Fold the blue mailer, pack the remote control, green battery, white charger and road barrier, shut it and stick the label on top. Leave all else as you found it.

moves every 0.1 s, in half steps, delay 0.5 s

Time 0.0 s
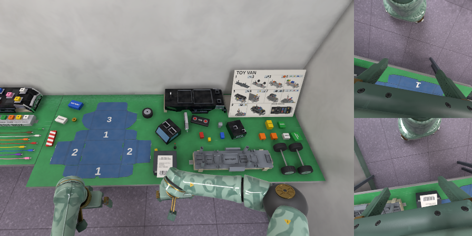C555 R501703293500600500400500491110e565620271 L423703285500600501400500491110e419668215

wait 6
Le492502502
Le476502502
Le463502504
hold
hold
hold
hold
B501501500
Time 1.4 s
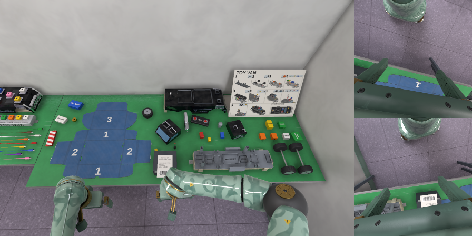C555 R501703293500600500400500491110e565620271 L423703285500600501400500491110e417669215

B503503500
B506507499
B510511499
B513514498
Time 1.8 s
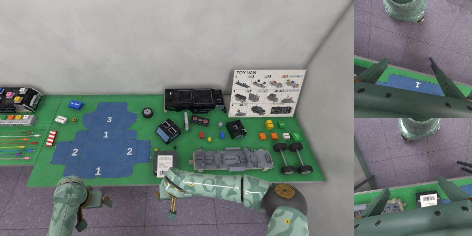C555 R501703293500600500400500491110e565620271 L423703285500600501400500491110e414669216

B516517498
B519520498
B521523497
B523525497
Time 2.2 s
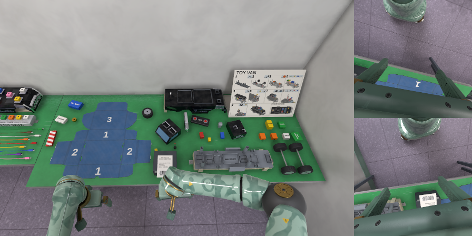C555 R500703294499600500400499492110e563620272 L422702286500600501400500491110e412669217

B525527497
B528529497
B529531496
B530533496
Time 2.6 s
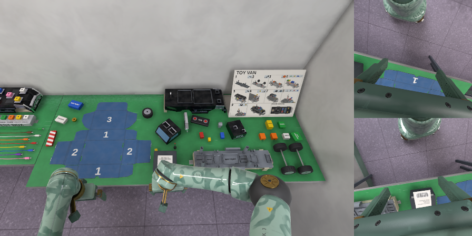C555 R493703299500600500400500492110e556620278 L414703292500600501400500492110e405669223

B531533496
R499498498 B532534496
B532534496
B531533496
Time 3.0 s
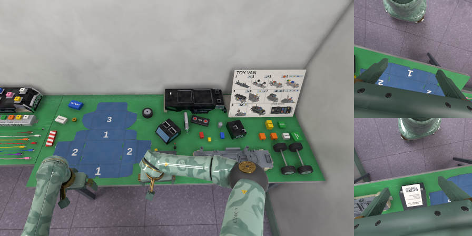C555 R483703307500600500400500493110e545620286 L405703301500600501400500493110e393669233

B530533496
B529532496
B529531497
B527529497
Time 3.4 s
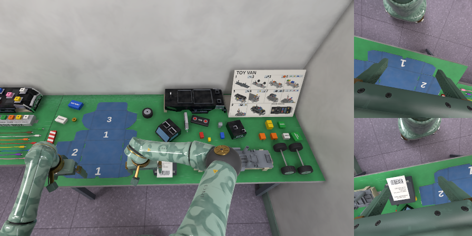C555 R469703319500600500400500494110e530620298 L391703313500600501400500494110e378669246

B525527497
B523524497
B520522497
B518519498
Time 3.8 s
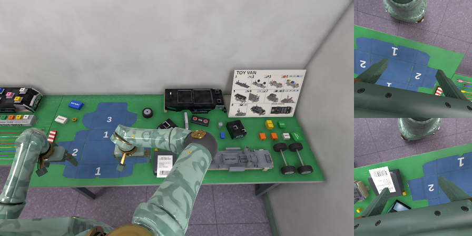C555 R456703331500600500400500495110e517620309 L377703327500600501400500495110e364669259

B515516498
B512513499
B508509499
B505505499
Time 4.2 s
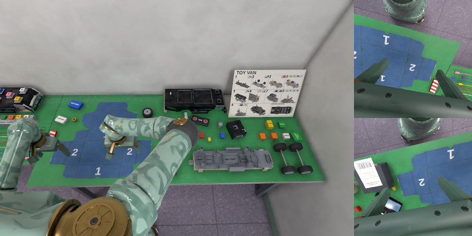C555 R443703343500600500400500496110e505620318 L364703339500600501400500496110e352669270

hold
hold
hold
hold
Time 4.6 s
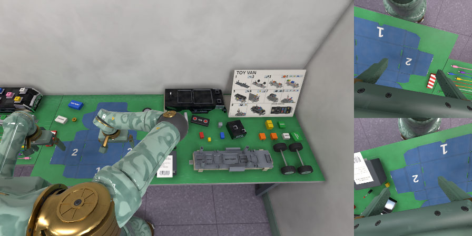C555 R436703349500600500400500497110e498620324 L357703346500600501400500497110e345669277

hold
L488512548500500500460
L478524597500500500460
L469530622498502501460
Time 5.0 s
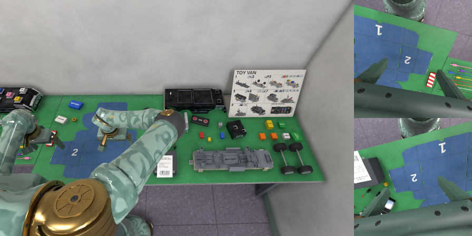C555 R435703350500600500400500497110e497620325 L356703347500600501400500497110e343669278

L468530620500502500460
L472526614502500499460
L476522605502500499464
L481514572
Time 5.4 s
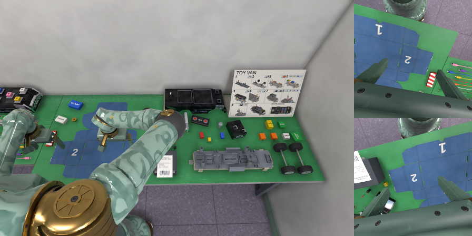C555 R435703350500600500400500497110e497620325 L356703347500600501400500497110e342668281

L489504534
hold
hold
hold
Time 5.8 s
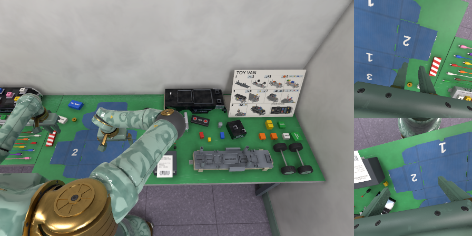C555 R435703350500600500400500497110e497620325 L349710375500600499400500497025e336656304

hold
hold
R496500497499500503500
R493502495498502505500
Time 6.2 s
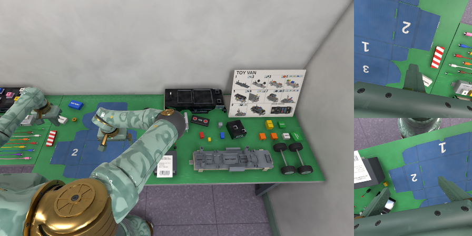C555 R435703350500600500400500497110e497620325 L346712385500600500400500497000e336647314

R486504492496504509500
R478506489493506516500
R466504489491508521500e505510493
R456502488492510527500e505510493
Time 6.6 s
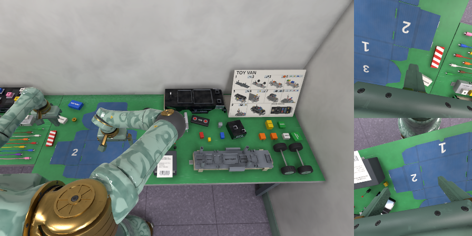C555 R435703350500600500400500497110e497620325 L347712385500600500400500497000e336647314

R446496489491516533500e504514491
R437490494488520536500e503516489
R427480500487526542500e500518491
R417470507485532547500e500518491
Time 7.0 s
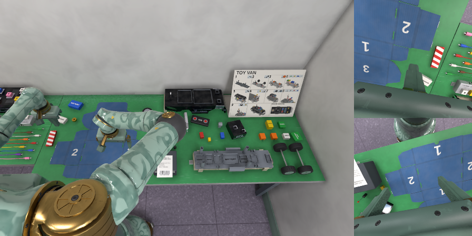C555 R433704349495600498400495499110e498622324 L347712385500600500400500497000e336647314

R413460516484538550500e499520489
R414448530483544553500e498522488
R420438545481550556500e499524487
R429430562478558560500e498526485
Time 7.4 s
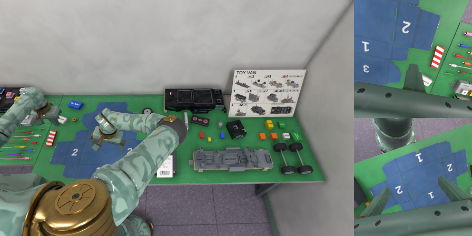C555 R423704347473596493404474510110e498624322 L346712385500600500400500497000e336647314

R446424580477566561500e498526485
R467424598475572562500e499526482
R495428615473578563500e498528480
R527438627469584560500e497530479
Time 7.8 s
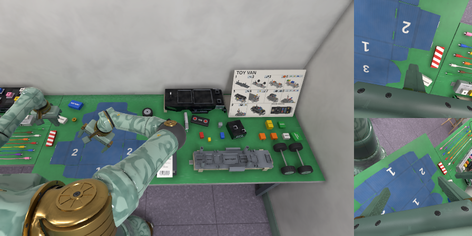C555 R403695350437577494427444540110e497629320 L346712385500600500400500497000e336647314

R559454632466590558500e496530477
R573472624460588556500e491526484
R570492605457582554500e482518496
R560508583453576551500
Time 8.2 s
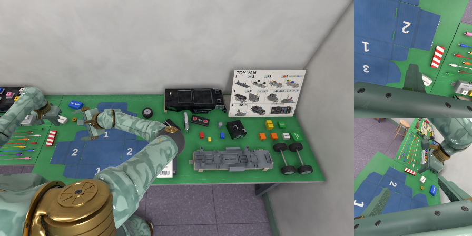C555 R392680367413545519482434573110e497633318 L347712385500600500400500497000e336648314

R557524566449574549500
R561542548448574542500e470504512
R564558529446574539500e470500516
R561570507445574533500e470500516
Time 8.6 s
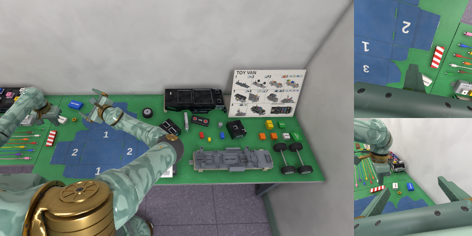C555 R399671390422522559546456577110e496639314 L347712385500600500400500497000e336647314

R558578486443572529500e467502514
R552576469444572527500e465500515
R543566458444576527500e461498517
R533554445446578526500e459500516
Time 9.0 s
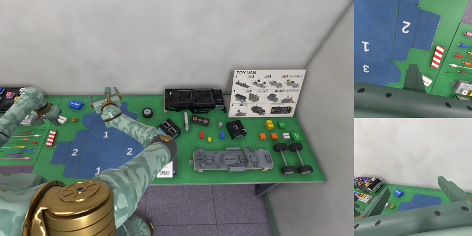C555 R414676408460528587591510539110e490640316 L346712385500600500400500497000e336647314

R521542436447578525500e458498514
R514530435453580526500e457498513
R513512458469590535500e464502509
R519498489489598543500e473506501
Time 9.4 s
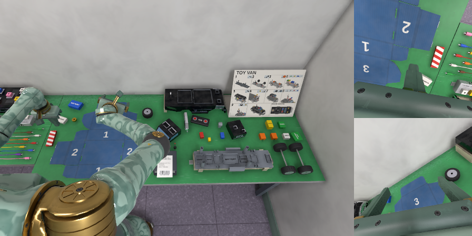C555 R427691407496558581591536479110e484640318 L347712385500600500400500497000e336647314

R527498508499600544500e479510496
R532504508500596541500e485510494
R530508501499592535500e487510493
R528512496497588531500e487510493
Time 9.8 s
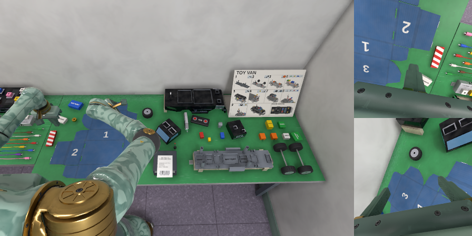C555 R432700396517583554561533428110e476641321 L347712385500600500400500497000e336647314

R526514493495584528500e490510494
R523518487493578524500e492510493
R521518484493570520500e493508492
R516518484492562518500e493506492
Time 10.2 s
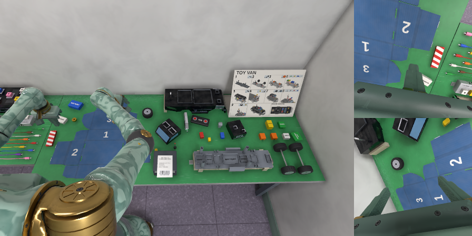C555 R437701394520593531489534407110e472642321 L346712385500600500400500497000e336647314

R514518483493556516500e494508494
R511518483492550514500e494508494
R509514483492542511500
R506512485493534508500
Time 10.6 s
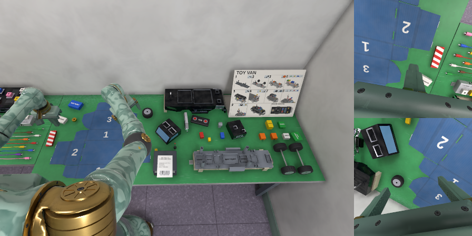C555 R443704393513598517429521433110e469644320 L347712385500600500400500497000e336648313

R505510488494526506500
R502506492495520503500
R502504495497512502500
hold
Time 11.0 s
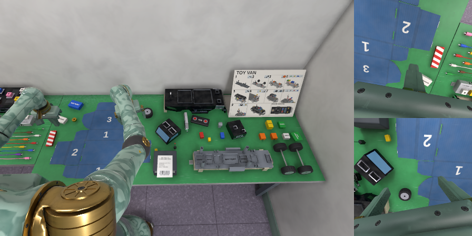C555 R446709389505600506403506475110e468646318 L346712385500600500400500497000e336647314

hold
hold
hold
R500498500
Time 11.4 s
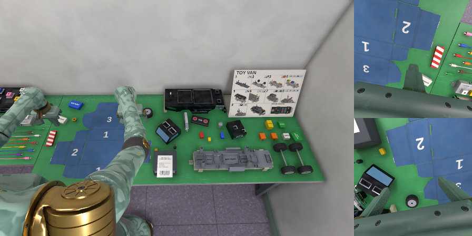C555 R448711387501600500400501496110e468647318 L347712385500600500400500497000e336647314

hold
Re501510497 L500498500e497508499
R499498498e503520496 Le497518499
R499498498e505526497 Le498526497
Re506528499 Le499530498
Re506532499 Le499534498
R500498500e504538500 L500496500e500540500
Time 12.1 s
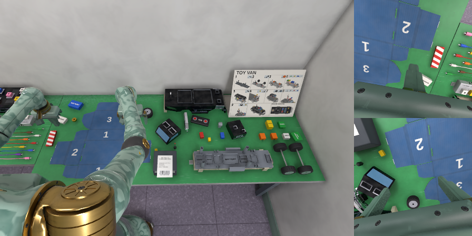C555 R448711387500600500400500498110e468646318 L347712385500600500400500497000e336647314

Re505540502 Le500542500
Re504542503 Le503544501
Re502542503 Le506544503
Re500542504 Le507544505
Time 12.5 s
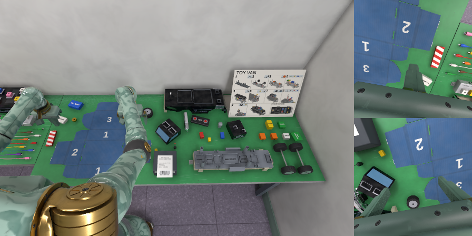C555 R448711386500600500400500498110e468651317 L347712385500600500400500497000e336652313

Re501542506 Le507544505
Re499542507 Le510544506
Re498540508 L498500501e513540507
Re498538508 Le516538507
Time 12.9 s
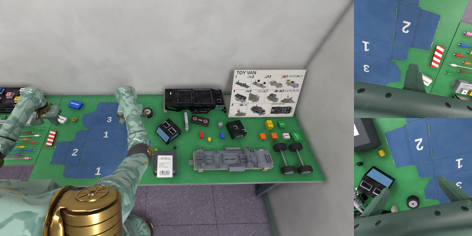C555 R448711387500600500400500498110e469660317 L347712385500600500400500497000e336661313

Re498532508 Le516532507
Re497526506 Le515528506
R499500498e498522505 Le514522504
R499502498e500516504 L500502500501500502500e511518503
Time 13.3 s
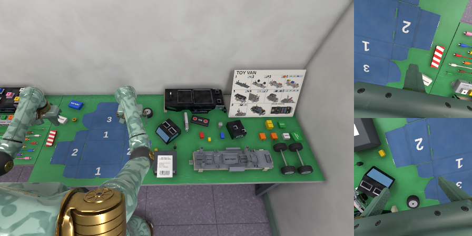C555 R448711387500600500400500498110e470669319 L347712385500600500400500497000e337671314

Re499510503 Le508512502
hold
hold
hold
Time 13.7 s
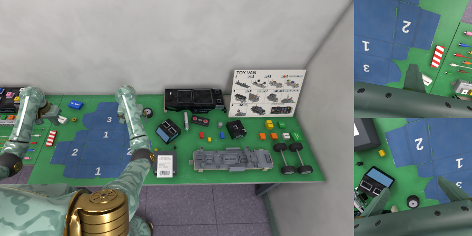C555 R448711387500600500400500498110e469676320 L347712385501600500400501497000e340678316

L499500498
hold
hold
R500508500e511506503 L499508498e501508502
R500524500e527516508 L499524498e501526502
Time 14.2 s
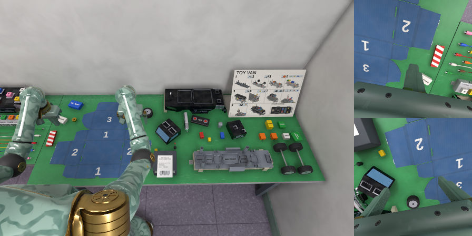C555 R448711387500600500400500498110e469679321 L347712385500600500400500497000e342681316

R502540499e543526511 L500542500e502544503
R502552499e548528512 L501552502e501550502
R500554500e546524513 L500552500e498550501
R500546500e543520515 L499546498e501548502
R500538500e544514517 L499540498e506548503
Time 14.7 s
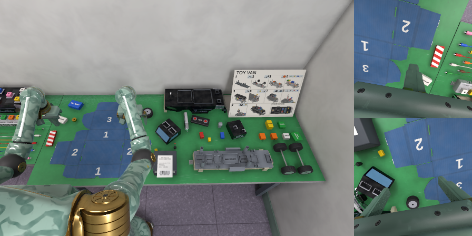C555 R447712387500600500400500498110e470679321 L347713385500600500400500497000e342681316

R501536497e547508519 L502536499e512548505
R501524497e547500522 L500522500e523542505
R501506497e535486517
Re517484509
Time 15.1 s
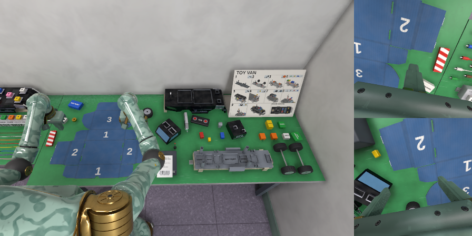C555 R448723387501600500400501498110e479684324 L347723385500600500400500497000e342691316

R500496500 L501496497
hold
hold
R500530509500500500460 L502530508
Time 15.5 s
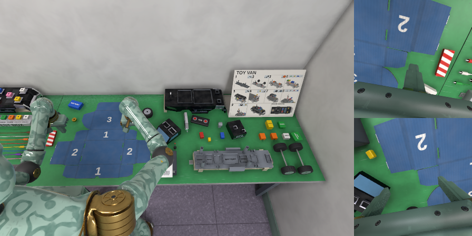C555 R448730387501600500400501498110e488686328 L347731385500600500400500497000e345701317

R500560516500500500460 L503560514
R499574519500500500460 L499574519499500498500
R502570520501500502460 L501568518499502498500
R501544511501500502460 L500542512
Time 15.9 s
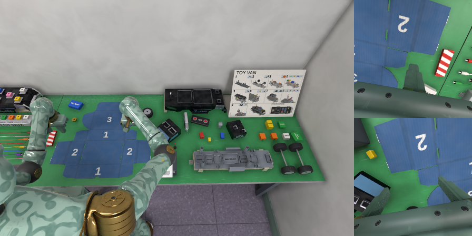C555 R448730387500600500400500498110e490684329 L346730385500600500400500497000e346702317

R500516504502500499461
R500500500
hold
hold
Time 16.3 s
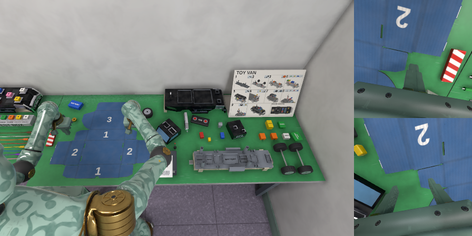C555 R448742390500600499400500498054e486688328 L347742388500600499400500498000e338702318

hold
R497518499 L502518499
R495536498 L504534500
R495536498 L503534501
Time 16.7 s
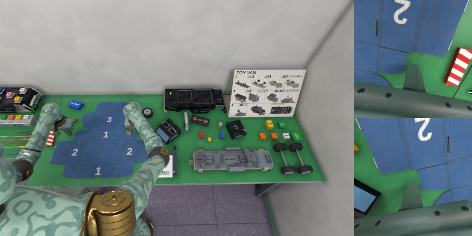C555 R448745391500600500400500498000e484689328 L347745389500600500400500498000e336701318

R497522499 L503522501
R500510500
R502506499
hold
hold
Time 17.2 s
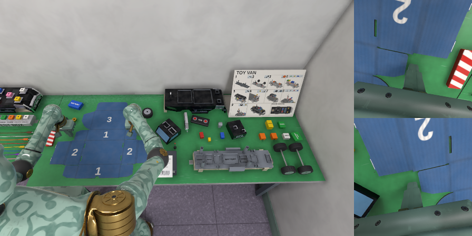C555 R447749391500600500400500498000e482690328 L347749389500600500400500498000e336701318

hold
R499504498 L502504499
R493504499 L509504500
R486504499 L515504498
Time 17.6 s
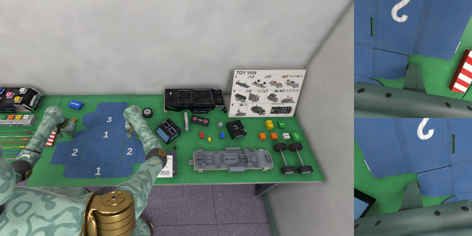C555 R447751391500600500400500498000e481691328 L347751390500600500400500498000e335701318

L515504498
R490500499 L511500499
R490484499 L509484500
R488466500 L510466501
R481452499 L516454500
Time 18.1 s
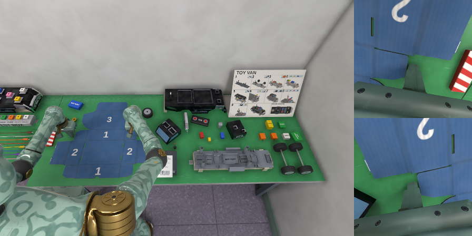C555 R447751391500600500400500498000e481691328 L347751390500600500400500498000e336701318

R478458498 L521458500
R492494498 L509492500
R507530501 L493528499
R518542499 L483544498
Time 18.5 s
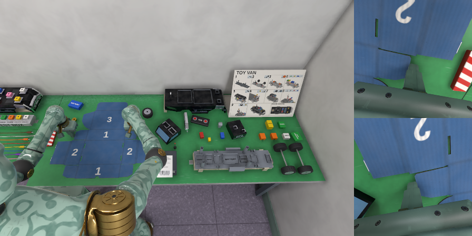C555 R446750391501600500400501498000e481691328 L349749390499600500400499498000e337701318

R518532499 L483536498
R506516499501500502500 L496516497
R488502500 L512502498501500497500
R478480498499500510500 L521480500501500490500
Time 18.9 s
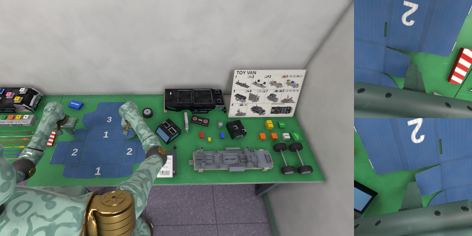C555 R444744391501600500400501498000e481689329 L350744390499600500400499498000e339700319

R478460498500500521500 L521462500501500481500
R468450500500500530500 L532450500501500472500
R458452498500500532500 L543452499500500468500
R446460498498500526500 L553460500499500473500
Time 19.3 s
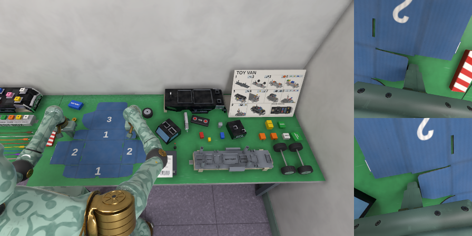C555 R446751391500600500400500498000e482691328 L348751390500600500400500498000e336701318

R440470499499500519500 L560472501498500480500
R443480500501500518500 L557480500500500484500
R443492497500500521500 L555492499501500481500
R443506495499500519500 L559506499501500481500
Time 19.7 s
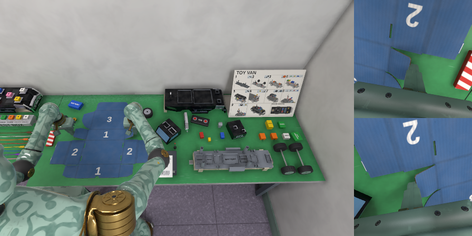C555 R442743391485599500401485498000e484690327 L353743390515599501401515498000e337701318

R440518499500500516500 L559518499500500484500
R444532499500500504500 L555532499500500496500
R452540497501500490500 L547540499500500509500
R471538498501500481500 L530536500501500518500
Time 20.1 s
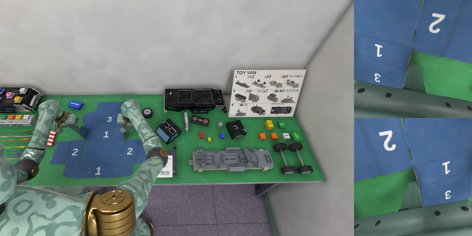C555 R431738391472596499404472498000e482690328 L363738390528596500404528498000e342700319

R484530500502500478500 L515528498500500521500
R491526500502500478500 L509526500500500521500
R496518500501500481500 L504518500502500520500
R511480499500500491500 L488480500500500509500
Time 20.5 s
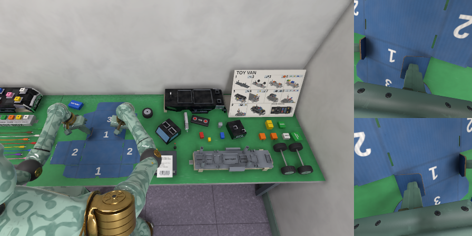C555 R418743390464593499407464498000e475693328 L377743390535593501407535498000e346700319

R529446498500500500500 L472446499
R548436501502500495500 L452436499499500507500
R562448500501500481500 L439448497499500519500
R567464502499500473500 L431464499501500527500e486496508
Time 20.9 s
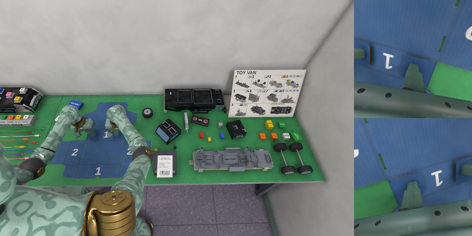C555 R414749390477597500403477498000e467692330 L380749390523597500403523498000e350699320

R572474499499500473500 L427474497501500527500
R580480483499500482500 L420482480498500517500
R587486463 L415486462499500507500
R590492452 L411490451
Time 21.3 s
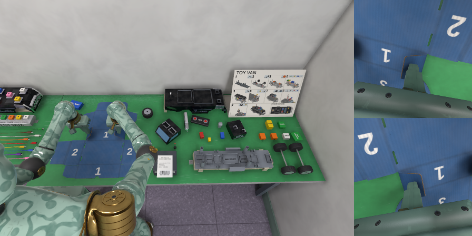C555 R420741390482598500402482498000e471690331 L375741390517599500401517498000e350698320

R587496452 L413496450
R586506450 L415506449
R586516448e573508441 L417516445
R581528448e562512438 L422530442e513524461
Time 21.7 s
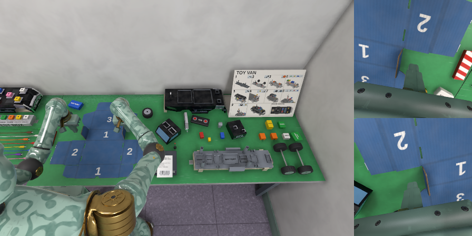C555 R437735389500600500400500498000e479687332 L357734387501600500400501498000e347700319

R571540454 L429542450498500501500e475528459
R550556470 L449558466e437530457
R531564485 L469566481e423524460
R512544493 L486546492
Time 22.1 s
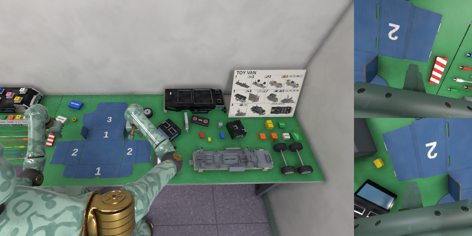C555 R456735378500600501400500498000e497687322 L339734377500600501400500498000e347707311

L495516496
R500500500
hold
L500500500
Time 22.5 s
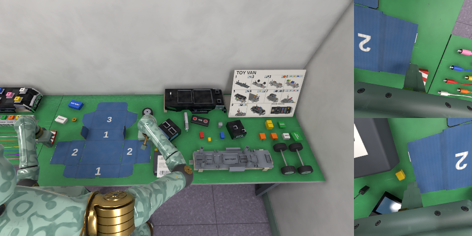C555 R469745370500600500400500498000e508690310 L327744368500600500400500498000e343713302

L501500502e470498499
Le436496496
Le418490497
Le415484499
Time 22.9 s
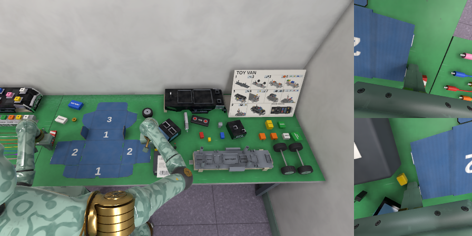C555 R470749370500600500400500498000e508692308 L326748367500600500400500498000e337714298

Le414474502
L501500497499500498500e416466505
Le418460509
Le423456513
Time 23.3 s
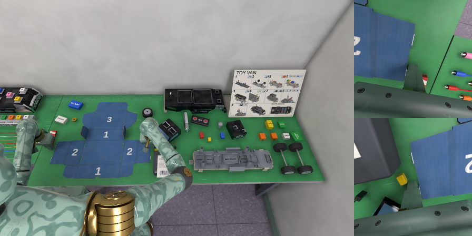C555 R470749370500600500400500498000e507692308 L326748368499600500400499498000e330714298

Le431452515
R502502499 L499502498e446456514
R501514497 L499514498e473478506
R498522497 L503522498
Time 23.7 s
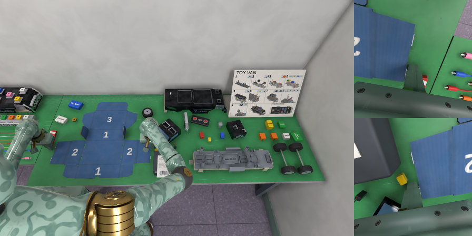C555 R470749370500600500400500498000e507692308 L326748368499600500400499498000e313709298

R492516498 L511516499
R488506500 L515506498
R489502501
R493496499 L513500499
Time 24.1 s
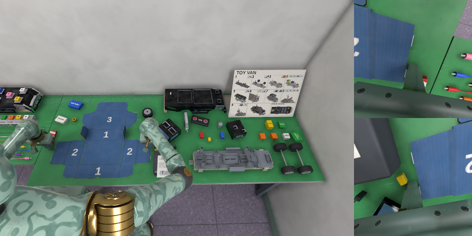C555 R470749370500600500400500498000e508693308 L326749367499600500400499498000e299700301

R493476499 L513480499
R491456500 L514458501
R481446499 L521446500
R471448498500500504500 L528448501
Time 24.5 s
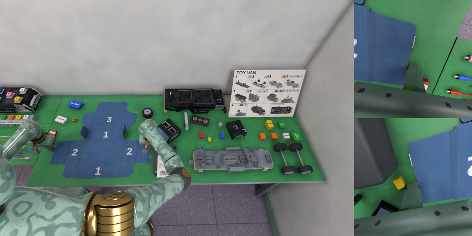C555 R469751370500600500400500498000e506694308 L326751367499600501400499498000e298699301

R463454500499500510500 L537454500500500491500
R470470499499498510500 L530470501500500488500
R497502499499498503500 L504502500500502496500
R522532499500500496500 L481532499500502504500
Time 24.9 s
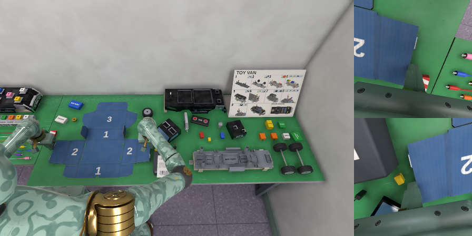C555 R468747370501600500400501498000e507692309 L328747368499600500400499498000e298698302

R531548499 L471546498500500504500
R526534493 L476534493
R511488478500500500500 L490488478500500500500e486500483
R491454459 L510454460e476488486
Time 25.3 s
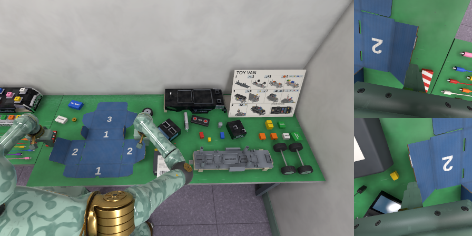C555 R463738370497600500400497498000e508689312 L333738368503600500400503498000e297695305

R468462438 L533460440e476490481
R454484425 L549482427e482498476
R446494420 L555494422e484498479
R445500418 L557498421e489500483
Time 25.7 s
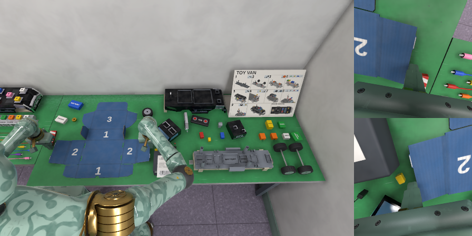C555 R469745369499600500400499498000e508691309 L327745367500600500400500498000e296697302

R448510423 L556510423
R452526433e485530481 L551526435
R462548452 L540546453
R475554471 L529554470
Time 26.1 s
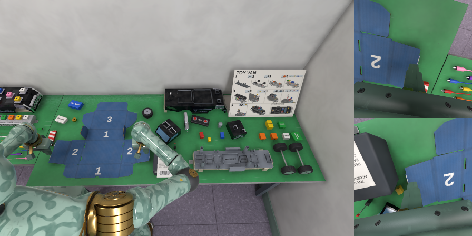C555 R461738356500600500400500498000e513688306 L335738354500600500400500498000e292696298

R488534486 L515534485
hold
hold
L500500500
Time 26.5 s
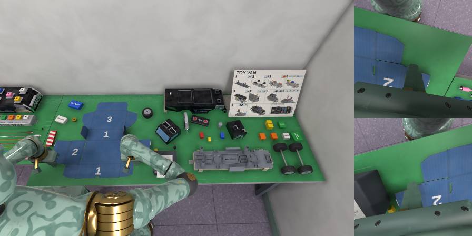C555 R451742341500600500400500498000e512692302 L346742339500600500400500498000e292698294

L500500500
R498504501 L500504500
R499516503 L501514502
R497522504 L505522504
R492514502 L511516503
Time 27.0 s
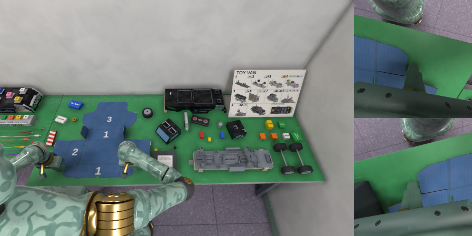C555 R448748338500600500400500498000e509697299 L349748337500600500400500498000e295702291

R487504501 L514504501
hold
R494496501 L510498501
R494480501 L508480502
R488460500 L512462500
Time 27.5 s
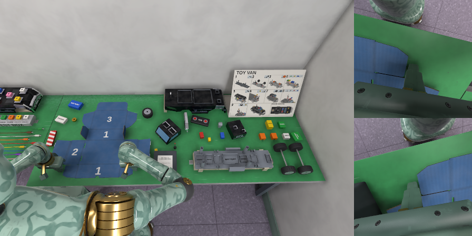C555 R448751339500600500400500498000e509698299 L349751337500600499400500498000e296703290

R482452496 L518452499501500497500
R483464498 L518464499e504494516
R497502499 L504502500e507508492
R511534499 L489534497
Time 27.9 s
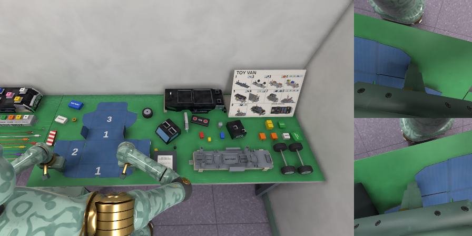C555 R447751339500600500400500498000e507698299 L350751337499600499400499498000e297704291

R519542497e505516468 L482540496
R517530497e505512472 L485530497
R502514499 L499514498
R487498501502500503500 L513498499501500497500
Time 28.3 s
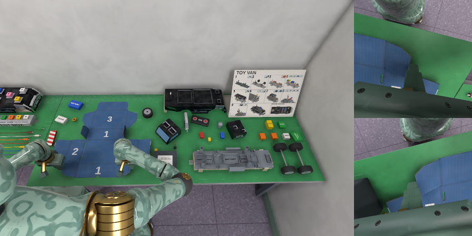C555 R445744339501600500400501498000e507696304 L352744338499600500400499498000e296701295

R479476500501500511500 L522476502500500488500
R477458499500500521500 L523460501500500479500
R467452498498498529500 L534452499500500470500
R457454496499498530500 L545454498500500468500
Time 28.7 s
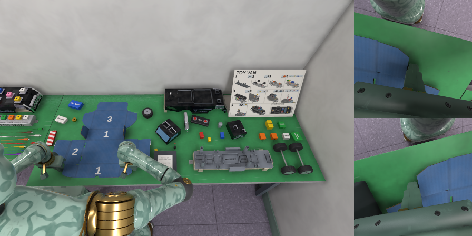C555 R448750339500600500400500498000e508698298 L349750338500600500400500498000e296703290

R445462496498500526500 L555462499500500475500
R442474498500500521500 L559472499501500481500e525516509
R443482500499500519500 L557482500501500481500
R444494499499500519500 L555496499501500481500
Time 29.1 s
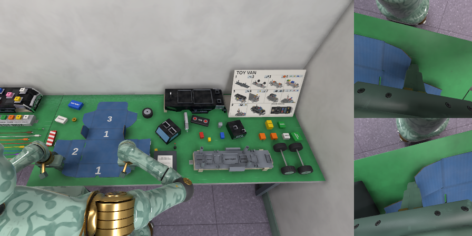C555 R446748339495600500400495498000e509697299 L352748338505600500400505498000e295703290

R440508499499500519500e466532489 L557510500501500481500
R439520497502500515500 L560520501498500485500
R445534496501500502500 L556532499499500498500
R458540498500500488500 L543538499501500513500
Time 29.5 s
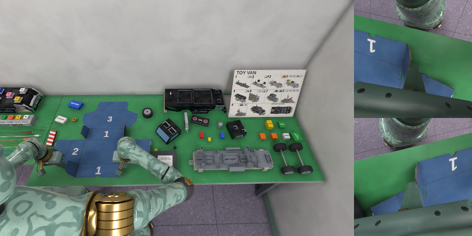C555 R435738339474597499403474498000e508697299 L363738338525597501403525498000e297703291

R475536500501500481500 L528536501502500520500e544516514
R487530501502500478500 L514530501502500520500e537510514
R492526498502500478500 L509526500500500521500e531506515
R497512499499500482500 L502510499501500518500
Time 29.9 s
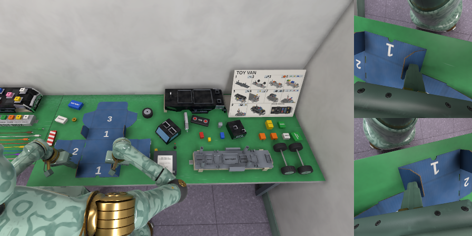C555 R422740338463593499407463498000e501703298 L375740338537593500407537498000e304708290

R513472499499500494500 L486472499501500506500
R532440500 L466442501
R551436501501500493500 L447438500500500509500
R562452500500500479500 L438450500498500522500
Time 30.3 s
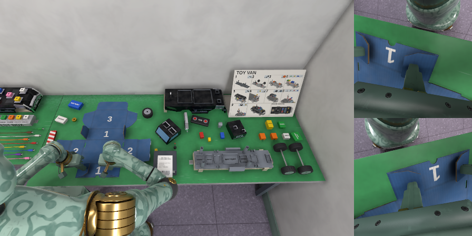C555 R416748338474597499404474498000e492707302 L381748338526597501403526498000e314712293

R567468502501500472500 L432466501498500529500
R556472499503500473530 L443472497503500526530
R511464483516500484500e501480522 L490466483518500515500
R474460473527500494500e483498519 L528460476527500503500
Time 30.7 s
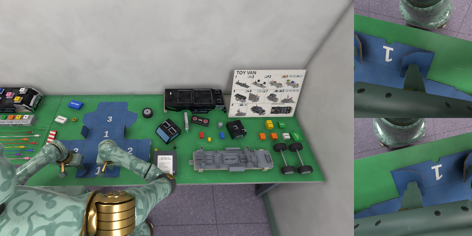C555 R419743338481598500402481498000e492704306 L379743338519598501402519498000e312709297

R473474481519500501500e484502513 L526474481519500501500
hold
R500500500500500500500
hold
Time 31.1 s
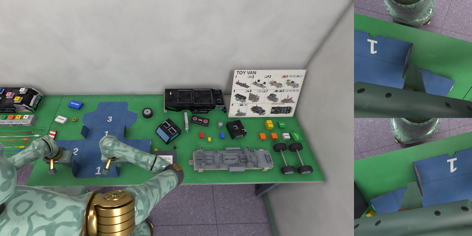C555 R431735339497600501400497498006e499695313 L366735338502600501400502498000e303700306

hold
hold
hold
R498540508519500501500 L504540507518500499500e506538449
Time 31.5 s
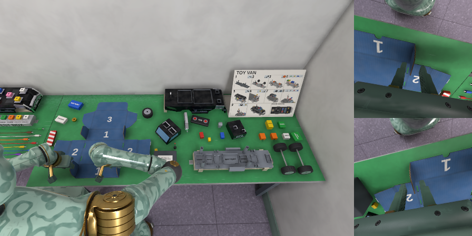C555 R427730335499599514400499498030e497695316 L370730334500599514400500498030e305698309

R498576513537500500500 L502576512536500498500e504560409
R500584512538500499500e508546424 L500586509539500501500e495546413
R501570513532500500470 L500572512533500502470
R500544512522500502500 L501544511521500500500
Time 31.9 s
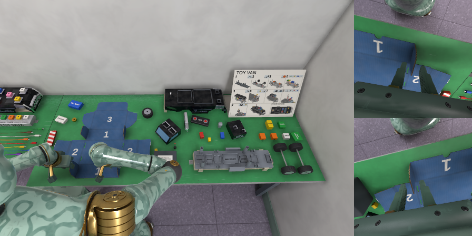C555 R428730335499599514400499498030e497695316 L370730334500599514400500498030e305698309

hold
hold
R500504500496500500500 L498510501496500500500
R499502503478500498500 L499508503478500501500
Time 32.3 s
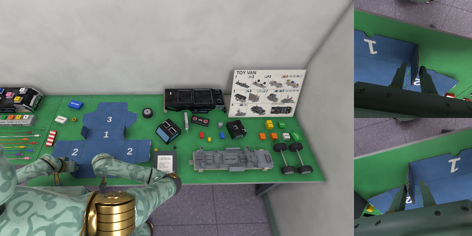C555 R427742337499595532400500498030e497703304 L370742337499595532400500498030e305707296

R498498505458500498500 L498504505459502500500
R500496509444500499500 L499502510445502501500
R500496512441500501500 L499502510443502500500
R501496513440500499500 L498504513441500501500
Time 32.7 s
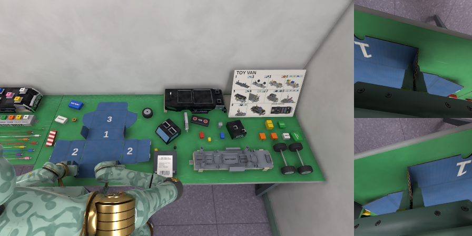C555 R427747339499591540400500498002e498704301 L370747338499591540400500498003e304707293

R501498513442502498500 L498504513440500499500
R499500514442502498500 L496506514442500498500
R500502516442500498500 L497508515443500500500
R500504516444500499500 L497510515443502500500
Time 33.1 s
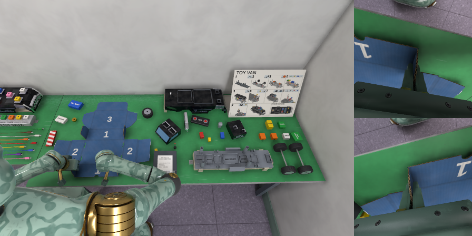C555 R427746339500599517400500498003e495702307 L370746339499599517400500498003e307706299

R500508516446502498500 L497512515445502501500
R501510518448502497500 L496516514445500501500
R500512516452502499500 L496518514450500500528
R500514512472500499500 L496518509472500499500
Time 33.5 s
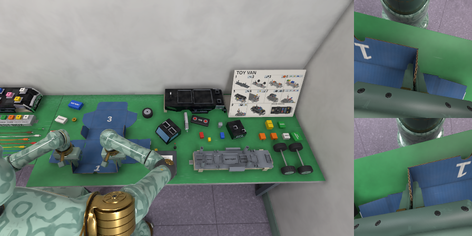C555 R427743342500597476400500498002e490695320 L370743342501597476400500498003e312698314

R500514504 L498516501493500499500
hold
R502512499504502500500 L499494503507500501500
L499472510523500501500e454480503
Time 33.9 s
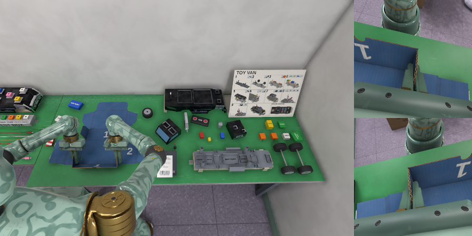C555 R427742345501578437400500498002e478687331 L371742345501578437400500498003e322688327

L499446514541500500500e426466502
L499432514550500500500e424466499
L503434514550502500500e440476494
L511450508544518494500
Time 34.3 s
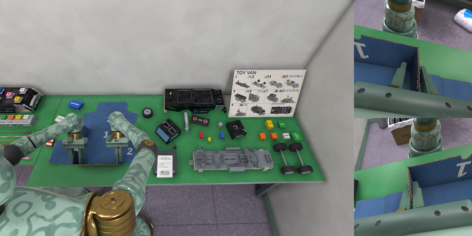C555 R427742346502569427400500497002e472685334 L370744346502569428400501498031e329687329

L520466498539538488500
L526482490531556483500
L531492485529568482500
L535500481528572480500e513546474
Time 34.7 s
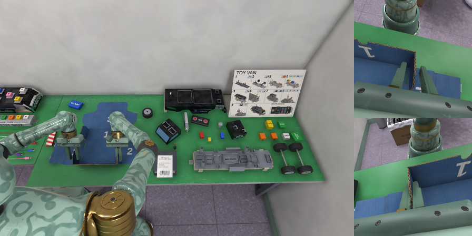C555 R427742347501568427400499498002e472685334 L370736347501583444400500498031e316682329

L537500480528572480500e516554466
L539500480528572480500e517556461
L540502482527572483500e521556459
L547506481529574486500e530560456
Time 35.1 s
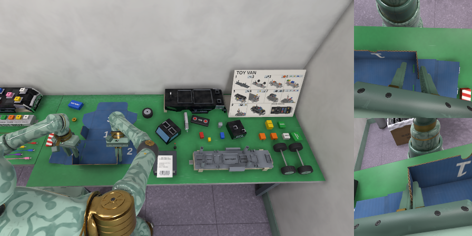C555 R427742347501569427400499498002e472685334 L374726348500597476403505523031e311682327

L554512482531574490500e540558453
L564518483531578494500e551556451
L566522486530572500500
L545516491521546500500
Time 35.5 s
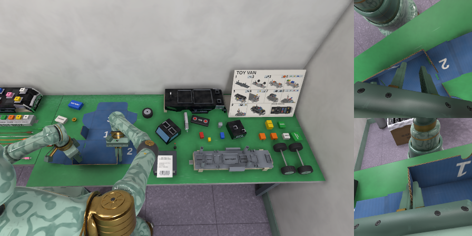C555 R427742347501569427400499498002e472685334 L381726343506600496430507571031e314692321

hold
L501502502
hold
L500506504500500500500
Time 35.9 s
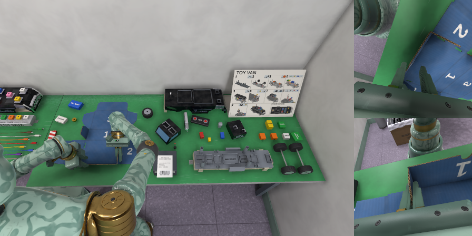C555 R427742347501569427400500498002e472685334 L391728340515598511471494595031e322704311

L498532513503500501500
L496560523506500499500
L498572526511498499500
R500512500502500499528 L499566528512500500476
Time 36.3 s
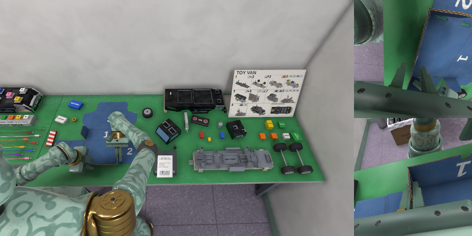C555 R427742347501569427400500498002e472685334 L398730338519597518498482598031e326708308

L501540518507500501500
R500504500503500501500 L499514507
L500516496497500499500
R499500498504500500500 L499518494493500499500
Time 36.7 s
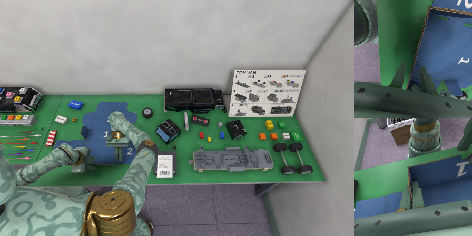C555 R427742347501569427400499498002e472685334 L398737341519596520498480598031e326710304

R498476505523500501500e537500493 L498524501478500501500
R498446517544500501500e564490492 L499532507463500500500
R501432527553500500500e565480494 L498542505454500500500
R500434537552496503500 L498552501454500500500
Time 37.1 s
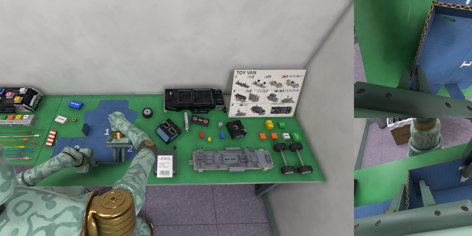C555 R427743347501569428400500498030e472686334 L398744345518594528498472596012e324711302

R498452547542472509500 L499550494466502501500
R500472557530446513500 L498546485
R500490566522426515500e474498510 L501522493493500499495
R501504572518416515500e467498511 L500518496
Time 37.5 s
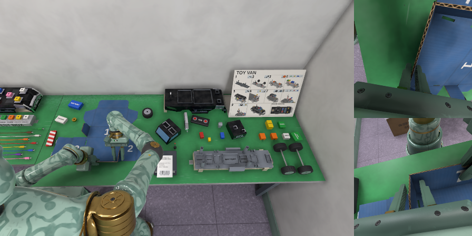C555 R427740348501577436400500498030e479685333 L398743346519595523498477597011e326710304

R502510579515412515500 L500518496
R500512582515410515540
R499512581515410515540
R499512581516412516539
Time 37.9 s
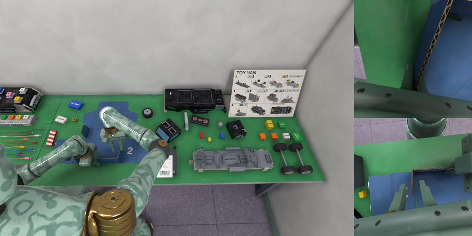C555 R427727358503595469403496478030e484681333 L398750348519598502498499600004e328709307

R499512581516410516500
R498512574515416515500
R497508548511446508500
R499504519
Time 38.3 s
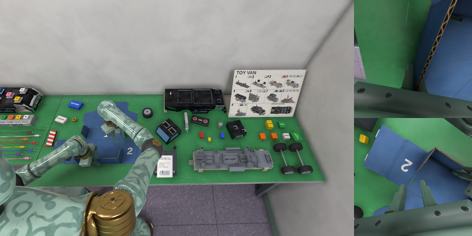C555 R427728374507598484435492424045e476683334 L398750347519598501498499600003e328708307

R500502504
R501502502501500502500
hold
hold
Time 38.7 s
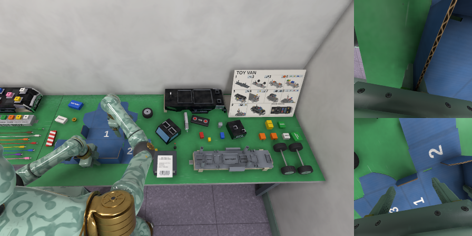C555 R427730390501600497493497400084e468687334 L398750347519598501498499600003e328708307

hold
R502530503500502500500
R505558504
R504570503
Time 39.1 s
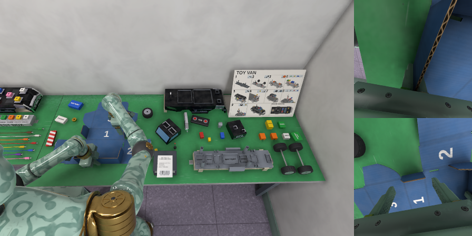C555 R426731393500600500503500400084e467686334 L398750347519598501498499600003e328708307

R502564499
R500538491500502500500
R500508479
R502480474500500500500
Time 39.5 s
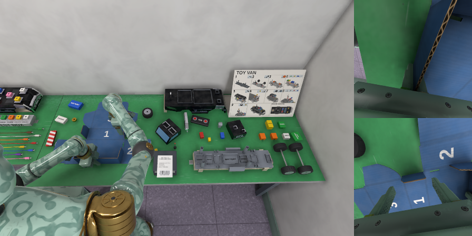C555 R427731393500600500502500400084e467687334 L398750347519598501498499600003e328708307

R501464472
R500462463
R499464457
R500470450493500499500
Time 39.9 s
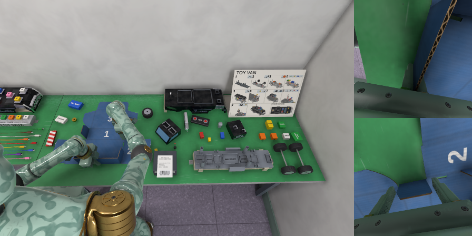C555 R427745393500600500502500400084e466690331 L398750347519598501498499600003e328709307

R500478443487500501500e520506491
R500488438484500500500
R500496434484500500500
R501510431487500501500
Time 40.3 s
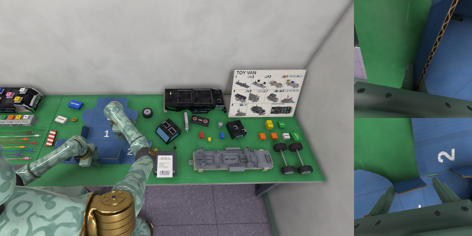C555 R427738387500600501501501400085e471693329 L398750347520598500499500600003e328709307

R502522433
R501528452496500500500
R501526472502500499500
R502520487502500499500
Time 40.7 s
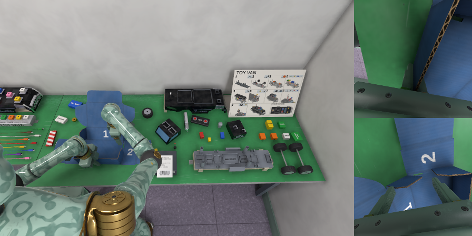C555 R427732377500600498501498400085e476693327 L398750347520598500500500600003e328708307

hold
R501514497
hold
L500516500
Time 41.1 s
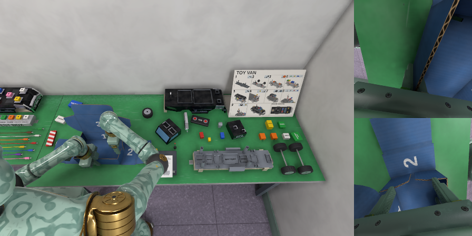C555 R427733364500600496501496400083e483695323 L398750347520598501500499600003e328709307

L498508501498500501500
L498500501498504501521
L498498501
hold
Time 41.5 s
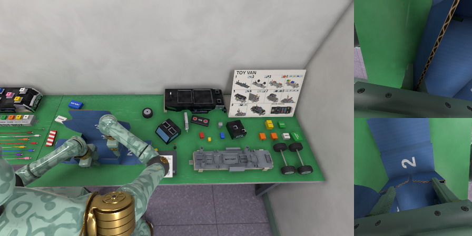C555 R427733363500600499501499400083e484696322 L398750347520598501500499600003e328709307

hold
L500490500499500503500
L498444501501500513500
L489398504499498523500
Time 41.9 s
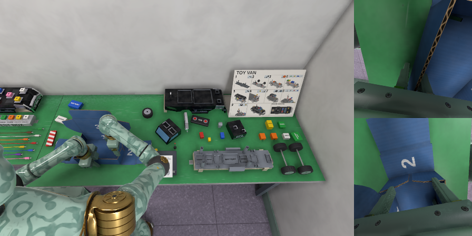C555 R427733363500600499501499400083e484696322 L397750347519598500501499600024e328708307

L465390510498484526500
L435408515498466522500
L401444520495444512500e420438533
L378478524495428503500e398466490
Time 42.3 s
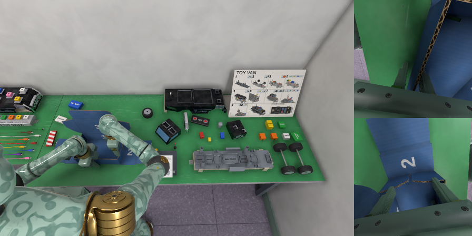C555 R427733363500600498501498400083e484696322 L397748346517598499501500600024e328708308

L369498527495422498500e391480464
L371504531495420498476e400482455
L376518541495420498500e418490452
L381532550497420499500e437496453
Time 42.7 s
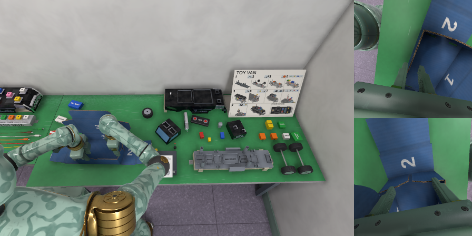C555 R427733363500600498501498400083e484696322 L388727348502600500484500599024e324694323

L385540557497422499500e454500459
L389542559497422499500e467502466
L398552554497426499500e483506473
L412562547497436499500
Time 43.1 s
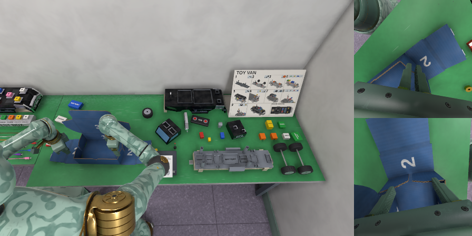C555 R427733363500600498501498400084e484696322 L364726353504600498439504579009e303688318

L446576530500460500500
L480580513
L497552504
L502524499
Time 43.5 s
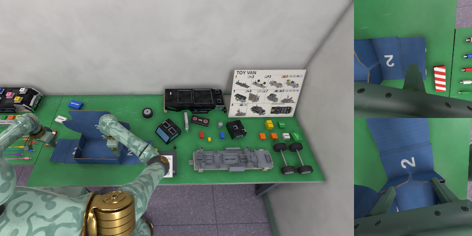C555 R427733363500600498501498400083e484696322 L337735366507600499403507525000e292688309

L502526495
L502526495496502500500
hold
L502524495
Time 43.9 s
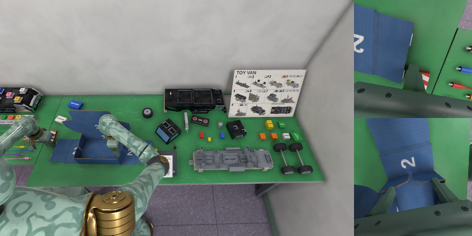C555 R427733363500600498501498400084e484696322 L326747371508600500400508501000e293692305

L500508496
L499494494
L500492484
L504498475
L504516477
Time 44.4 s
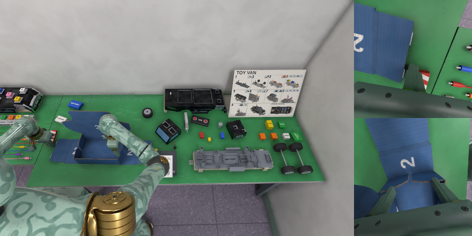C555 R427733362500600498501498400084e483696322 L326747372507600502400507501000e293692305

L501526490
L503520496
L502508499
hold
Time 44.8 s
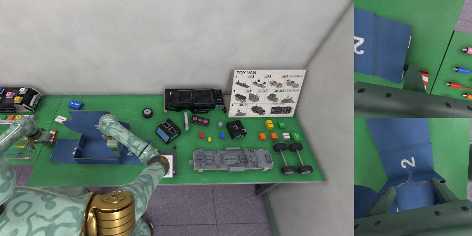C555 R427733363500600498501498400083e484696322 L326746369507600500400507501000e292691305

hold
hold
hold
hold
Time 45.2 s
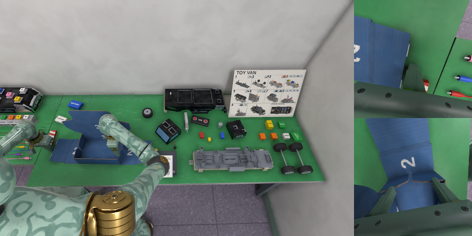C555 R427733363500600498501498400083e484696322 L326750367507600500400507501000e291693302

L500502504
hold
L501500502
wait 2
L509500500
L519494497499500498500
L529472498498500485500
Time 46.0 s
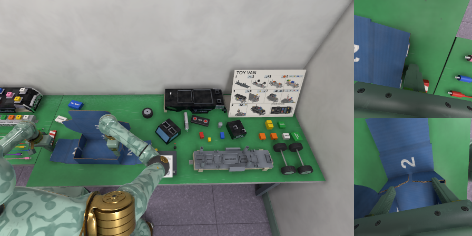C555 R427733363500600498501498400083e484696322 L326750367507600500400507501000e292693302

L532450500500500470500
L538442502499500462500
L543446499498500460510
L546448500498500460500e494502490
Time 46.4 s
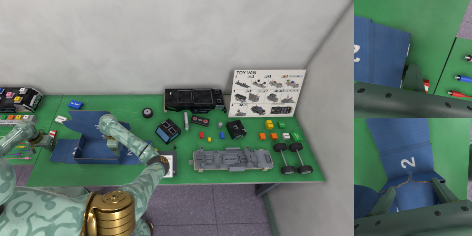C555 R427733363500600498501498400083e484696322 L327750367507600500400507501000e292693302

L545452498497500458521e499508489
L545460498497500458500
L547466499499500457520
L558472498500500459500
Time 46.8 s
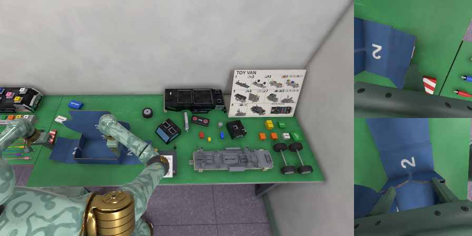C555 R427733363501600498501498400083e484696322 L333741366524597500403524501000e289691301

L569480496498500460518
L582494496497500461500
L589508496499500466503
L588520497500500488500e551538501
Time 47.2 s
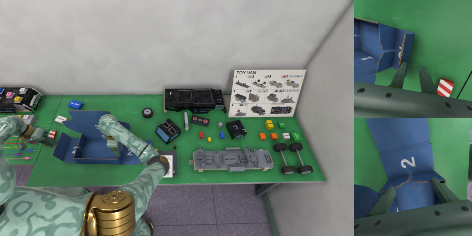C555 R427733363500600498501498400084e484696322 L341731366551586499414551501030e288691299

L579524498500500512506e545524516
L564532496500500530500
L549536498502500537497
L531528499502500540500
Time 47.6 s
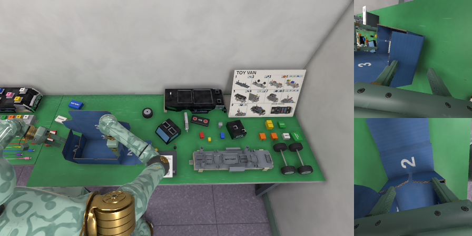C555 R427733363500600498501498400084e484696322 L353727365571570499430571501068e293697298

L517518502502500537500
L509520504509496536500
L506524506517492534488
L499526507522490531500
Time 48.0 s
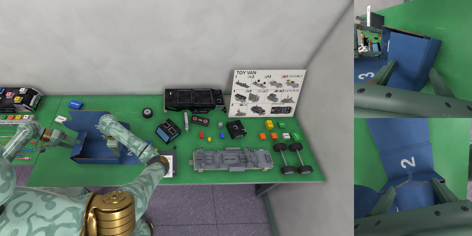C555 R427733363500600498501498400083e484696322 L372732365572569499431572501077e302702301

L499528507524490528490
L495528507525492529488
L495528507524492528490e520520487
L491522509526494527490
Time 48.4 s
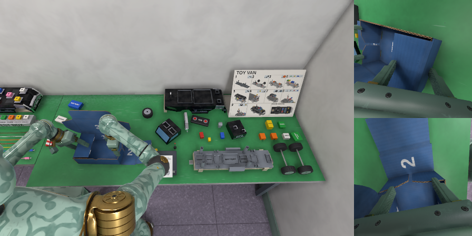C555 R427733363500600498501498400083e484696322 L377736365553585501415553501074e306700307

L489518509526496527490
L487510510527498528481
R502514499 L484504509528498526465
L484500509522498515500
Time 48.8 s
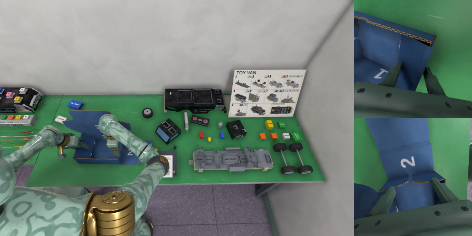C555 R427733363501600498501498400083e484696322 L375741366528594520404528502051e308702307

L482500508516500507500
L483498507
L490498506
L496498505
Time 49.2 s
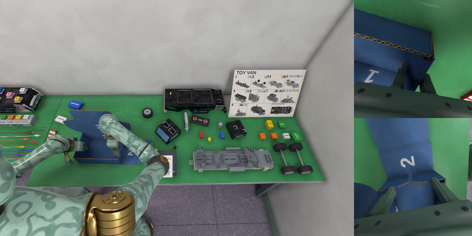C555 R427733363500600498501498400083e484696322 L373744367507592539400507502026e311705304

hold
hold
hold
L496516505500496500507
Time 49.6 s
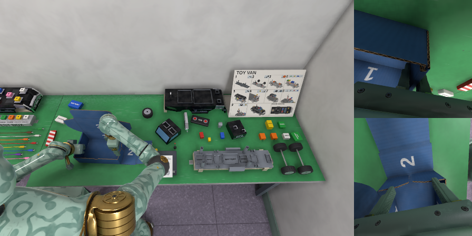C555 R427733363500600498501498400083e484696322 L372743368503587550400502503014e309706302

L496532505
L497542502
L497544502498498501507
L497538502
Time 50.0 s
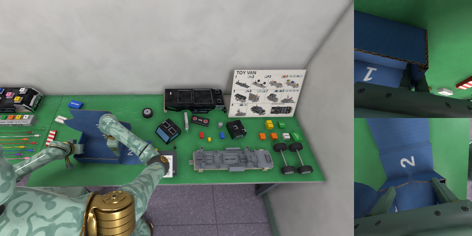C555 R427733363500600498501498400083e484696322 L371743368502586550400500503009e310706302

L497530502
hold
hold
hold
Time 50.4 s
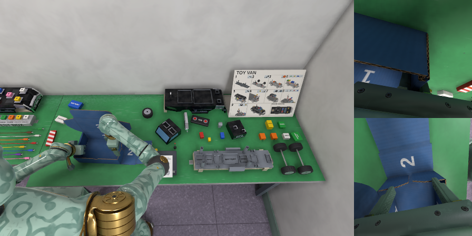C555 R427733363500600498501498400084e483696322 L371747368502586551400500502010e310706301

hold
R529484498500536500500e531490494 L496522505
R559460499503572501460e566470495 L496516505
R583464505501590502460e582464487
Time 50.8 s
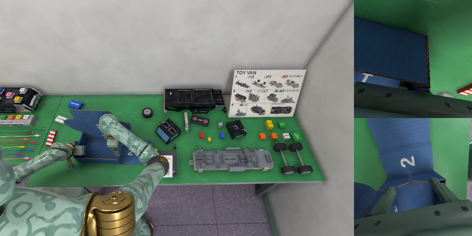C555 R427733363500600498501498400083e483696322 L371748368501587550400500502010e311706301

R594490509497592504460e578474471
R597514519497594504460e566488461
R595528527497594502460e549496461
R594534533495594503489e540498464
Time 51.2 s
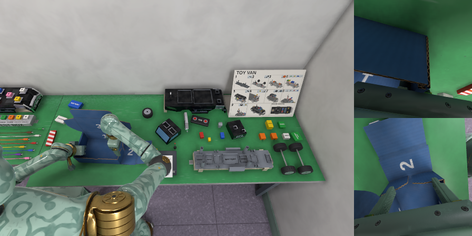C555 R431731362500600498484498401084e486695322 L371748368501587550400501502010e311706301

R589536533497590504500e532498466
R581544531497584504500e522504470
R566554525498570501500e510512476
R541570516498542501500
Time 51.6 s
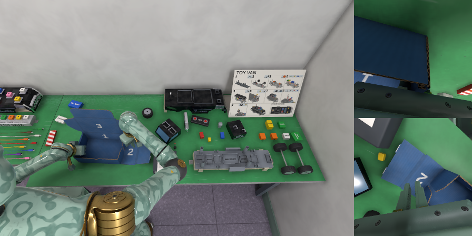C555 R451730365496600499425497434000e502690317 L371748368501587549400500502010e310706301

R518576508500516500500
R504552503
hold
hold
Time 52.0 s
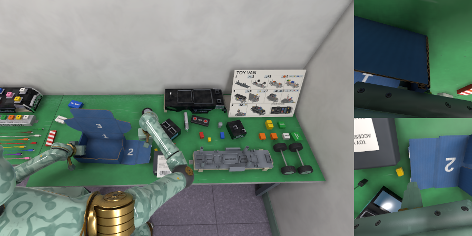C555 R469738371493600499401493492000e508690310 L371748368501587549400500502010e310706301

hold
R498502501
hold
hold
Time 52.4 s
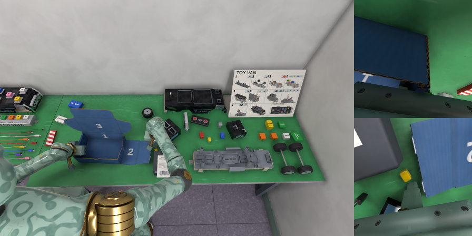C555 R473750373492600500400492505000e507694307 L371748368501587549400500502010e310707301

R497502504
hold
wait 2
R488502502500498500500
R475496505501496502500
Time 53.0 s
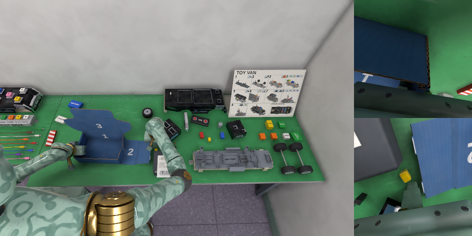C555 R473751372493600500400493505000e507695307 L371748368501587549400500502010e310706301

R469474506502498515500
R466450505500500530500
R460442502501500538500
R457444501502500540510
R456450495500500541500
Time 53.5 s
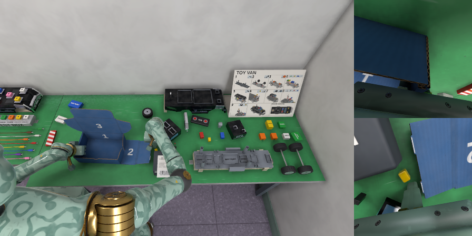C555 R472751373493600500400493504000e506695307 L371748368501587549400500502010e310706301

R455452488500498541521e505508481
R456458486500500541500
R453466485502500540520
R443474484502500540500
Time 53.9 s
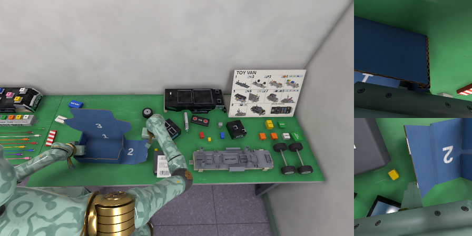C555 R465742373476597501403476503000e508693307 L371748368501587549400500502010e310706301

R430480484500498541518
R417496487499498539500
R411510488501500534503e451548481
R413520484500500512500e451540490
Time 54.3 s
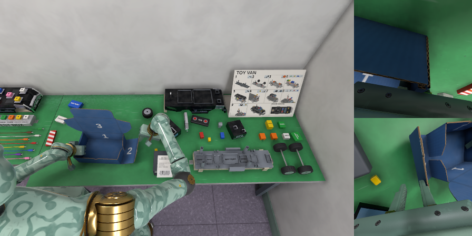C555 R456732371449586502414449503030e510694303 L371748368501587549400500502010e310706301

R421524485500500488506
R435530486501500472500
R449534487498500464500
R466528492498500463500
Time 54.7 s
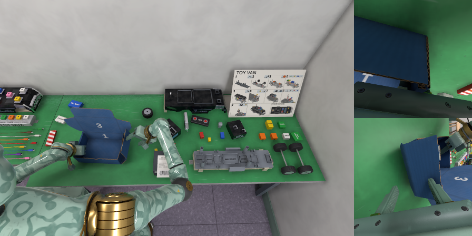C555 R443728368426567502433426502068e506700299 L371748368501587549400500502010e310706301

R478520498499500462496
R490520503506504462500
R495524507516508466488e480506509
R498528508521510468500e477514496
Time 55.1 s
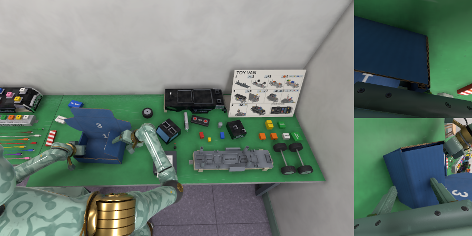C555 R426732365428569503431428502076e497706299 L371748368501587549400500502010e310706301

R497528506522510470490
R502530508523508471490
R503530505524506473490
R508526507524506473483
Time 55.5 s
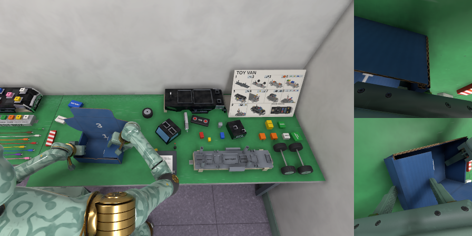C555 R421737363447585503415447503073e493704306 L371748368501587549400500502010e310706301

R508522507524504473490
R509516509524502473484 L503514501
R514508508525502475490
R513504507521502484490
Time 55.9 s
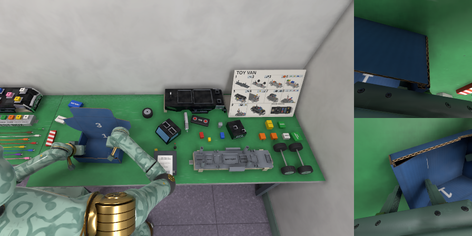C555 R422742365473594522404472503054e490706306 L370748368501587549400500501010e311706301

R517502506515500494490
R517498506508500498490
R513496507503502496490
R507496505500502496490
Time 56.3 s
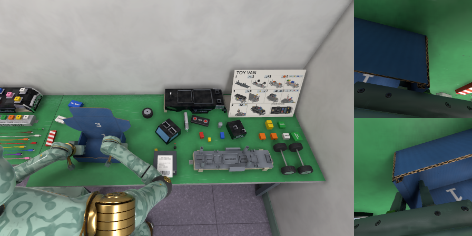C555 R425745366495592540400493503026e486709304 L370748368500587549400500501010e311706301

R507500505500502496490 L498514501503502501507
R506502503500502496491
R505504504500502496492
R503504505500500496493
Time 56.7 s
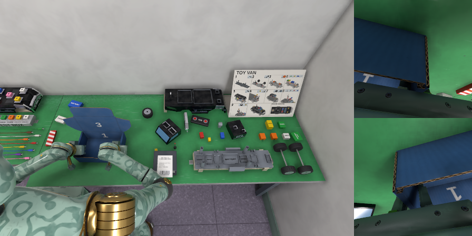C555 R427744366499587550400498502021e488709302 L371748368501587549400500501010e311707301

R502502503500500496493 L500514500
R502502503501502497493
R501502502499502498495
R499502503499502498495
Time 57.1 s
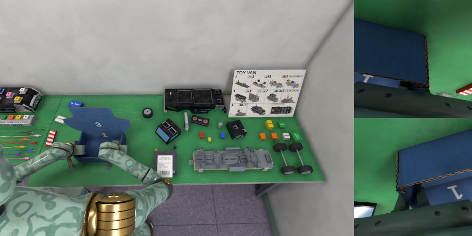C555 R427743367499587550400498503016e488709302 L370748368500587549400500501010e311707302

R498500501500502500495
hold
hold
R497518504498502501507
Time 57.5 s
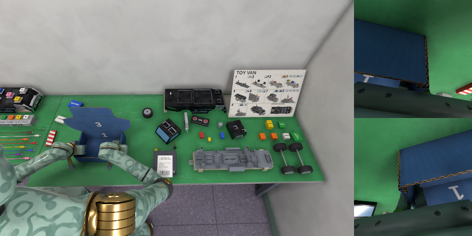C555 R428743367501586550400499502010e488709302 L370748368500587549400500501010e311707302

R497534504
R498542501500502500507
R498546501
R500536500
R500534500
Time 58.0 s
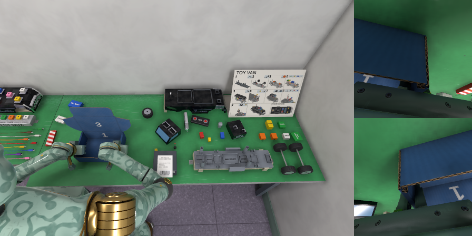C555 R428744367501586550400500502009e488709302 L370748368500587549400500501010e311707302

R498532501
hold
hold
hold
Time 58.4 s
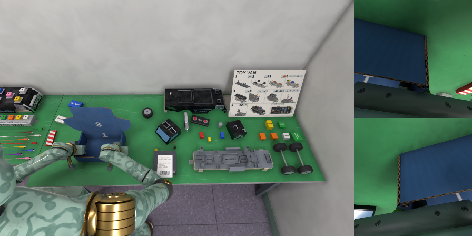C555 R428748367501586550400500502010e488709301 L370748368500587549400499501010e311706302

hold
R499512503503500501490 L500502500503502498490
R499496503503500501524 L500492500503502498525
R499494503 L500490500
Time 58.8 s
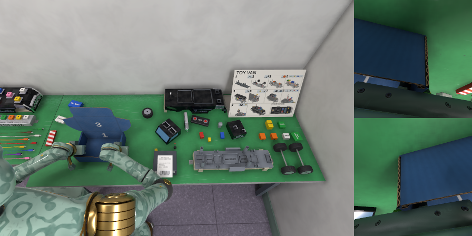C555 R428748367501587549400500503010e487709301 L370748368500587549400499501010e311706302

R499496503
R500498500
R499492498497500499500 L500494500497500499500
R500456496481500499500e484492525 L500460496482500501500e510488526
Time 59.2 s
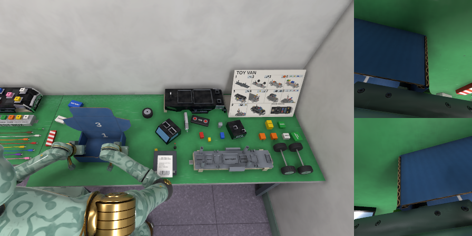C555 R428748367501587549400500502012e488710301 L370748368500587549400500501012e311707302

R501414493463498500500e467486548 L500420491464498502500e524478551
R510398481457496501500e474476556 L501400481459498500500e527470561
R522400465462494501500e521442571 L500400468462500501500e510452568
R540412444470496500500e586400576 L501408444469502501500e472420573
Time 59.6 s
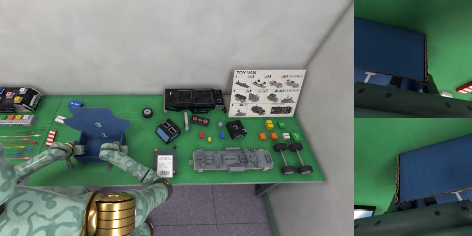C555 R427747367501587549400500503034e487710301 L370747368501587550400500501035e310707301

R553430431477500499500e608386555 L498424430476502502500e447398570
R543460449483502498500 L494456448485500502500e460424543
R517484477 L495484478e484468516
L497498495496500500500e500494504
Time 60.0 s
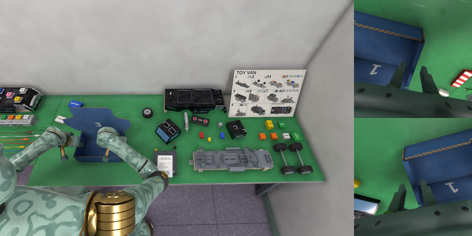C555 R428730364499596527400499501034e483707309 L370730365501596528400501500035e314703309

R500500500
hold
hold
hold
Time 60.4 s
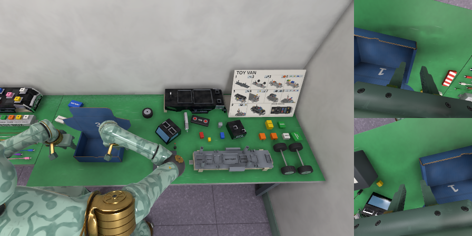C555 R436718354500599515400500500034e500688320 L371718355500599516400500500035e307686322

L501500497
R502498499
hold
hold
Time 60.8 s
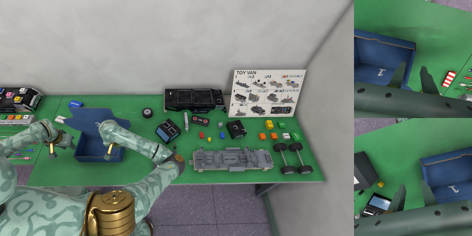C555 R437718353500599514400500500034e500688320 L370717354500599514400500500035e306686322

hold
B500499500
B501494499
B502488498
B503481497
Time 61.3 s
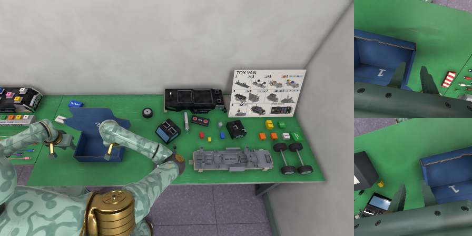C555 R437718353500599514400500500034e500687320 L370717354500599514400500500035e306686322

B504475496
B505469495
B505463494
B506457493
B507453493
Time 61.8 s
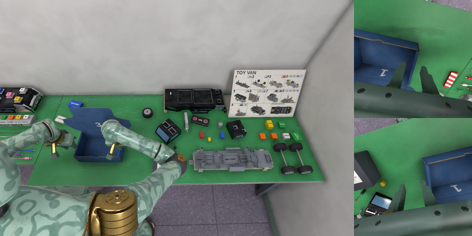C555 R440718354500599514400500501034e503687321 L374717355501599514400501501035e309686323

B508448492
B508444491
B509440491
B509438490
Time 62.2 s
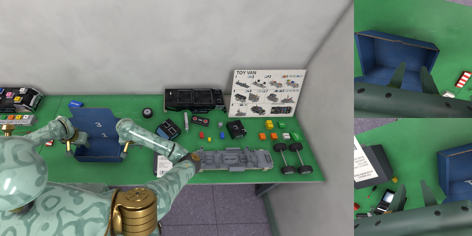C555 R456718356500599514400500502034e517687321 L389717358501599514400501502035e323686327

B509435490
R499498498 B509433489
B510432490
B510432489
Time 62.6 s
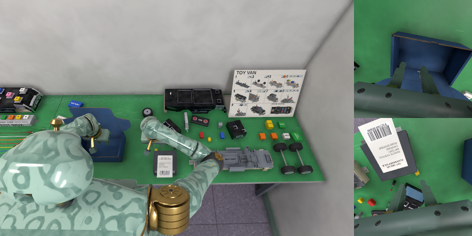C555 R477718358501599514400500504034e540687322 L411717361501599514400501504035e346686332

B510431489
B510433489
B510434490
B509437490
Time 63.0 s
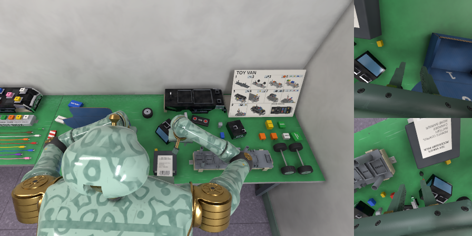C555 R512718360501599514400500508034e569687323 L446717366501599514400500508035e376686338

B509439491
B508442491
B508446492
B507451492
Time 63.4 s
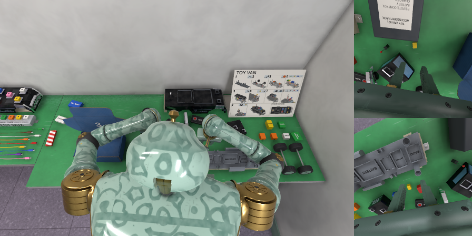C555 R545718361501599514401500511034e600687322 L479717369502599514401500511035e407686344

B507455493
B506461494
B505466495
B504472495
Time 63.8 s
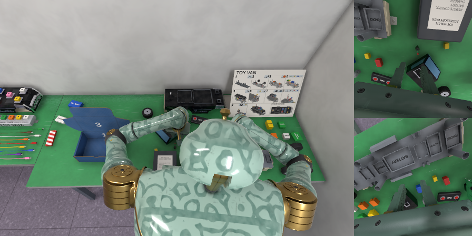C555 R573718362502599513401500513034e628687321 L507717371502599514401500514035e436686348

B503478496
B502485497
B501491499
hold
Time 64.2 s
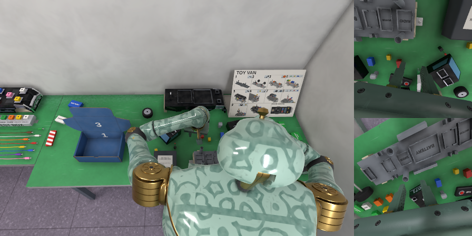C555 R593718362502599513401500515034e649687319 L528717372502599514401500516035e457686351

hold
hold
hold
hold
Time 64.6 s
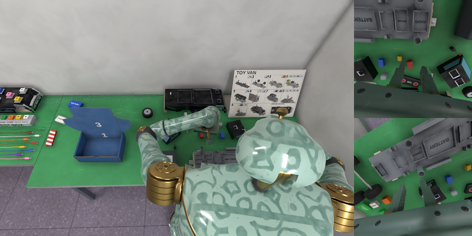C555 R603718361502599513401500516034e659687318 L538717373502599514401500517035e468686352

R549500519500524500540 L506500540502460499540
R598500537500550500540e540484469 L513502582503420498540e535480526
R621502545500560500535e541482463 L519502599503404496540e548478528
R621502545500562500500e535482469 L518502598503402496514e554476527
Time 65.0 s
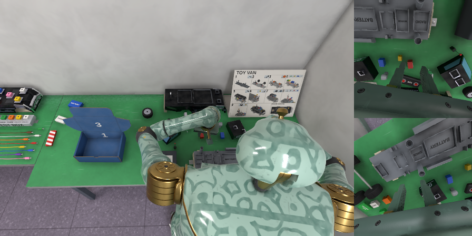C555 R603718361502599513401500516034e660687318 L537717372503599514401500517035e469686352

R618500544502562499500e529482477 L515500597504402495500e558472527
R617500542502560499500e522484486 L514502595505404497500e564474524
R616502541501558497500e517484493 L514510588505406497500e567478518
R616500543501558497500e510484501 L513520577503410498500e563468518
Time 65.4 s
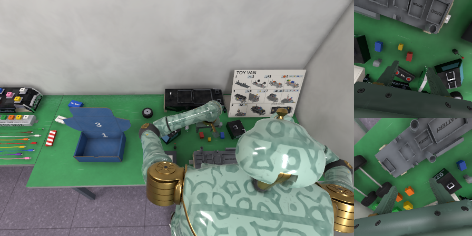C555 R616718366505599512408500538074e665685315 L539718383498599514402501480074e473683354

R613500543502558499500e503486510 L509544557503442498500e547480511
R615502542502558499500e498486517 L505568543503476498500e537504498
R614512540502546499500e491492521 L501584527
R610526537502534499500 L500586516
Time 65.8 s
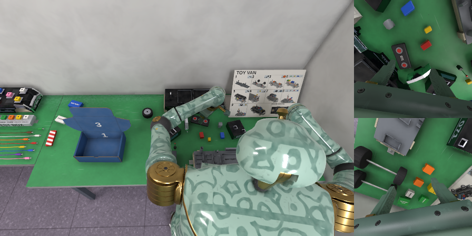C555 R641718376510599509433500575080e671682310 L542718404491599512439504421078e485678360

R588550527501518497500 L499558507
R563570518 L500524500
R533580509
R513578502
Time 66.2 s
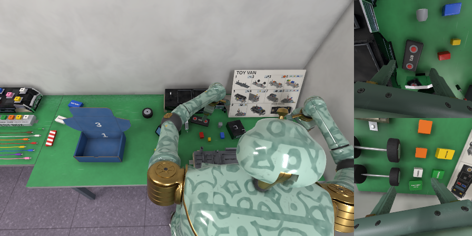C555 R666719385513599504470500595080e672679312 L544729416488599509470505405078e497674362

R502552499
R498518501 L500500500
hold
R497500499
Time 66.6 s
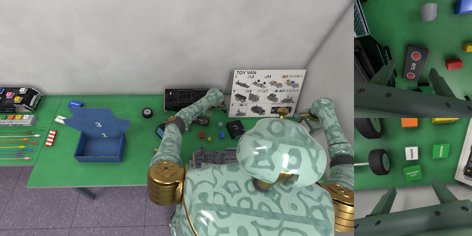C555 R683731390513599502482501598080e668679317 L544739417488599510469506405078e501678360

hold
hold
R495530498 L500528496500498500500
R492558498500502500500 L501556493500496500500
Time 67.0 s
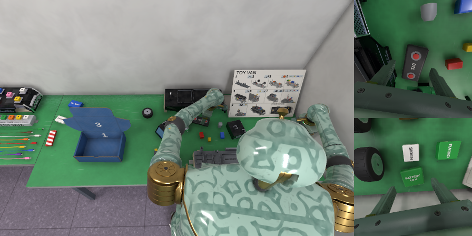C555 R684740390514599502481500598080e666682317 L544739417488599510469506405078e501678360

R494554497 L502554495
R499528498 L501528497
R499510498 L499510498
hold
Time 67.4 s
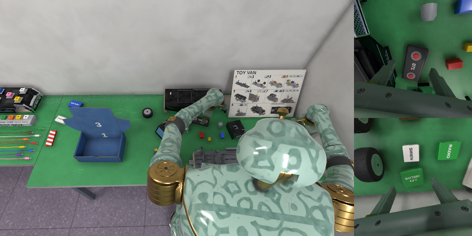C555 R684740390514599503481500598080e666682317 L544740417489599510469506405078e501678360

hold
R500500500500500500471 L502500499500500500471
hold
R500498500
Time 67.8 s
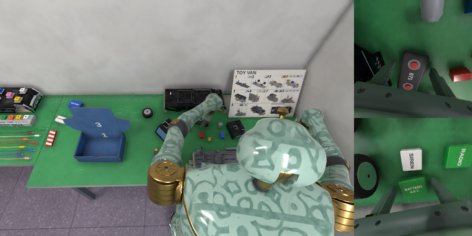C555 R683750390514599502482500598080e663685318 L544749417488599510471506404078e504681358

L499498498
hold
hold
R499498498502500499490 L500498500500500500490
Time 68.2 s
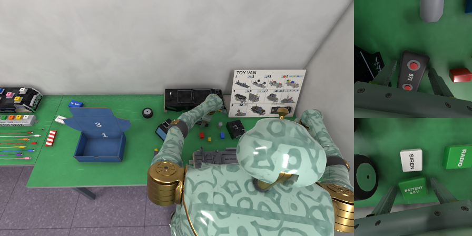C555 R683750390514599502482500598063e662685318 L544750416488599510471506405058e504681358

hold
hold
L499498498
hold
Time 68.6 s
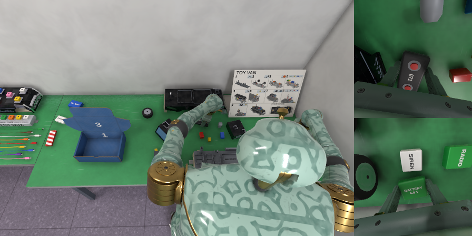C555 R683750390514599502482500598057e662685318 L544750416488599510471506404056e504681358

hold
hold
R499462498 L499458498
R497422499 L501414497
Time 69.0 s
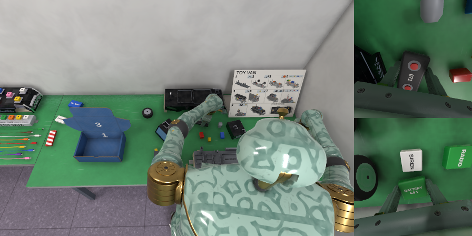C555 R683750390514599503482500598057e663686317 L544750417488599510471506404056e504681358

R493392499 L497380495
R485382497 L498374485500504500500e462458523
R462390489498500501500 L498398455498530501500
R435410477498496501500 L499430420497558504500
R410442465498478501500 L499462391496578505500
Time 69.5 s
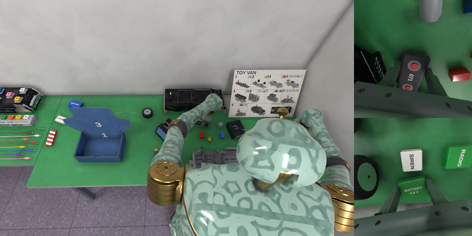C555 R683748390514599503482500598057e664685317 L544747416488599509471506404056e503681358

R392470457498454501500 L498482373496590505500
R384490452498436501500 L500492368496594505500
R380498452498426501500 L501494365494596506500e460522481
R380498452499422503500 L501492367494596506500e472522483
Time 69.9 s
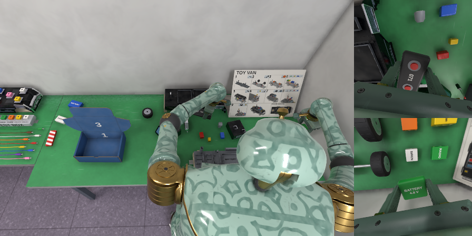C555 R679725389514599503482500598057e669680315 L545723412490599511463506407056e493674362

R379498451497422504500 L501494374496590505500e481518486
R379498451498422501500 L499496420497556502500e491510491
R380498452498422501500 L500498470497522502500
R380500452498422501500
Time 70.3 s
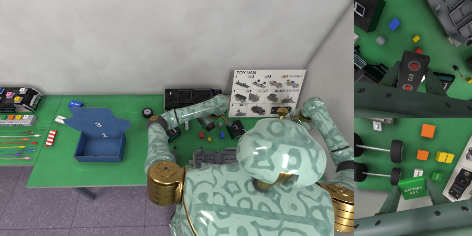C555 R658717381513599507454500589057e672680310 L545718387495599515416504446056e480677360

R388498455498426501500e465524524
R428498469500452500500 L499498498
R472498486
hold
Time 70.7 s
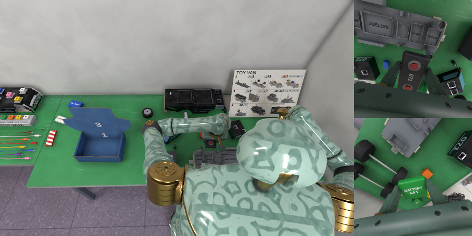C555 R633717371507599513414500551057e670684308 L545717363501599515400501502056e476681357

R500498500
hold
B500502500
B499507500
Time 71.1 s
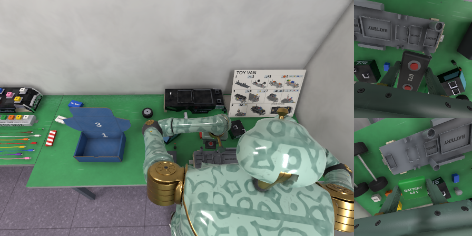C555 R612717362501599514400501505057e664688312 L545717363500599514400500504056e476681357

B498512500
B497517501
B497521501
B496526501
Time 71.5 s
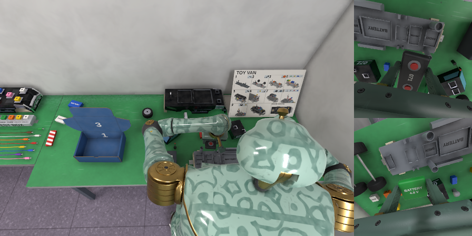C555 R611717362501599514400500504057e664688313 L545717363500599514400500504056e476681357

B495530501
B494534501
B494538501
B494542501
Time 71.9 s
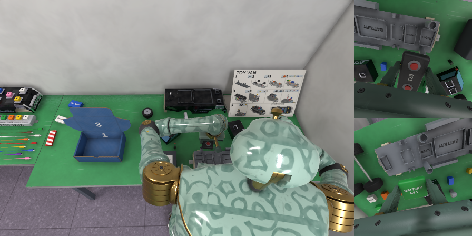C555 R607717362501599514400500504057e659688313 L541717363500599514400500504056e471681357

B493546501
B492548502
B491552502
B491554502
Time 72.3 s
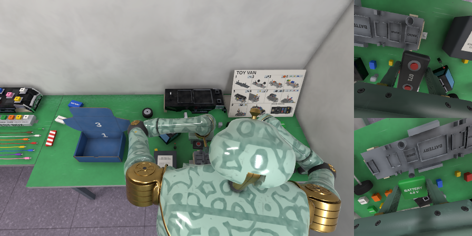C555 R594717362501599514400500504057e647688313 L528717362500599514400500503056e458681356

B491556502
B491557502
B491559502
B491560502
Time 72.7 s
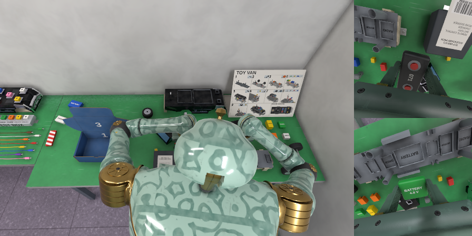C555 R574717362501599514400500503057e627688313 L508717362500599514400500503056e439681355

B491560502
B490560501
B490560501
B490560502
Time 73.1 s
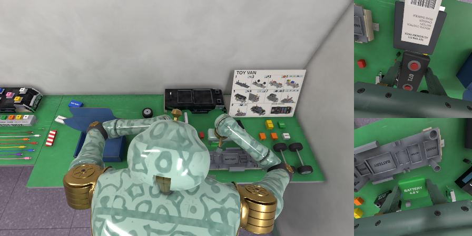C555 R550717361501599514400500503057e603688312 L484717361500599514400500502056e414681354

B491558502
B491557502
B492554502
B492552502
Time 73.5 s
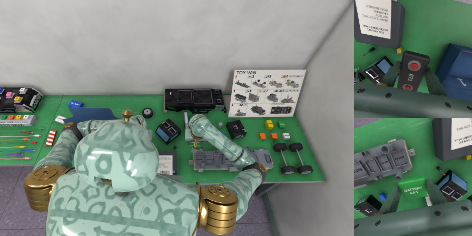C555 R523717361501599514400500502057e577688312 L457717360500599514400500502056e388681353

B492550501
B492547501
B493543502
B494540502
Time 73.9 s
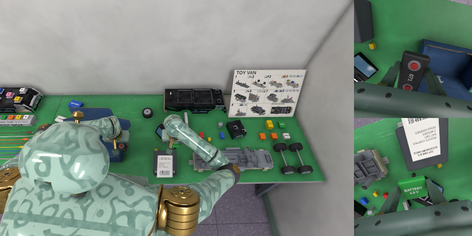C555 R497717360501599514400500502057e551688312 L431717359500599514400500501056e362681351

B494536501
B495531501
B496527501
B497523501
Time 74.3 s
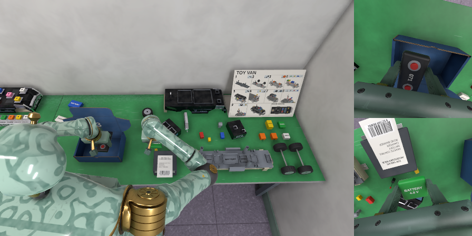C555 R475717359501599514400500501057e530688311 L409717358500599514400500501056e340681350

B497519500
B498513500
B498508500
hold
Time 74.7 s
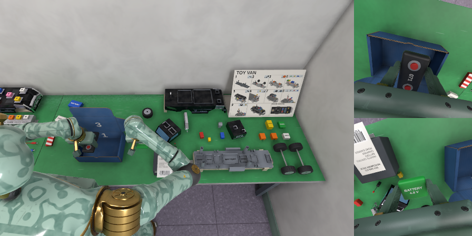C555 R459717358501599514400500501057e514688311 L393717357500599514400500501056e324681349

hold
hold
hold
hold
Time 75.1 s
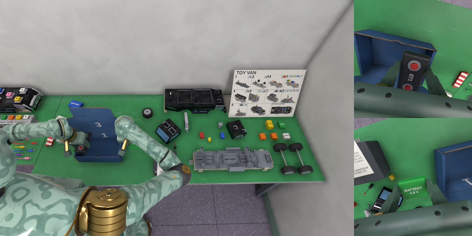C555 R451717358501599514400500501057e505688310 L385717357500599514400500500056e315681348

L499542514
L499590528500498500500
L498620522e504596429
L499622507
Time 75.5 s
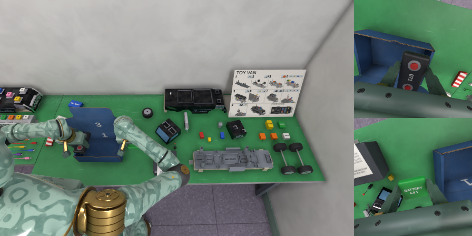C555 R450717358500599514400500501057e505688310 L384717356500599514400500500056e315681348

L499600498
L499572498502500499510
L499538498502500499508
hold
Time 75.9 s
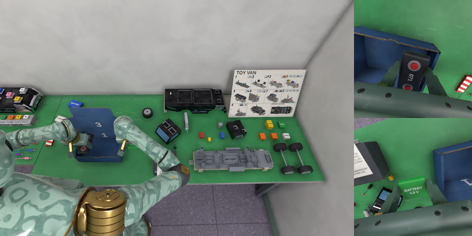C555 R450717358500599514400500501057e505688310 L384729360500599513400500500056e315688343

hold
hold
hold
L501446502
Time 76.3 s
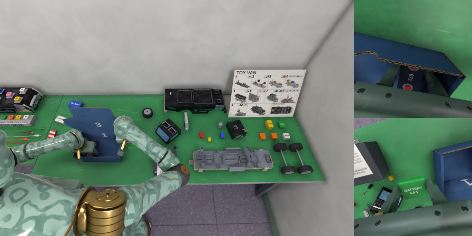C555 R450717358500599514400500501057e505688310 L384748361500599514400500500065e316701332

R491500500 L498392501
R449508515 L480376502
R404518528500498500500e432504563 L455392502500498500500
R381522541e408508569 L415432504500486500500
R379522549e394516561 L384468505498474501500
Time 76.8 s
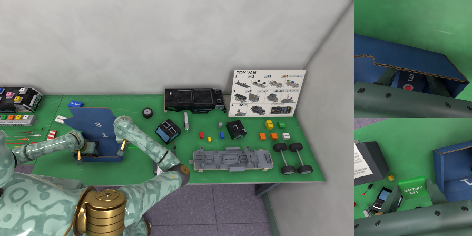C555 R450717358500599514400500501057e505688310 L384749361500599514400500500064e316702331

R388520562e386518550 L369492506498462501500
R403516572e389512539 L366498510498452501503
R440508549 L369500524498446501500
L380502544498444501500
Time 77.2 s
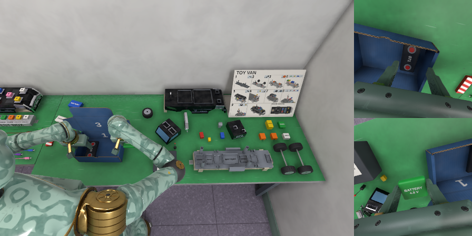C555 R440719361501599514400501500057e497689317 L380726361500599515400500499064e311690340

L409502575499444503500e472482483
L439504605501446502500
R501500502 L459504621501448502500
L467504626501448502500
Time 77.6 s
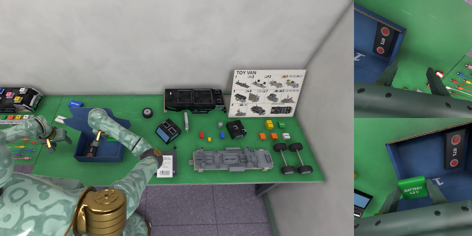C555 R419724372501599513400501500057e474691328 L357722362497599514402500478065e289683332

L470502627501448502500
L472506623503452501500
L477526611503456501500
L483550589503462501500
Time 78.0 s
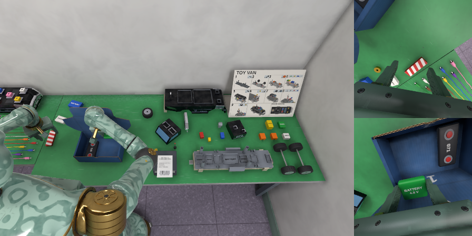C555 R414724376500599514400500500057e471692329 L334723377492599511422500437067e282678328

L491570553504478503500
L497572524504494503500
L501550506
hold
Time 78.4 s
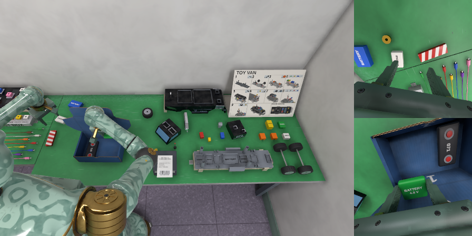C555 R414724376500599514400500500057e471692329 L326724404488599506451499413067e294677340

hold
hold
hold
hold
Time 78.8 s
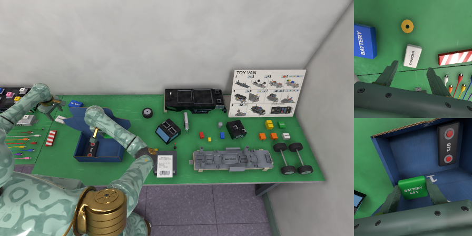C555 R414724376500599514400500500057e471692329 L322736417487599504468499405067e307679346

hold
L502498499
hold
hold
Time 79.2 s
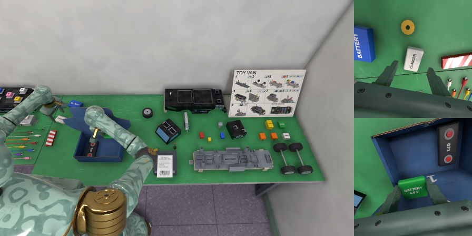C555 R414724376500599514400500500057e471692329 L323740417487599505467500406067e308680346

hold
R500534500 L498530501
R500570500 L496556500
R499596498 L496552500
R499596498 L498528501
R499578498 L499512498
R500550500
R500524500
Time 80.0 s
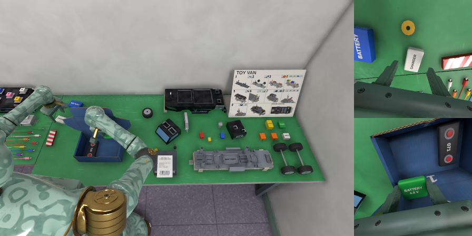C555 R414727376500599514400500500057e470693328 L323742417487599505467500406067e309680346

hold
hold
R501498497500500500510 L500498500500500500467
R501500497500500500507
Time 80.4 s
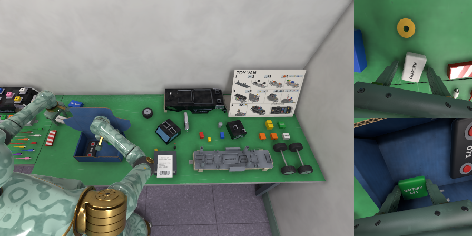C555 R414746376500599513400500500057e468700322 L322750417487599505467500406067e312682346

R500500500
hold
hold
hold
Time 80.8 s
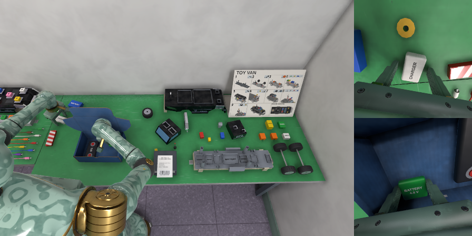C555 R414749376500599514400500500057e468701321 L322750417487599505467500406067e312682346

R499450498 L502446499500500500490
R501402497 L502394495
R509382491 L504376475500506500500
R520392478 L512392448500514500500
R547422458 L520430413498526501500
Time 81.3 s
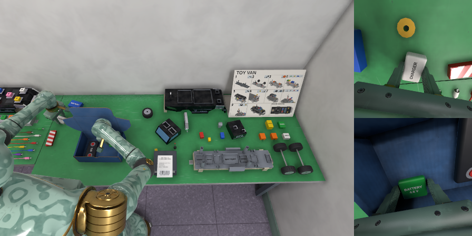C555 R414749376500599514400500500064e468701321 L322750418486599505467500406039e312682346

R574456440 L527466387497534499500
R599472447e600484465 L532488372497538499500
R611476468e595484457 L533494370497538499500
R615478484e588480453 L536496370497538499500
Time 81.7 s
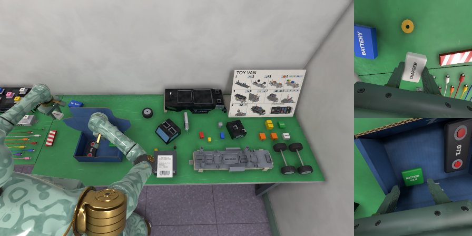C555 R414733375500599514400500500064e470697324 L323733416487599506466501406039e305679345

R616476491e583476447 L541496376497538499500
R619476491e576476444 L564496393496540500500
R610478492e564478446 L590496416496542500500
R569488496 L613498449497542499500
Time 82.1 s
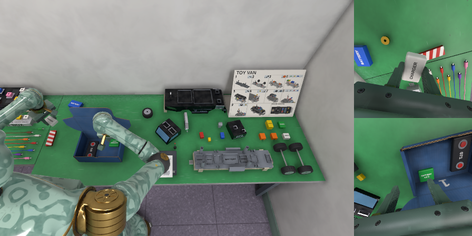C555 R428721366500599515400500500064e487692322 L328723394488599509445501416039e289679335

R527496499 L628498475499540498500
L631498489499538498500
L631498489500538500500e606504560
L634498490502540499500
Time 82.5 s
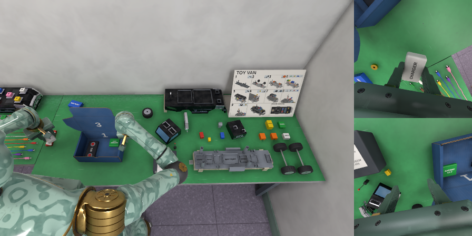C555 R453716364500599515400500499064e504687311 L338722370491599512424501435039e282679328

L632498491501538497500
L632498491499538498500e619516521
L632500491499536498500e623518507
L630506492501526497500e622516494
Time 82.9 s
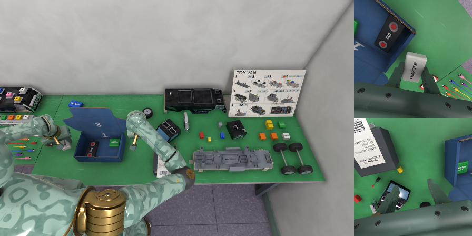C555 R462715363500599514400500500064e509686307 L360722363494599513410500456039e299683339

L621510495501514497500e613514485
L578508496501506497500
L529502498
hold
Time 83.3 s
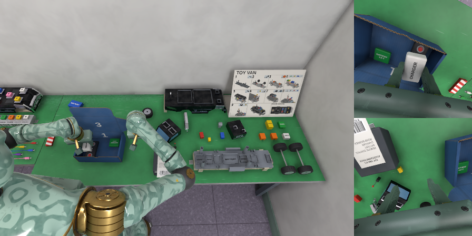C555 R462715363500599514400500500064e509686307 L388722361497599514401499483039e324684348

L497500499
hold
hold
hold
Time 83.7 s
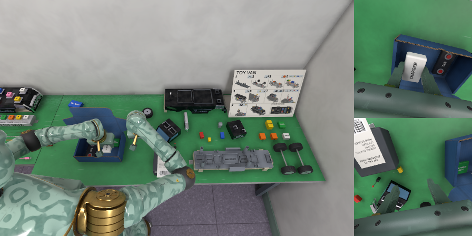C555 R462715363500599514400500500064e509686307 L415724360499599514400499500039e346686347

hold
hold
hold
L498534501
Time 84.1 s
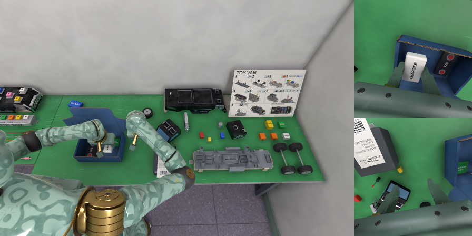C555 R462715363500599514400500500064e509686307 L416724360500599514400500500039e346687346

L499570503
L500594500
L502598499
L501580497
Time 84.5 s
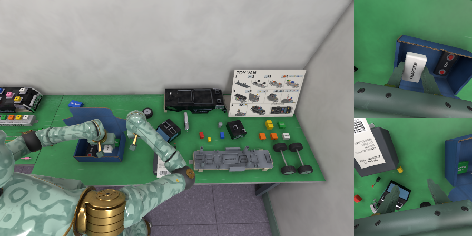C555 R462715363500599514400500500064e509686307 L416724360500599514400500500039e346687346

L501550497502500499510
L499524498500500500507
hold
hold
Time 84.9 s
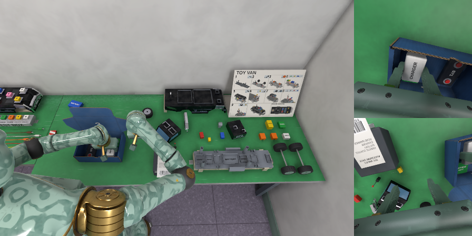C555 R462715363500599514400500500064e509686307 L416739361500599514400500500039e346694341

hold
hold
hold
hold
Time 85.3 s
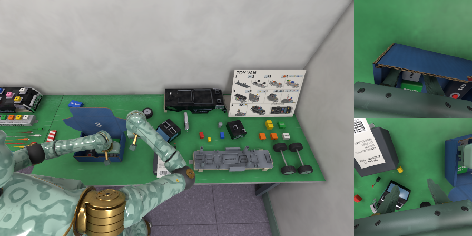C555 R462715363500599514400500500064e509686307 L416749360500599514400500500049e346698337

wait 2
L498442501
L494388501
L476374502
L448394501
L410434502
R500498500 L377472504500498500500e384484509
L361494506500496500500e370500485
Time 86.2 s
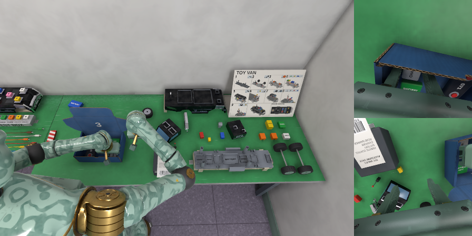C555 R462715363500599514400500500064e509686307 L416745361500599514400500500046e346697338

L359500505498496501514e370500472
L361500504e370496460
L361502504499496503500e375494448
L359502505499496503500e380488436
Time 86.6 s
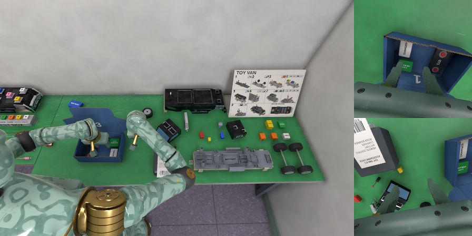C555 R462715363500599514400500500064e509686307 L405723361500599514400501500046e336687347

L360502507498496501500e386482426
L363502517498496501500e397474422
L366504531499496503500e415468428
L378506556499496503500e442472450
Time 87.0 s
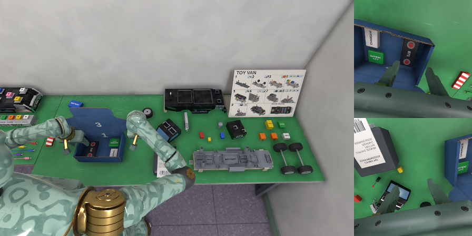C555 R462715363500599514400500500064e509686307 L376722362501599514400501498060e308687341

L394512577498496501500e471486473
L415532582500496500500
L435554573501496502500
L461572545
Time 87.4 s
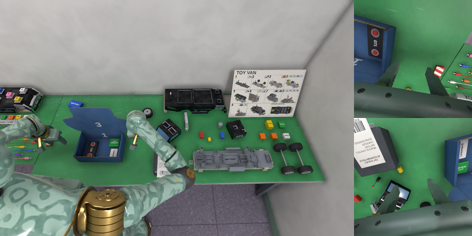C555 R462715363500599514400500500064e509686307 L347723364500599514400501495060e284684326

L484578520
L497552504
hold
L503502498
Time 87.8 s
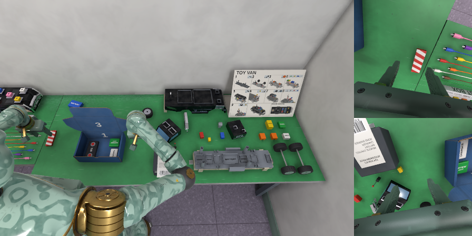C555 R462715363500599514400500500064e509686307 L324726379500599514400501492060e276681318

L502502499500500500500
hold
L502504499
L503528501
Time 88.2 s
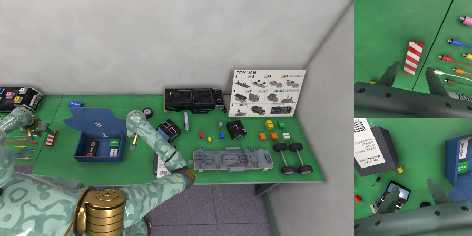C555 R462715363500599514400500500064e509686307 L318740385499599514400500491060e279687317

L502554503
L501550502
L500530500
hold
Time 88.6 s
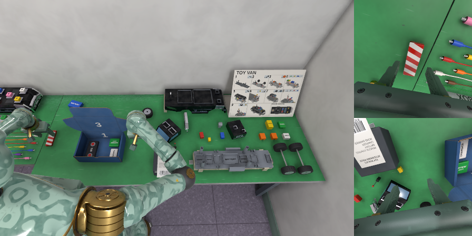C555 R462715363500599514400500500064e509686307 L318740385499599514400500491060e279687317

hold
hold
L500500500500500500467
hold
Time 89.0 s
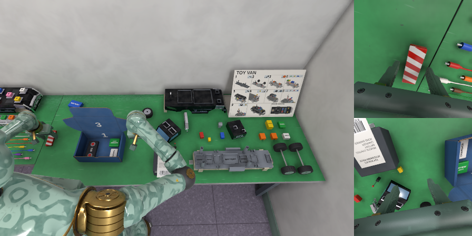C555 R462715363500599514400500500064e509686307 L319749385499599514400500491060e282690316

hold
hold
hold
hold
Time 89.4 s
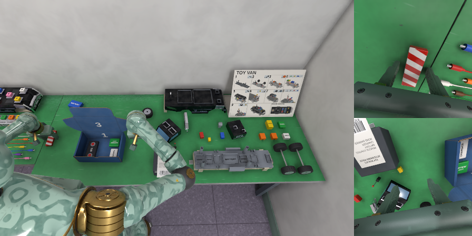C555 R462715363500599514400500500064e509686307 L319750386499599514400500491060e282691316

L500444500500500500490
L501392497
L514376481500502500500
L534394458
L556426432500502500500
L576462414500504500500
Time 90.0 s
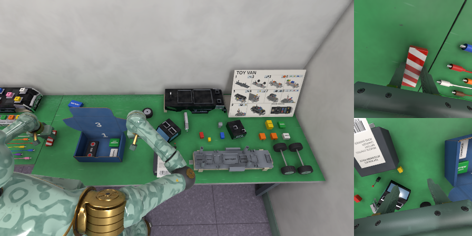C555 R462715363500599514400500500064e509686307 L319750386499599514400500491034e282691316

L597484419e525516520
L614492437497504499500e552530544
L625494465497506499500e577530565
L630496487500506500500e595524576
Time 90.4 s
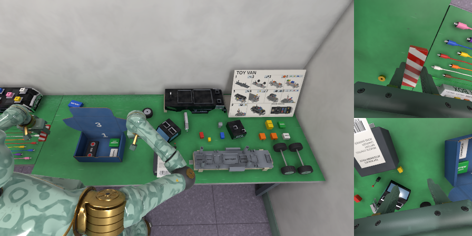C555 R462715363500599514400500500064e509686307 L322728381499599515400500492034e277681319

L632498498e607520573
L631498501502504499500e612514566
L632498502e615508555
L632500502501504497500e620506543
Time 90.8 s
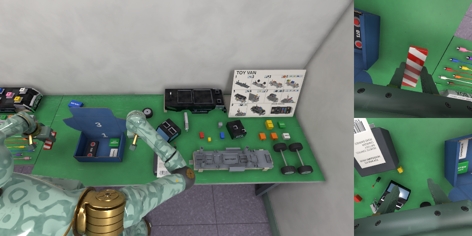C555 R462715363500599514400500500064e509686307 L342723366499599514400500494034e281683323

L631504501501504497500e623508528
L621510499e614512512
L577508499e572508501
Le526506497
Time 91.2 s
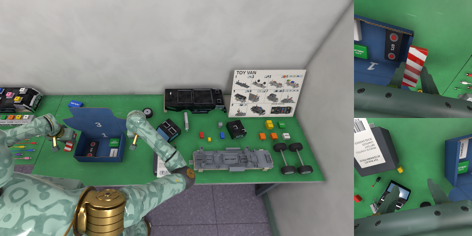C555 R462715363500599514400500500064e509686307 L369723365499599514400499497034e303687339

hold
L496500500500500500500
L500506500
L502534499
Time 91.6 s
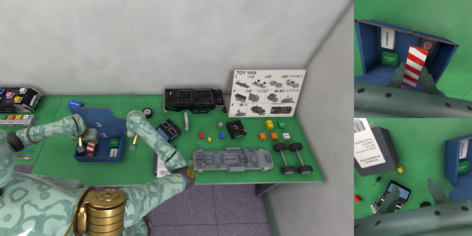C555 R462715363500599514400500500064e509686307 L397724365499599514400499499034e328688346

L499568498
L499590498
L501596497
L501578497
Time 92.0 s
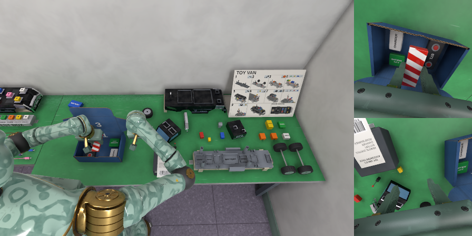C555 R462715363500599514400500500064e509686307 L400724365500599514400500499034e332689346

L499550498502500499510
L500524500502500499507
hold
hold
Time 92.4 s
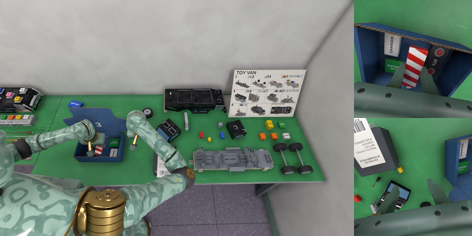C555 R462715363500599514400500500064e509686307 L400737365500599514400500499034e332696340

hold
hold
R492498518508470510476 L500446500
R484494537517440518500 L496394500499502498500
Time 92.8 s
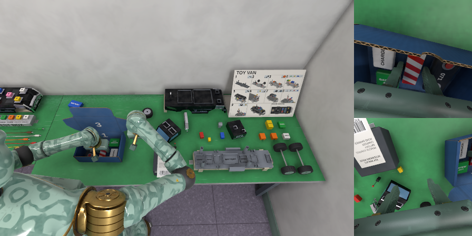C555 R462715363500599514400500500064e509686307 L400749365500599514400500500041e332701335

R482494542521428521500e460556481 L485376497501510497500
R481492540521428521500e456550490 L466390496504520495500
R478492539522428522500e455540502 L433416494510540490500e414482502
R478492539523426521500e458528512 L403442490515558482500e376514459
R479492537522426520500e460518522 L386464492516566480500e360526424
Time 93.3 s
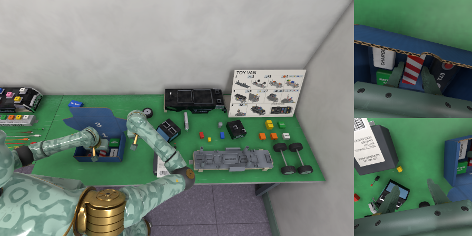C555 R462715364499599515400500497063e508687306 L400748365500599514400500499041e332700336

R481490536522428520500e461506533 L381472500517568481500e361516406
R483490535521428521500e463496541 L379474505519570480500e367500396
R482490533521428521500 L382474506519570480500e376482392
R473492529520436519500 L388478512519570480500e401472404
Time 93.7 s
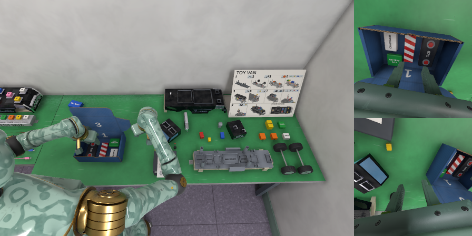C555 R458713374470593521420487442040e500697304 L393722364507598518401505516041e322692342

R466492521517450514500 L402480525519570480500e433474429
R476496511511472508500 L434486555520568478500e482492485
L469492584521568479500e526508538
R501500502500500500500 L503496592520562482500e556512572
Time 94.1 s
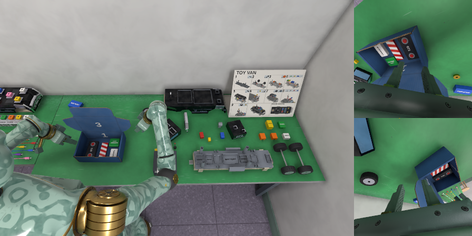C555 R454712381447584512463490407040e492699311 L369715364532592521422513561041e293696323

L524498580516550487500e564506579
L522500547510528492500
L510500515
hold
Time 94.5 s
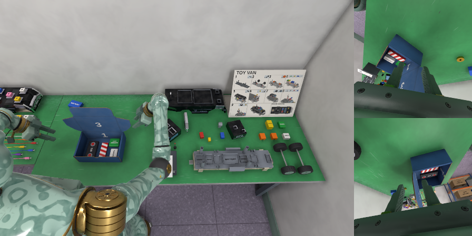C555 R448710386436577499501499400040e485696320 L348711370554583512464510593041e279691309

L501498497501500502500
hold
R495500498 L505500502
R468502495500504500500 L529500502
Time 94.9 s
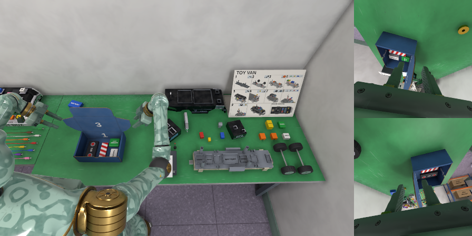C555 R448710386436577499501499400040e485696320 L350710386565576500498502600041e290693323

R442502494502506499500 L555500504503498501500
R436502496 L561498503
R447498500501502502460 L553498500501500502460
R470498499 L531498499
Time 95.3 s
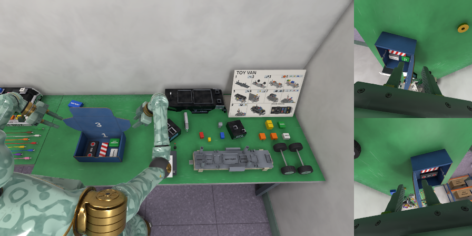C555 R448710386436577499501499400040e485696320 L350710386564576499500501600041e290693323

hold
hold
R499500498500504500500 L501500497499496498500
R498500492500524500500e493524474 L502500492499476498500e495518475
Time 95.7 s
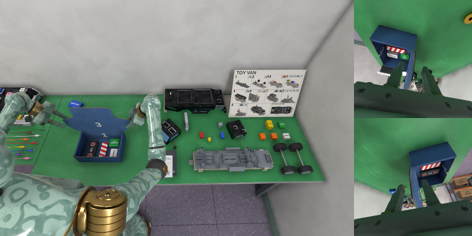C555 R438711386436577501498500400040e480698319 L360710387564577501499500600041e295694326

R496500484502546499500e488544449 L503500485500452500500
R492500477502564499500e481554433 L506500478500434500500
R488500475500576500500e469556428 L509500475500422500500
R485500476499582498500e455550431 L514500476498418501500e511534453
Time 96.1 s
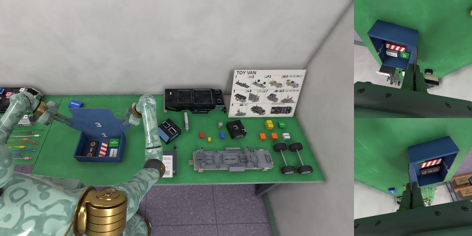C555 R434711386436576501497500400002e479699319 L363710387563577500499500600002e297695328

R482500480499584498500e444542440 L518500479498416501500e534538470
R477500483500584500500e428534448 L522500481498414501500e558540486
R475500484500582500500e415528458 L524500485498416501500e585544496
R474500489500580500500 L526498490500418500500e615546501
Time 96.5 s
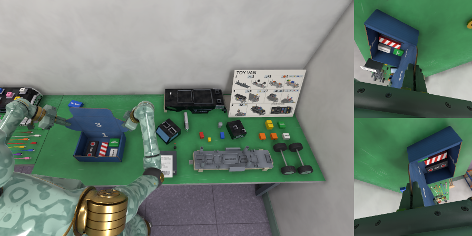C555 R434711384438576516474500403002e477707310 L364710386562577516476499597002e295699319

R473500492498578501500 L527498494500420500500e639542494
R477500495498570501500e420498492 L526496497500430500500
R480500497498556501500e451492507 L521496497502444499500
R487500498500532500500e481494511 L514496497502468499500
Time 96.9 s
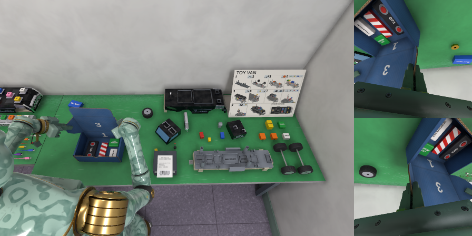C555 R431711379463576553419500442002e465716297 L367710380538577552419499559002e301707312

R495500498500506500500 L504498500502494499500
R504502500498470501500 L494500501502528499500
R513502499497442499540 L484500500499556498540
R522502495497428499540e593502503 L477500495499572498540
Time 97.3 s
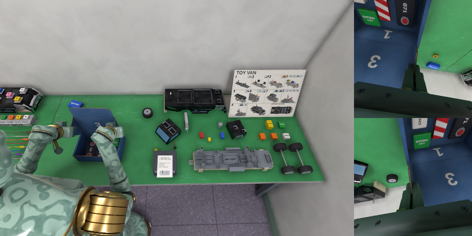C555 R426711377494576564400500491002e446718292 L371711379506577563401500510002e328716310

R531502490500426500540 L468502488500574500540
R545498482500424500528 L455504481500574500540
R556496481500424500500 L444502478497574499540
R562492493500422500500e605464520 L434498493498578501540e387434478
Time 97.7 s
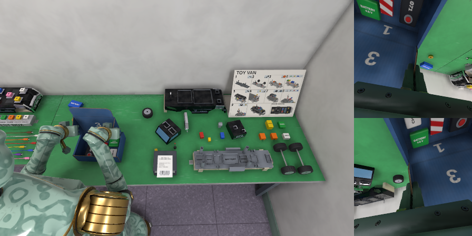C555 R425711377505576565400500508002e447718293 L373711379496577564400500493002e331717310

R564488512500420500500e590452542 L434490514500580500532e421438498
R553490530498420501500e565444564 L448490531499580498500e458450528
R536494540498420501500e538438582 L468494541499580498500e494462558
R505498550501422502500e506436597 L496500550499578498500e531474588
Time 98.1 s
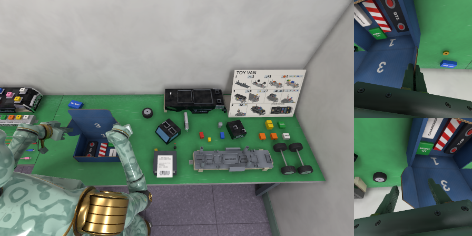C555 R431711375469577556413500451070e468717293 L366710377532577556413500550007e300708310

R484498554501432502500e480436600 L517500555501570497500e554478598
R484500537500460500500 L518498536502544499500
hold
R497498495502498499500
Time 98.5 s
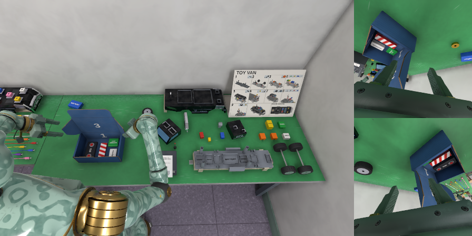C555 R444709377443577530454500411070e486708301 L354709378557577529454500589070e283696309

hold
hold
hold
hold
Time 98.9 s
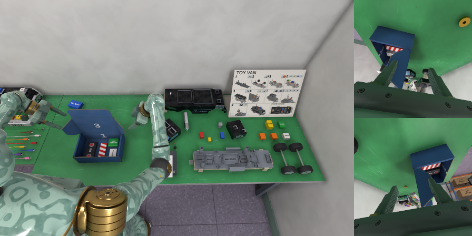C555 R443709387435576500499500400070e485695320 L355709389565576500500500600070e290691326

hold
R499498498
hold
hold
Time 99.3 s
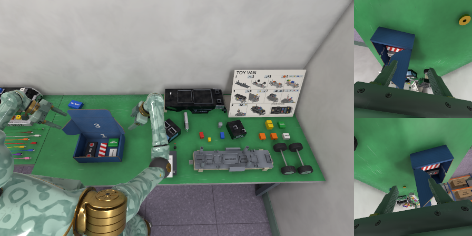C555 R443709386436576500500500400070e485695320 L355709388564577500501500600070e291690327

hold
R470502503500498500500 L520500496500498500500
R443502504500494500500 L538502490500494500500
R440502494 L542502486
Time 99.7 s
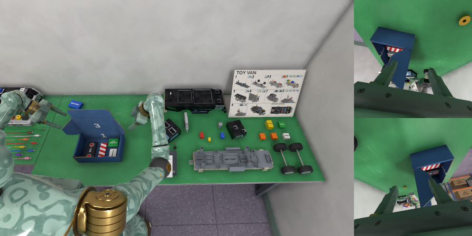C555 R443709386436576500500500400070e485695320 L355709388564577500500500600070e291691326

R455498484 L540498482
R461498483 L541496487
R459496488500500500492e477512499 L543496490500500500492
R460498490 L539498492
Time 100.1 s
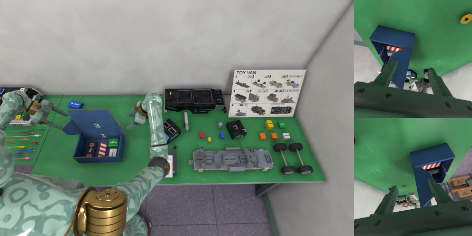C555 R439709387436576499501500400070e484696320 L358709388564577500499500600070e291691327

R462500489500500500483 L536498491500500500480
R464500493 L536498494
R470498499498500501485 L533498498500500500485e525510509
R475498505 L525500504
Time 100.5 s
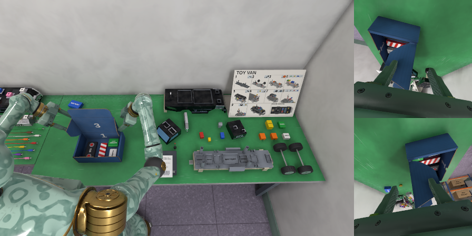C555 R430709385436577499503500400070e479697321 L365709385564577501498500600070e294693327

R481500506501500502488 L517500509500500500488
R491500509 L509500511
R496500509500502500490 L504498511502500499490
R498500508
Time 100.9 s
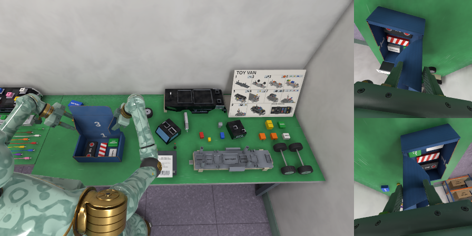C555 R421709383436577498503500400033e475699321 L374709384564577501498500600033e298694330

R497500504500500500497 L501500502499498498497
hold
R499500498500500500515 L500500500500500500515
R501500497 L499500498
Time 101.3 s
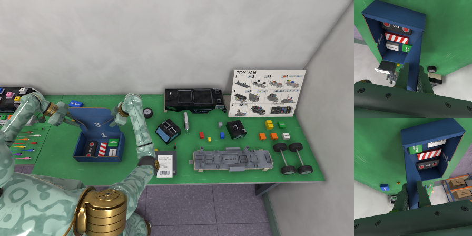C555 R418709384436577498503500400019e472699323 L377709385563577501498500600020e302695332

R505500497500500500523 L495500496500498500523
R517498490 L483500489
R531498483500500500508e521506484 L470498482500500500508
R553500484 L447498483
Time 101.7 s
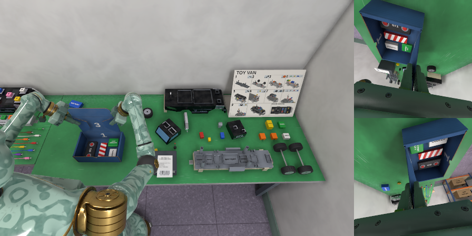C555 R418709386436577498502500400007e471698323 L377709386564577501498500600009e302695332

R566506484501500497528 L433492487501500502488
R549542461502500483500 L444448494500500516500
R520580436501500470500e513538445 L469400501500500532500e476408564
R491596439500500470500e483548445 L492376507501500543500e503378592
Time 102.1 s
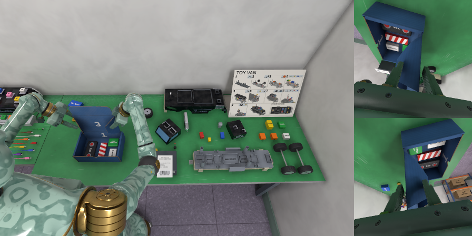C555 R420709384436577498502500400051e473698323 L374709385564577501498500600052e301695331

R478586460500498479500e466542459 L513376511500500546500e529364598
R483550482 L542392518500500546500e565362597
L573412521500500541500e596372586
R502500499 L605444517499500528500e614412565
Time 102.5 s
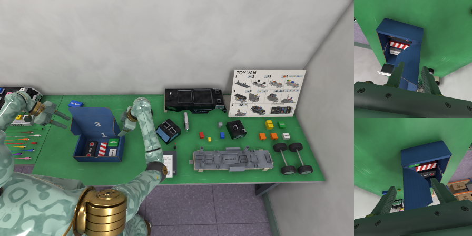C555 R431715378442582499502501400079e481700317 L363702383558582501498500600040e291689328

L622474510501500513500e616458543
L630496503
L624506500
L581506498
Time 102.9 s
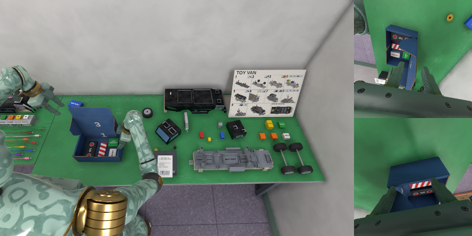C555 R428729371453588499503500400079e476708308 L367680385533594501498500600040e297663348

L531502499
hold
hold
R500512500499504498500 L503530501501502497500
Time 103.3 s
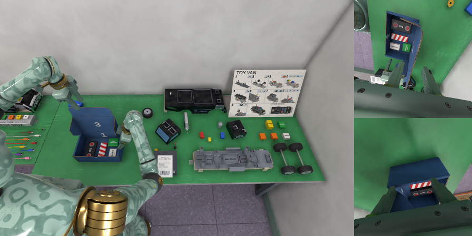C555 R428730370453588499503500400079e476708308 L391673387519598500498501600040e322649359

R502522499499506498500 L506560503503504496500
R500524500 L502580503501504497500e500576488
R498516501 L500578500501502497460
R500514500 L501554497
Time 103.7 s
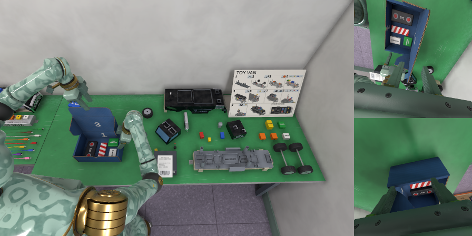C555 R428729371453588499503500400079e476708308 L401674388520598500498500600040e331649360

hold
L500504500
L500504500503500501500
L500506500523500501500
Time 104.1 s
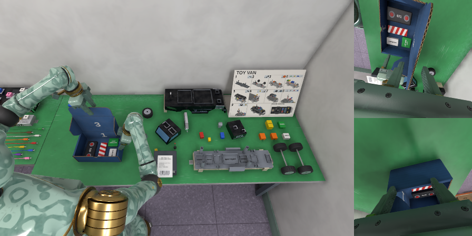C555 R428733371453588500500500400079e475710306 L401687388521598500500500600038e331659359

L500506500544500501500
L499508507555502499500
L500510516557502500500
L501512522557502500500e489554476
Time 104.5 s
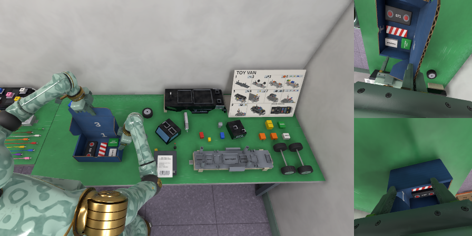C555 R428733371452588500500500400079e475710306 L402691388522598501500499600003e330664357

L500514525557500500500
L500516525556500499500
L500518525556500499500
L499520523555500499500
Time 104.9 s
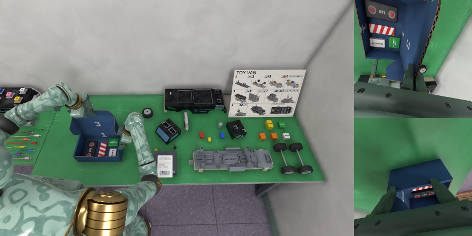C555 R428733371452588500500500400079e475710306 L402691388522594526499473596002e327669356

L500520521553500500500
R499512498 L498522522554498502500
L498522522554498502500
L498522522553498500500
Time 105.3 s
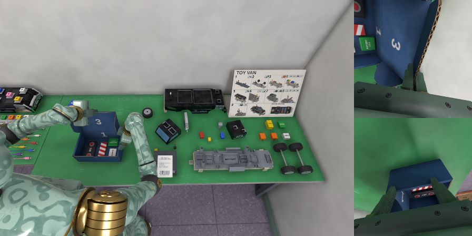C555 R428733371452588500500500400079e475710306 L402693393522571567499432573003e324679351

L499522519550498500500
L498516513530498501500e505506497
L498506505505498502500
L500496491476496502500
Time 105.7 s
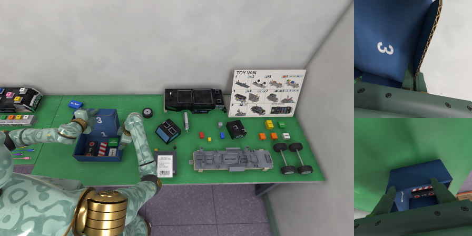C555 R428733371452588500500500400079e475710306 L402696396522542588500410543003e319686346

L498486476454496500500
L498478464443498500500e513500502
L500474459443498500540e523500505
L502466453445500501540e540504505
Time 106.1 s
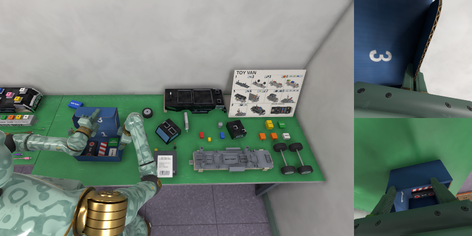C555 R428733371452588501500501400079e475710306 L402699399522509597500400509002e318688344

L502452451447500500540e556504506
L501434456450500500528e566490516
L502420467454500500500e554446539
L501416511455502502500e519386563
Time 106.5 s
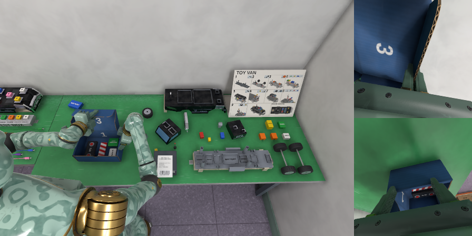C555 R428733371453588500500501400079e475710306 L401696395521536591500407537003e319688344

L499422560454500503500e493354566
L498478579454500500500e499412535
L500544571458500498500
L501556543474500498500
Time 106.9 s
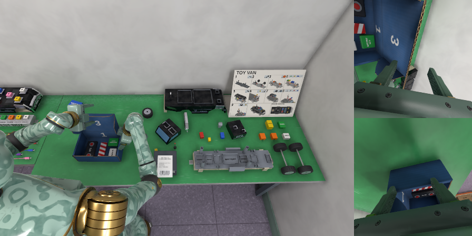C555 R428733371452588500500500400079e475710306 L401684384521571567500431573071e329688346

L500526516490500499500
hold
hold
hold
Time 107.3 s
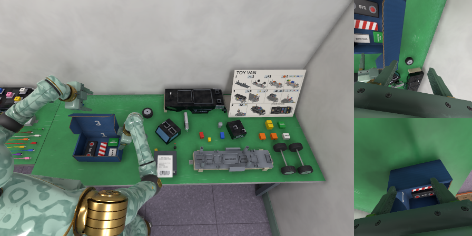C555 R428733371453588500500500400079e475710306 L401674393521587545500454589071e331666357

hold
L501500502
hold
L501500502
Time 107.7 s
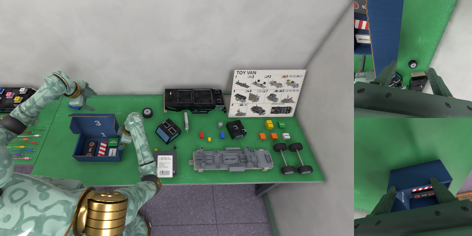C555 R428733371452588500500500400079e475710306 L401681398522592534500466594071e334669356

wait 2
R499514498 L499506494
L497512481
R499516498 L496516452
R499518498 L499518425
L500526413e476514493
L499536416e481520490
L501546419e484526488
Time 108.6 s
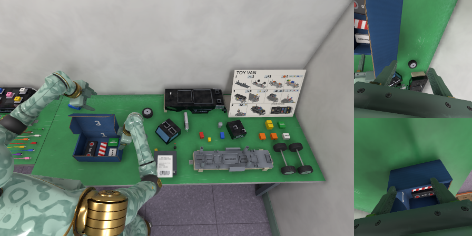C555 R428733371452588500500500400079e475710306 L402682398522592534500465594071e333670356

L499554425e487532484
L500566434493500499500e490542478
L500574443487500501500e493550472
L501578456482500501500e496554468
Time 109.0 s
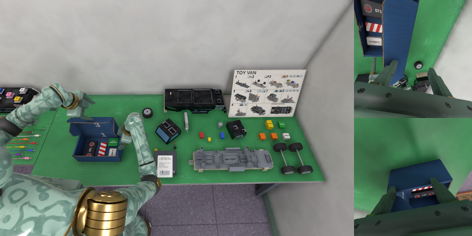C555 R428733371452588500500500400079e475710306 L401686384522591534500465594070e328672355

L501578470482500501500e497554465
L501570486482500501500e496548468
L501564502479500500500e498540471
L501554513478500501500e500528479
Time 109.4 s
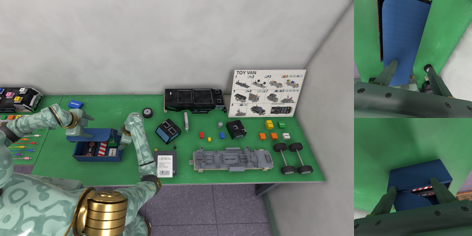C555 R428733371452588500500500400079e475710306 L401695370522592534500465594070e325679351

L499550514476498502500
L500548516473498501500
L500546512470500500500
L499536503
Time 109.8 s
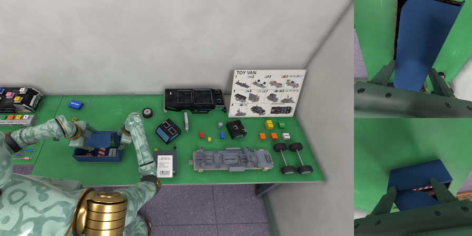C555 R428733371452588500500501400079e474710306 L401709361522594525500475597077e324689345

L501514506484498500497
hold
hold
hold
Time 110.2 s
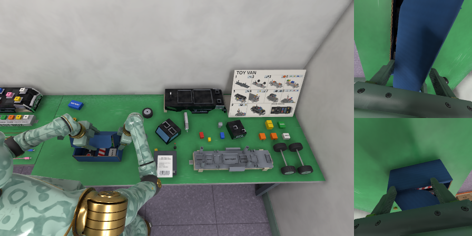C555 R428733371452588500500500400079e474710306 L401716364522596519500480598080e325692342

hold
L499516498496500500500
L499528494493500499500
L499532494493500499500
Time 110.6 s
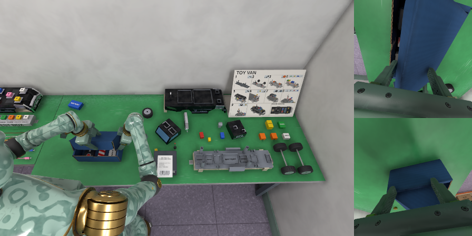C555 R428733371452588500500500400079e475710306 L401721365522597509500491600069e325693342

L500528496493500499513
L500526491492500502500
L499526487492500502518
L500526484493500499500
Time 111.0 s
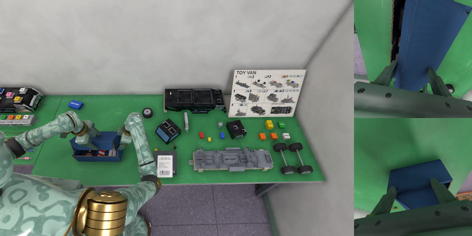C555 R428733371452588500500500400079e475710306 L401721365522597508500492600069e325694341

L500526484493500499506
L500524484e502518483
L501522490
L500526491
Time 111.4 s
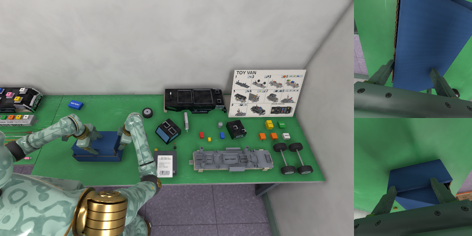C555 R428733371452588500500500400079e475710306 L401726362522597505500495600083e325696339

L500528491
hold
hold
hold
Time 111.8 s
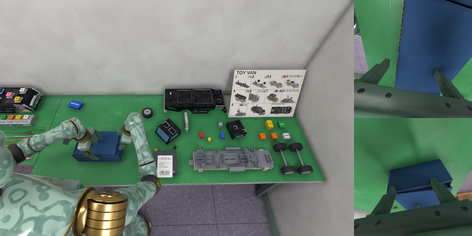C555 R428733371452588500500500400079e475710306 L401730359522598502500498600103e324699336

L500528491
L500532491
hold
hold
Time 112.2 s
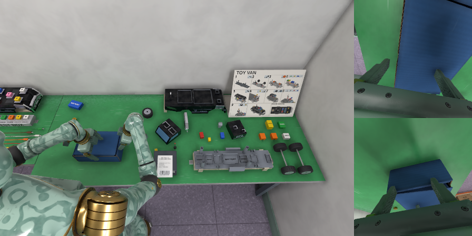C555 R428733371452588500500500400079e475710306 L401731359522597506500494600103e324700335

L499496489
L498468488482502501460
L501466493487502501460
L500482500493500499460
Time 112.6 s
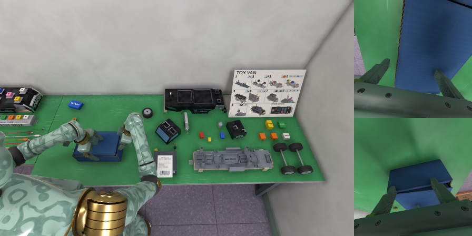C555 R428733371452588500500500400079e475710306 L401731359522597507500492600103e324700335

L501496502496500500460
L501498502497500499460
L501500502500500500473
hold
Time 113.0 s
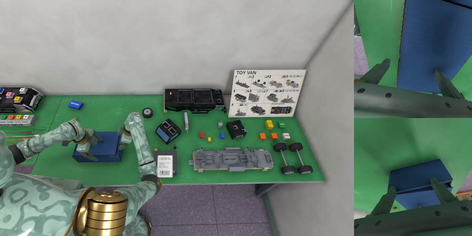C555 R428733371452588500500500400079e475710306 L401729358522598503500496600097e324698337

hold
L500502500
L501510493
L499520487
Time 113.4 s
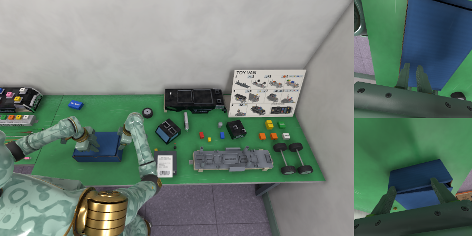C555 R428733371452588500500500400079e475710306 L401726357522598500501500600017e324696339

L500522491
L501520497e503516485
L500520500
L500524500
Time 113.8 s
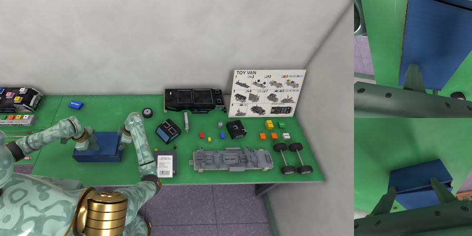C555 R428733371452588500500500400079e475710306 L401727357522598501500499600000e324696339

L500528500
L500530500
L500532500
hold
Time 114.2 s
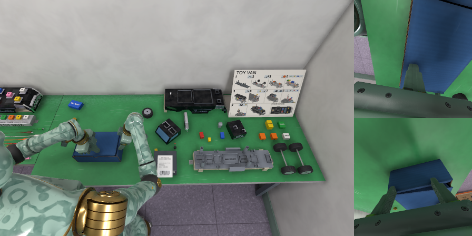C555 R428733371452588500500500400079e475710306 L401729356522598501500499600000e324699336

hold
L500496500
L492468502
L449462512507500492500e444490494
R499514498 L401478523515500485540e395508455
R499500498 L376492528518502483540e372514427
R501486497504500495500 L375496530520502482540e375506414
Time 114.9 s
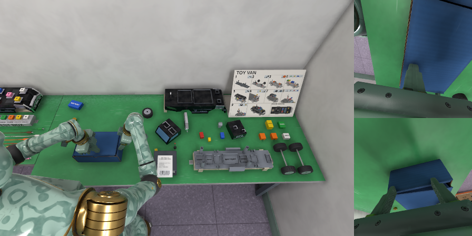C555 R428733371452588500500500400079e475710306 L401729356522598501500499600000e324699336

R513490495522502499500 L384504530523502483540e387502400
R526506490543502499500 L402518529527502483531e409504390
R520520487553500500500 L439542529538504481500
R508528489553500500500 L474566528545506482500
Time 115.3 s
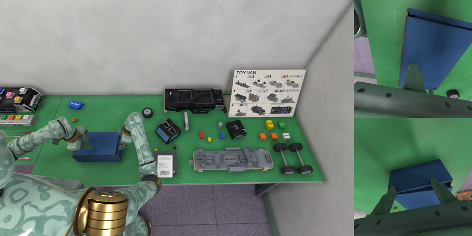C555 R428733371452588499500500400079e475710306 L391723358527596506500494600009e313698334

R499540494543500499500 L497580520534504488500
R495548496530500497500e465520424 L506580510521502493500
R489534497515502498500 L515552506
R483514498 L519520501
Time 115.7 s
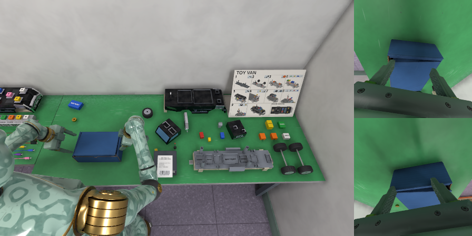C555 R431732370453587513499515401079e474713299 L367724364539590521500477597080e289699314

R484502500 L518502499
R488502500 L513502499
R488500500501500502500 L512500498
hold
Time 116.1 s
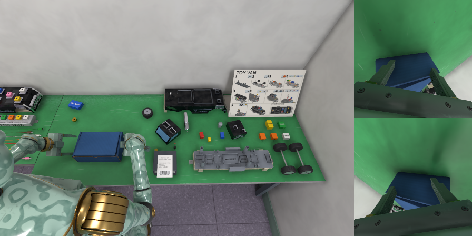C555 R431740368453579539500545411079e467720279 L363739369548578540501454589080e288705295

hold
hold
R489492504489498504500 L513494502487500498500
R489486509475498505500 L513486507476500497500
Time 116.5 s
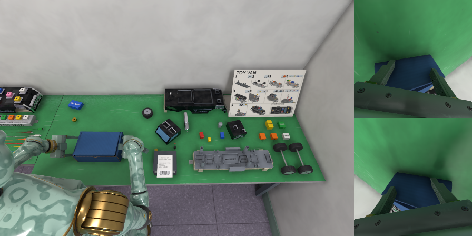C555 R429742368455579542500547411079e465721277 L365742369547578542501453588080e290707294

R489482513466498505500 L513480511468502495500
R488478516463500504500e501480584 L512478514461502496500e515486569
R489476517461500503500e502472590 L513476516460502497500
R490478519458500503500e507466592 L512478518460500497500
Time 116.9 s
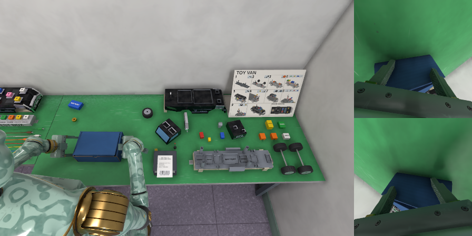C555 R429742368455579542500547412079e465721277 L365741369547578542501452588080e290707294

R489480522456498504500e512458592 L513480520458500498500
R489480522459500504500e512452587 L512480521458500498500
R489482522461500503500e508448580 L512480521460500497500
R492484523461500503500e501444577 L513484520460500497500
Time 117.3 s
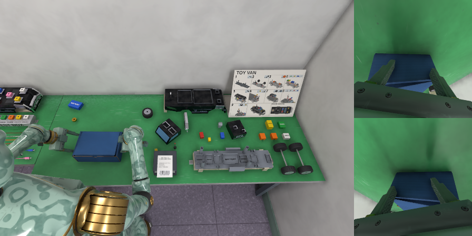C555 R429739371455586525500528404079e466718291 L365738372547585525500472596080e291704306

R496488523464500502500e498444570 L509488520462502498500
R501488522469500501500e503444563 L503488521468500500500
R501490518473500501500e504448553 L501490518475500500500
R503492514479502500500 L501494513479500500500
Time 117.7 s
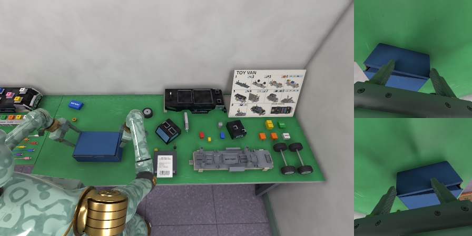C555 R429735375454589499499498400079e469710309 L365734377546589499500501600080e295698322

R502494508488502500500 L500496509488500500500
R500498500497500499500 L500498500498500501500
R499504489513500499500 L499502489513500499500
R500506479528500501500 L498506480527500499500
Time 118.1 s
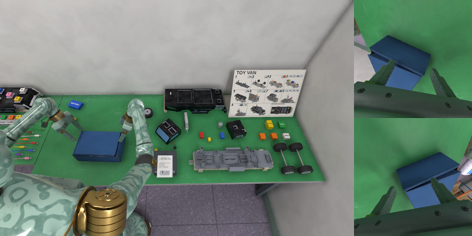C555 R428732380453585475500472404079e469698324 L367732381547585476500528596080e302692334

R499506473537500500500 L499508473536500498500
R501508472538500499500 L501510472538500499500
R499512473539500501500 L501512472538500499500
R500514475539500501500 L502514474538498499500
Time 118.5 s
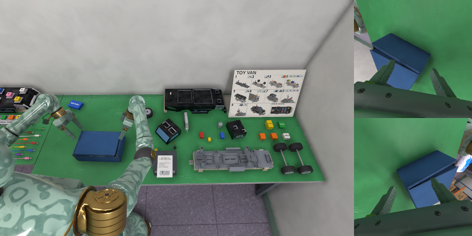C555 R428731382453582467500462407079e469692329 L367731383548582468500537593080e305690338

R499520473538498499500e483552416 L500518475540498498500
R499534473539498497500 L499532473539500501500
R500548475538498495500 L497546474539502504500
R500502504500500500500 L500502504500500500500
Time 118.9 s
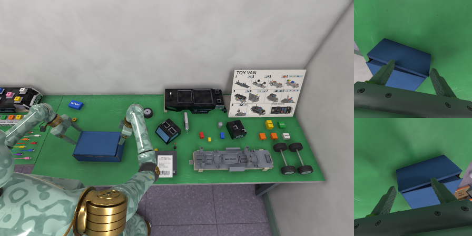C555 R428733377453588491499489401079e473703317 L367733378548587491500510599081e298695328

R499506507487498498500 L500506509489502504500
L502504515491500505500
L502502508502500503496
hold
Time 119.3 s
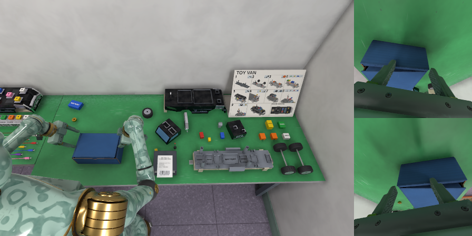C555 R428731373451585517498518402074e471712302 L367731374551584517497482598076e292700315

L500504500504500503500
L503502501501500502504
L521480488502502515500
L546454472503504530500
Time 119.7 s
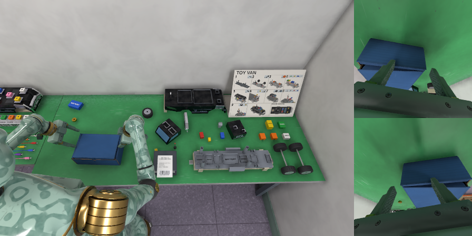C555 R428731374450586513498514401080e472713302 L367731375552585513497486599080e291700315

L573456459502502537500e566482582
L595482449501498538500e597490581
L601506455500498530500e608500563
L592520467500498521500e600506541
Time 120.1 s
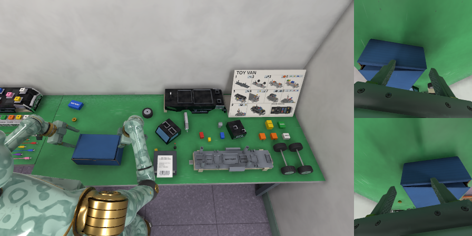C555 R428731374451586514498515401079e472713302 L367730374550586514498484599080e291700315

L560526480
L524522494499500503500
L503518498
L500516500500500500500
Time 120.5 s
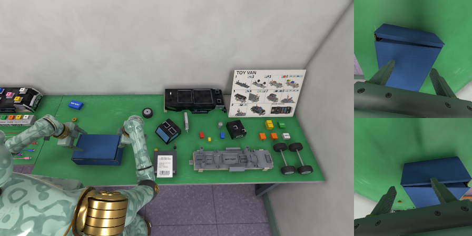C555 R428731374451586514498515401080e471712301 L382724366529594515502484599081e304697330

L500514500
L500512500
hold
L500508500
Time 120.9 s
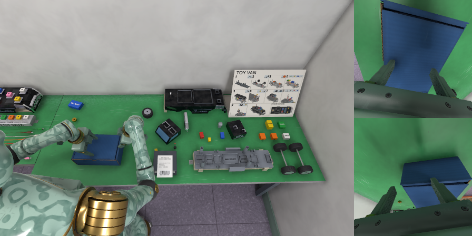C555 R428731374451586514498515401079e471712302 L395729362520597514503485599081e319699334

hold
hold
R499502503e511496499 L500504500
R499492503e540474503 L500496500e490476506
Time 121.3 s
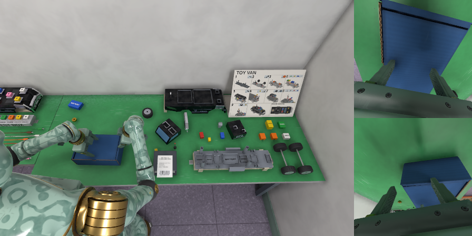C555 R428731374451586514498515401079e471712301 L395731362520597514503485599080e319700333

R501476502e561448507 L500480500e484448516
R501458502e565428510 L500460500e483428519
R502446499e560418513 L499446498e486420519
R502446499e546422509 L497448499e490424515
R500452500e533428507 L498452501e491432509
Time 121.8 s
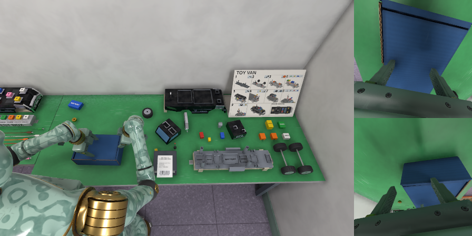C555 R428731374451586514498515401080e472712302 L395731362520597514503486599080e319699333

R500458500e525434504 L499458498e496438505
R500458500e523436504 L501458497e496440505
R501458497e517440502 L499460498e497442504
R502460499e517440502 L500460500e497442502
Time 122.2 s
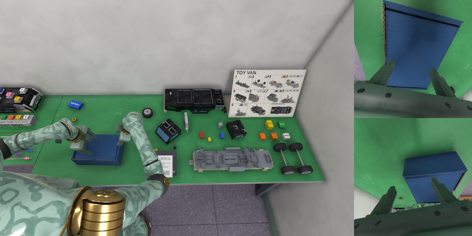C555 R428724374451586515498516401079e485698304 L395725362520597514503485599081e316686337

R500462500e515438503 L500462500e497442502
R500462500e516436505 L500462500e497442504
R500468500e515440503 L499468498e497444502
R500482500e513452502 L499482498e497456502
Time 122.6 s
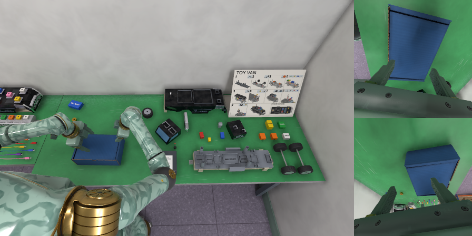C555 R428714374451586515498516401079e491684306 L395715362520597514503485599081e314672339

Re510474501 Le499478503
hold
L500498500
hold
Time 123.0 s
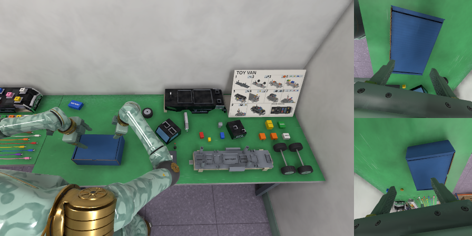C555 R428705374451586515498516401079e494670306 L395706362520597515503485599081e314659340

hold
R533508465512504493460 L485506502494470501460
R567518431522508486460 L469514506490440503460
R584520412527510483465 L463516504489428504464
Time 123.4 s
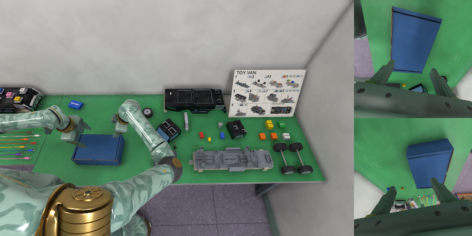C555 R428703374451586515498516401079e496664307 L395704362520597514503485599081e313654340

R582518413527508483500 L463516504489428501500
R581520416527508483500 L462518505489428501500
R582520420526510481500 L460518506488428502500
R582520418526510481500 L462518505488428502500
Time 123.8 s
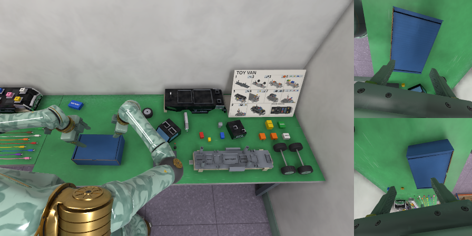C555 R428703374451586516498517401079e499664304 L394703362520597514501485599080e313654340

R582520418527508483500e546428397 L463516504489428504500
R581518419527508483500e538420408 L465516503489430504500
R577516421524508482500 L468516504488432502500
R574516423523508483500 L468516504489434501500
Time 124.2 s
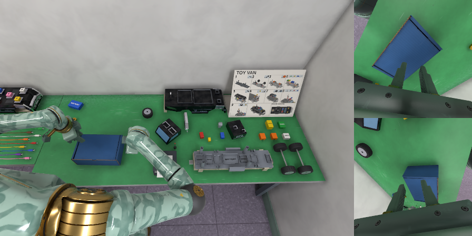C555 R446707356464586536495536407036e515660279 L387707363511598514451493587030e310654339

R573518425523508483500 L468514504489436501500
R576518423524508482500e512436489 L476510502492454502500
R581518419526510481500e514444513 L489504501497478502500
R561512437522506486500e508468514
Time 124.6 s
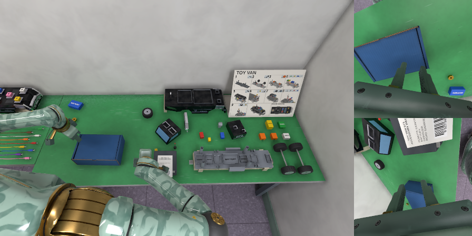C555 R466712337480580556495557418036e526645257 L378712364503600507411499545030e308653339

R529504470e503490505
hold
hold
R502500499500502500500
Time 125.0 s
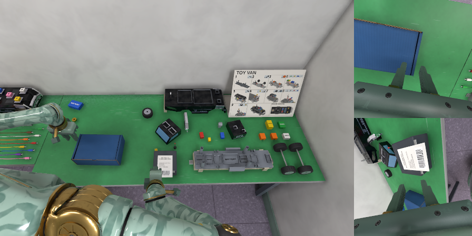C555 R481715321492571570498570429036e530629250 L372715365500600500400500503030e306653338

hold
R502506503
R503534526e483548457
R502558549501502497500e469586444
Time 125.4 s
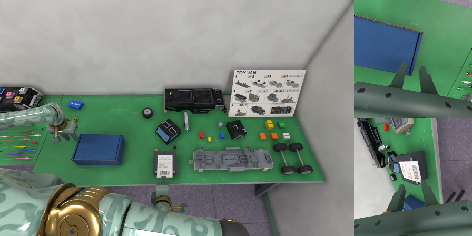C555 R489717313498564577501577436036e531624253 L371715365500600500400500501030e306653338

R500562557
R498552554500500500500
R498542547 L500500500
R498528538500498500488
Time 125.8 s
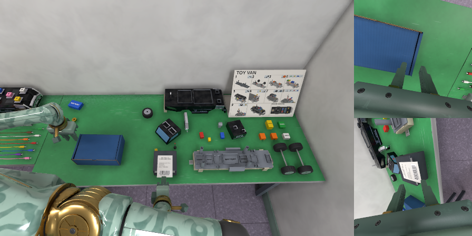C555 R489717313498564577501577436036e531625252 L371715365500600500400500501030e306653338

R500508521
R500490504500500500475
R501480497
R501484497
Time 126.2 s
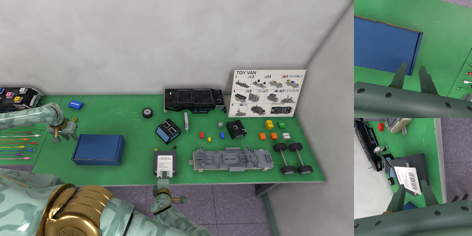C555 R489729324500564577501577436036e524643244 L371715365500600500400500501030e306652338

R499490498
hold
hold
R500498500500500500491
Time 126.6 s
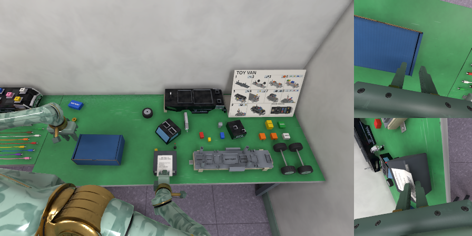C555 R489733328499564577501577436012e522647245 L372715365500600500400500501030e306652338

hold
R501500497
hold
hold
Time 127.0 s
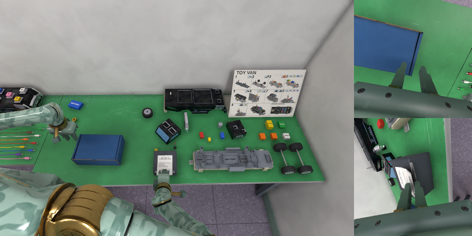C555 R489730328499564577501577436009e523645245 L371715365500600500400500501030e306652338

hold
R501476497
R501448497
R503424496
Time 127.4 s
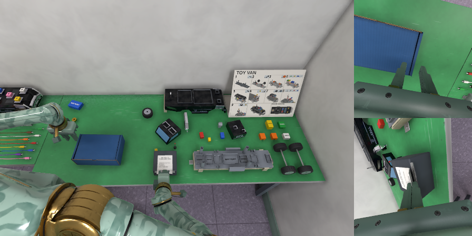C555 R489730329499564577501577436000e523645245 L371715365500600500400500501030e306652338

R504410495
R507410480500496500500
R499416473500488500500e521352625 Le500502500
R449446503501468502500e507424578
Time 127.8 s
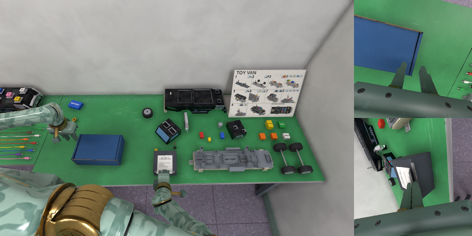C555 R489729329499564577501577436000e524644246 L371715365500600500400500501030e306652338

R405476534502452503500e497518490
R396494535502452503500e498582426
R407496526504460503500e487598415
R412496523504464503500e479598445
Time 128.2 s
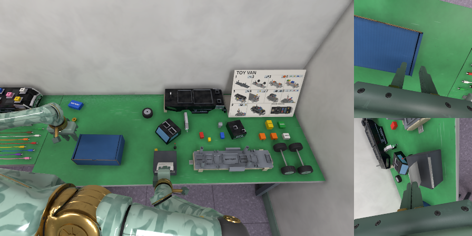C555 R490710326499564577502577436000e532621258 L372715365500600500400500501030e306652338

R407498531504464503500e480590488
R405498539504460503500e481580524
R404498546502454503500e482570554
R400498551502450503500e478566576
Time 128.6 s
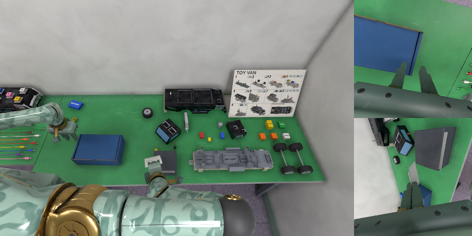C555 R475704330477564573518577439000e532619260 L371715365500600500400500501030e306653338

R390500557503446505500e468568595
R382500559503440505500e457562616
R376498562504438503500e445550631
R376498562504436503500e431540639
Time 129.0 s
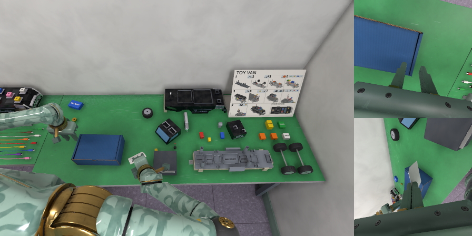C555 R459704334461563567530578445000e528638256 L371715365500600500400500501030e306653338

R377498559504436503500
R384508555504440503500
R400530546503452501500
R426538532501466502500
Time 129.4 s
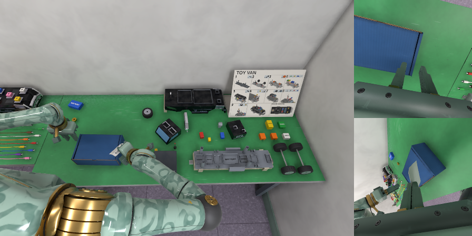C555 R434704347434560546548580463000e521652274 L372715365500600500400500501030e306653338

R464522513501484502500
hold
R503500498
hold
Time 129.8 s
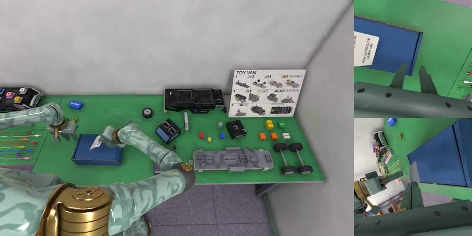C555 R409705360420558514557582489000e504661302 L371715365500600500400500501030e306653338

hold
R500500500
R501500502
hold
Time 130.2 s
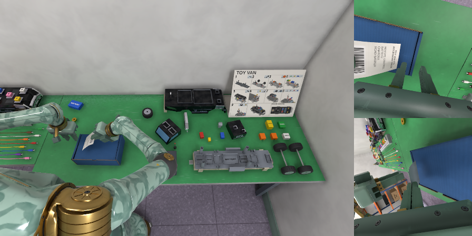C555 R399710364418557501557582499000e491665310 L371715365500600500400500501030e306653338

hold
hold
R509526500 L526506497
R520552498499500503500 L553512496
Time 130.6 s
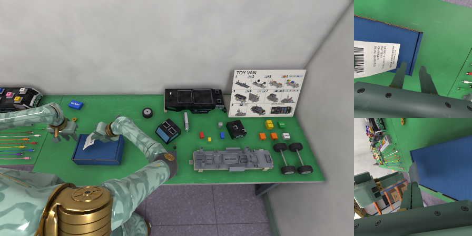C555 R399710364418557501557582499000e492665310 L371715365500600500400500501030e306653338

R529558498501500506500 L564514496
R530548500502500508500 L563516497
R526546497499500507500 L557526496
R520542498499500507500 L550534495
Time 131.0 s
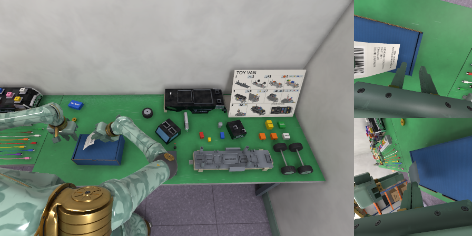C555 R399711364418557502557582499000e492665310 L372715365500600500400500501030e306653338

R513538499501500506500 L540544498
R509530500500500504500 L530552500
L515552498
R502504499500500500510 L503542498
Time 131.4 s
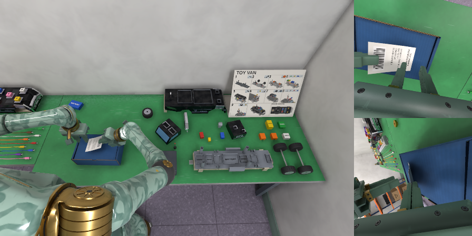C555 R405722364415553501553585499000e489670306 L385719365500600499400500501030e317655340

L499524498
hold
L497508499500500500500
R506504499
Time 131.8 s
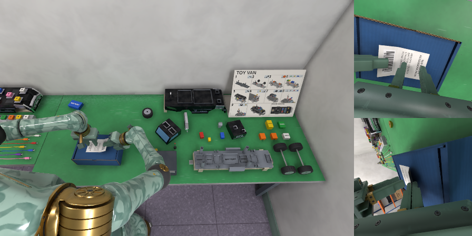C555 R408730364413549501549587499000e485673304 L393729365499600499400499501030e327660339

R530498500
R559492499
R584480499498500492500
R584468499500500488500
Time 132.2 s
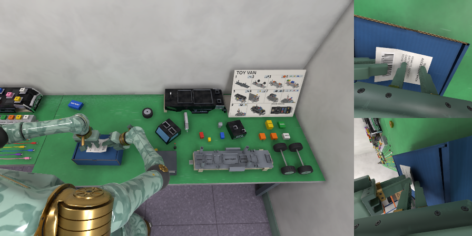C555 R407729364413549501549587499009e485674304 L393732364500600500400500501030e329662337

R555476499500500491500
hold
hold
hold
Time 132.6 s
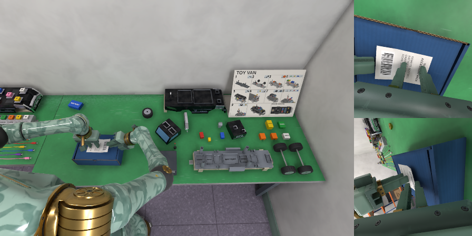C555 R415728363413550501550587499010e488673302 L393732364501600500400501501030e328662337

R519460501500500488540 L497494499
R537420500501500477540 L504482500
R546404500501500472540 L537480500
R542410497499500473520 L563492497
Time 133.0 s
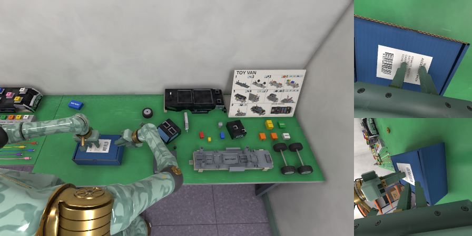C555 R425724363416554501554584499010e497668300 L393732364501600500400501501030e328662337

R529442498 L549510498
R511478499499500494500 L521524500
L502520499
hold
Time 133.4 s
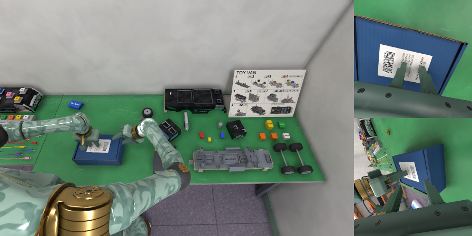C555 R429716364421561502561579499049e503663300 L394731365500600500400500501030e328662338

hold
hold
hold
L485464497498500501540
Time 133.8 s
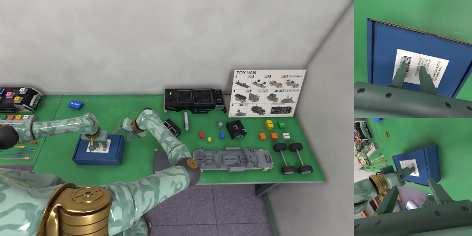C555 R435704363429571502571571498069e510654301 L403732365500600500400500501030e338662337

L469426497
L440422494500500500500
L410446490
L392462487
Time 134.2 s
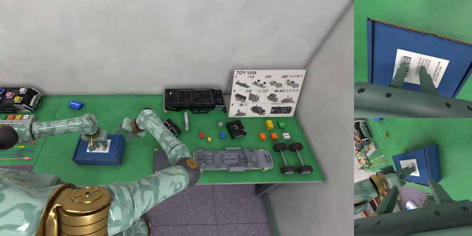C555 R434704363429571502571571498069e510654301 L403732365501600500400501501030e338662337

L390468488
L388470487e395480476
L388470487
L388470487
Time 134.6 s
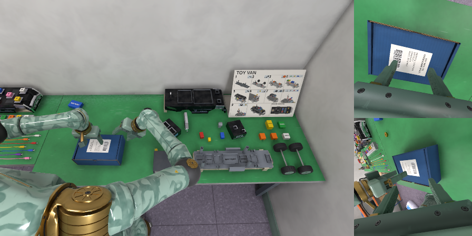C555 R435704364429571501571571498069e510654301 L397721364500600500400500501070e329658340

L396472486
L433482491
L475492496
hold
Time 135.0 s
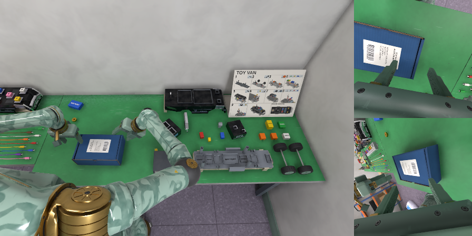C555 R434704363429571501571571498069e510654301 L371713361501600500400501501070e306654337

hold
hold
hold
hold
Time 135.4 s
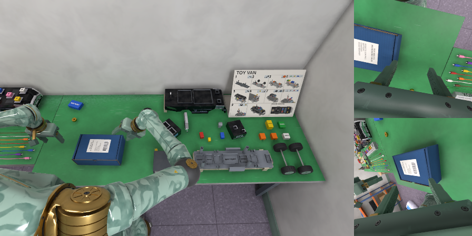C555 R434704363429571502571571498069e510654301 L355709359501600501400501501070e289648330

hold
hold
hold
hold
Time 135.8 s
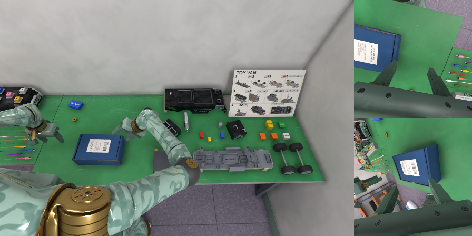C555 R434704363429571502571571498069e510654301 L354709359500600500400500501070e289648330

hold
hold
hold
hold
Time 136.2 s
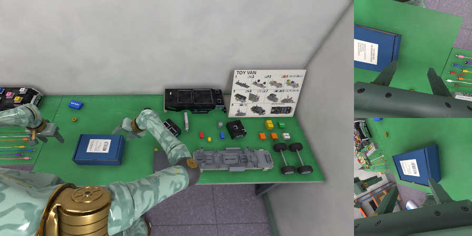C555 R434704363429571502571571498069e510654301 L354709359500600500400500501070e289648330

hold
hold
hold
hold
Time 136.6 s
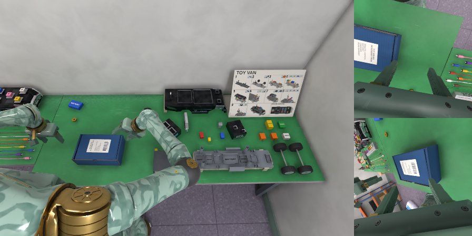C555 R434704363429571502571571498069e510654301 L354709359500600500400500501070e289648330

done
